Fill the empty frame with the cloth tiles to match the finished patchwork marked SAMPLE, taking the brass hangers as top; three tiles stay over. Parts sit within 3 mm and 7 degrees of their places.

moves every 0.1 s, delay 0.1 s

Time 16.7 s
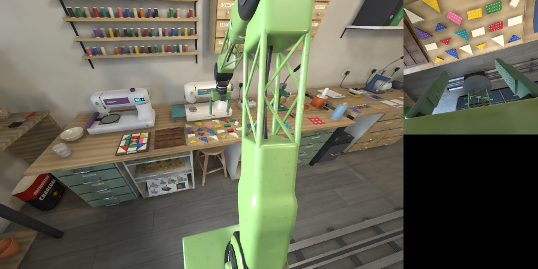C540 R527612442500600500598500519104e534482348

hold
R501503500
R502509500500500500464
R504518501500499500500
R506526501
R508534502500499500500
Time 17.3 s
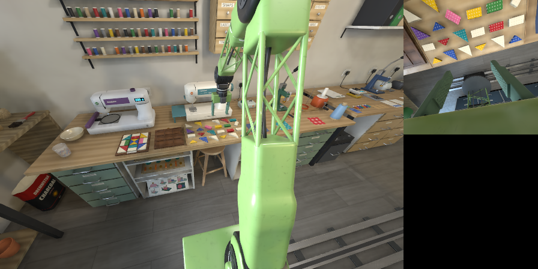C540 R529621442500600500598500520068e534484352

R509540502500498500500
R511545502500498500500
R511547501500498500500
R511544501500498500500
R510540502500498500500
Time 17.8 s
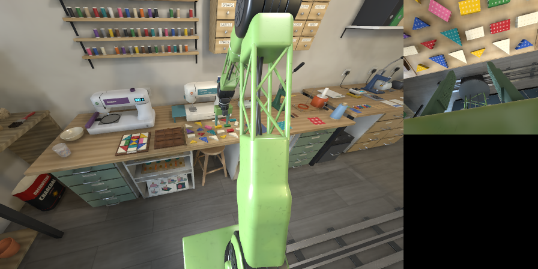C540 R535644443500600500597500524068e537493366

R510533502
R510528501500499500500
R508520501501499500500
R506516502
R504511501500499500500
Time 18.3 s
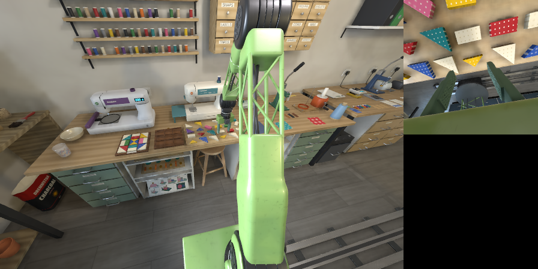C540 R539657444500600500597500526068e539500375

R502507500
R501503500
R500501500
hold
hold
R500502500
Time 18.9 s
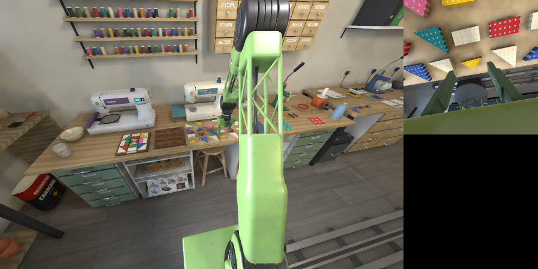C540 R539658444500600500597500526068e539501377

R501513502
R501523504
R501520505
R500509502
R500506501
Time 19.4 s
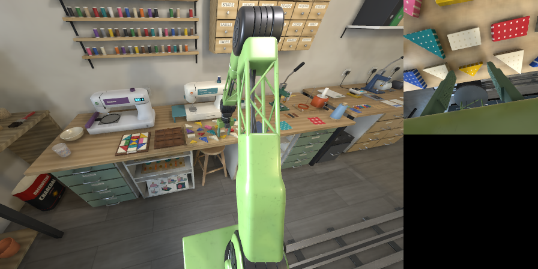C540 R540665445500600500597500526068e540506382

R500509501
R500507500
R500503499500500499483
hold
hold
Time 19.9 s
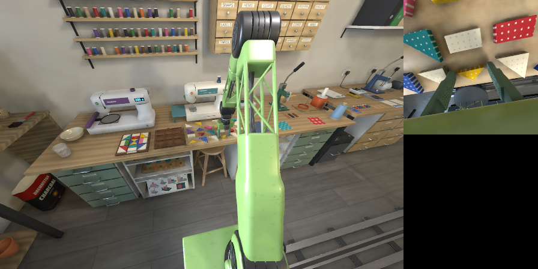C540 R540668445500600500597500526064e539507384

hold
hold
R500496500
R500492500
R498488500
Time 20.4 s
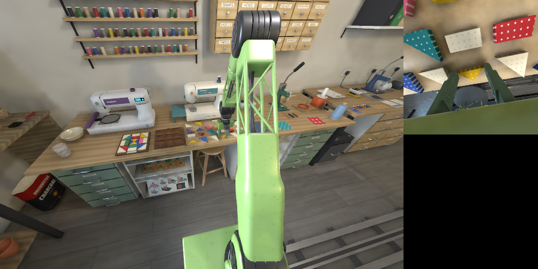C540 R540666445501600500597500526055e539506383

R493486501
R485487501
R475490502
R463492503500501500500
R452493503
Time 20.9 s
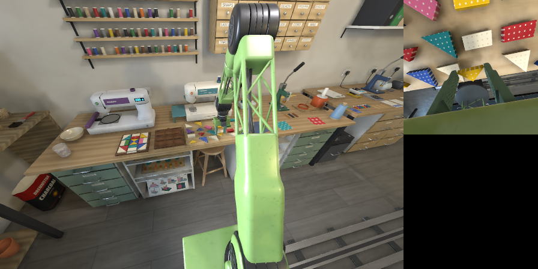C540 R529661446501600500597499526055e533503379

R444497503500501501500
R438500504500501501500
R436500504
R435500504500501500500
R436501504
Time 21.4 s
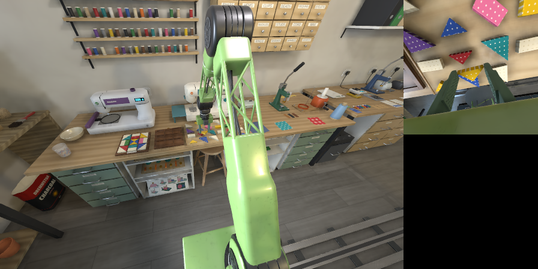C540 R497660448501600500597499524055e513506379

R435501504500501501500
R435500504
R436500504
R436501504500501500500
R443500503
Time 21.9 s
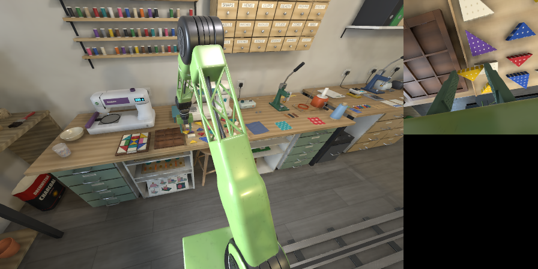C540 R459660451501600500598499522055e492511379

R466500502
R489500501
hold
hold
R501501500
hold
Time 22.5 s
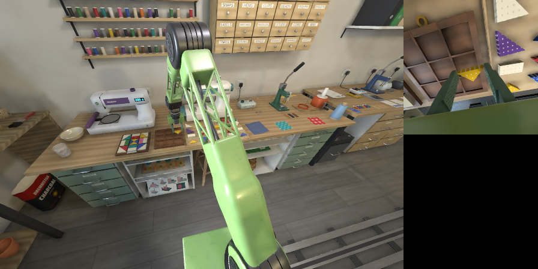C540 R454660451500600500598500522055e487513379

R500501500e499497504
Re497494506
Re496492508
Re496492508
Re496492508
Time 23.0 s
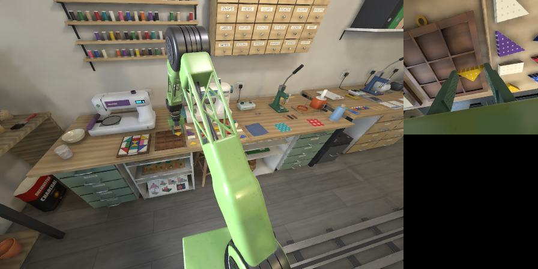C540 R454667451500600500598500522055e486518382

R500500500e497492508
Re497493506
R500499500
hold
hold
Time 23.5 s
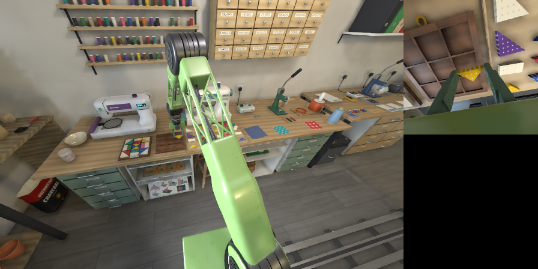C540 R454672451500600500598500522055e485520384

hold
hold
R491500501
R481500502500501500500
R470502503
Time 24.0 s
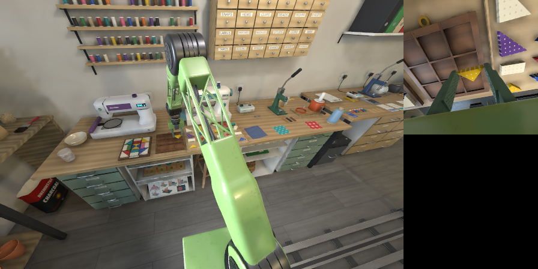C540 R448672452500600500598500521055e483521384

R465503503501501500500
R467503503
R474503502
R484503502500501501500
R491502501
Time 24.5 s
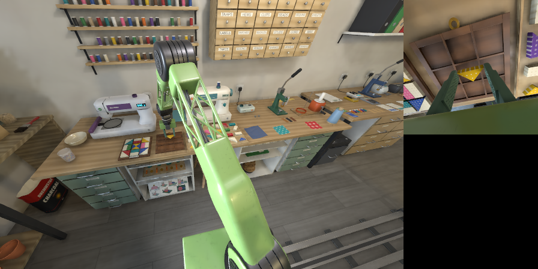C540 R435673453500600500598500520055e474526384

R497500500
R499500500
hold
hold
R500505499500499500500
R500511497
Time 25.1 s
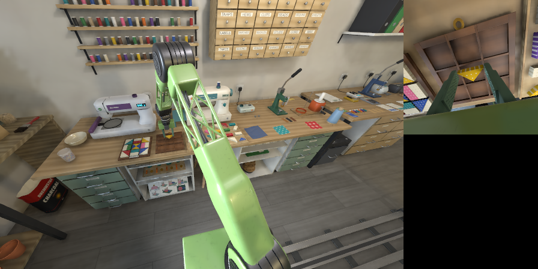C540 R434674453500600500598500520055e473526385

R500511498
R500506499
R500504499
R500505499
R500506500
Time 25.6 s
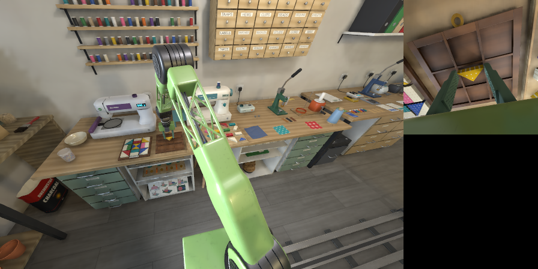C540 R434678452500600500598500521055e472528386

R500506501
R500505501
R500503500
R500502500
R500501501500500500510
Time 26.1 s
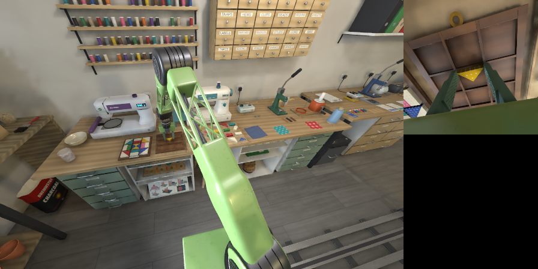C540 R434680452500600500598500521055e471530387

R500501501500500500506
hold
R500500500
hold
hold
R500494500
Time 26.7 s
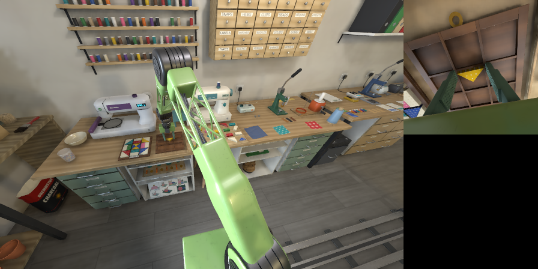C540 R434681453500600500598500521061e471530387

R501489499
R507486497
R514487494500500500507
R524488489500499500500
R533490484
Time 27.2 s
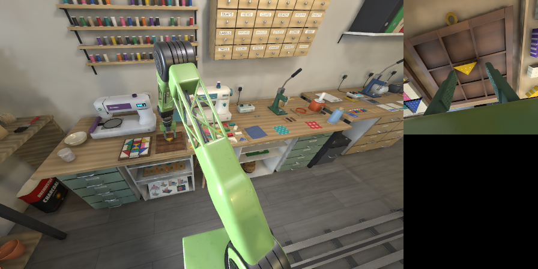C540 R442674449500600501598500522068e476523384

R543493479499499500500
R550494476499499500500
R553497475500498499500
R552499476500498499500
R548501478
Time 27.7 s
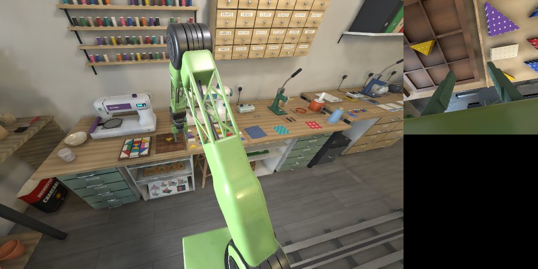C540 R465672438500600500597500524068e491512379

R544502480499499500500
R534505484
R525507488
R516507492500499499500
R509505496
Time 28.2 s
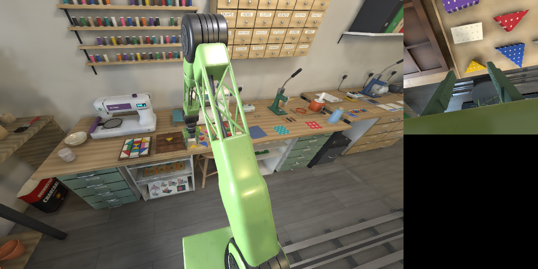C540 R482675430500600500597500526068e500509379

R503502498
hold
R500500500
hold
R500501500
R500507499
R501513499
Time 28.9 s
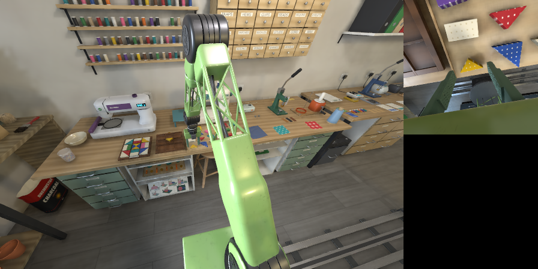C540 R483675429500600500597500526068e500510380

R500513500
R500507500
R500503500
R500502500500500501483
hold
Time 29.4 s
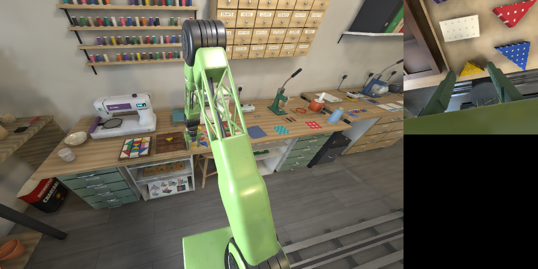C540 R483680429500600500597500526067e499512383

hold
hold
R500499500
R500496500
R500492500
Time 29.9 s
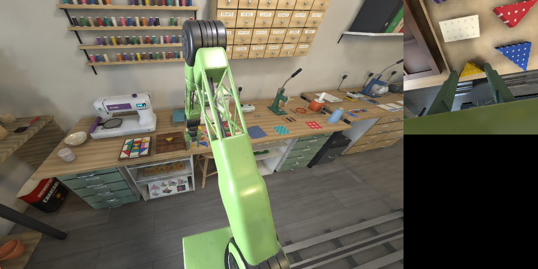C540 R483680429499600500597501526055e500512382

R498488501
R494486502
R486487504500501500500
R477489505
R466492508500501500500
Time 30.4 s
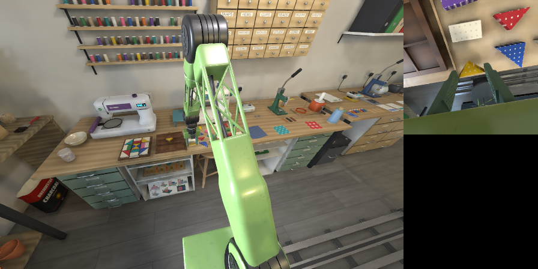C540 R479674430499600500597501525055e497509378

R457494511500501500500
R447498513500502500500
R443500514
R445502513500501500500
R452505512500501500500
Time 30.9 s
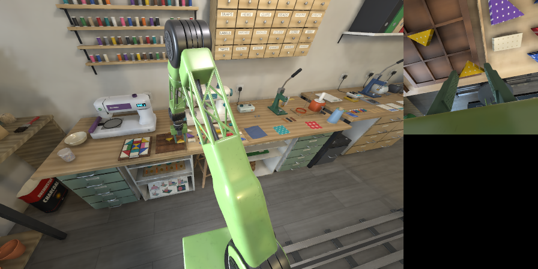C540 R451672437500600500597500522055e482515378

R462507509501501501500
R472508506501501501500
R482506504
R490505503
R496503501
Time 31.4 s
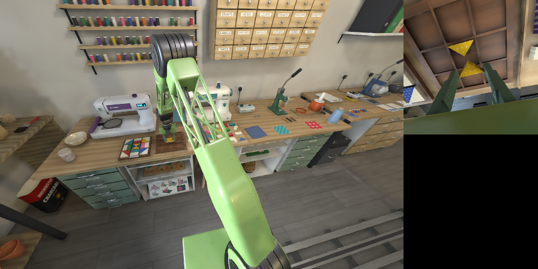C540 R437675441500600500598500521055e473521379

hold
hold
hold
R500502501
R500505501
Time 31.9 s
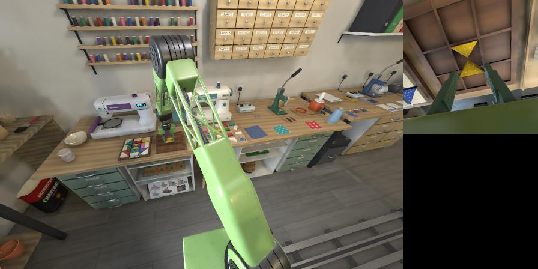C540 R437676441500600500598500521055e473521380

R499508501
R499508501
R500507501
R500506500
R500504500
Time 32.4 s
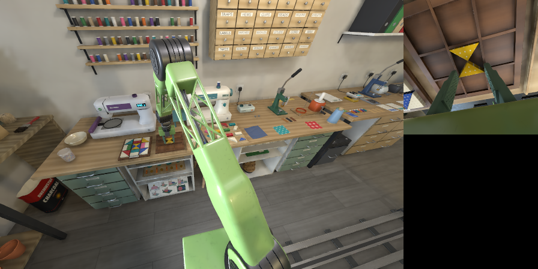C540 R436680441500600500598500521055e472524381

R500504500
hold
R500502499500501500510
R500500499500501500506
R500500500500500500500
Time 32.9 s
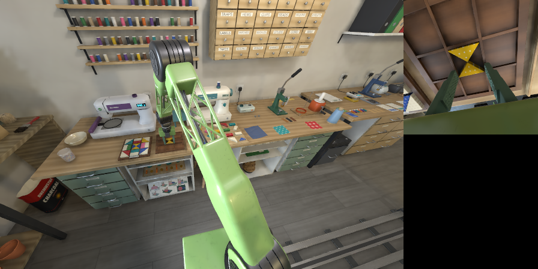C540 R436681441500600500598500520065e472524382

hold
hold
hold
hold
hold
R500495500
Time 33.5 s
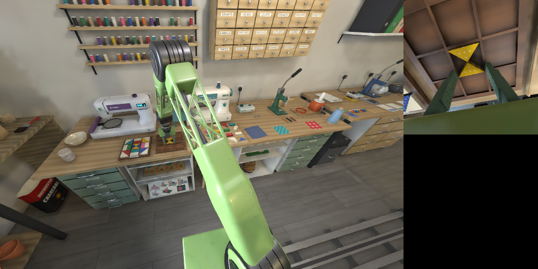C540 R436681441500600500598500521061e472524382

R501489500
R508486502500501500500
R517487506500502500479
R529489510500504500500
R539490514500506500500
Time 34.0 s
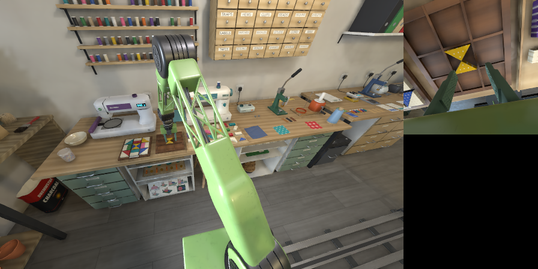C540 R443674443500600500598500517051e478520381

R550493518500507500500
R558495520500508500500
R562498521500508500500
R562499521500508500500
R562500521500508499500
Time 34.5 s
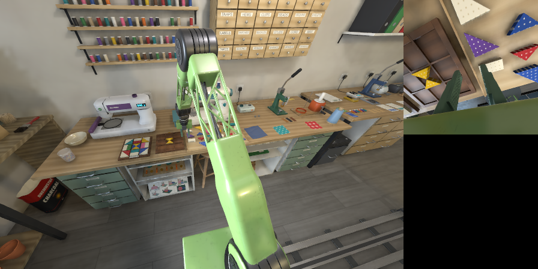C540 R477672454499600500600501502040e497517387

R562500521500508499500
R562501522500508500500
R562500522500509500500
R562499521500509499500
R561500521500508499500
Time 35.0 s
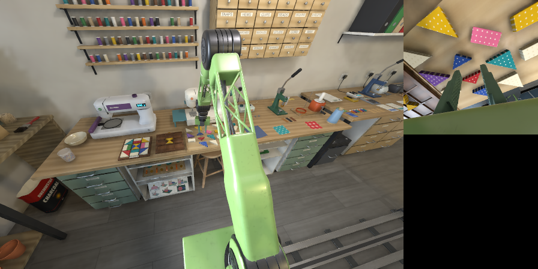C540 R507672465500600500599500487040e519518394

R562500521500508500500
R562501521500508500500
R562501521500509499500
R561501521500509499500
R561500521500508500500
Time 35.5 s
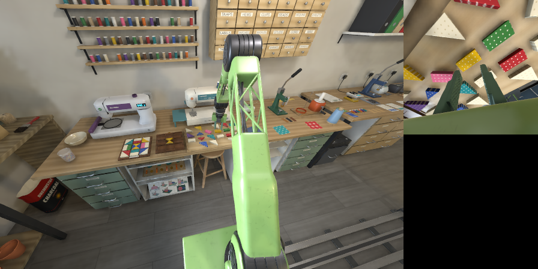C540 R543672477500600500596500471040e540523399

R561500521500508500500
R557503520500508499500
R550506517500507499500
R539508514501505500500
R530509510501504500500
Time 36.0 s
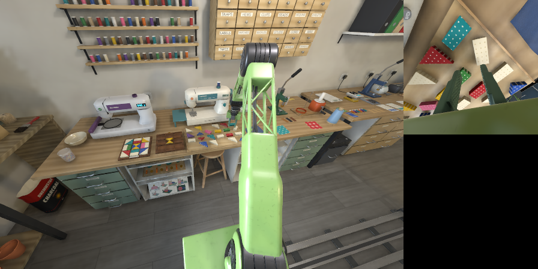C540 R568675485499600500592500460040e557530404

R518507506
R510504504500501499500
R504502502
hold
hold
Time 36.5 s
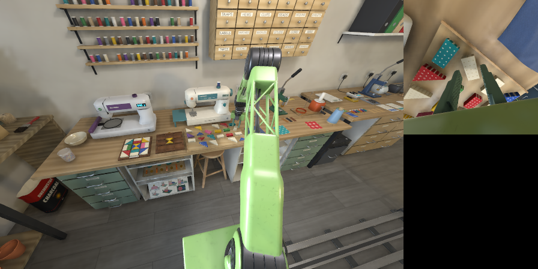C540 R573677487500600500591500458040e561533406

hold
R500507500
R500513500
R500513501500501500500
R500507500
hold
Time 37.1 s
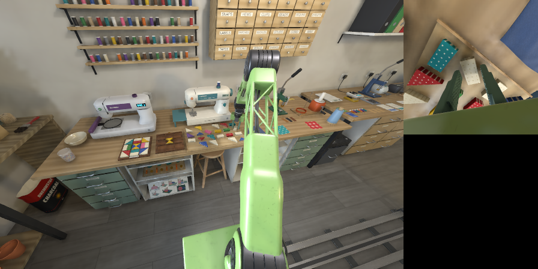C540 R573681487500600500590500457040e561535407

R500501500500500500483
hold
hold
hold
hold
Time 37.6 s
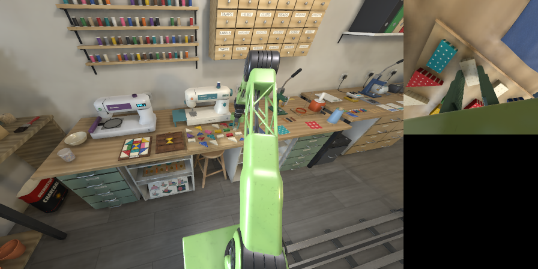C540 R573681487500600500590500457027e561535408

R500497500
R499492500
R497488499500499500500
R494486498
R487487496500498500500
R479489493499497501500
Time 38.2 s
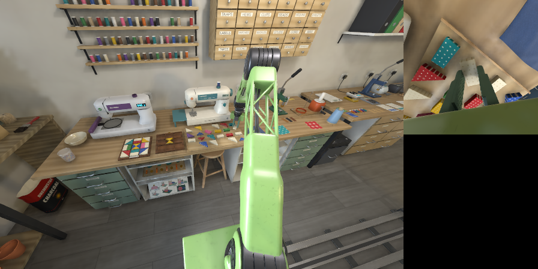C540 R571676487500600500591500458027e559531405

R467492490499495501500
R457494487499493500500
R449496484499492500500
R445499482499491500500
R443500482499491501500
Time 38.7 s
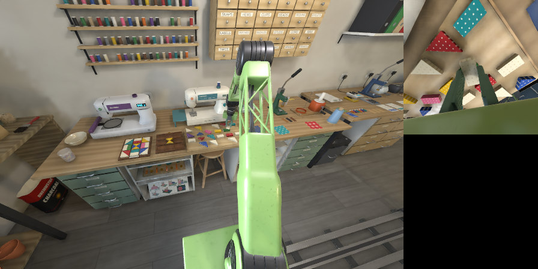C540 R547673479500600498596500471027e544525401

R442500482499491501500
R442500482499491501500
R442500482499491500500
R443500482499491500500
R443500482499491501500
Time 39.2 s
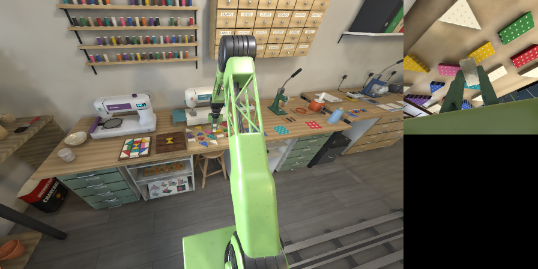C540 R519673471500600497599499486027e525522397

R442499482499492501500
R442499482498491500500
R443500482498491500500
R443500482499491501500
R443500482499491501500
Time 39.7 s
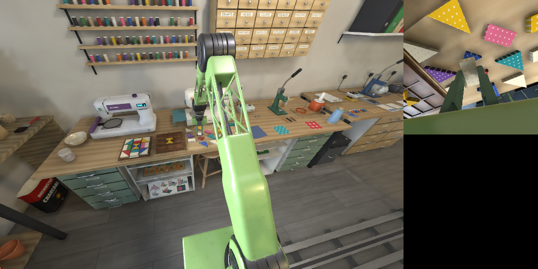C540 R489673461500600495600500502027e505520392

R443500482499491500500
R447502483499492500500
R453503485499493500500
R464506488499494500500
R473508491499496501500
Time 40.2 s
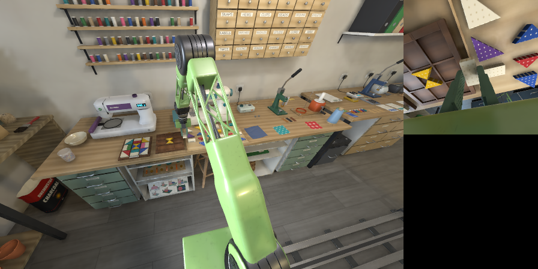C540 R459674452502600493598499518027e488522388

R483506495500498501500
R490504497500499500500
R496502499500499500500
hold
R500500500
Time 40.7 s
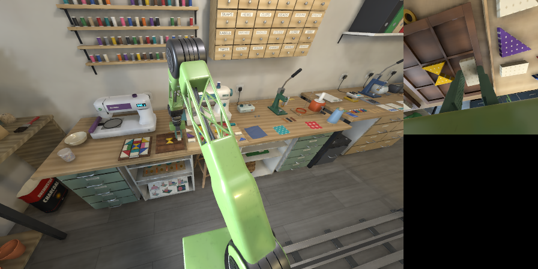C540 R454676450501600493598500521027e484524388

hold
R500501500
R500503500
R499506500
R499507500
R500507500
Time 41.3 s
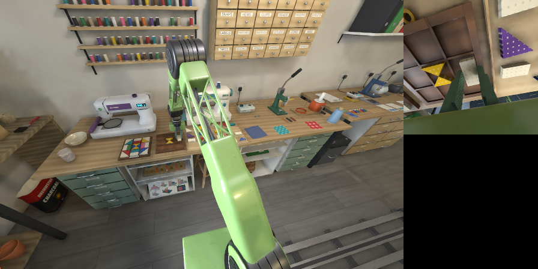C540 R454678450501600493598500521027e483525389

R500506500
R500505500
R500503501
hold
R500502501504500501500
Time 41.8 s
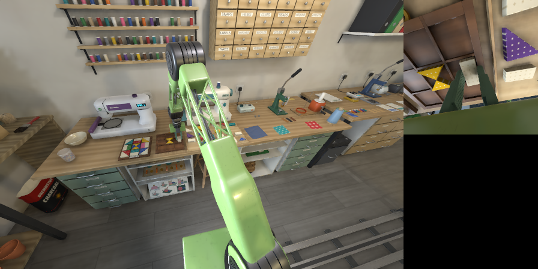C540 R454681451501600493598500521027e483527390

R500504500507500501500
R500503500505500501500
R501502500502499500510
R501501500501500500506
R500500500500500500500
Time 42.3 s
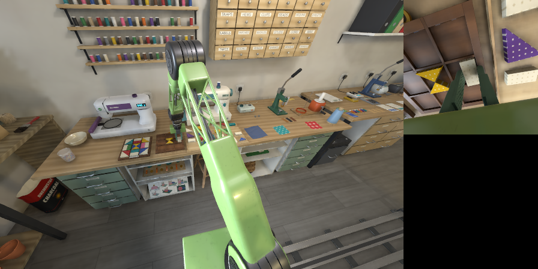C540 R454682451500600500598500521036e483525389

R500500500
hold
hold
hold
R500495500
R501489500
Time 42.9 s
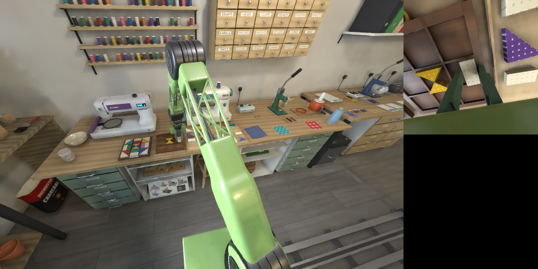C540 R454682451500600500598500521033e483525389

R506485503500502500500
R513485506500505500535
R524486510500509500500
R533487513500512500500
R542491518500515500500
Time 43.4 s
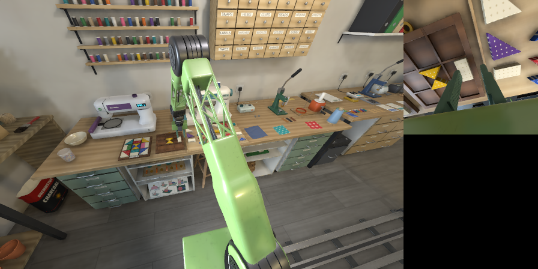C540 R462674454500600500599500512052e491520388

R548494520500518500500
R551497521500519500500
R551499521500518500500
R551501522500518500500
R550501522500518500500
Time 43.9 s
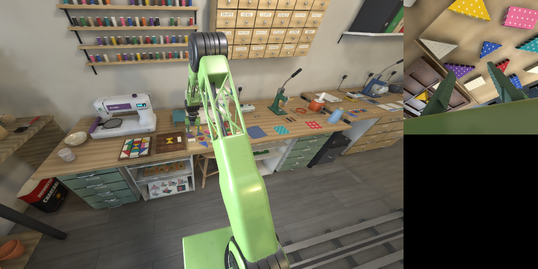C540 R487672464500600500598500479068e508520393

R546501520500517499500
R541502517500515499500
R533505513500512500500
R525508510500509500500
R515507506501506499500
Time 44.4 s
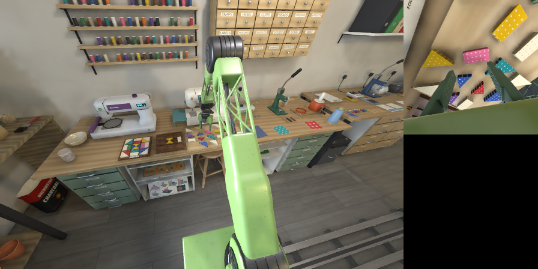C540 R509674473499600499588500453068e521524399

R508504504501503499500
R503502501500501500500
R501501501
R500500500
hold
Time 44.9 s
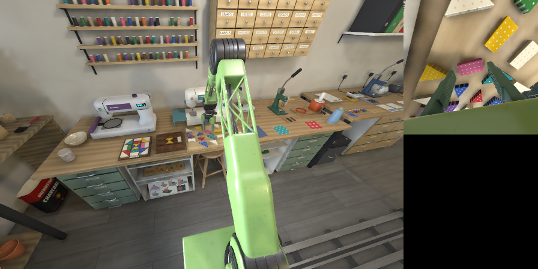C540 R512675475500600500586500450068e522525400

R500501500
R500507500
R500512500
R500512500
R500507500
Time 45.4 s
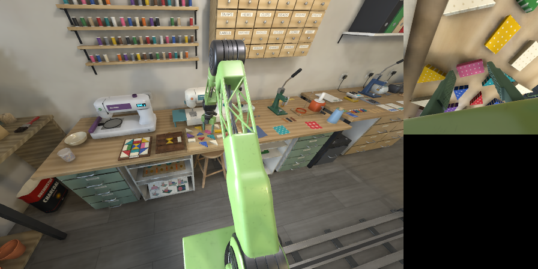C540 R512679475500600499586500450068e522527401

R500504500
hold
hold
R500500500500501500483
hold
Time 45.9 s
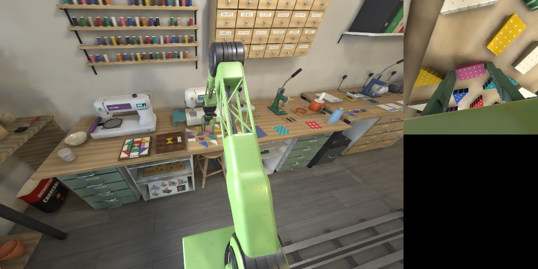C540 R512680475500600500586500450068e522528402

R500500500500500500500
hold
hold
hold
R500498500
R500494500
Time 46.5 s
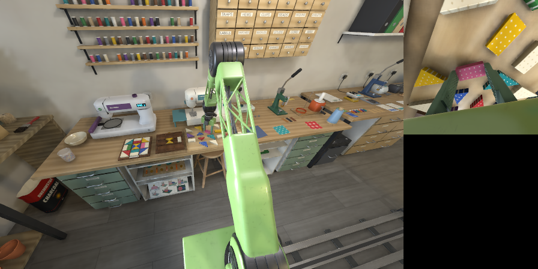C540 R512680475500600500586500449056e522527402

R499490500
R496487499500501500500
R491486497500503500500
R484487493500506499500
R475490489499510499500
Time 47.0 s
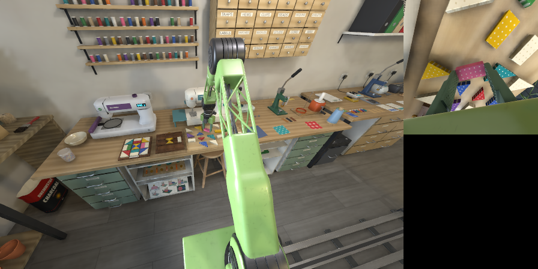C540 R507673473501600500583499444056e520523398

R465493486499513499500
R456496483499515499500
R450498480499518499500
R447499479499519499500
R446500479499520499500
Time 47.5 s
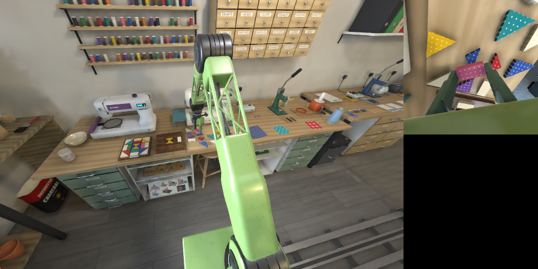C540 R485671464502600498564497423056e504521393

R446500479498520500500
R446500478498519500500
R448500479499518500500
R452502481499517500500
R460505484499515500500
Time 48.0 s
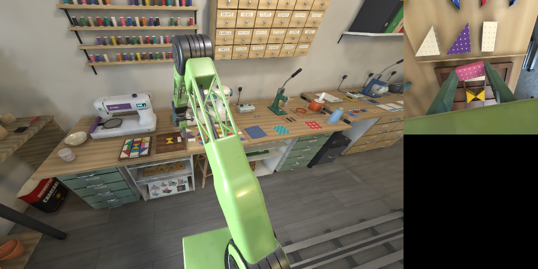C540 R457672453502600495533494406056e487521387

R469507488499511500500
R479507492499507500500
R488506495499505500500
R494504497
hold
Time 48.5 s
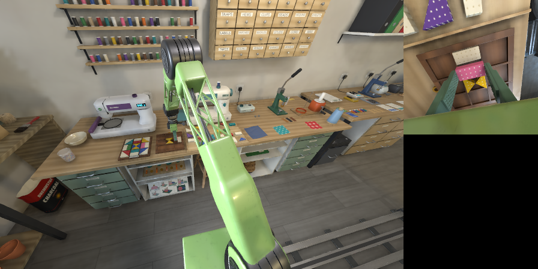C540 R447675449501600493521493402056e480524386

hold
hold
R501503500499501503500
R501505500499501504500
R502508501499500503500
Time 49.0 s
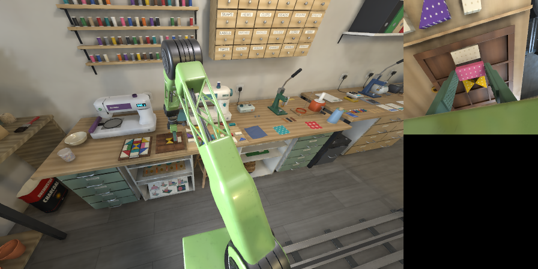C540 R447676449498600492520493402056e481525387

R501508500
R501507500
R500505500
R500503501
R500502501501500500500
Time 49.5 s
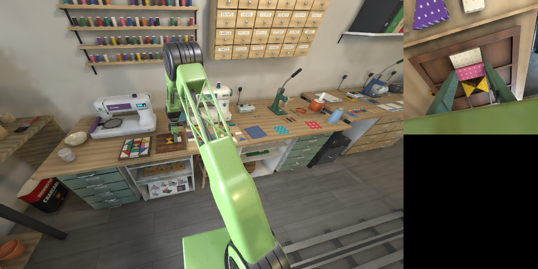C540 R447679449497600492520492402056e481527389

R500502501504500501500
R500503500507500502500
R500502500
R500501500502500500510
R500501500500500500506
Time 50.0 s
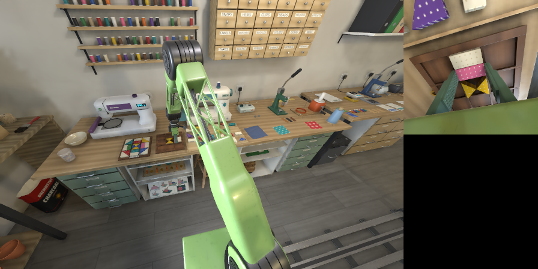C540 R447681449496600499521499402062e481525388

hold
hold
hold
hold
hold
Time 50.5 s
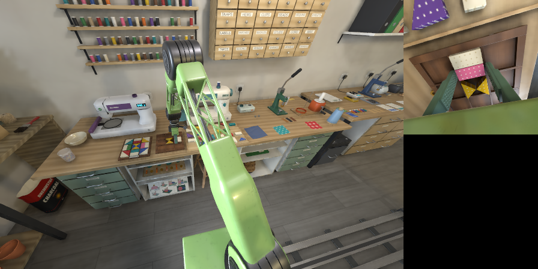C540 R447681449496600498521499402062e481525388

hold
R500494500
R501489500
R507486501500497500500
R516488503500493500507
R529489504500489500500
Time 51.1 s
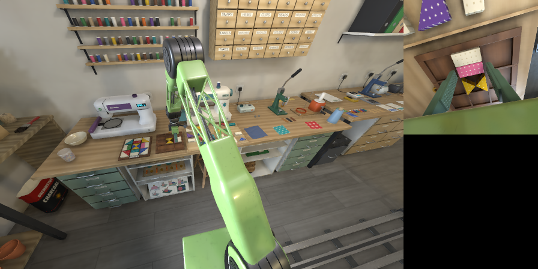C540 R451676450496600498525499403066e484522386

R539490505500484499500
R550493507500479499500
R557495508501476499500
R561497508501476500500
R561499508500475499500
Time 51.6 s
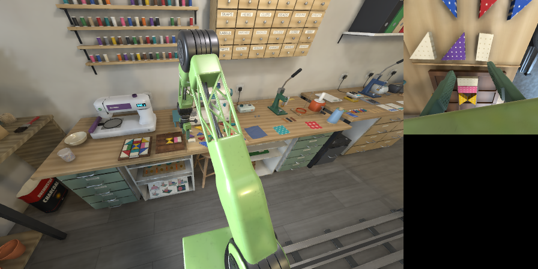C540 R477672453497600498559500419069e501517388

R561500509500475499500
R561500508500475499500
R562500508501475499500
R561501509501475499500
R561500509501475499500
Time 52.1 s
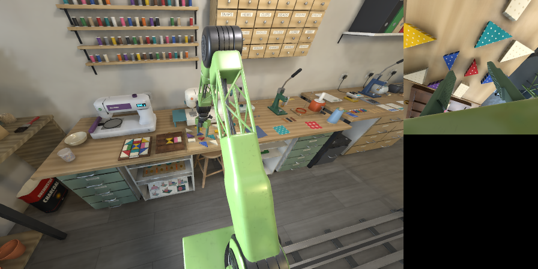C540 R510672458499600498589500455069e521515391

R561500509501475500500
R561500509501475500500
R560500509501475499500
R555501508501477499500
R549502507500479499500
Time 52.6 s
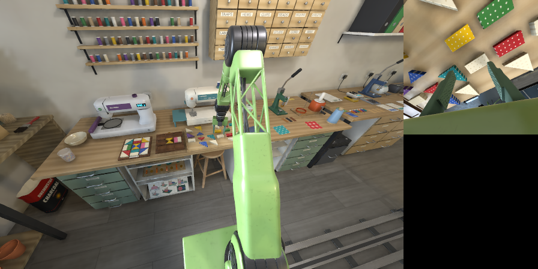C540 R542672462500600500600500499069e541516393

R539505506500484500500
R529508504500488500500
R519507502501492499500
R510504502501496499500
R504502501
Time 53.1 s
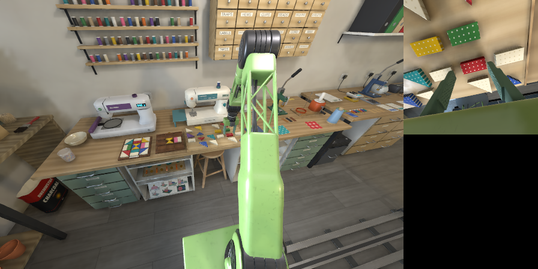C540 R556675464500600500598500519069e550519395

hold
R500500500500500500500
hold
hold
R500506500
R499513500
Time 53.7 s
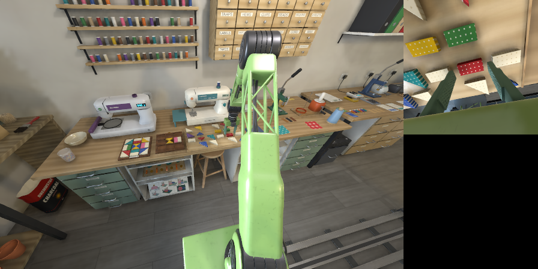C540 R556676464500600500598500520069e550520396

R499513500
R500507500
R501503500
R500502500500500500483
hold
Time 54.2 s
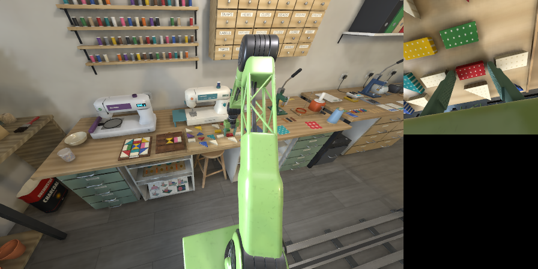C540 R556680464500600500598500520066e550522398

hold
hold
R500499500
R500496500
R500492500
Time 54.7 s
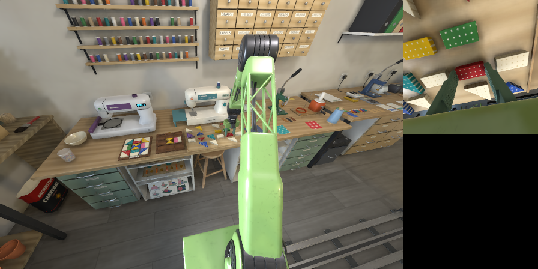C540 R556679464500600500598500520056e550522398

R497488500
R493486500
R485487499
R475490499
R461492499500500501500
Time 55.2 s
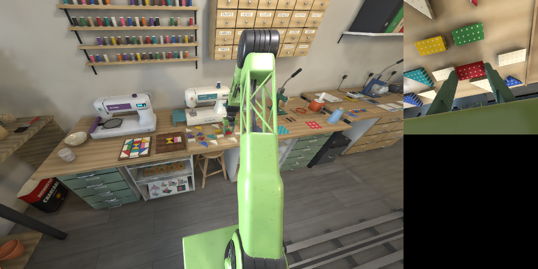C540 R548673464500600500598500520056e546517394

R450494498
R442496497499500501500
R436499497499500502500
R434501496
R433500496
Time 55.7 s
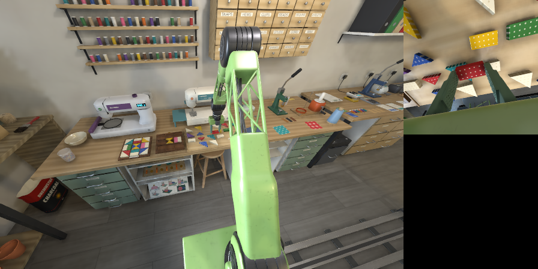C540 R519671463498600499598502519056e527516393

R433500497500499501500
R433500497500499502500
R433500496
R433500496500500502500
R433500497
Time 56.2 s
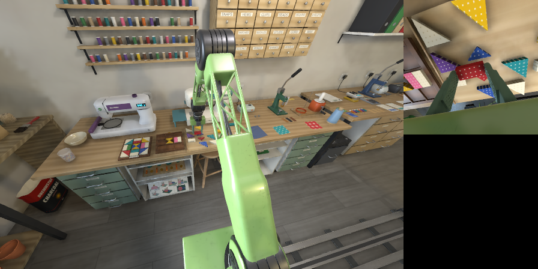C540 R479671461496600499598504520056e505519391

R434500497
R434500497500500502500
R435501497
R439502497
R445503497500500501500
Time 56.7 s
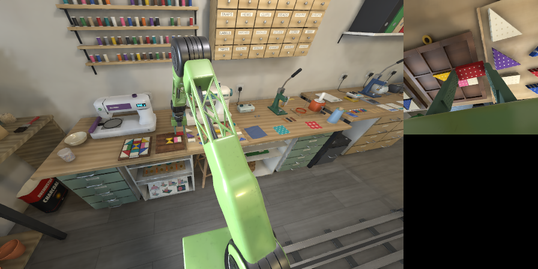C540 R448672459495600499598505520056e484524388

R457506498
R469508499499500501500
R480506499
R489505499500499501500
R495502500
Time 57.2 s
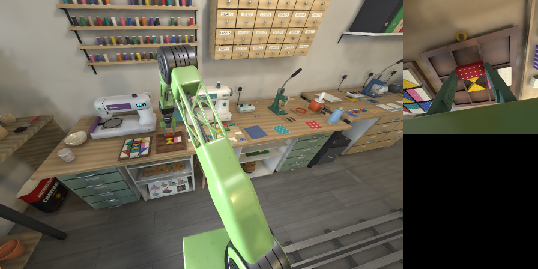C540 R433675459493600498598507521056e475529388

hold
hold
hold
R501503500
R500507500
R500508500
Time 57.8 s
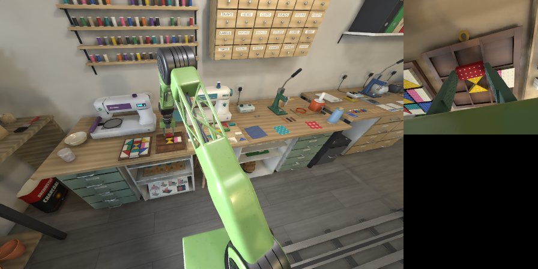C540 R432677459493600498598507521056e475530389

R500506500
R500505500
R500506500
R501504500
hold
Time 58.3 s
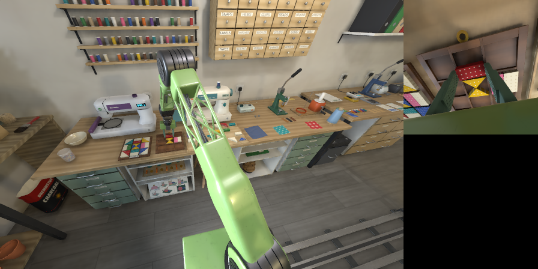C540 R433679459493600498598507521056e474532390

R501502500500500497500
R500504500501500493500
R500504500
R500502499501500498510
R500501499500500500506
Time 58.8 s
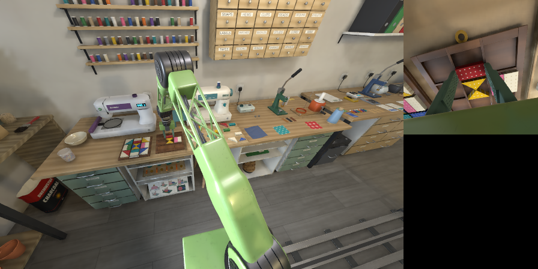C540 R433681459500600500598501521064e471533390

hold
hold
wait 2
R500494500
R502489500
R509486500
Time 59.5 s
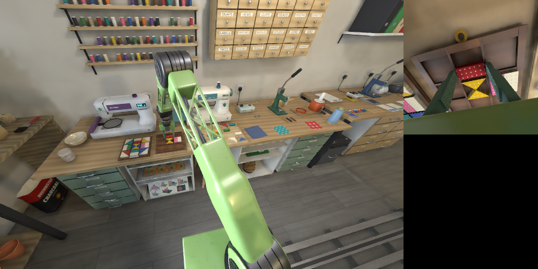C540 R433679458499600499598501521062e472532389

R517487501500500500507
R530488501
R542489501
R555493501
R563494501
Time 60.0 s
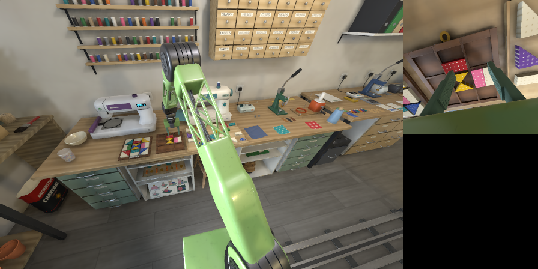C540 R448673459499600499598501521069e484524388

R566497501
R566499502500500499500
R566500502
R566500501
R566500501
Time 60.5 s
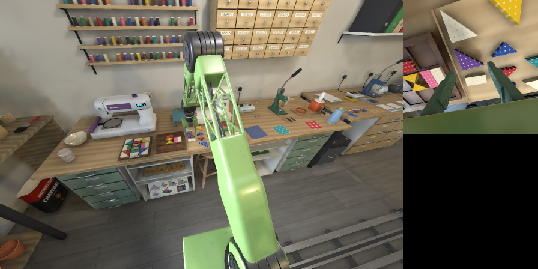C540 R483672459500600500598500521069e506518391

R566499501
R567500501
R566500502
R561502501
R554503501
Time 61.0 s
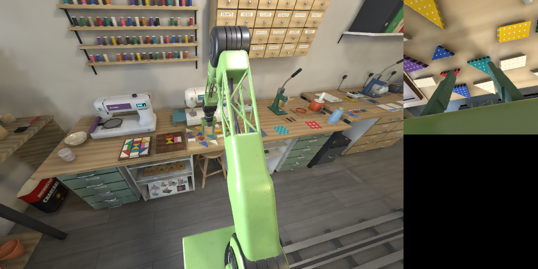C540 R521672460500600499598501521069e528516392

R542505501
R531507501
R520507500
R511505500
R505502500
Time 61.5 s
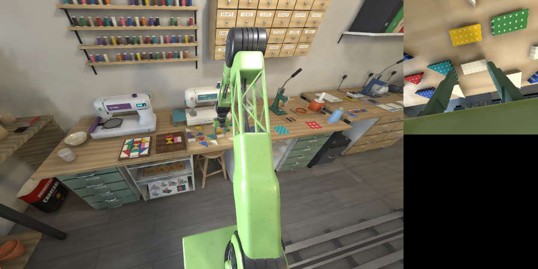C540 R536675460500600499598500521069e537517394

hold
hold
hold
R499507500
R499513500
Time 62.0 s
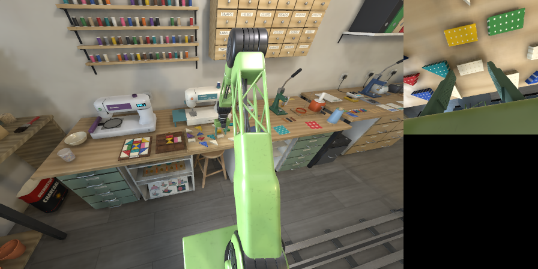C540 R537676460500600500598500521069e538518395

R500513501
R500507500
hold
R500502500501500500483
hold
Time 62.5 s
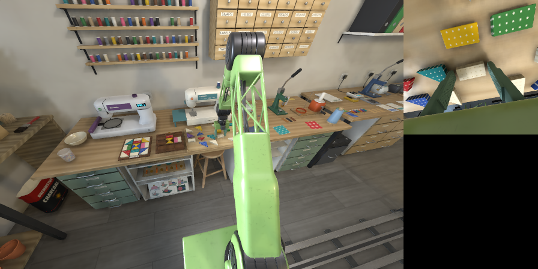C540 R537680460500600500598500521065e537520397

hold
hold
hold
R500496500
R500492500
R497488500
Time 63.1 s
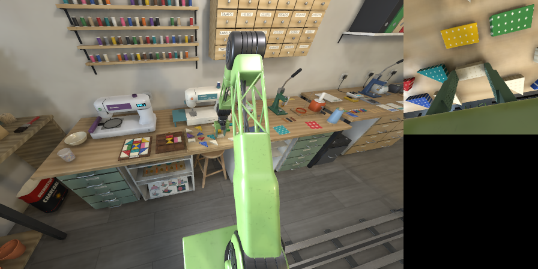C540 R537678460500600500598500521056e538519396

R493486500
R485486500
R476489501499500501500
R463493502
R452494503
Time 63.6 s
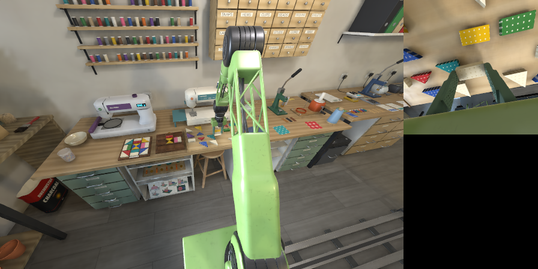C540 R524672461499600499598501521056e531516393

R442496503500500501500
R438499503
R436501503500500502500
R435500503500500502500
R435500503500500502500
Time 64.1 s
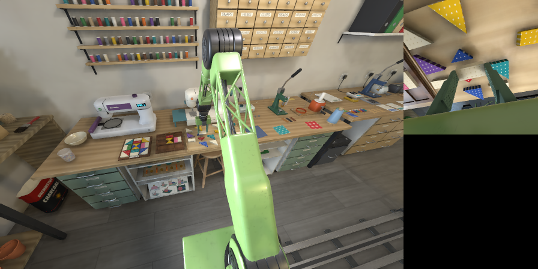C540 R490671463497600499598503521056e511518392

R435500504500500502500
R436500503
R436500503500500502500
R435500503500500502500
R436500504
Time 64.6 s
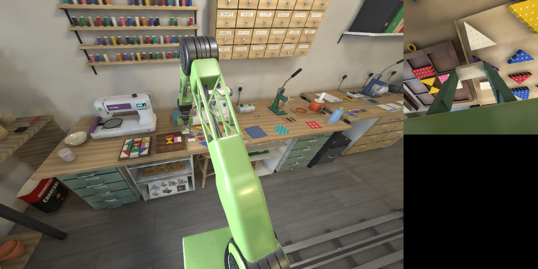C540 R459671464495600499598505521056e491524391

R441502503500500501500
R448503503500500502500
R459506502
R469509502
R480506501
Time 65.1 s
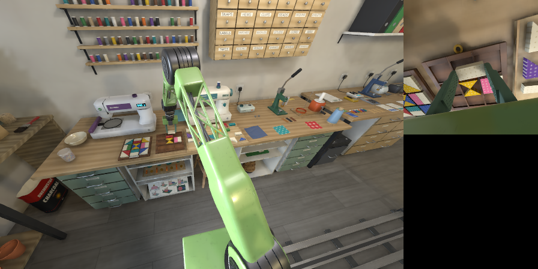C540 R434674466494600498598506521056e476532391

R489504500
R495502500
hold
hold
hold
R501503500
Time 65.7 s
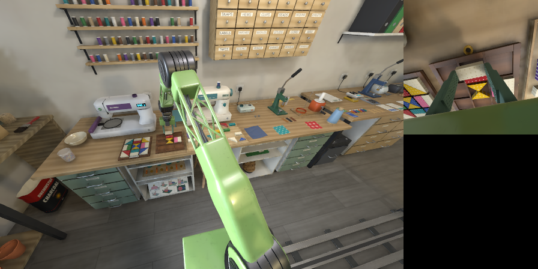C540 R431675466493600499598507521056e474533392

R501505500499500500500
R501507499
R500507499
R500507499
R500506500
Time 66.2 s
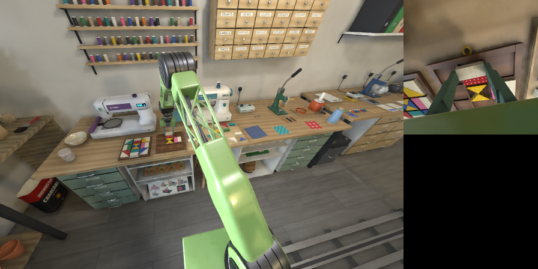C540 R431678466493600498598507520056e474535393

R501503500
R501501500
R501503500501500496500
R500504500502500493500
R499504500
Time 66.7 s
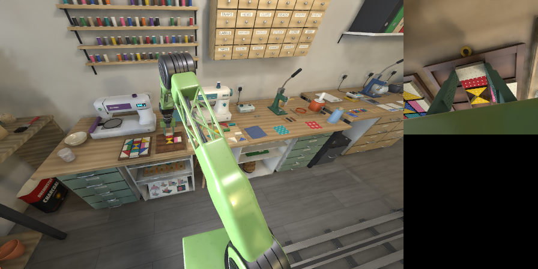C540 R431680466497600499598503521056e472537393

R500502500500500498510
R500501500500500499506
hold
hold
hold
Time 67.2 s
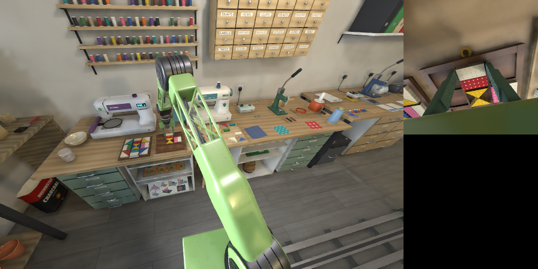C540 R431680466500600500598500521062e471537393

hold
R500495500
R501490500
R508486502
R516487505500500500507
R529488508
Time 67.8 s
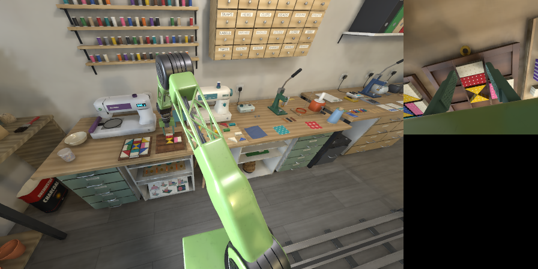C540 R434676467500600500598500521063e474534392

R540490510500501500500
R551492514
R558494516
R562497516500501500500
R562499516
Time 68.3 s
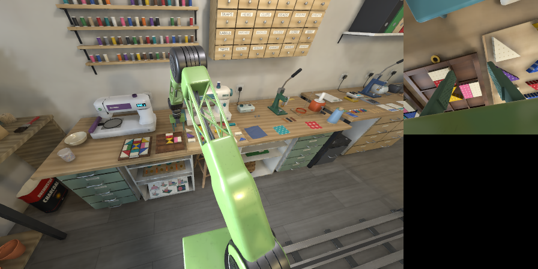C540 R462672474500600500598500519069e491529396

R562500517
R562500516500501500500
R562501516
R562501516
R562500517
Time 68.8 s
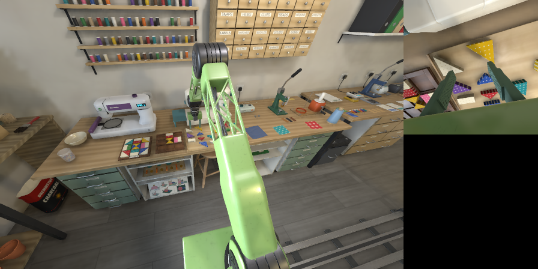C540 R495672482500600500598500518069e512528401

R562500517500501500500
R562500516
R562500516500501499500
R562499516
R562501517500501500500
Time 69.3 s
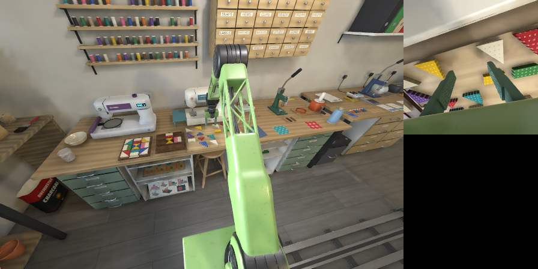C540 R528672491500600499599500517069e533531406

R562500517
R561500516
R556501515501501499500
R550503513
R539505510
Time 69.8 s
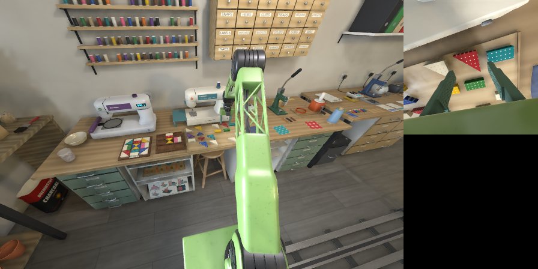C540 R559672499500600500599500515069e551536409

R530508508
R518508505
R511504503
R504501502
hold
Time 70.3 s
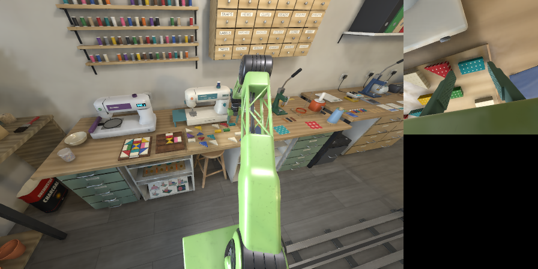C540 R569675501500600500599500515069e557540411

hold
hold
R500507500
R500513501
R500513501
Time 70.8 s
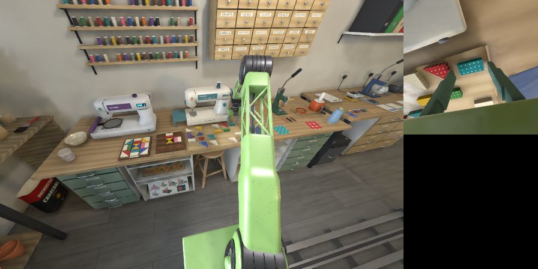C540 R569678501500600500599500515069e557542412

R499507500
R499503499
R500502500500500500483
hold
hold
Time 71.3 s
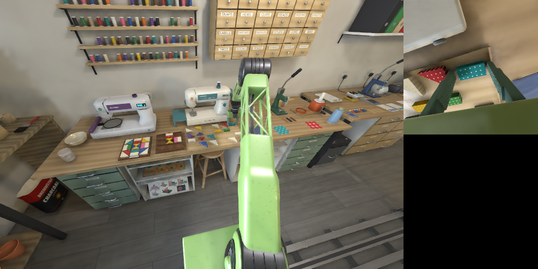C540 R568680501500600500599500515062e557543413

hold
R500499500
R500496500
R499492500
R497488499
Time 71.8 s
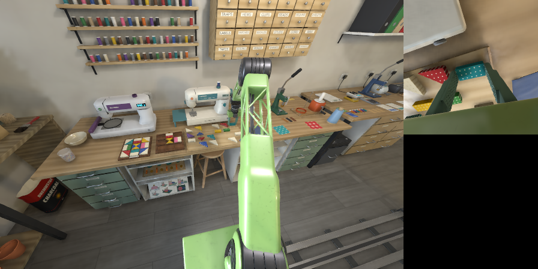C540 R568678501500600500599500515056e557542413

R494486497
R487487493
R479489489
R468491483499500501500
R458494478499499501500
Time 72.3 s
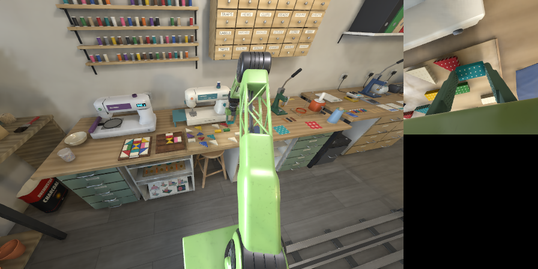C540 R557672495499600500599501515056e551535408

R449497474
R445498471500499501500
R443500470
R443500470
R443500471499499501500
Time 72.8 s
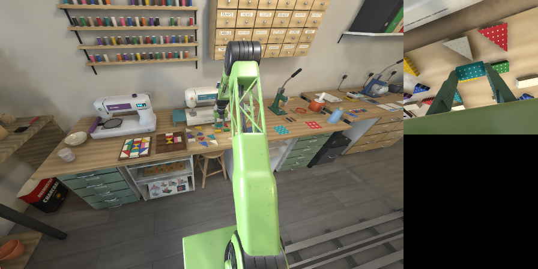C540 R527672480499600500599501517056e534525401

R443499471499499502500
R443500470
R442500470
R443499470500499501500
R443500471500499502500
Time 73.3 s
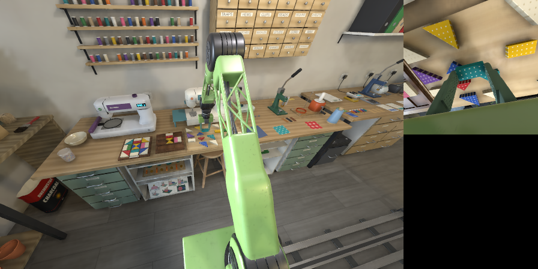C540 R496671465497600500598503518056e515519394

R443500471499499502500
R442500471
R443499470
R443500470500499501500
R443500471500499502500
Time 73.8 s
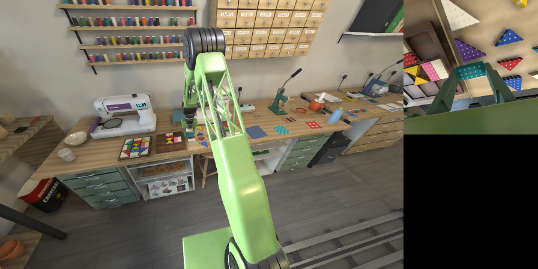C540 R469671451495600499598505519056e496516385

R443500471
R448501472499499501500
R454503475499499501500
R463506481
R472508486
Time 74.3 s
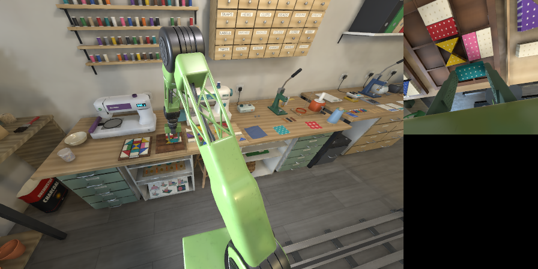C540 R443673437494600498598506520056e479516378

R483507492500500501500
R491505496
R496501498
hold
hold
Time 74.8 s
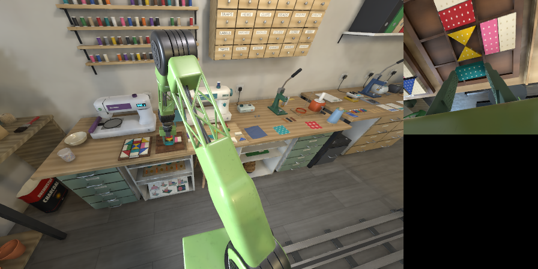C540 R437675435493600498598507520056e476518377

hold
R501504500498500500500
R501508500496500500500
R501509500
R500507499
R500506500
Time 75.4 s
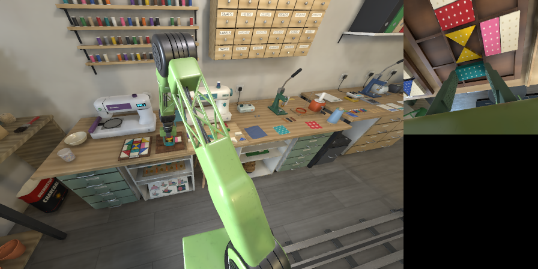C540 R438677435493600495598508520056e475520380

R500506501
R501503500
R501501500500500499500
R501502500501500496500
R500503500502500493500
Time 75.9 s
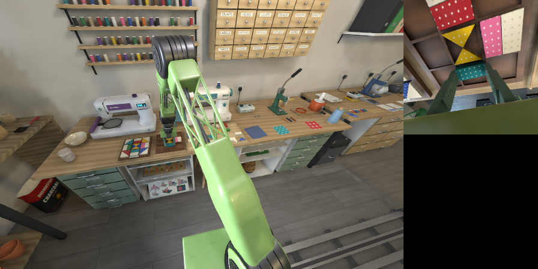C540 R438680435495600495598506520056e474522381

R500502501
R499501501500499498510
R500500501500500499506
hold
R500500500500500500500
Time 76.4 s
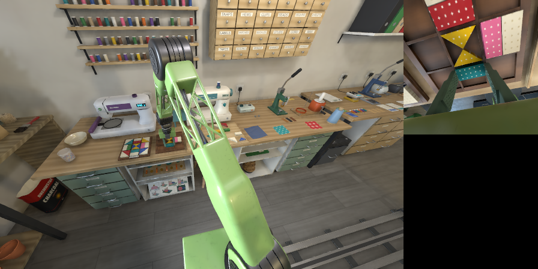C540 R438680435501600496598500520056e472523380

hold
hold
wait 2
R500495500
R500489500
R500486500
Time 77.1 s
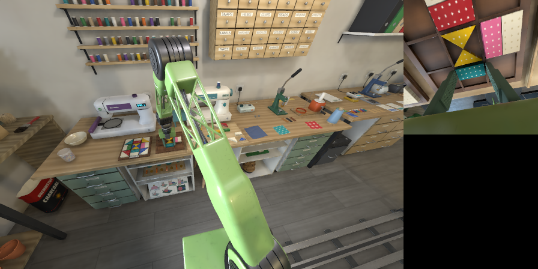C540 R438678435500600496598500520062e472521379

R500487500
R500488500
R500488500
R500493500
hold
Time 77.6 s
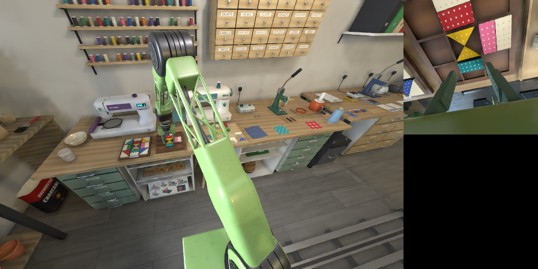C540 R438672435500600496598500520062e474518377

R500500500
hold
hold
B500495503
B500487508
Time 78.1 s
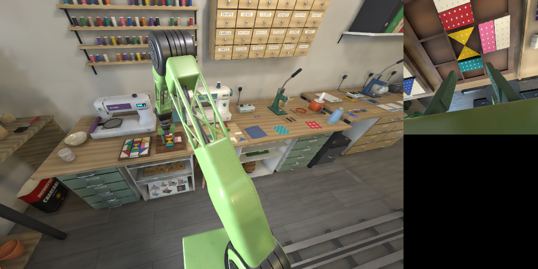C540 R438672435501600496598500520062e474518376

B500478514
B500469520
B500460526
B499452531
B498446534
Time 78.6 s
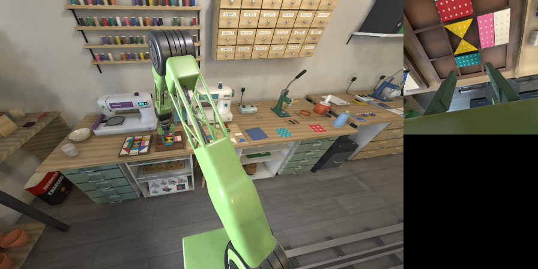C540 R438672435501600496598500521062e474518376

B496441537
B494437540
B492434542
B490433543
B487434543
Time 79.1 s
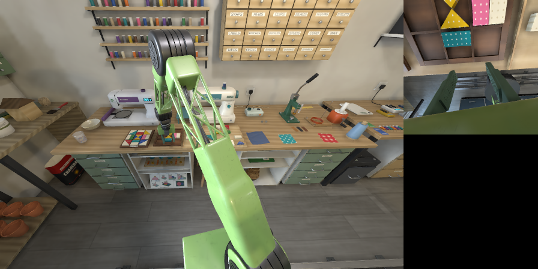C540 R438672435501600496598500520062e476518375

B485436542
B485438541
B484443538
B483449534
B484456530
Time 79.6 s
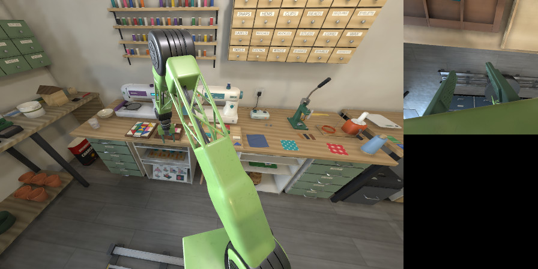C540 R438672435501600496598500521062e474518377

B486463526
B489471521
B491479515
B494488508
hold
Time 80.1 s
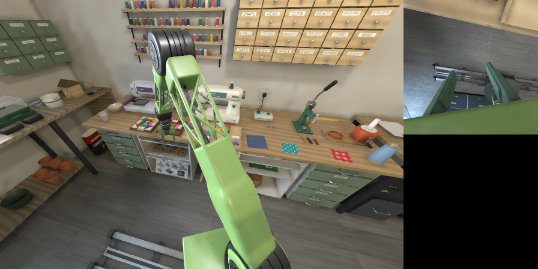C540 R438672435500600496598500520062e474518377

hold
hold
hold
hold
R504500506500502500500
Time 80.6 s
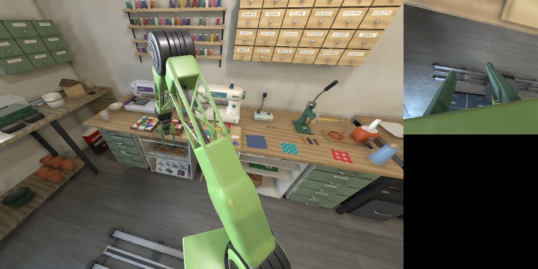C540 R438672435500600496598500521062e474518377

R510500513500504500507
R517500523501507500500
R523499532501510500500
R530499541501513500500
R534501546501515500500
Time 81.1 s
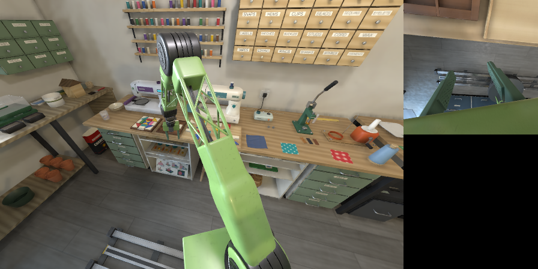C540 R448672449500600497600500505069e482520384

R536501548501515500500
R536500548502515500500
R533500545502514500500
R529503540502513499500
R523506532501510499500
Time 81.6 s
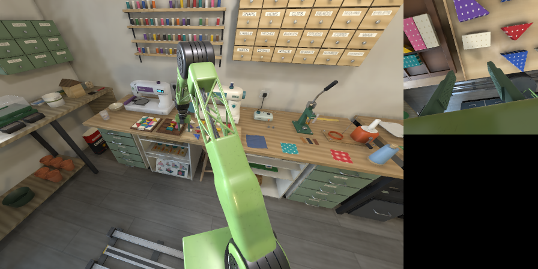C540 R467673474500600499597500477069e494528396

R517507523501507500500
R511507515501505500500
R506505508
R502502503
hold
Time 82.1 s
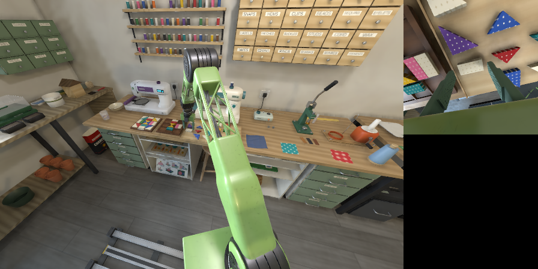C540 R472675480500600500596500471069e497532400

R500500500
hold
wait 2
R500507500500501500500
R499513499
R499513499
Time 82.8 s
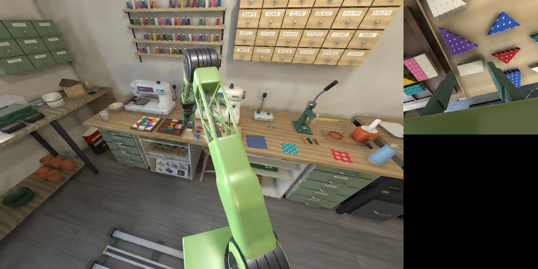C540 R472678480500600500596500470069e497534401

R500507500
R500503500
R500502500500500500483
hold
hold
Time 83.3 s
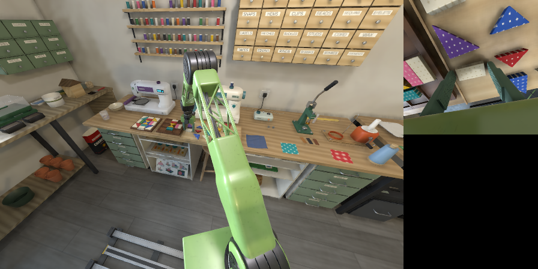C540 R471680480500600500596500470061e496535402

hold
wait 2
R500499500
R500496500
R499492500
R497488500
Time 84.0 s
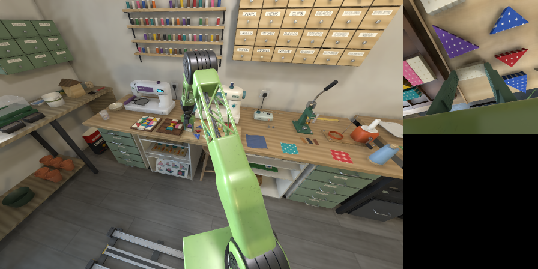C540 R471678480500600500596500470056e496534401

R492486500
R482487499500499501500
R470490499
R455492499500498502500
R443495499501498503500
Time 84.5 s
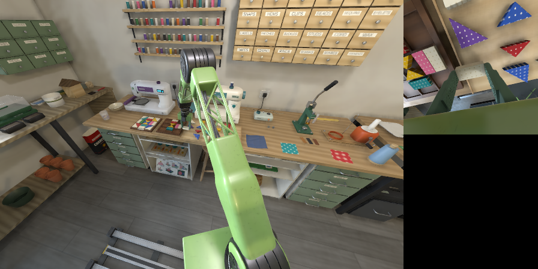C540 R462673480499600500596501471056e490533398

R438498498501498503500
R439502498501498503500
R450506499501498503500
R463508499501498502500
R477507499
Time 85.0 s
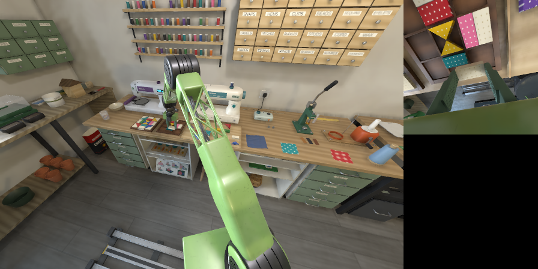C540 R432673479494600501597506475056e475539397

R486504500
R494502500500500501500
hold
hold
R500502500
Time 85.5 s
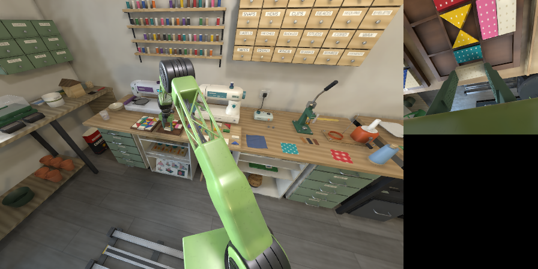C540 R427675479493600502597507476056e473541397

R500505500499499500500
R500508501
R501508502
R500507501
R500505500
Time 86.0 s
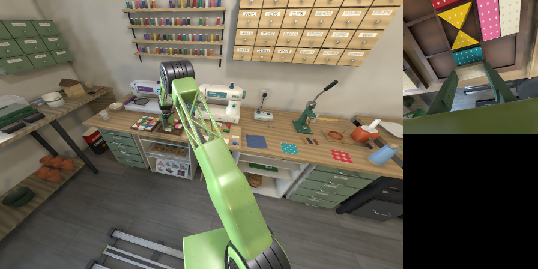C540 R427678479493600501597507477056e472543398

hold
R501501500
R501502500499500496500
R501504500499500493500
R499504500499500495500
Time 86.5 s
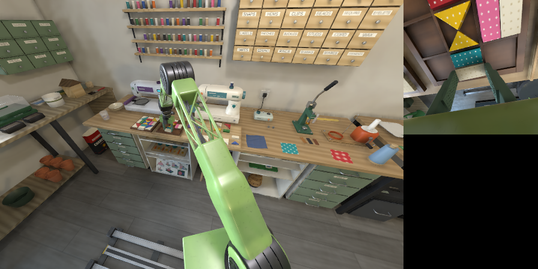C540 R427680479497600500597503477056e471545399

R500502499500500498510
R500501500500500500506
hold
hold
hold
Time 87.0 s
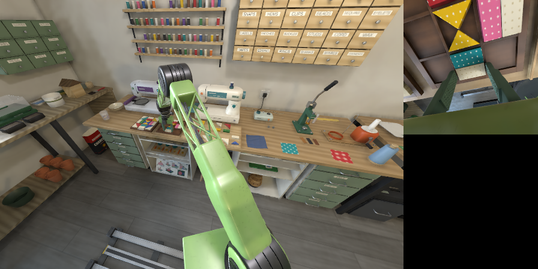C540 R427680479500600500597500477062e470546399

hold
R500495500
R502490499
R508486498500499500500
R516487496500497500490
R528488493500495500500
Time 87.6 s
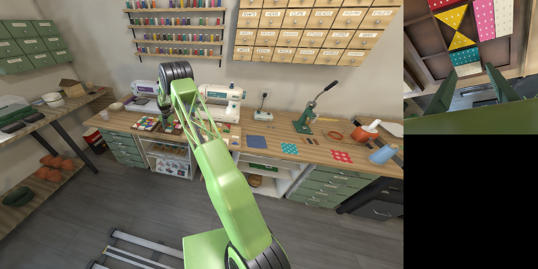C540 R431676478500600500598500478061e473542397

R539490490500492500500
R550493487500490500500
R557495485500489499500
R560497485500489499500
R561499485499489500500
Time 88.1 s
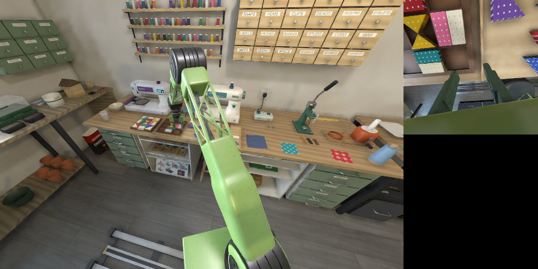C540 R457672471500600500600500496052e488529394

R561500485499489500500
R561500484500489500500
R560499484500489499500
R561499484500488499500
R560500485500488500500
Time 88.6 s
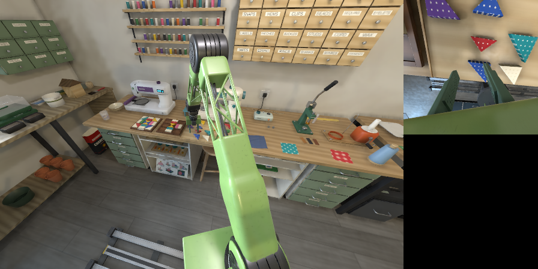C540 R493672462500600500598500520052e508519392

R561500485500489500500
R561500485499489499500
R561500484499489499500
R560500484500489500500
R560500485500489500500
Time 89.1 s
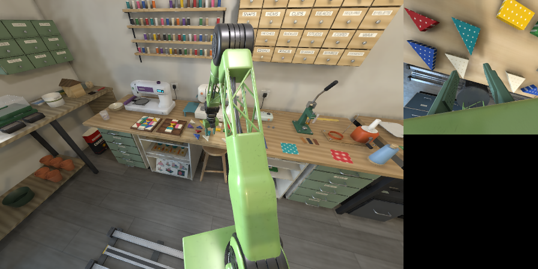C540 R525672453499600500592501540052e528513390

R556501486500489499500
R549504488500490499500
R538506489500493499500
R529508492500495500500
R518508495500497500500
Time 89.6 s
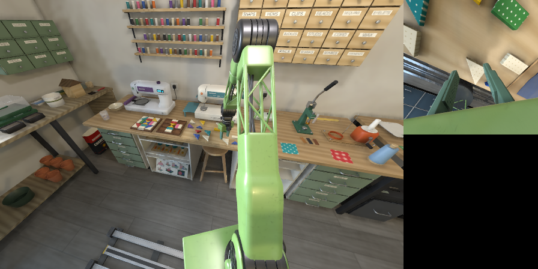C540 R547675448499600500585500552052e544512389

R511505498
R504502499499499499500
hold
R500500500500500500500
hold
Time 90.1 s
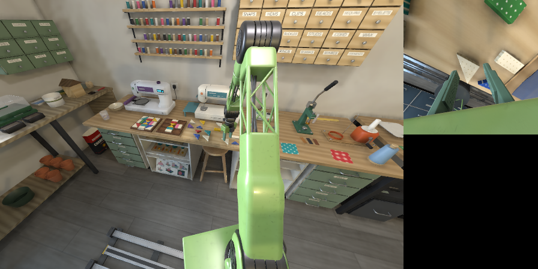C540 R548676447500600500585500553052e545513390

R500500500
hold
hold
R500507500
R500513500
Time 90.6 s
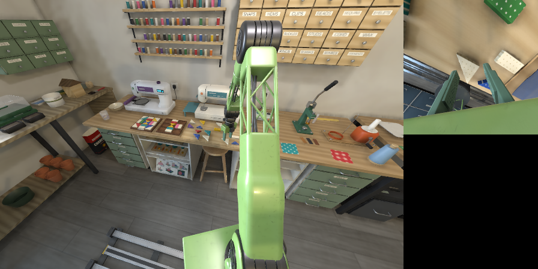C540 R548678447500600500585500553052e545513390

R500513501
R500507500
R500503500
R500502500500500500483
hold
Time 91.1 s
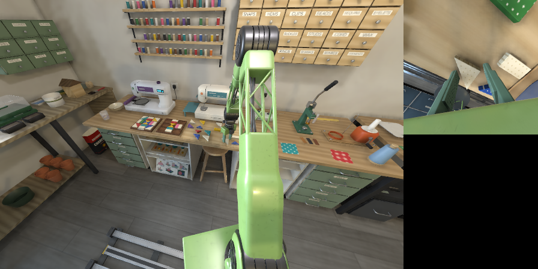C540 R548681447500600500585500553048e546516393

hold
hold
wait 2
R500499500
R500496500
R499492500
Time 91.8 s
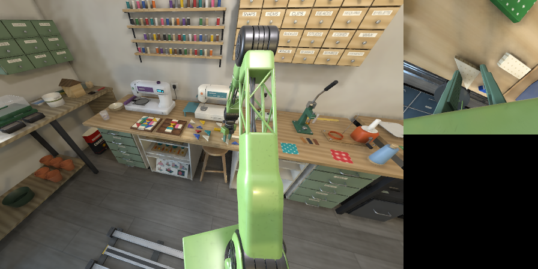C540 R548680447500600500585500553039e545515392

R497488500500501500500
R494486502500503500500
R486487504500507500500
R476489506500511500500
R464492509500516500500
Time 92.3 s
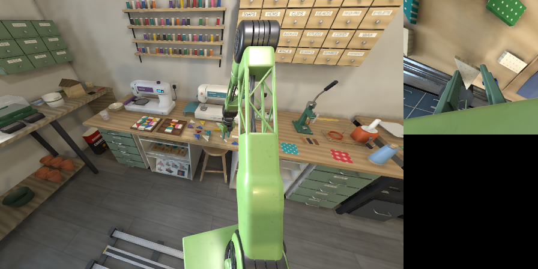C540 R540673449500600500591500542039e541512389

R454494512500520500500
R445498515500524500500
R439499516500526500500
R437500516500527500500
R437500516500528501500
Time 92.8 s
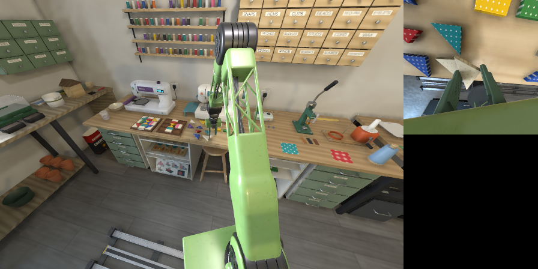C540 R513672457501600499600499502039e522515391

R438500516501528501500
R438500516501528500500
R437500516500527500500
R437500517500527501500
R438501517500528501500
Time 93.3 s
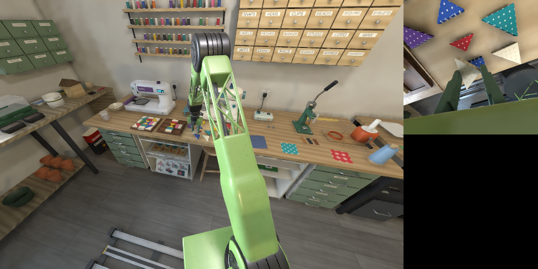C540 R476672466500600499585499448039e502522393

R438500516501528501500
R442503514501525500500
R449505513500522500500
R460507511500518501500
R471508508501514501500
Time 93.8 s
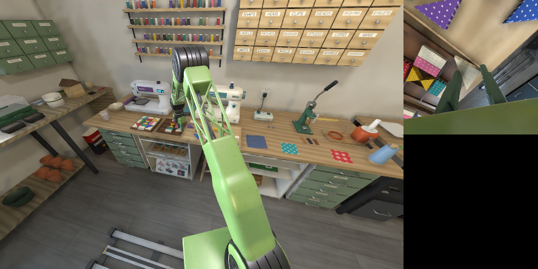C540 R452674473500600499559499419039e485532395

R482506505501509500500
R489505502500504500500
R495502501
hold
R501500501500501500500
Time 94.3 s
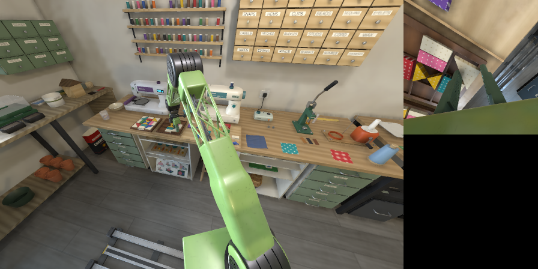C540 R446676474500600500552500415039e481535396

R501500500
hold
R500500500
R500504501
R501507501
R501508500
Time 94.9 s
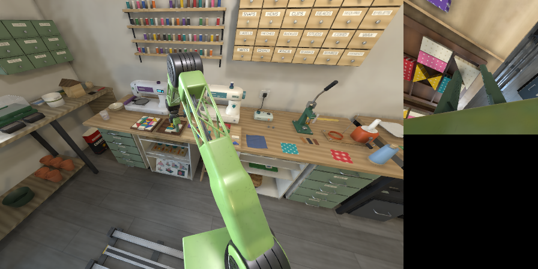C540 R446677475500600500551500414039e481536397

R500506500
R499506500
R500506500
R501505499
R501504500
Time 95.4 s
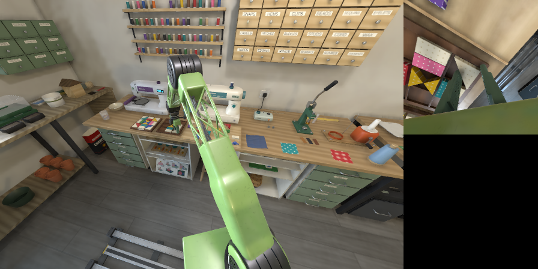C540 R446680475500600500551500414039e481538398

R500502500
R500502499500500500510
R500500499500500500506
hold
hold
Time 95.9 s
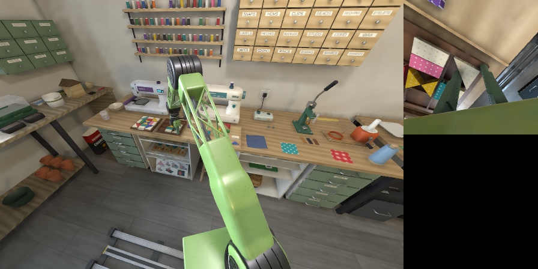C540 R446681474500600500552500414045e480538398

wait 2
R500495500
R501490500500499500500
R504486499500496501500
R509487498500491500507
R516488496500485500500
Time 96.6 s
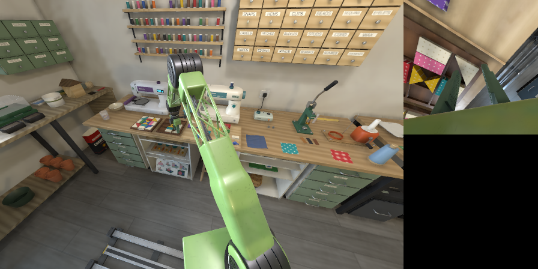C540 R447677474499600500555500417045e482535396

R521490493500479500500
R527492492500473500500
R530495491500469500500
R533497491500468500500
R534499490499467499500
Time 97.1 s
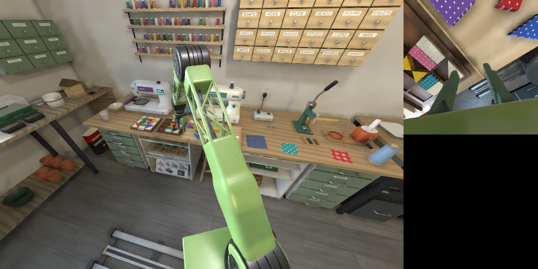C540 R461673470499600500587501450052e491527394

R533500490500467499500
R533500491500467500500
R533499490500467500500
R533501491500467500500
R530501491500470500500
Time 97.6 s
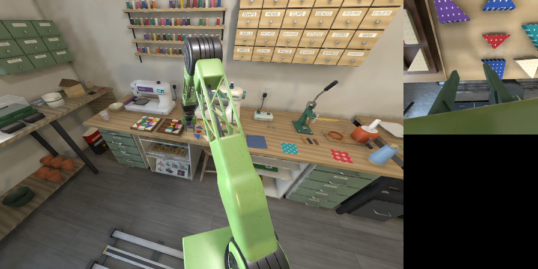C540 R478673465500600500600500509052e502521392

R527502493500473499500
R521505494499479499500
R515507495500484500500
R510508497500490500500
R506505498500495500500
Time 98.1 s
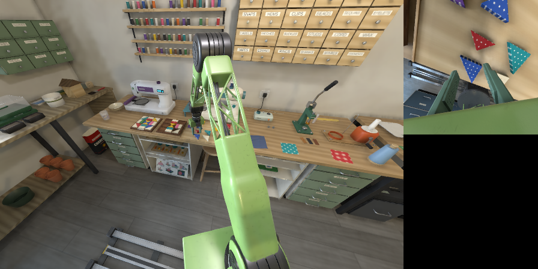C540 R490675461500600500588500548052e508520393

R502502500500498500500
R501500500
hold
hold
R500505500
R499510500
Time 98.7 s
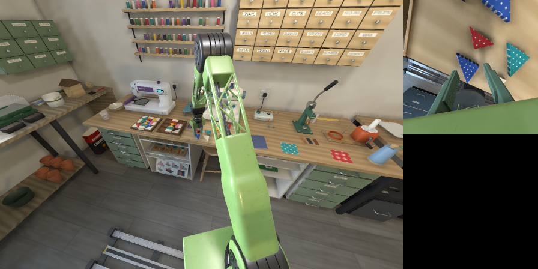C540 R491677461500600500586500551052e508521394

R499511500
R500507500
hold
R500502500500500500483
hold
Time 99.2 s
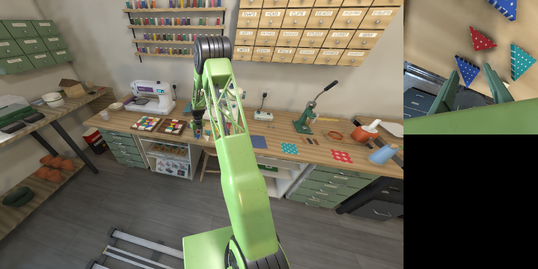C540 R491680461500600500586500551052e507523396

hold
hold
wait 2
R500499500
R500496500
R500492500
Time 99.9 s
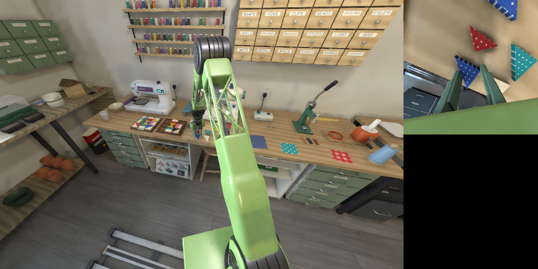C540 R491680461500600500586500551039e507523395

R499489500500499500500
R496487501500497500500
R491488504500492500500
R486490507500488500500
R480494509499482500500
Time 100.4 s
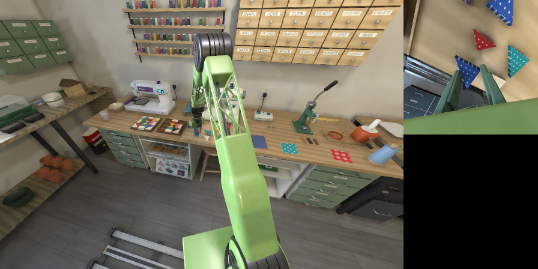C540 R488674463500600500582500558039e506520393

R474495511500477500500
R469498514500472500500
R466499515500469500500
R465500515500469500500
R465500515501469500500
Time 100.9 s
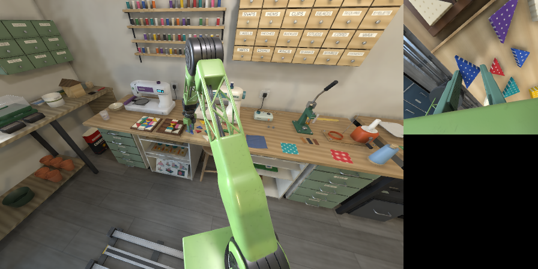C540 R473672469500600499546501589039e497526395

R465500515501468500500
R465501515500468500500
R464501516500468501500
R465500516500469501500
R468501514500471500500
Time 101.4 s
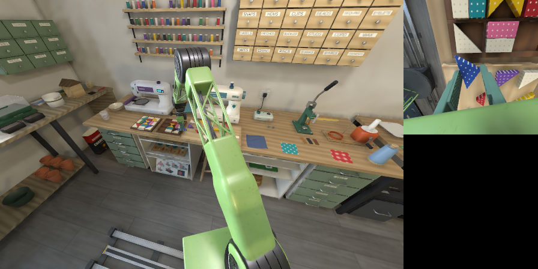C540 R452672478500600499483501598039e486534397

R471503512501474500500
R477505509501480501500
R483507507500485501500
R490507505500490500500
R494505503500495500500
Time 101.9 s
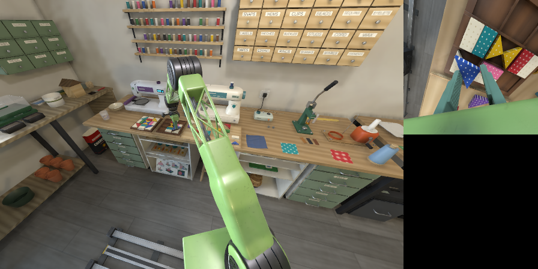C540 R441675483500600500450500587039e479541400

R497502501500498500500
hold
hold
hold
R500502500
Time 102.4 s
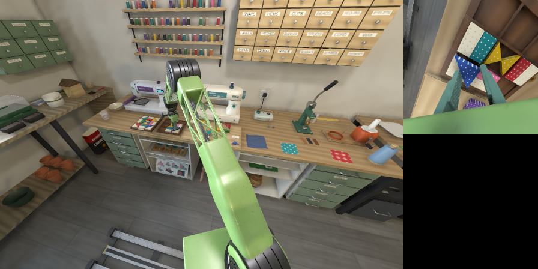C540 R440676484500600500448500586039e479542400

R500504500
R500507499
R501507498
R501506499
R500505500
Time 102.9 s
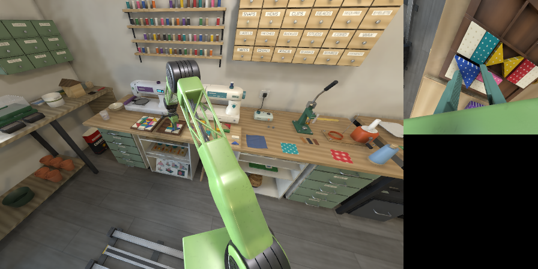C540 R441679483500600500449500586039e478543401

hold
R500501500500499500510
R500499500500499500504
hold
hold
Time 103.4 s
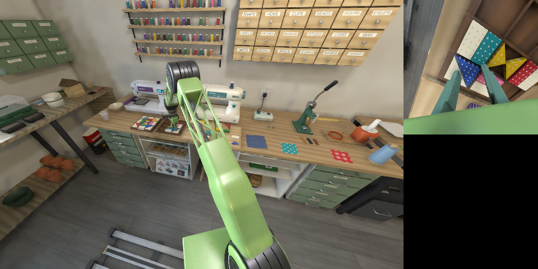C540 R441679483500600500448500585043e478544401

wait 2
R500495500
R501490500500501500500
R508488499500502500500
R517491497500503500497
R530493494500505500500
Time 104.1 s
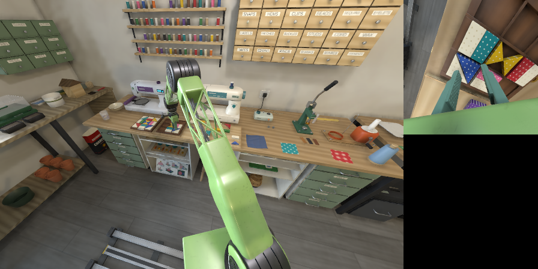C540 R444675483500600500450500587043e481540400

R541494491500507500500
R552495489500509500500
R560497488500511500500
R563498487499512500500
R563499487499511500500
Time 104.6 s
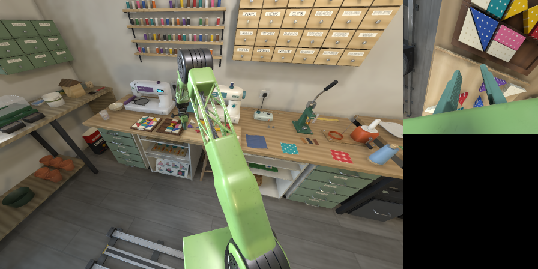C540 R472673477500600500466500594040e497529398

R563500488500511500500
R564500487500511499500
R564499487500511499500
R563500487500512500500
R564500487499512500500
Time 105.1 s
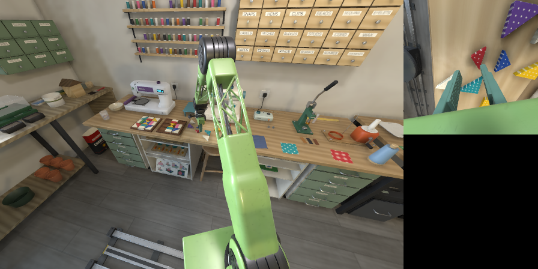C540 R506673470499600500486500599040e518521396

R564500487499511499500
R563500487500511499500
R563500487500511500500
R564499487500512500500
R563500488500511499500
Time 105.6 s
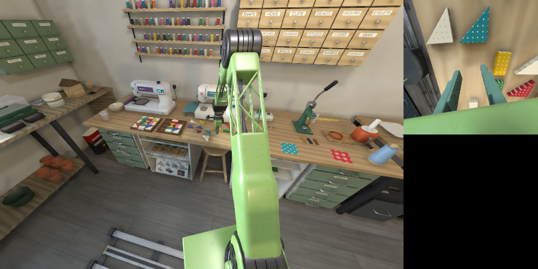C540 R536673463499600500505500600040e540517394

R558501488500510499500
R551503489500509499500
R541506491500508500500
R530508494499506500500
R519507497
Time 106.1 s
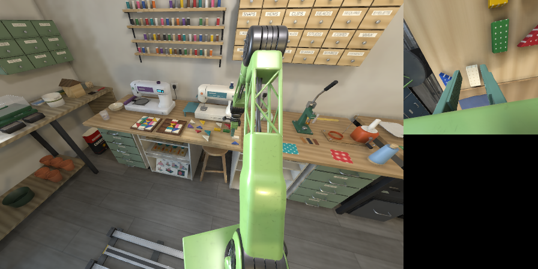C540 R563675457499600500522500597040e556517393

R510504498500502499500
R505502499
hold
R500500500
hold
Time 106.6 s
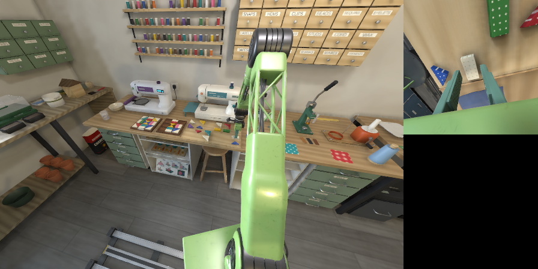C540 R567676456500600500525500597040e558517393

R500501500
R500507500500499500500
R500512500
R500512500
R500507500
R500504500
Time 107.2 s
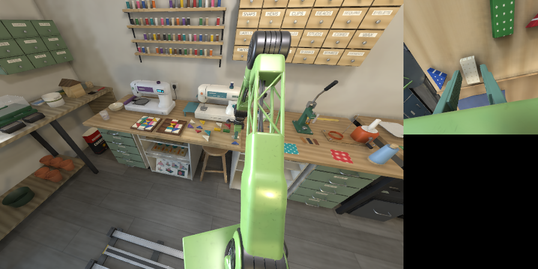C540 R567681456500600500524500597040e558520395

R500502500500500500483
hold
hold
hold
hold
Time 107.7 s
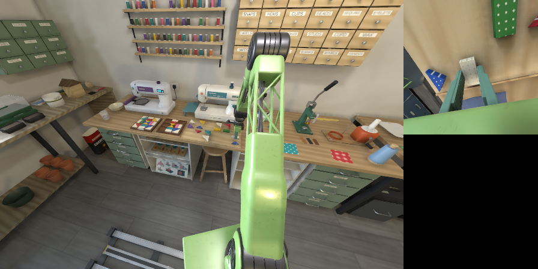C540 R567681456500600500524500597027e558520396

R500496500
R499492500
R497488501500501500500
R494486502500502500500
R486486504500504500500
R477489507500507500500
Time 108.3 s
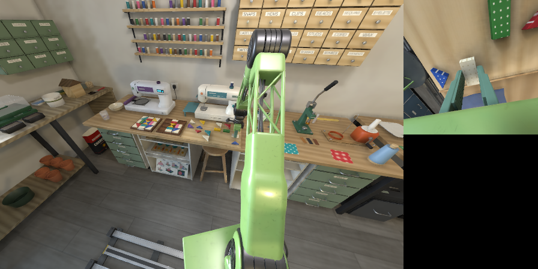C540 R564675457500600500527500596027e556517393

R464493511499510500500
R454495513500513499500
R446497515500515499500
R441499517500517500500
R438500518500518500500
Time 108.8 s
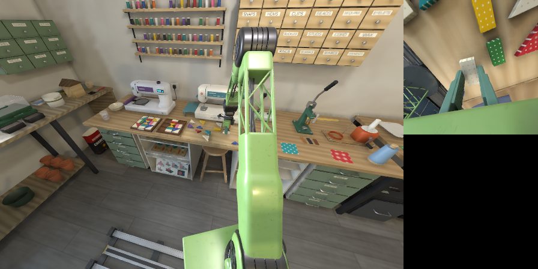C540 R543673464501600499547500588027e539518395

R438500518500518500500
R438500518499518500500
R438501518499518500500
R438500518500518500500
R438500518500518500500
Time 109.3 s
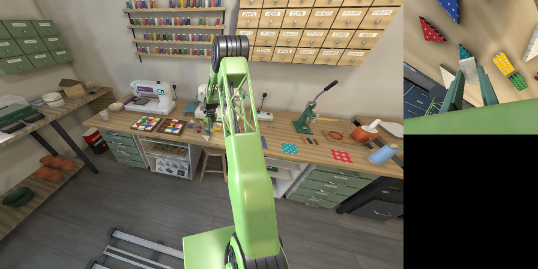C540 R506673475502600498576500565027e518524399

R438501518499518500500
R438500518499518500500
R439500518500518500500
R439500518500518500500
R438500517500518500500
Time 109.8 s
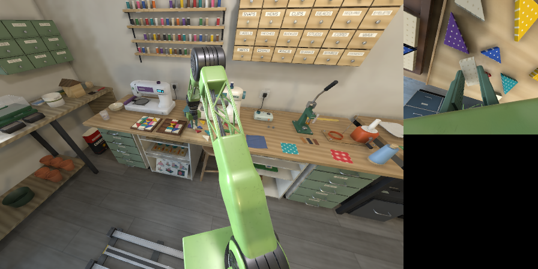C540 R473673484502600496593500536027e498535403

R437500518500517500500
R437501518499517500500
R438501518499518500500
R439501518500518501500
R439501518500518501500
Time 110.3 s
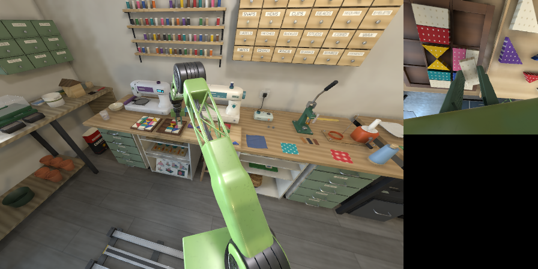C540 R440673494500600494600500503027e479551407

R443502517500516501500
R449503515500514500500
R460505511500512500500
R471508508500509501500
R482507505500505501500
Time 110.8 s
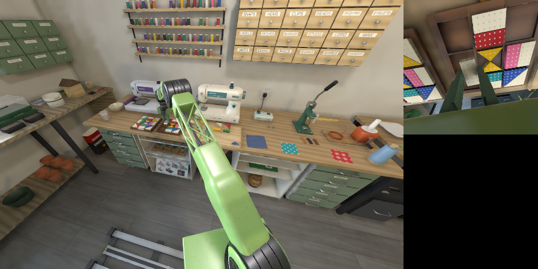C540 R416675501499600493598500479027e466569410

R489504504500503501500
hold
R500501501500500500500
R500499500
R500500500
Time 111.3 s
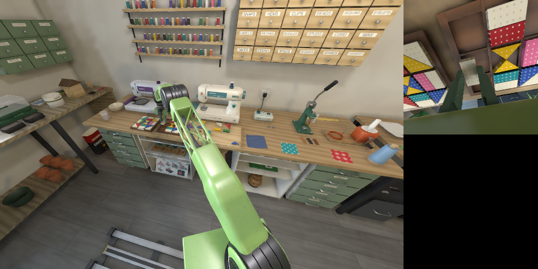C540 R413676502498600493597500476027e464572411

R500501500
R501503500
R500507500
R500508500
R500507500
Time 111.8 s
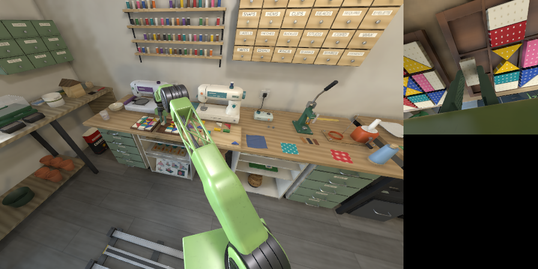C540 R413678502498600493597500476027e464573411

R500506500
R500506500
hold
R501502501
R501503501503500499500
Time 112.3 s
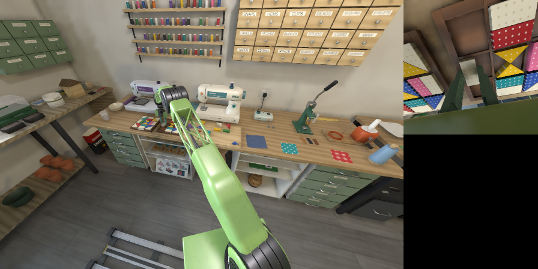C540 R413680502498600493597500476027e464575412

R500504501506500498500
R499502500506500498500
R499501500503500499510
R499501499500500500506
hold
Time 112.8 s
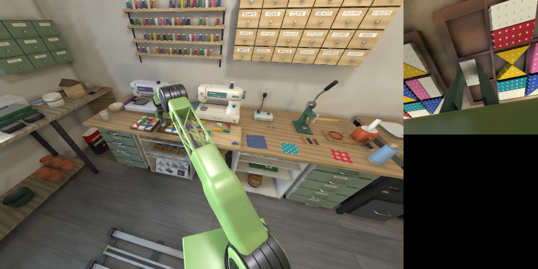C540 R413682503500600500597500476032e463572410

R500500500
hold
hold
R500495500
R501489500
R508484499
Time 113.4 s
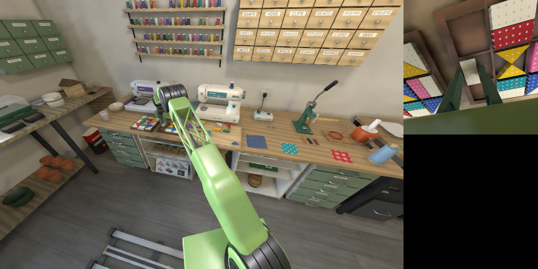C540 R413679502500600500597500476033e463571409

R517484497500500500535
R529486495
R540488493
R552491491
R559493490
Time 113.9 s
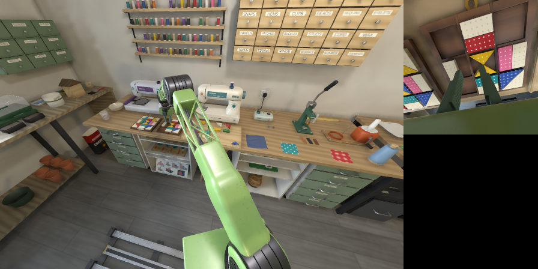C540 R434673499500600500597500476047e474556407

R563496490500501500500
R563499489
R563499489
R563499489
R564500489
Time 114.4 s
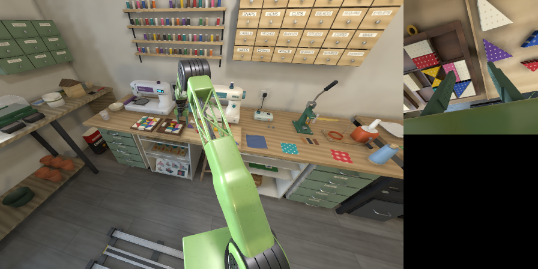C540 R467672493500600500597500476068e494540405

R563500489499501499500
R563499489
R563500489500501500500
R563499489
R563500489
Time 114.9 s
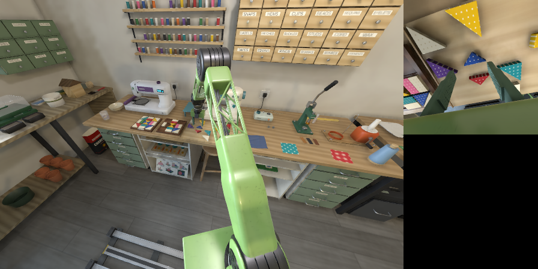C540 R498672487499600500597501474068e514531403

R563500490
R563499489
R563500489
R562501489500501499500
R558501490
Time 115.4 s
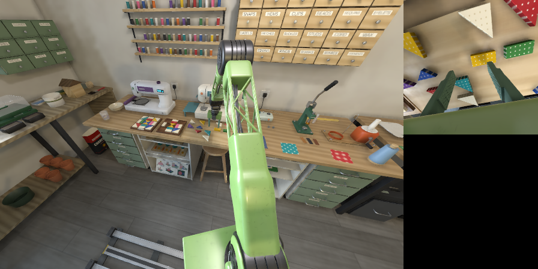C540 R534672481500600500596500474068e534525401

R551501491
R541505493
R530508495
R519508497
R511505498
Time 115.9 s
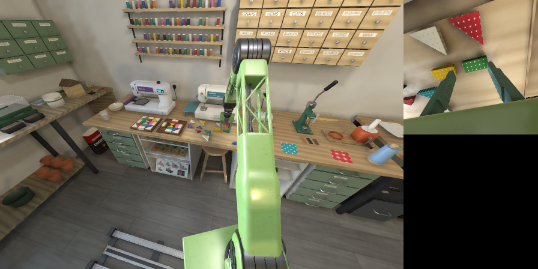C540 R552675478500600500596500474068e547525401

hold
R501500500
hold
hold
R499507500
R500513500500501500500
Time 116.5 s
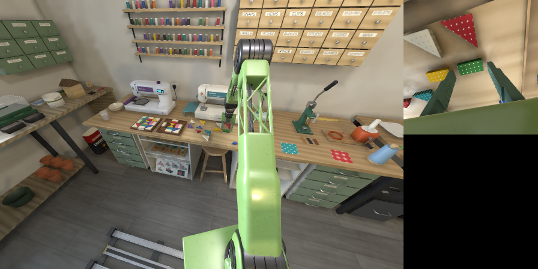C540 R552676478500600500596500474068e547526402

R500513501
R500507500
hold
R500502500500500500483
hold
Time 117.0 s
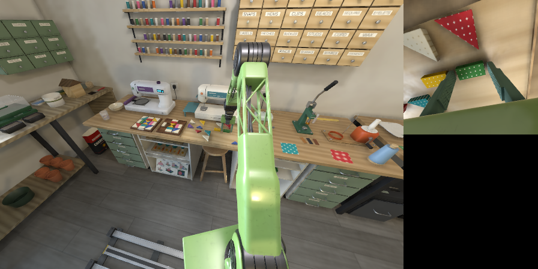C540 R552680478500600500596500473068e547528403

hold
hold
hold
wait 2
R500496500
R500492500
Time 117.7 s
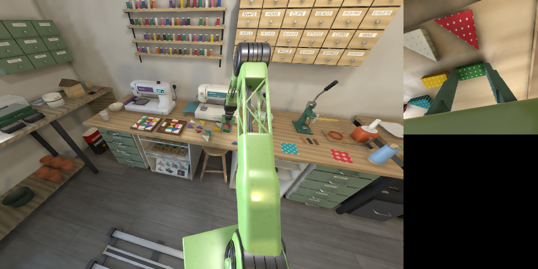C540 R552679478500600500596500473056e547528403

R497488500500499500500
R493486501500497500500
R485486503500495500500
R476489504500492501500
R463493506499487501500
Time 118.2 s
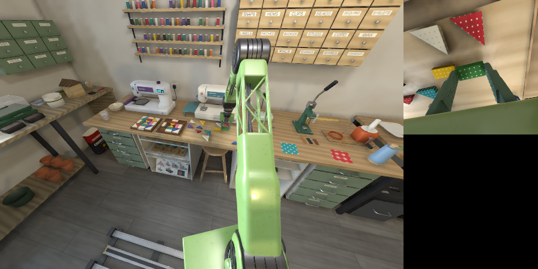C540 R546673479500600500598500480056e544524401

R453494508500484501500
R443497510500481501500
R438499511500479501500
R436501511500477501500
R436500510500477501500
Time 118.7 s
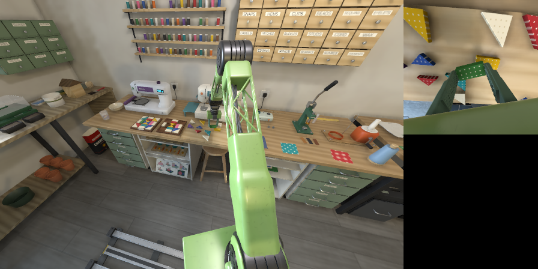C540 R513671485498600499598502520056e525527402

R436500511500478502500
R435501511500478502500
R436500511500478501500
R436499510500478501500
R436501510499478501500
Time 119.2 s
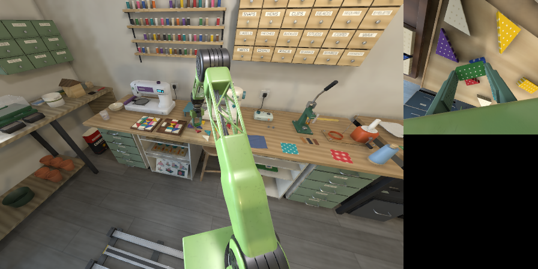C540 R482671490497600498584503554056e505535405

R436500510499478501500
R436500511500478501500
R436500511500478502500
R436501510500478502500
R437501510499478501500
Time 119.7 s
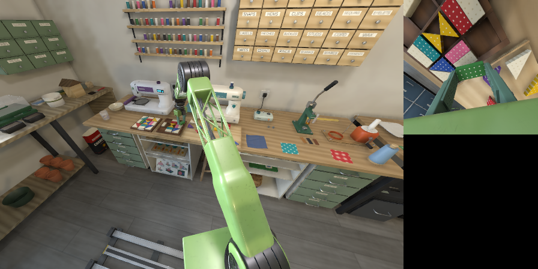C540 R448671496497600495555506584056e485548407

R442502509499480501500
R448504509500482501500
R459506507500486501500
R470508505500490500500
R481507503500493500500
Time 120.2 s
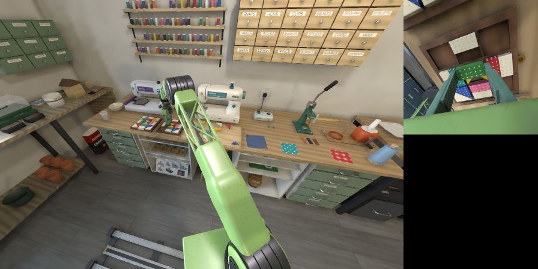C540 R423674500498600493527507596056e470564409

R489504502
R496502501500499501500
hold
hold
hold
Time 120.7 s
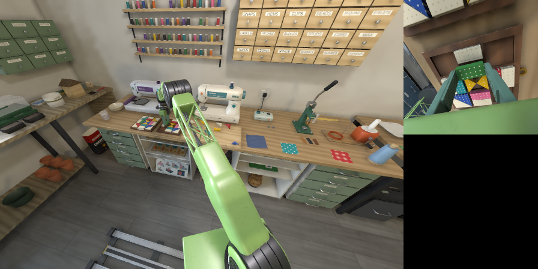C540 R420675500498600493524507597056e469566410

R500502501500500499500
R501505501
R500508501
R499507500
R499506500
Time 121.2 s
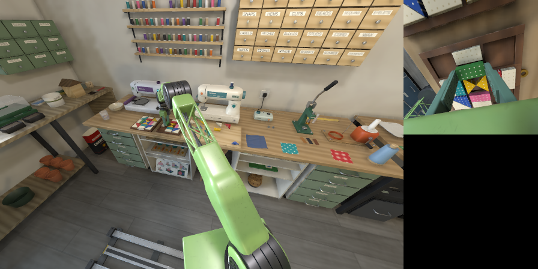C540 R420678501499600493524507597056e468568410

R500506500
R500504501
R500502501501500500500
R500502501504500499500
R500503500507500498500
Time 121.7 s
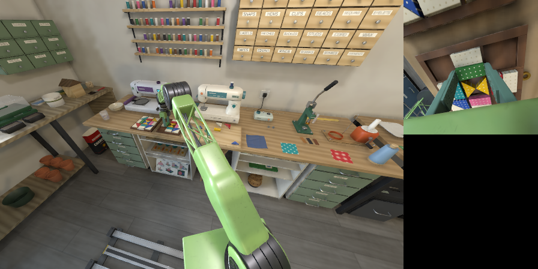C540 R420680501500600497524503597056e468568410

R500503500
R500501500502500500510
R500502500500500500506
hold
hold
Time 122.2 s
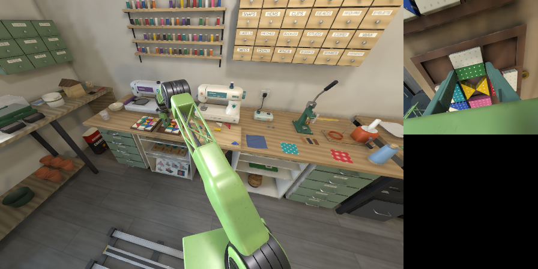C540 R420680501501600500524500597062e467566409

hold
hold
R500494500
R501489500
R508486500500501500500
R516488500500503500486
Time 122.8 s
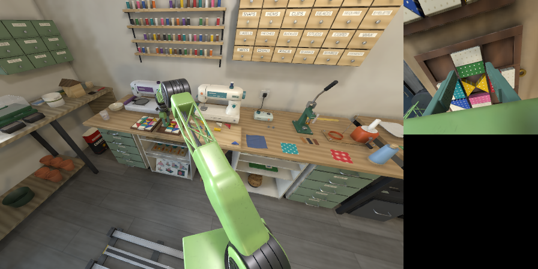C540 R422676501501600500525500597062e468563408

R528489500500506500500
R539490500500508500500
R551493501500510500500
R557495501500511500500
R561497501500512500500
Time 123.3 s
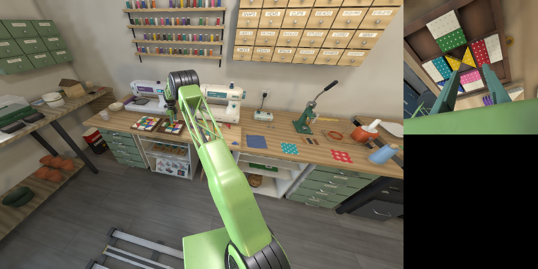C540 R443673501500600500539500592048e481552408

R561499501500512500500
R561499500499511500500
R561500500499511500500
R561500501500512500500
R561500501500512500500
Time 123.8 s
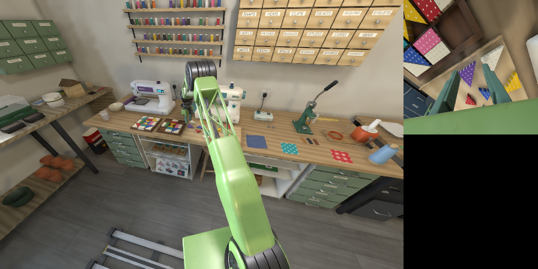C540 R479672501500600500560500580048e501543409

R561499500500512499500
R561500500500512499500
R560500501500511500500
R561500501500511500500
R561499501500512500500
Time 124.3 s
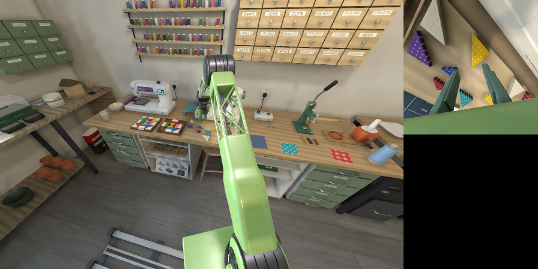C540 R512672501500600500576500565048e521539410

R560500500500512500500
R556503500500511499500
R549505501500510499500
R538507501500507500500
R529508500500505500500
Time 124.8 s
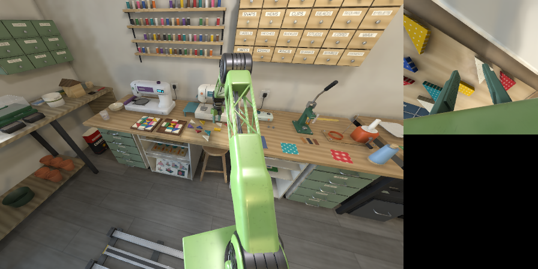C540 R537675501499600500586500551048e537538411

R519506500500504500500
R511505500
hold
hold
hold
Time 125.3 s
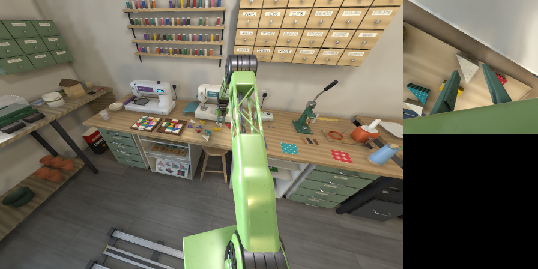C540 R541676501500600500587500548048e541539412

hold
R500506500
R500512500
R500513501
R500508500
hold
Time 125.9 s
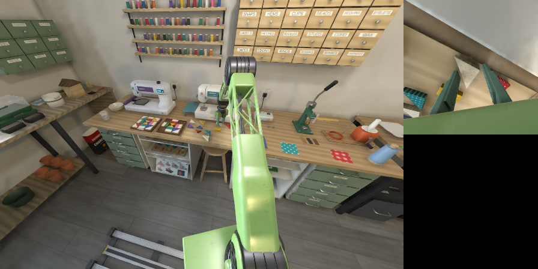C540 R541681501500600500587500548048e541542414

R500502500500501500487
hold
hold
hold
R500499500
R500496500
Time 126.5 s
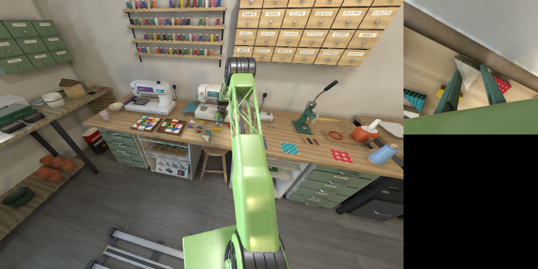C540 R541681501500600500588500548039e541542414

R500492500
R497488500500499500500
R494486501500497500500
R486487502500494499500
R477489504500491500500
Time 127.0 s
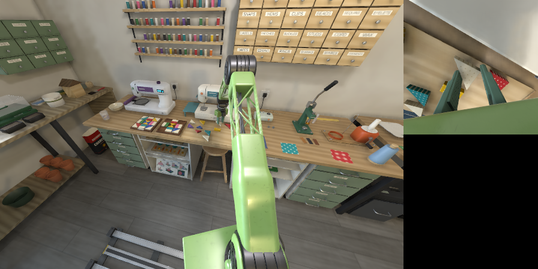C540 R540676502500600500586500550039e539539412

R465491506500488500500
R456493507500484500500
R447497508500480500500
R442500509500479500500
R440501509500478500500
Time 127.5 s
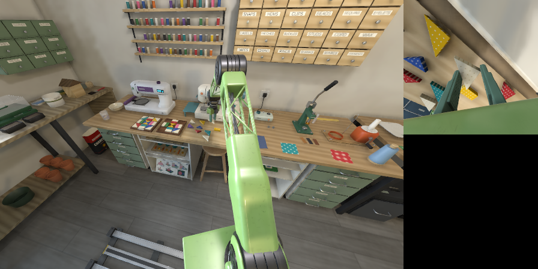C540 R514672506500600500566500575039e524541413

R440501509500478500500
R440500509500478501500
R440500509500478501500
R440500509500477500500
R440500510500477500500
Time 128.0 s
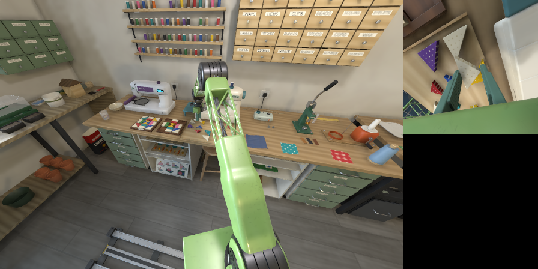C540 R485672510500600499534501594039e505550414

R440500509500478501500
R440501509501478501500
R440500509501478500500
R440500509500478500500
R440501510500478500500
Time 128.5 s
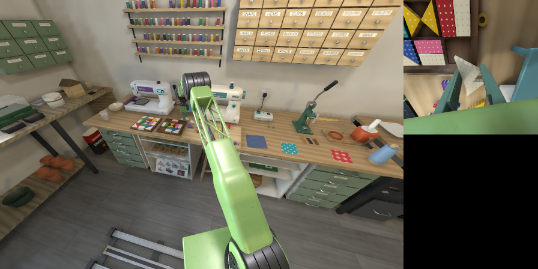C540 R453672515500600500492500600039e486564416

R441501510500478501500
R445503508500480501500
R451505507501482501500
R462507506501486500500
R472509505500489500500
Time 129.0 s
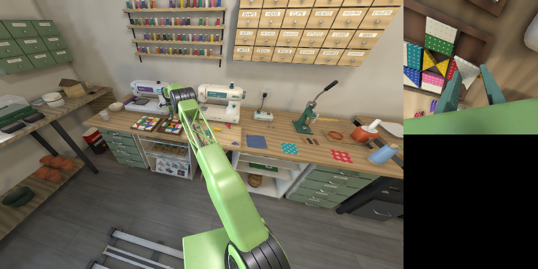C540 R423674520500600500455500589039e470584418

R482508504500493501500
R490505501500496501500
R496501500
hold
hold
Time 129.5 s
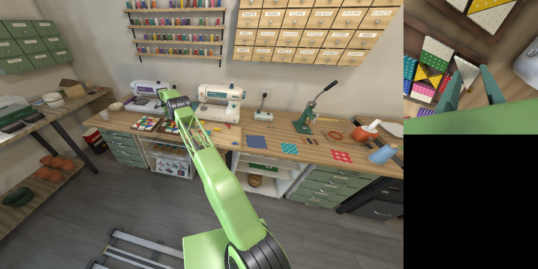C540 R417676521500600500448500586039e467591419

hold
R500504500500500499500
R500508500
R500509500
R501506500
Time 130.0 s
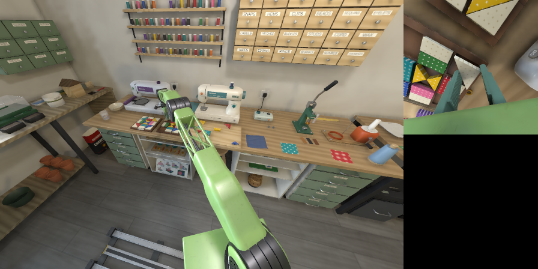C540 R418679521500600500448501586039e466593419

R500505500
R500505500
R500504501
R500503501
hold
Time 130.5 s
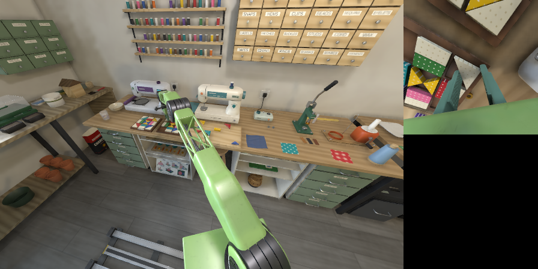C540 R418681521500600500448501586039e466594420

R500501500500500500510
R500500500500500500506
hold
hold
hold
hold
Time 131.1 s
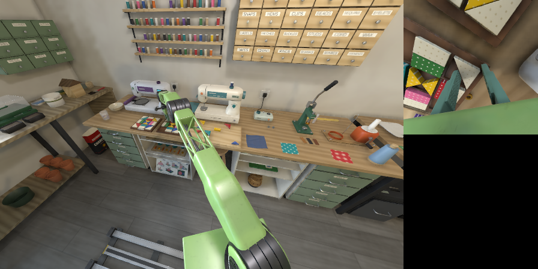C540 R418681521500600500448501586045e466595420

R500495500
R501490500
R507486497500503500500
R514486493500507500507
R525487488500512500500
R534490483500516500500
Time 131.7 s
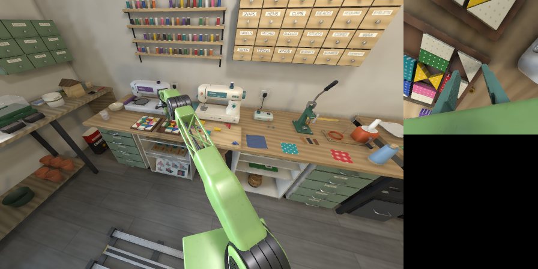C540 R422676519500600500455500589048e470582417

R545492478500520500500
R552493474500523500500
R554496473499525500500
R554498473499525500500
R554500473499525500500
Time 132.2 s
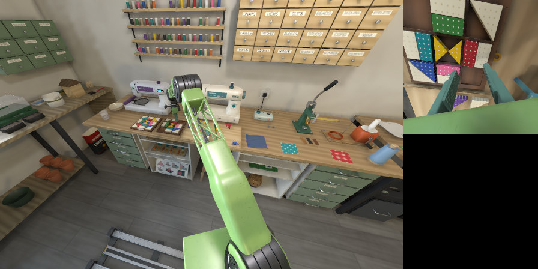C540 R450673505500600500498500600052e486554411

R555499473500525499500
R554499474500525499500
R554499474499525500500
R555500473499525500500
R555500473499525499500
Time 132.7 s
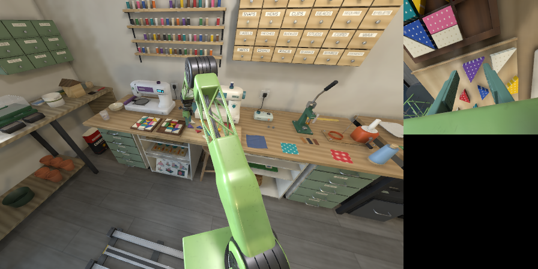C540 R479673491499600500544500590052e502536405

R554499473500525499500
R553500474500525500500
R550501476500523500500
R545502479499520500500
R535505483499516500500
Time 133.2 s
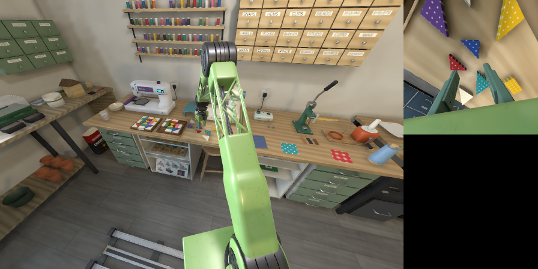C540 R506673477499600500578500563052e519525400

R526507487500512499500
R516507492500507499500
R509504495499504500500
R504502498499502500500
hold
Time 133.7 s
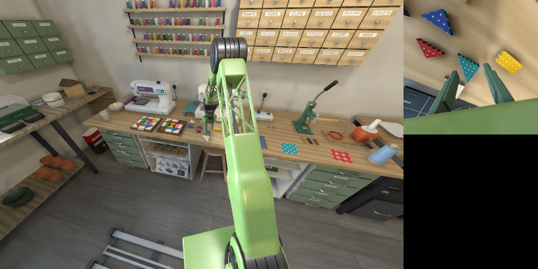C540 R514676473500600500585501552052e523524399

hold
hold
R499506500
R499511500
R500511500
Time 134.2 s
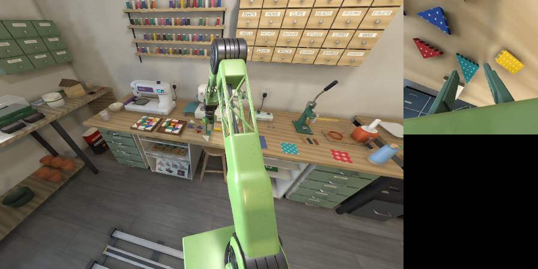C540 R514679473500600499585500552052e523526401

R500506500
R500503500
R500502500500500500483
R500500500
hold
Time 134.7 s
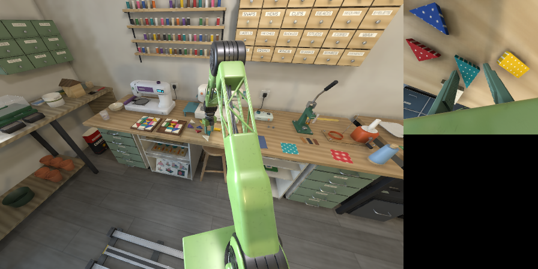C540 R514680473500600499585500552039e523527402

hold
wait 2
R500499500
R500496500
R500492500
R498489501500502500500
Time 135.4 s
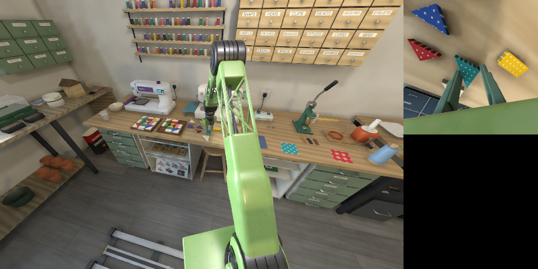C540 R514678473500600500585500552039e523526401

R494487502500503500500
R487489505500506500500
R479491509500510500500
R468494514500516500500
R459495518500521500500
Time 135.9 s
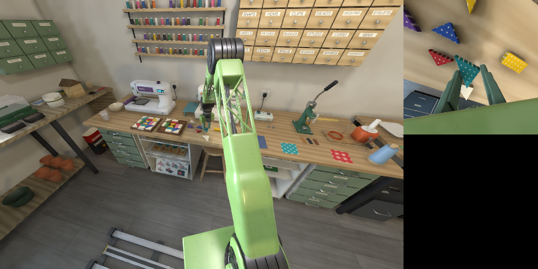C540 R503673478500600500594500534039e518525400

R450497521500524500500
R446499523500526500500
R444500523501527500500
R444501524501527500500
R444500523501528500500
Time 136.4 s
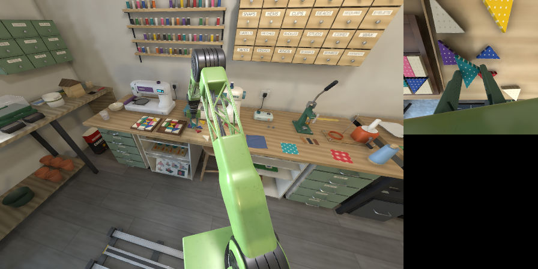C540 R477672489500600500600500491039e501535404

R445501524500528500500
R445500523500527501500
R444501524501527501500
R444501523501528500500
R445501523500527500500
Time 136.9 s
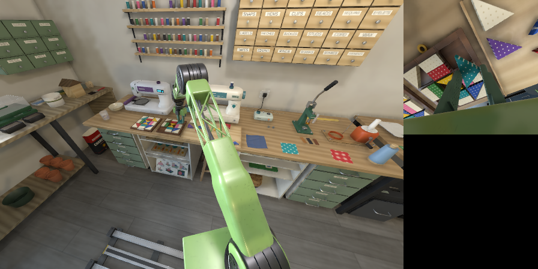C540 R447672502500600499582499443039e484552409

R449501522500525500500
R455503519501523501500
R464506515501518501500
R474508512501513500500
R483507508500508500500
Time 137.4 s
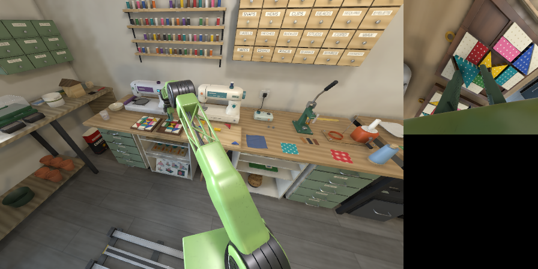C540 R426674511500600500555500417039e471571413

R490505504500505500500
hold
hold
R500500500
hold
hold
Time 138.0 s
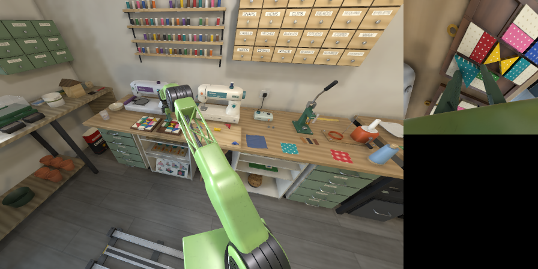C540 R423675512500600500551499414039e470574414

R499502500
R499505500501499500500
R499507501
R499507501
R500507501
R500506500
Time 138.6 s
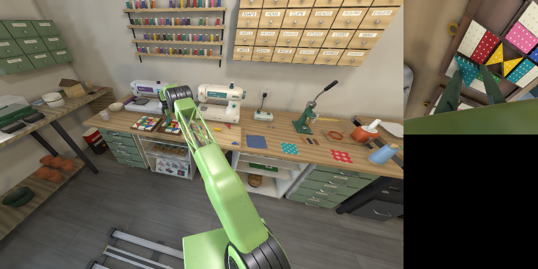C540 R422679513500600500552500415039e469576414

hold
R500501500500500500510
R500500500500500500504
hold
hold
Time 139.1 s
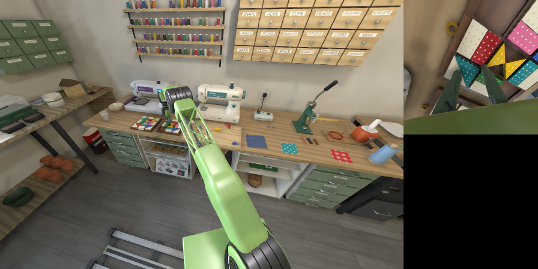C540 R422679513500600500552500415043e469576415

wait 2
R500495500
R501490499
R507487496500499500500
R516489492500498500525
R527490486500496500500
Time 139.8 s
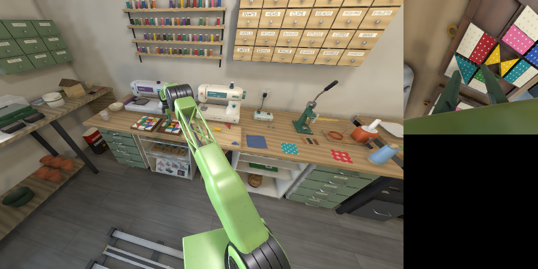C540 R427675510500600501554501416045e471570413

R537491480500493500500
R548493475500492500500
R555494472499491500500
R558496470499490500500
R558499470499490500500
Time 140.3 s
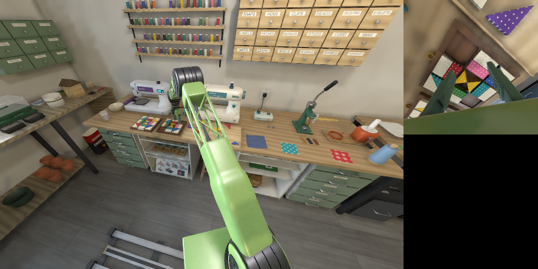C540 R451672498500600501566501424068e486546406

R558500469499490500500
R558499469500490500500
R559499469500490499500
R558499470499490499500
R558500470499491500500
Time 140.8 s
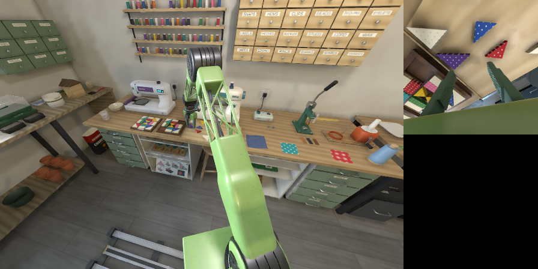C540 R485672479499600501580501439068e504529400

R558499470499491500500
R558500470499490499500
R558501470499490499500
R558500469500490500500
R558499469500490500500
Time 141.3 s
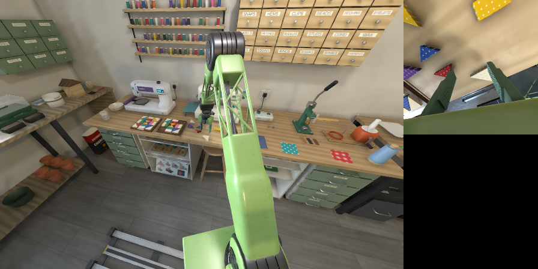C540 R513672465499600501588501453068e523518394

R558500470499490499500
R558500470499490499500
R558500470500491500500
R558499470500491500500
R554501472499491499500
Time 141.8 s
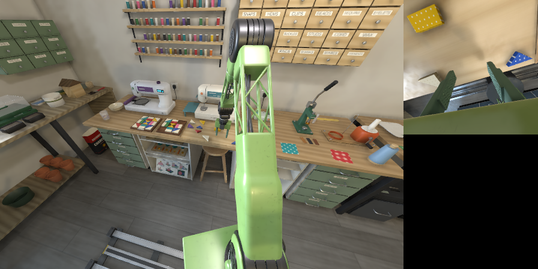C540 R547672447499600500596501472068e542510387

R547502475499492499500
R537505480499494499500
R528507486500495500500
R517508491500497500500
R510505495
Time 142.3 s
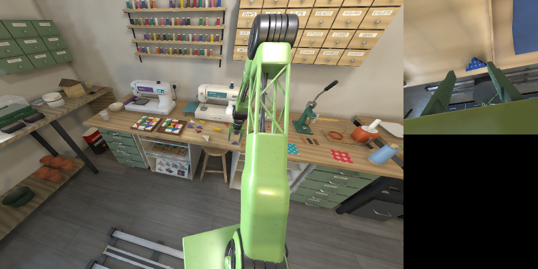C540 R562675438499600500598501481068e555509385

R504502498
hold
hold
hold
R500506500
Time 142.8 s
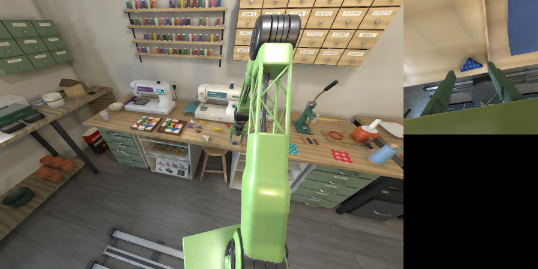C540 R563675438500600500598500481068e556509385

R500511500
R500511500
R500506500
R500503500
R500502500500500500483
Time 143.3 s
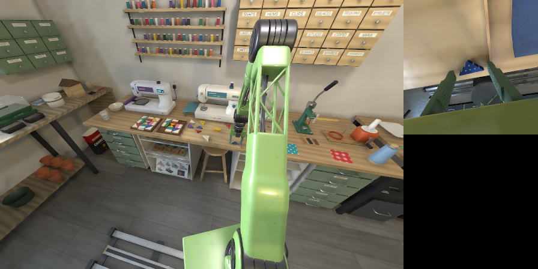C540 R563679438500600500598500481068e556512388

hold
hold
hold
hold
R500496500
R500492500
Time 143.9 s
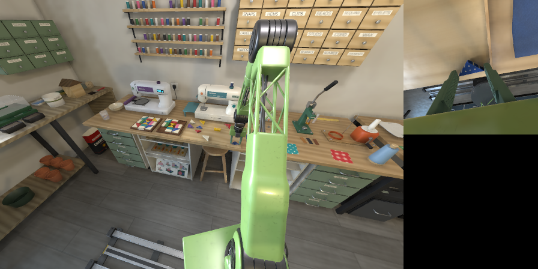C540 R563679438500600500598500481055e556512387

R498489501500499500500
R494488503500498500500
R487488506500495500500
R479490510500492500500
R468493515500489500500
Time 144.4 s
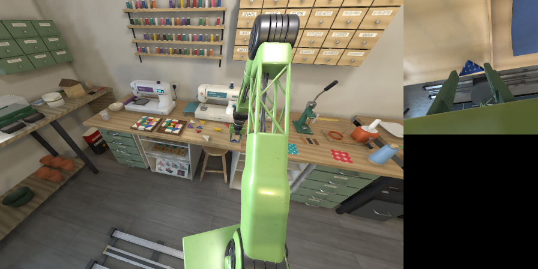C540 R558673440500600500599500488055e552508385

R459495519500486500500
R451497522500484500500
R447500524500482500500
R445500525500481500500
R445500525500481500500
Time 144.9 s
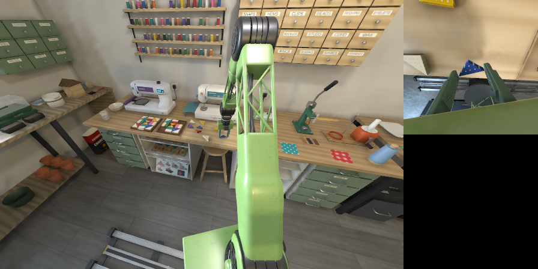C540 R532671452500600499598500518055e534512389

R445500526500481501500
R445500526501481501500
R445500525501481501500
R444500525500481500500
R445501526500481500500
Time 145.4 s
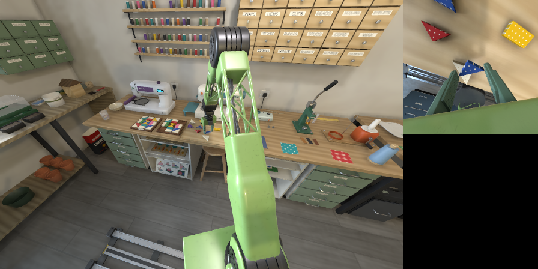C540 R506671465500600500588500548055e516519394

R445500525500481501500
R445500525501481501500
R445500526501481500500
R445501525501481500500
R445501525500481501500
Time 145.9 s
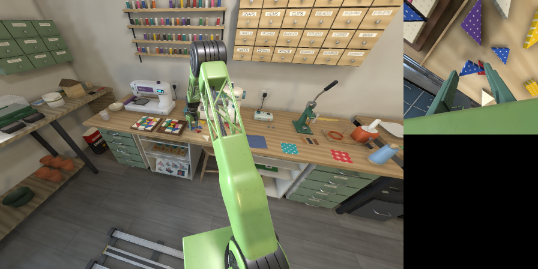C540 R473671480500600500563500578055e498530399

R445500525500481501500
R445500526500481500500
R449501524501483500500
R455503521501485501500
R465505516501488501500
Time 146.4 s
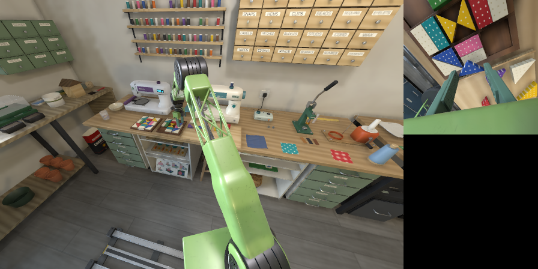C540 R446672493500600500534500594055e483545404

R474508512500491500500
R484508507500494500500
R491505505
R497501502501499501500
R499501501
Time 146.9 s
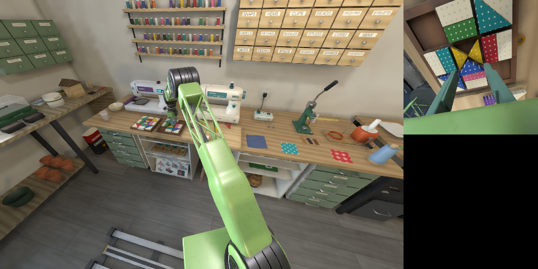C540 R438675497500600500525500597055e478551406

hold
hold
R500503500
R500505500
R499507500
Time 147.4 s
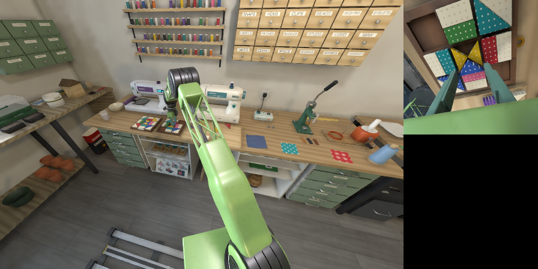C540 R438676497500600500524500597055e478552406

R499507500
R499507500
R500506500
hold
R501501500500501499510
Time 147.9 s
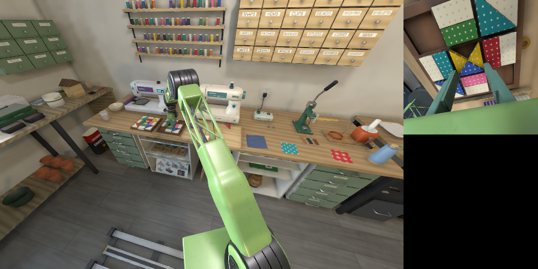C540 R437679497500600500524500597055e477554407

R501500500500501499504
R500500500500500500500
hold
hold
hold
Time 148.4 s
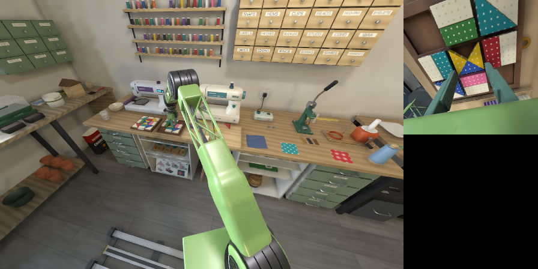C540 R437679497500600500525500597059e477554407

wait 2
R500495500
R501490500
R508488499
R517490499499500500481
R529492498
R539494497500500500500
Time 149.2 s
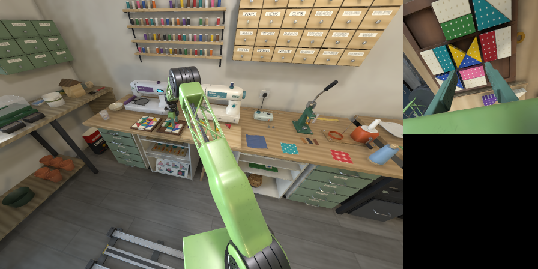C540 R442674496500600500525500597055e482549406

R550495496
R558496496500501500500
R562499495
R561499495
R556503495
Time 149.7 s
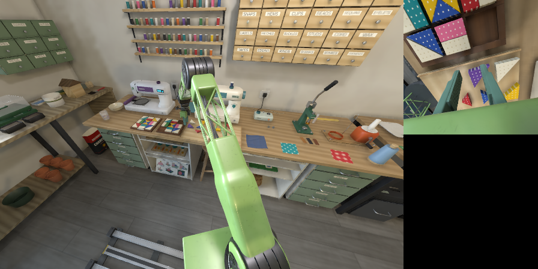C540 R474672494500600500526500597040e500538406

R550505496
R540507497
R529509498
R518508498
R511505499500501500500
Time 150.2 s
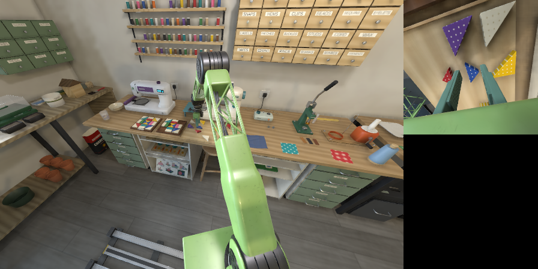C540 R493676492500600500526500597040e511536407

hold
hold
hold
hold
R500505500
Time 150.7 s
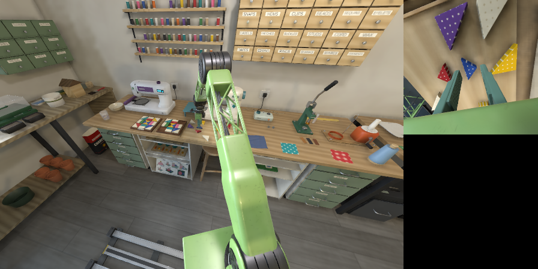C540 R495676492500600500527500596040e512536407

R500510500
R500511500
R500507500
R500503500
R500502500500500500483
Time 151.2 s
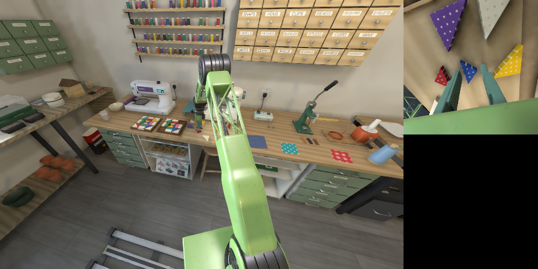C540 R495680492500600500527500596040e511539409

hold
hold
hold
R500499500
R500496500
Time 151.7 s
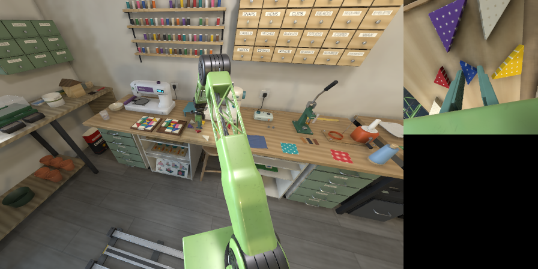C540 R495680492500600500527500596027e511539409

R500492500
R498488500500501500500
R495487501500503500500
R489489501500507500500
R482491502500512500500
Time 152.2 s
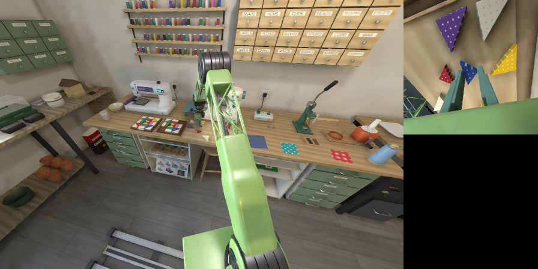C540 R492675492500600500532500595027e510536407

R473493503500518500500
R466495504500523500500
R459498504500527500500
R455499505500529500500
R453500505500531500500
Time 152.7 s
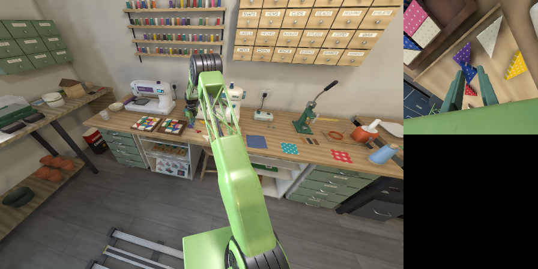C540 R474673494500600500569500573027e499539406

R453500504500531500500
R453500504500531500500
R453501505500531500500
R453501506500531500500
R454500505501531501500
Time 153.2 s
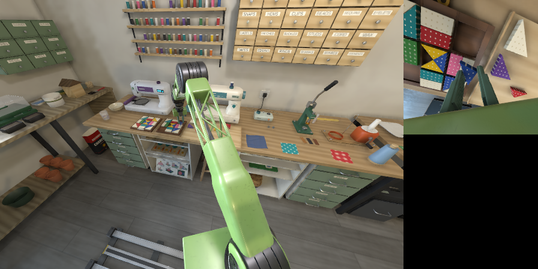C540 R448673497501600499597500523027e484548407

R457501504501529501500
R462501504500526500500
R469506503500520500500
R478508503500515500500
R486506501500509501500
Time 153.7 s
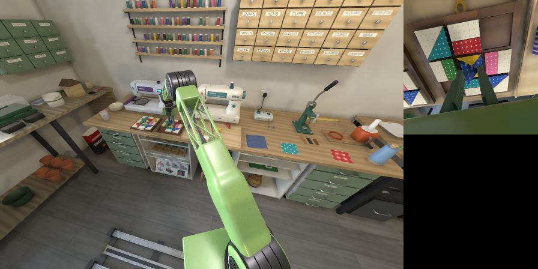C540 R430674499500600500598500480027e473556407

R492505501500505501500
R497502500
hold
hold
hold
R500502500
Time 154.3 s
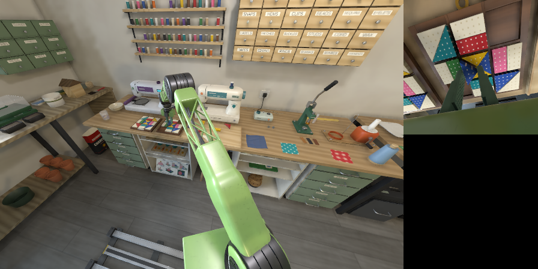C540 R428676499499600500597500476027e472558407

R500505500
R500507500
R501508500
R501507500
R501506500
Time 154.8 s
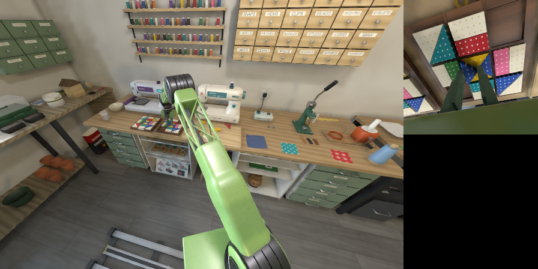C540 R428679499500600500597500476027e472559408

R500503499
R500501500500500499510
R499500500500500499504
hold
hold
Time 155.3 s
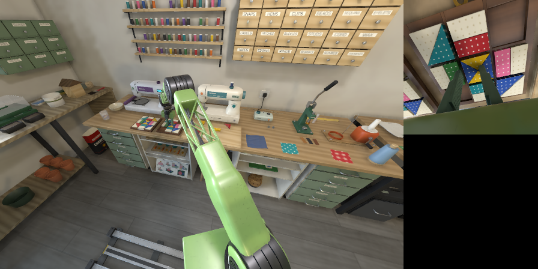C540 R428680499500600500597500476031e472560408

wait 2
R500495500
R501490500
R507487502500497500500
R514489504500493500521
R523490507500489501500
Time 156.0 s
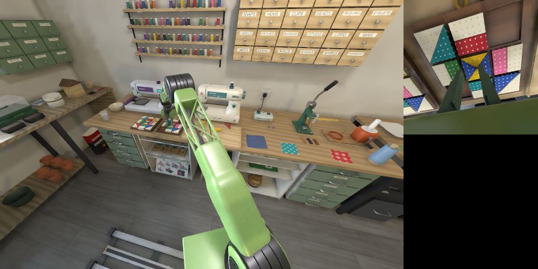C540 R430676499500600500598499479031e474557408

R531491509500485500500
R541494512500480500500
R546497514500477500500
R550498515500476500500
R549499514500476500500
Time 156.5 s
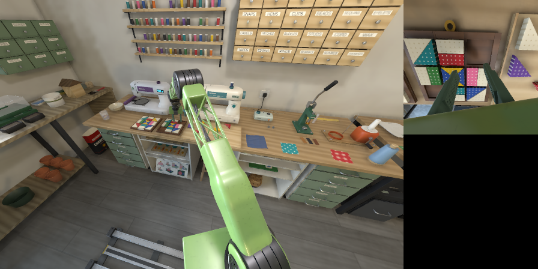C540 R453673506500600500598500517052e487553411

R546501513500478500500
R540502512500481500500
R531505510500484500500
R524507507500488500500
R515507504500493499500
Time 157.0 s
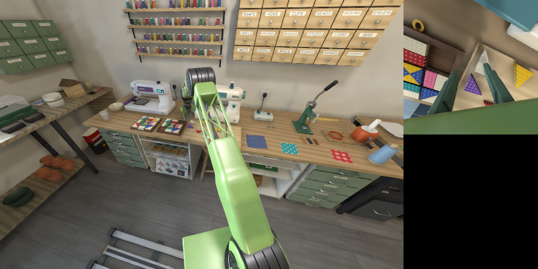C540 R472675511499600500587501549052e499554415

R509505503500496499500
hold
hold
hold
hold
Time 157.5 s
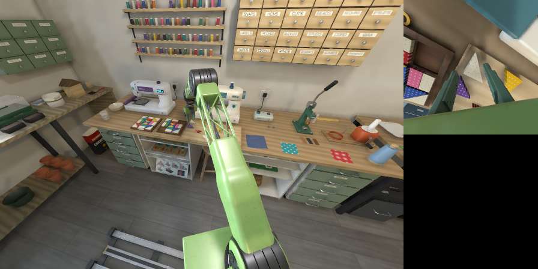C540 R474676512500600500586500552052e500555416

hold
R500507499
R500513499
R500513500
R500508500
hold
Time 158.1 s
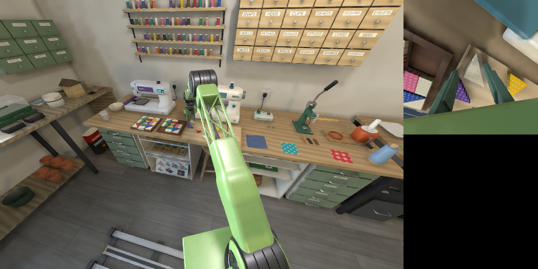C540 R474680512500600500586500552052e499557417

R500501500500500500483
R500500500
hold
hold
R500499500
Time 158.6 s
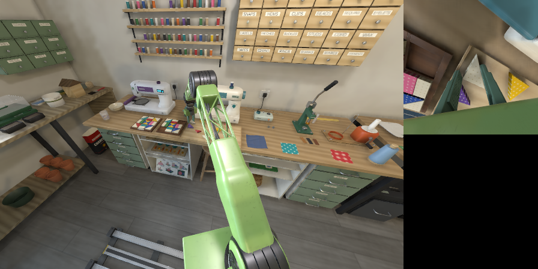C540 R474681512500600500586500552039e499557417

R500496500
R500492500
R498488499
R494486497
R487487494
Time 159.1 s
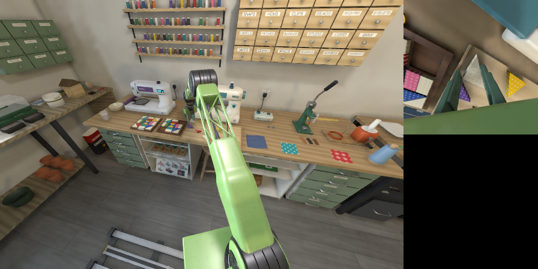C540 R473676511500600500586500552039e499554416

R479489492
R468492488
R459494484
R452497480
R447499478
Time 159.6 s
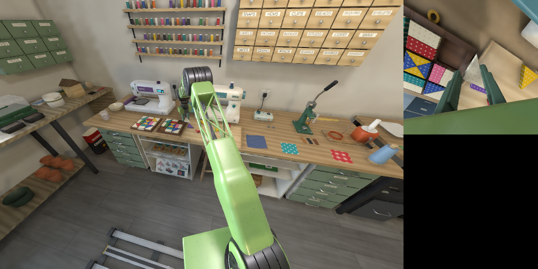C540 R458672506500600500586500552039e488551410

R445500478
R445500478
R445501478
R445501478500500501500
R449502480
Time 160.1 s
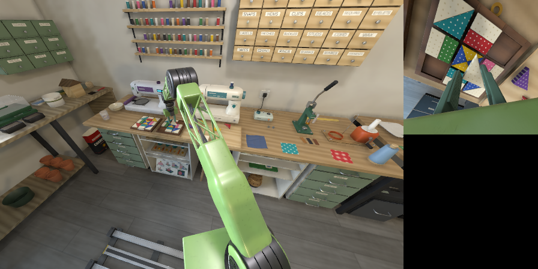C540 R426672493500600500586500552039e471552403

R455504482
R465507486
R474508489
R484506493
R490505496
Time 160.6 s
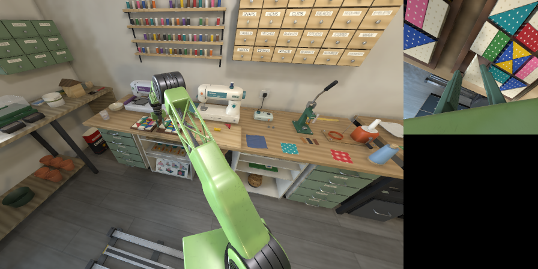C540 R408675486500600500586500552039e460556400

hold
hold
hold
R500500500
hold
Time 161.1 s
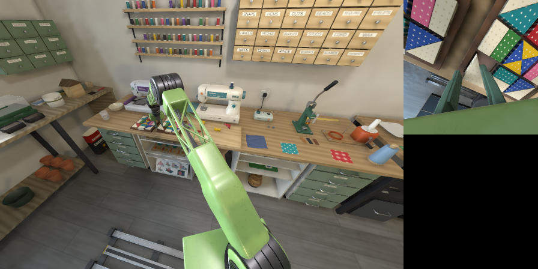C540 R407676486500600500586500552039e460556400

R500503500
R500507500
R500508500501501499500
R500506500
R500505500500500500500
R501506500
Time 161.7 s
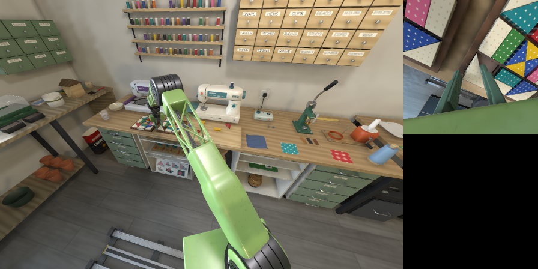C540 R407679486500600500586499551039e459558400

R500505500
R499503500
hold
R500502499500500500510
R500501499500500500506
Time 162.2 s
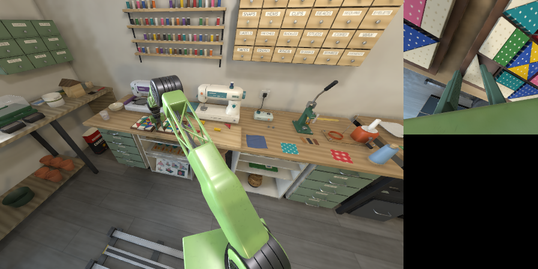C540 R407681485500600500586500551040e459559401

hold
hold
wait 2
R500495500
R501489500
R508486501
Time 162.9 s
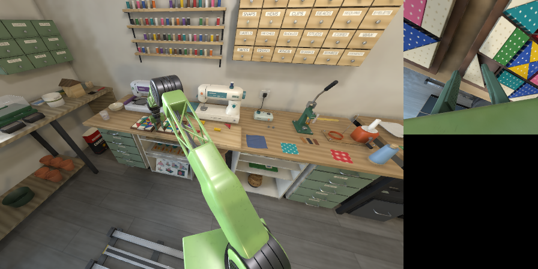C540 R408678485500600500586500551045e459558400

R517486502500500500507
R529488503
R540490503
R552493504500501500500
R560494504
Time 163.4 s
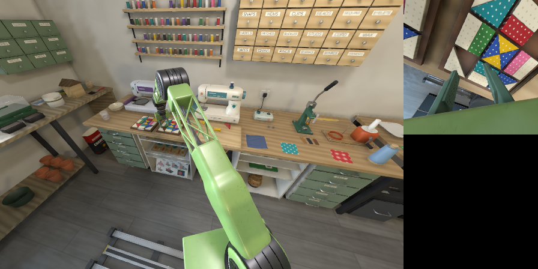C540 R428673487500600500586500551052e470548400

R563497505500501500500
R563499505
R563500505
R563499504
R563500505500501500500
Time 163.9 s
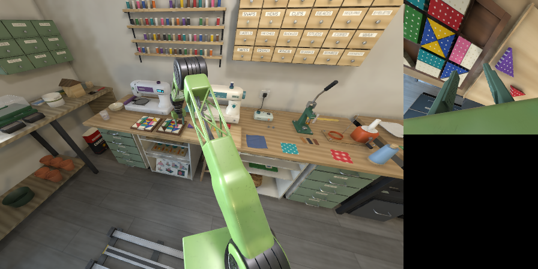C540 R459673489500600501587500550052e490539403

R563500505
R564500505500501499500
R563500505499501499500
R563500505
R563500505
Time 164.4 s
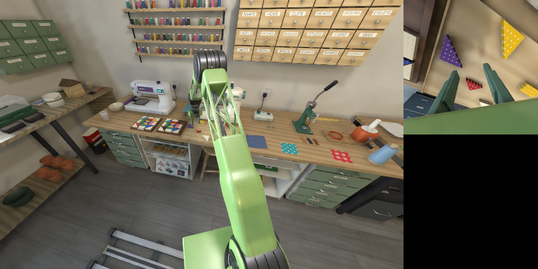C540 R496673492500600500587500549052e510534406

R563499505500501500500
R563500505
R563500505
R563500505
R563500505500501499500
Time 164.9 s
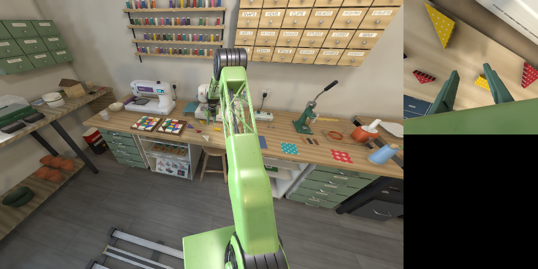C540 R526673494500600500588500548052e531533407

R562500505
R558501504
R552502504500501500500
R541505503
R530508503
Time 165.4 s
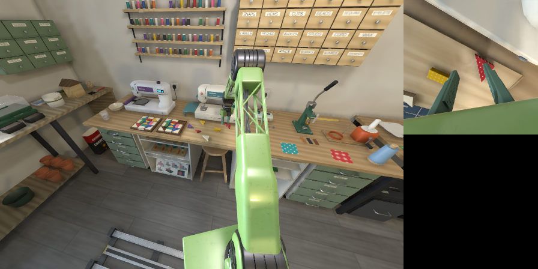C540 R555674496500600500589500546052e549535409

R518507502
R511505501
hold
hold
R500500500
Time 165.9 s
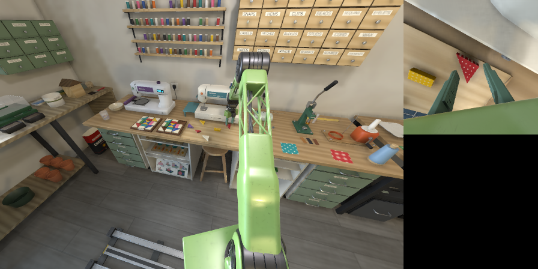C540 R561676496500600500589500546052e552537410

hold
R500501500
R499506500
R500510500500501500500
R500510500
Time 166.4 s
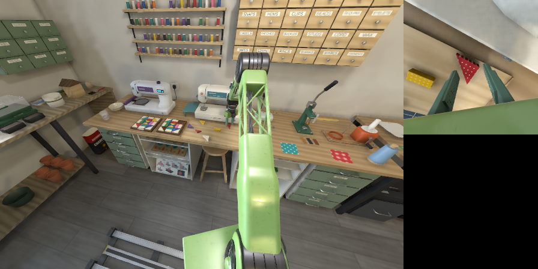C540 R561679496500600500589500546052e552538410

R500506500
R500503501
R500502501500500500483
hold
hold
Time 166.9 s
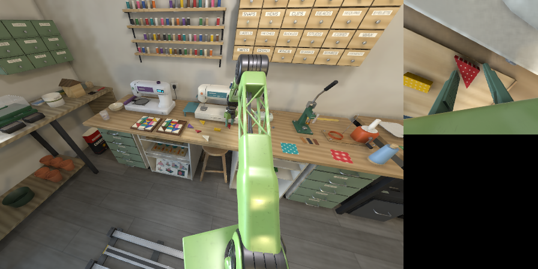C540 R561680497500600500589500546040e553539411

hold
R500499500
R500496500
R500492500
R498489499
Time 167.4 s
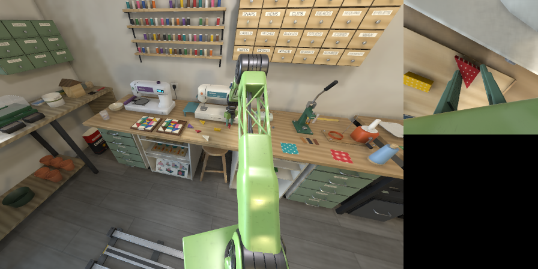C540 R561678497500600500589500546039e553538411

R494487499
R485488499
R476491499500499500500
R464493498
R454494498
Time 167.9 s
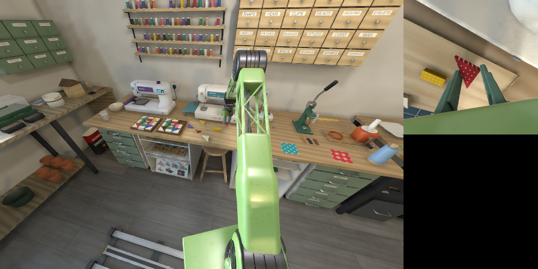C540 R548673496500600500589500546039e546535408

R444497497500499500500
R439500496
R437500496
R437500497500499500500
R437500497
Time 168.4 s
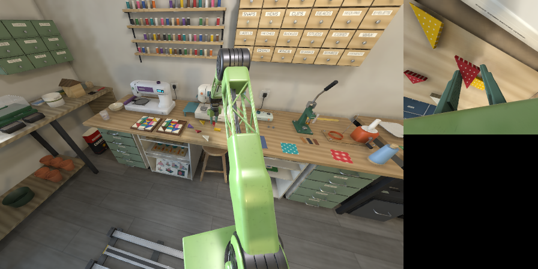C540 R515672494501600500588499548039e526534407

R437500496
R438500496500499501500
R438500497
R437500497500499500500
R437500496500499500500
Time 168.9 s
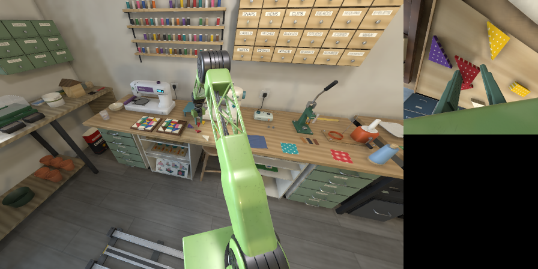C540 R482672493501600500587500549039e506536406

R437501496
R438501496500499501500
R437500496
R437500497500499500500
R437500497
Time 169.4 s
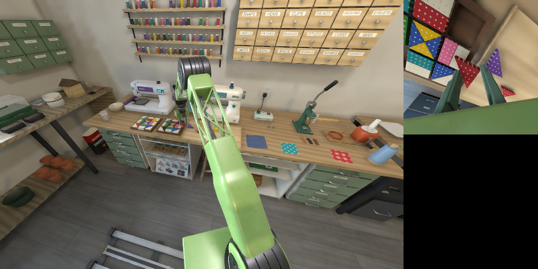C540 R448672491501600500586500550039e486542404

R438501497
R443501496500499501500
R449503497
R459506498
R470507498
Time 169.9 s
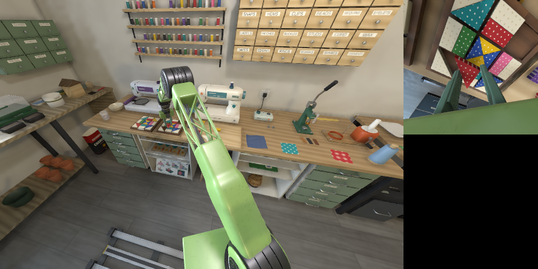C540 R421674489500600499586500551039e469551402

R481508499
R490505500
R495502500
hold
hold
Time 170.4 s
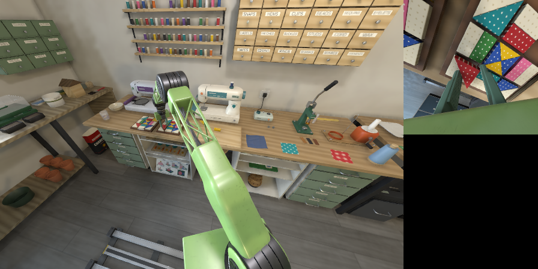C540 R417676489500600500586500551039e465555402

hold
R500502500
R500504500
R500507499500500499500
R499508499
R499507499
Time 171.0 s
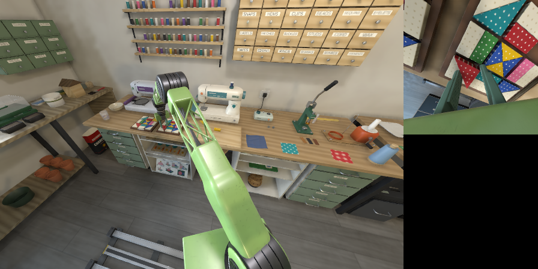C540 R417679489501600500586500551039e465556402

R500505500
hold
R500501500500500500510
R500501500500500500504
hold
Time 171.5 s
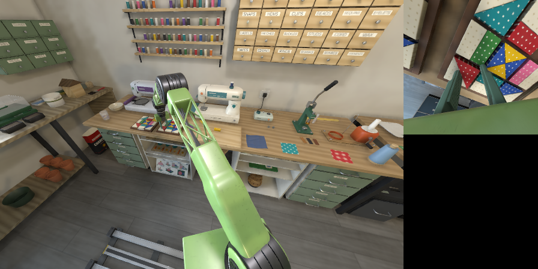C540 R417680489501600499586500551043e464557403

hold
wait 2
R500495500
R501490500
R508487498
R516490495500499500509
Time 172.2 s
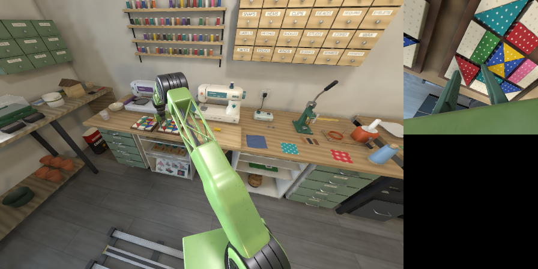C540 R417677489501600500586500551043e466554402

R528491490
R538492487
R549494484
R556496482500499500500
R559497480
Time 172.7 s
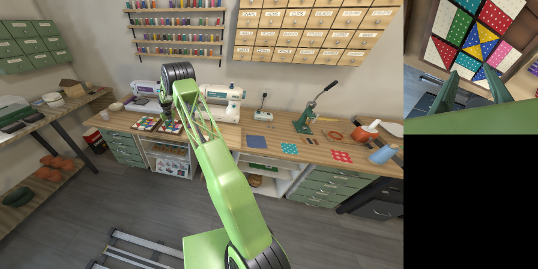C540 R440673481500600500585500553052e478539398

R559499480500499500500
R559500480
R560499479499499500500
R560499479
R559500480500499499500
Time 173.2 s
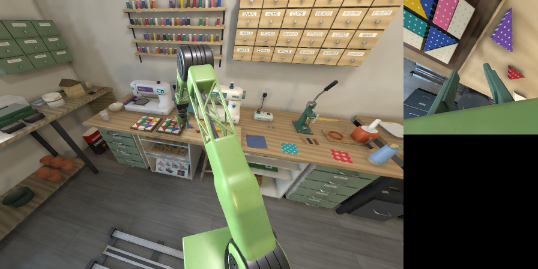C540 R472673470500600500584500554052e497526395

R559500481500499499500
R558500480
R555501482499499500500
R548502483
R538505487
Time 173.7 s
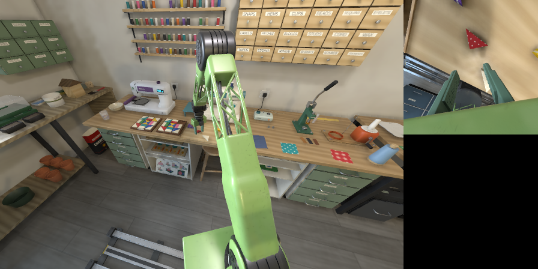C540 R501673460500600500583500555052e515518392

R528507491
R518507494
R510505497
R504502498
R501501499500499500500
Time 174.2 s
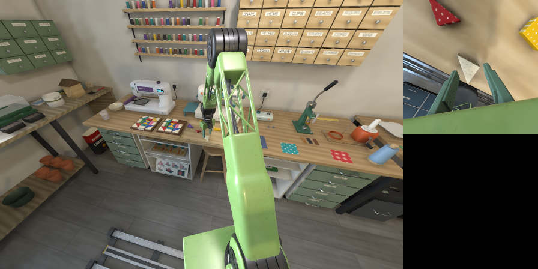C540 R510676457500600500583500555052e520517393

R500500500
hold
hold
hold
R500507500
R500513500500501500500
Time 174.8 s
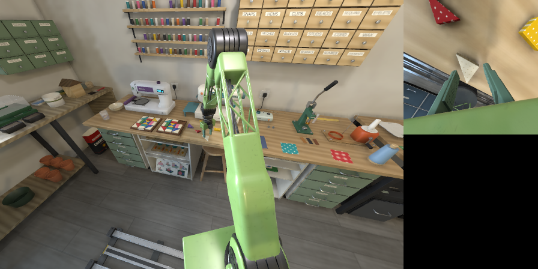C540 R510676457500600500583500556052e520518393

R500513500
R500507500
R500503500
R500502500500500500483
hold
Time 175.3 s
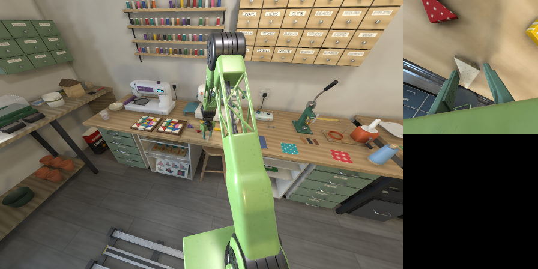C540 R510681457500600500583500555049e520520395

hold
hold
R500499500
R500496500
R499492500
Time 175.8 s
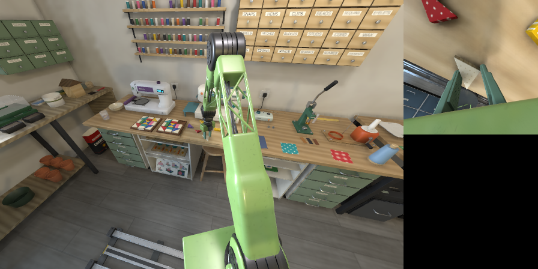C540 R510680457500600500583500555039e520520395

R498488502
R495486505
R490487510
R483489517
R474492526
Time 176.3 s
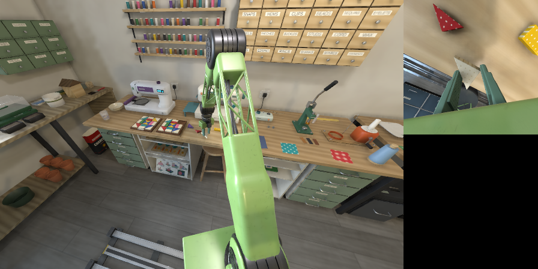C540 R504673463500600499583500555039e517518393

R466494534501501500500
R460498540
R456500543500501500500
R454501545500502500500
R454501546
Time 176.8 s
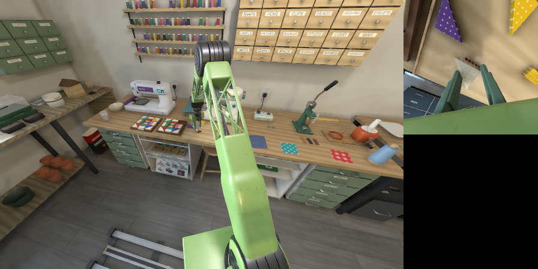C540 R482672485501600499585500553039e505530401

R455501546
R455501545501501500500
R458503541
R462505537501501501500
R471508530501501501500
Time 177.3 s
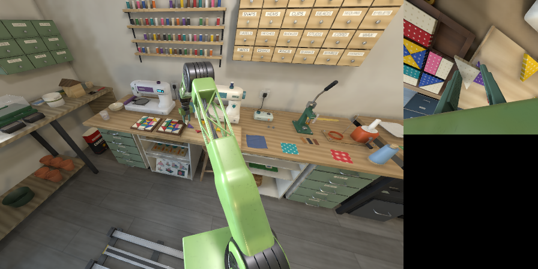C540 R462673505501600499585500552039e492550411

R478509521
R487507513
R493504508
R497502504
R499501501
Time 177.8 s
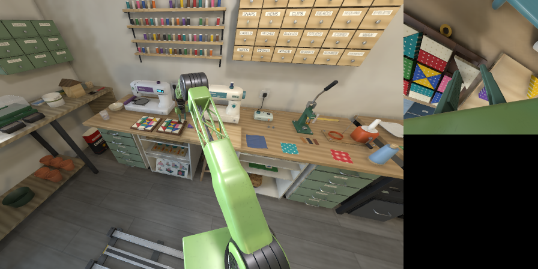C540 R455676512500600500586500552039e488559415

hold
hold
R500504501
R500507501
R500508501
R500506500
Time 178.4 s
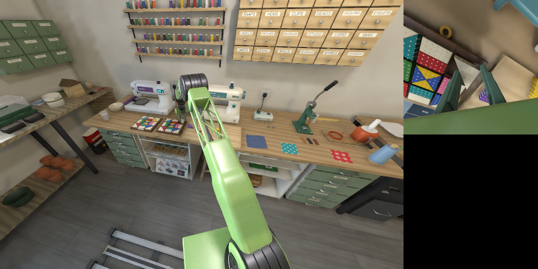C540 R455678512500600500586500552039e488561416

R500506500
R500506500
R501505500
R501503500
R501502500
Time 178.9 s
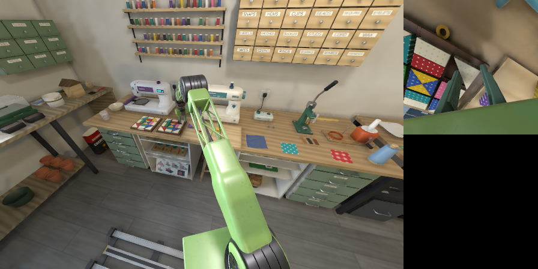C540 R455681512500600500586500552039e488562416

R500501500500500500510
R500501500499500500506
hold
hold
hold
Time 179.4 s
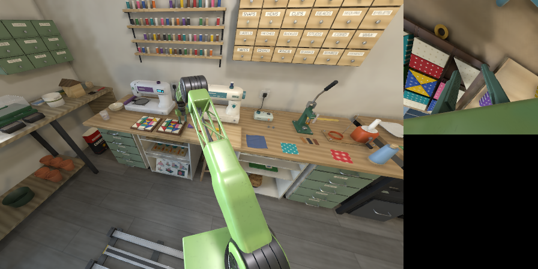C540 R455681512500600499586500552045e488563417

hold
R500494500
R501489500501501500500
R502486500501505500500
R505487500500509500507
R508489500499516500500
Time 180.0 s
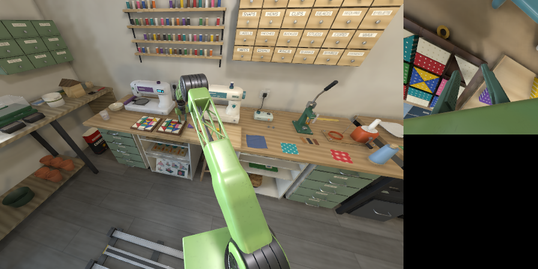C540 R456677512500600500588500547045e489560415

R512490500500522500500
R515492499500528500500
R517494499500532500500
R517497500500534500500
R518500500500535500500
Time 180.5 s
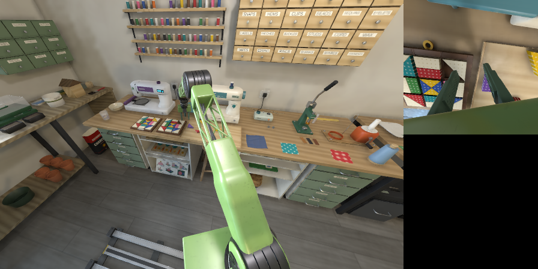C540 R463673512500600500600500501052e494555415

R519500499500535500500
R518500499500534500500
R517500499500534500500
R518500500500534500500
R519499500500535500500
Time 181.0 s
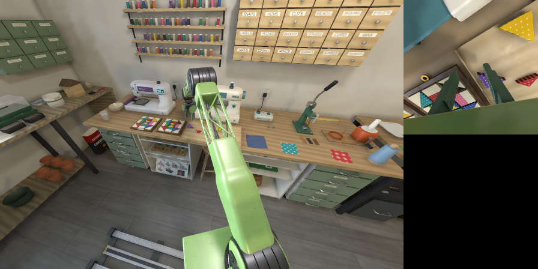C540 R474673512500600500577500436052e500552415

R518500500500535500500
R518500499500534500500
R518500499500534500500
R518500500500535500500
R518500500499535500500
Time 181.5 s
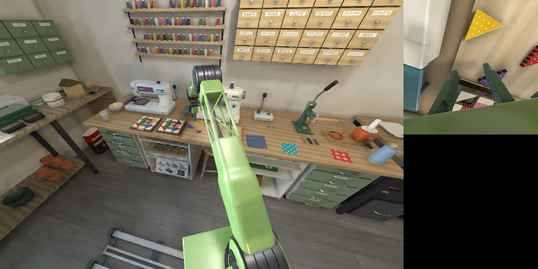C540 R484673511500600500522500403052e506550415

R518500499499534500500
R518500499500534499500
R518500500500534499500
R518500500500534500500
R519500500500535500500
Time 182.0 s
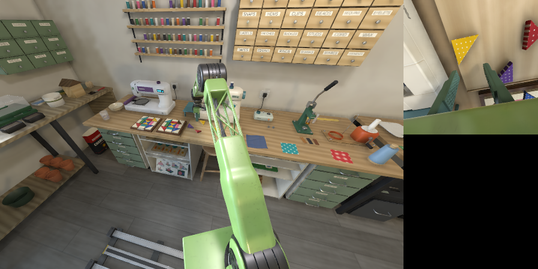C540 R493673511500600500460500408052e511548415

R518500499500534500500
R516501499500531500500
R515502500500528500500
R512505500500523499500
R509507500500517499500
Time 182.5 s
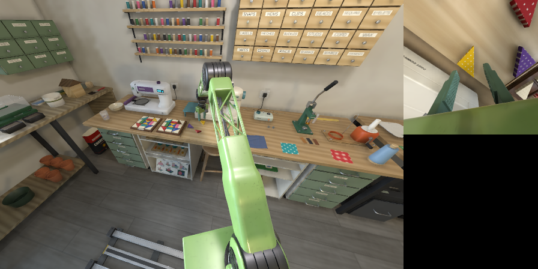C540 R502674511500600500418500443052e516547415

R505507500500510500500
R503505500500505500500
R501502500500502500500
hold
hold
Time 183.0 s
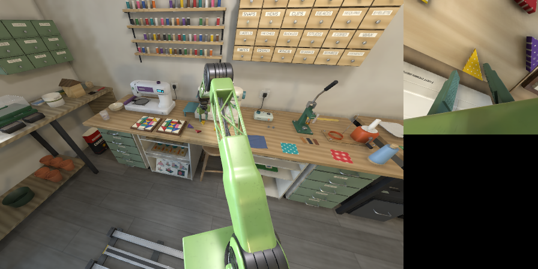C540 R503676511500600500412500452052e517548416

hold
R500505500
R500510500500501500500
R500511500
R500507499
R500504499
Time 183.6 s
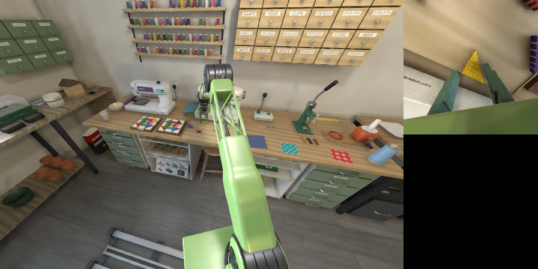C540 R503679511500600500412500453052e517550417

R500502500500500500483
R500501500
hold
hold
hold
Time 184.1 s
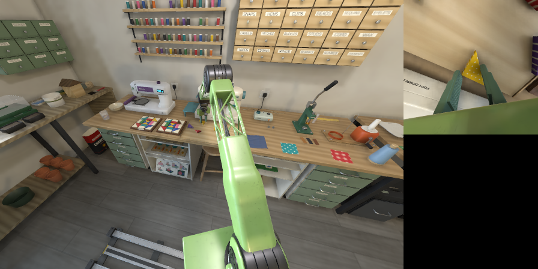C540 R503680511500600500412500453039e517550417

hold
R500499500
R500496500
R500492500500499500500
R499489500500498500500
R498488500500497500500
R495488500500493500500
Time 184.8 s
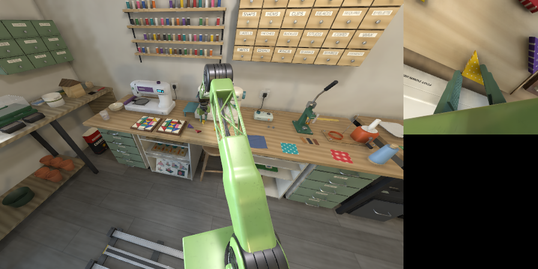C540 R503677511500600500413500451039e517548416

R492490500500487500500
R487492499500481500500
R484495499500475500500
R481497499500470500500
R480500499500468500500
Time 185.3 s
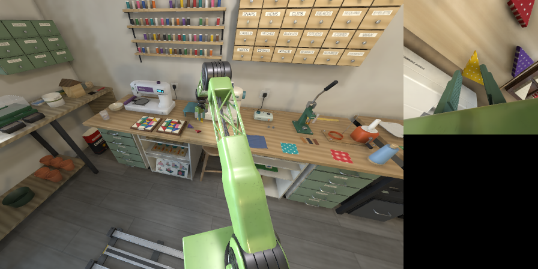C540 R497672510500600500434500425039e513547414

R480500498500467500500
R479500498500467500500
R479500498500466500500
R479500499500466500500
R479500499500467501500
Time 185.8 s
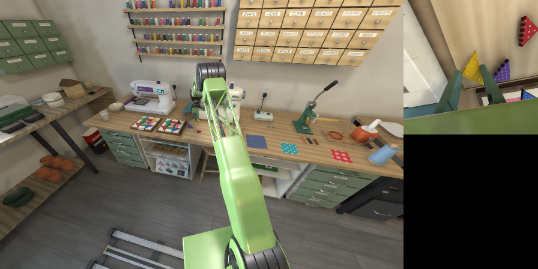C540 R485672509500600500496500400039e506548414

R479500498500467501500
R479500498500466500500
R479499499500466500500
R479500499500467500500
R479500498500467500500
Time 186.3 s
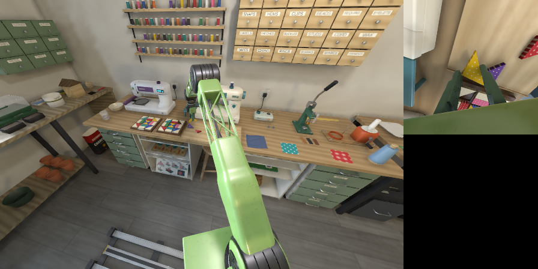C540 R474672509500600500550500414039e500550413

R479500498500466500500
R479501499500466500500
R479501499500466500500
R479500498500467500500
R479500498500467500500
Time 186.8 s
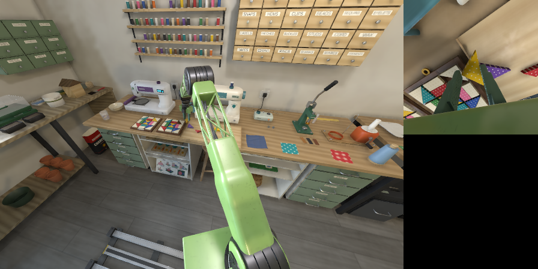C540 R463672508500600500592500460039e493552412

R479500498500466500500
R479500499500466500500
R479500499500467500500
R481501499500469500500
R483502498500473500500
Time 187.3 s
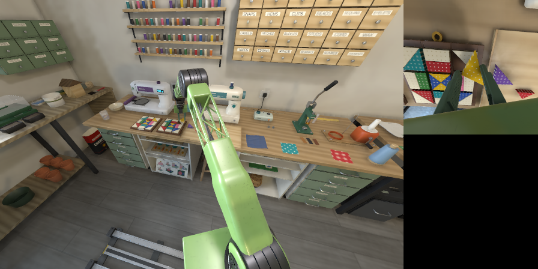C540 R451673507500600500597500526039e486555412

R486505499500478500500
R490508499500484500500
R494508500500490500500
R497504500500494500500
R498501500
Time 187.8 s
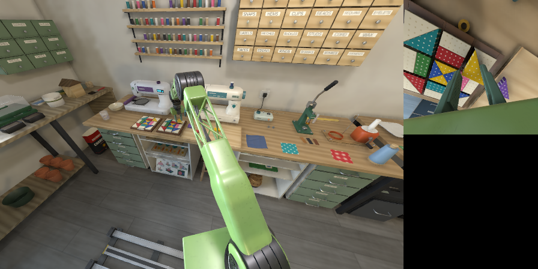C540 R446675507500600500587500550039e483558412

hold
hold
R500500500
hold
R500502500
R500504500500501500500
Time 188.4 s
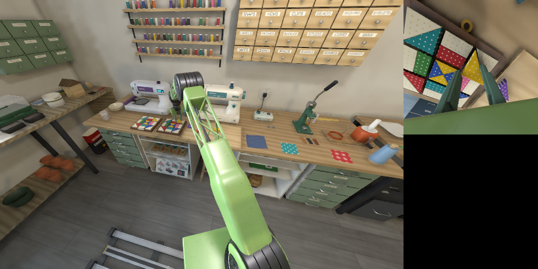C540 R446676507500600500586500551039e483558412

R501507500
R501508501
R501507501
R501505500
hold
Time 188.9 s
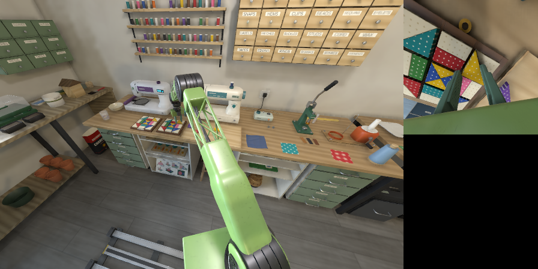C540 R446679507500600500586500551039e483560413

R500501500500500500510
R499501500500500500504
hold
hold
hold
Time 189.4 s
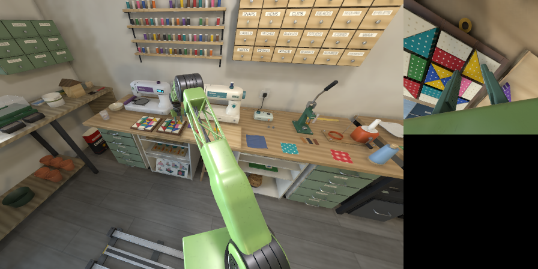C540 R446679507500600500586500551043e483560413

hold
R500495500
R501488499
R502482496
R503478491500500500540
R508474479500500500540
R513471467500500500540
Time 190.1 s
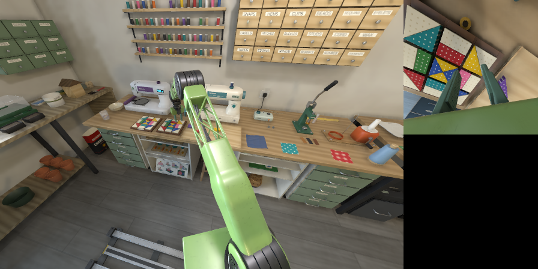C540 R447672504500600500586500551048e485550408

R518470455500500500540
R521472446499500500537
R523475440
R524478440
R522482445
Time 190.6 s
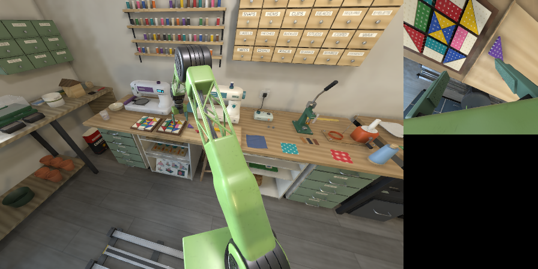C540 R459656474500600500586500551104e492522389

R519486453
R514492465
R509496477
R505498488
hold
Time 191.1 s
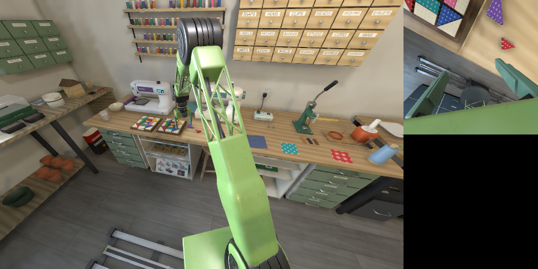C540 R465652458500600500586500551104e496510379

hold
hold
hold
hold
hold
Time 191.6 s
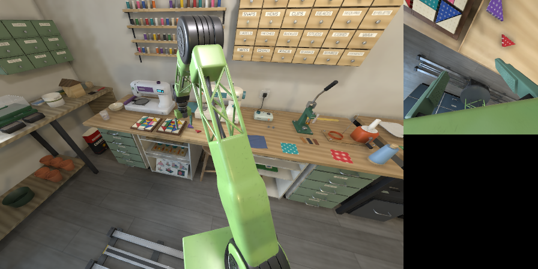C540 R466652458500600500586500551104e496510379

hold
hold
hold
hold
hold
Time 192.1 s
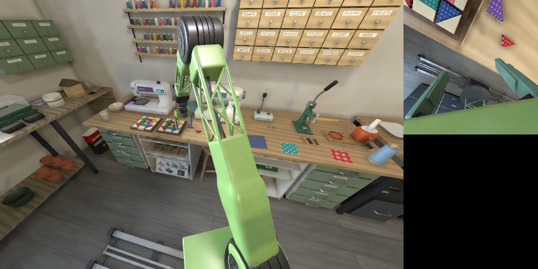C540 R466652458500600500586500551104e496510379

done
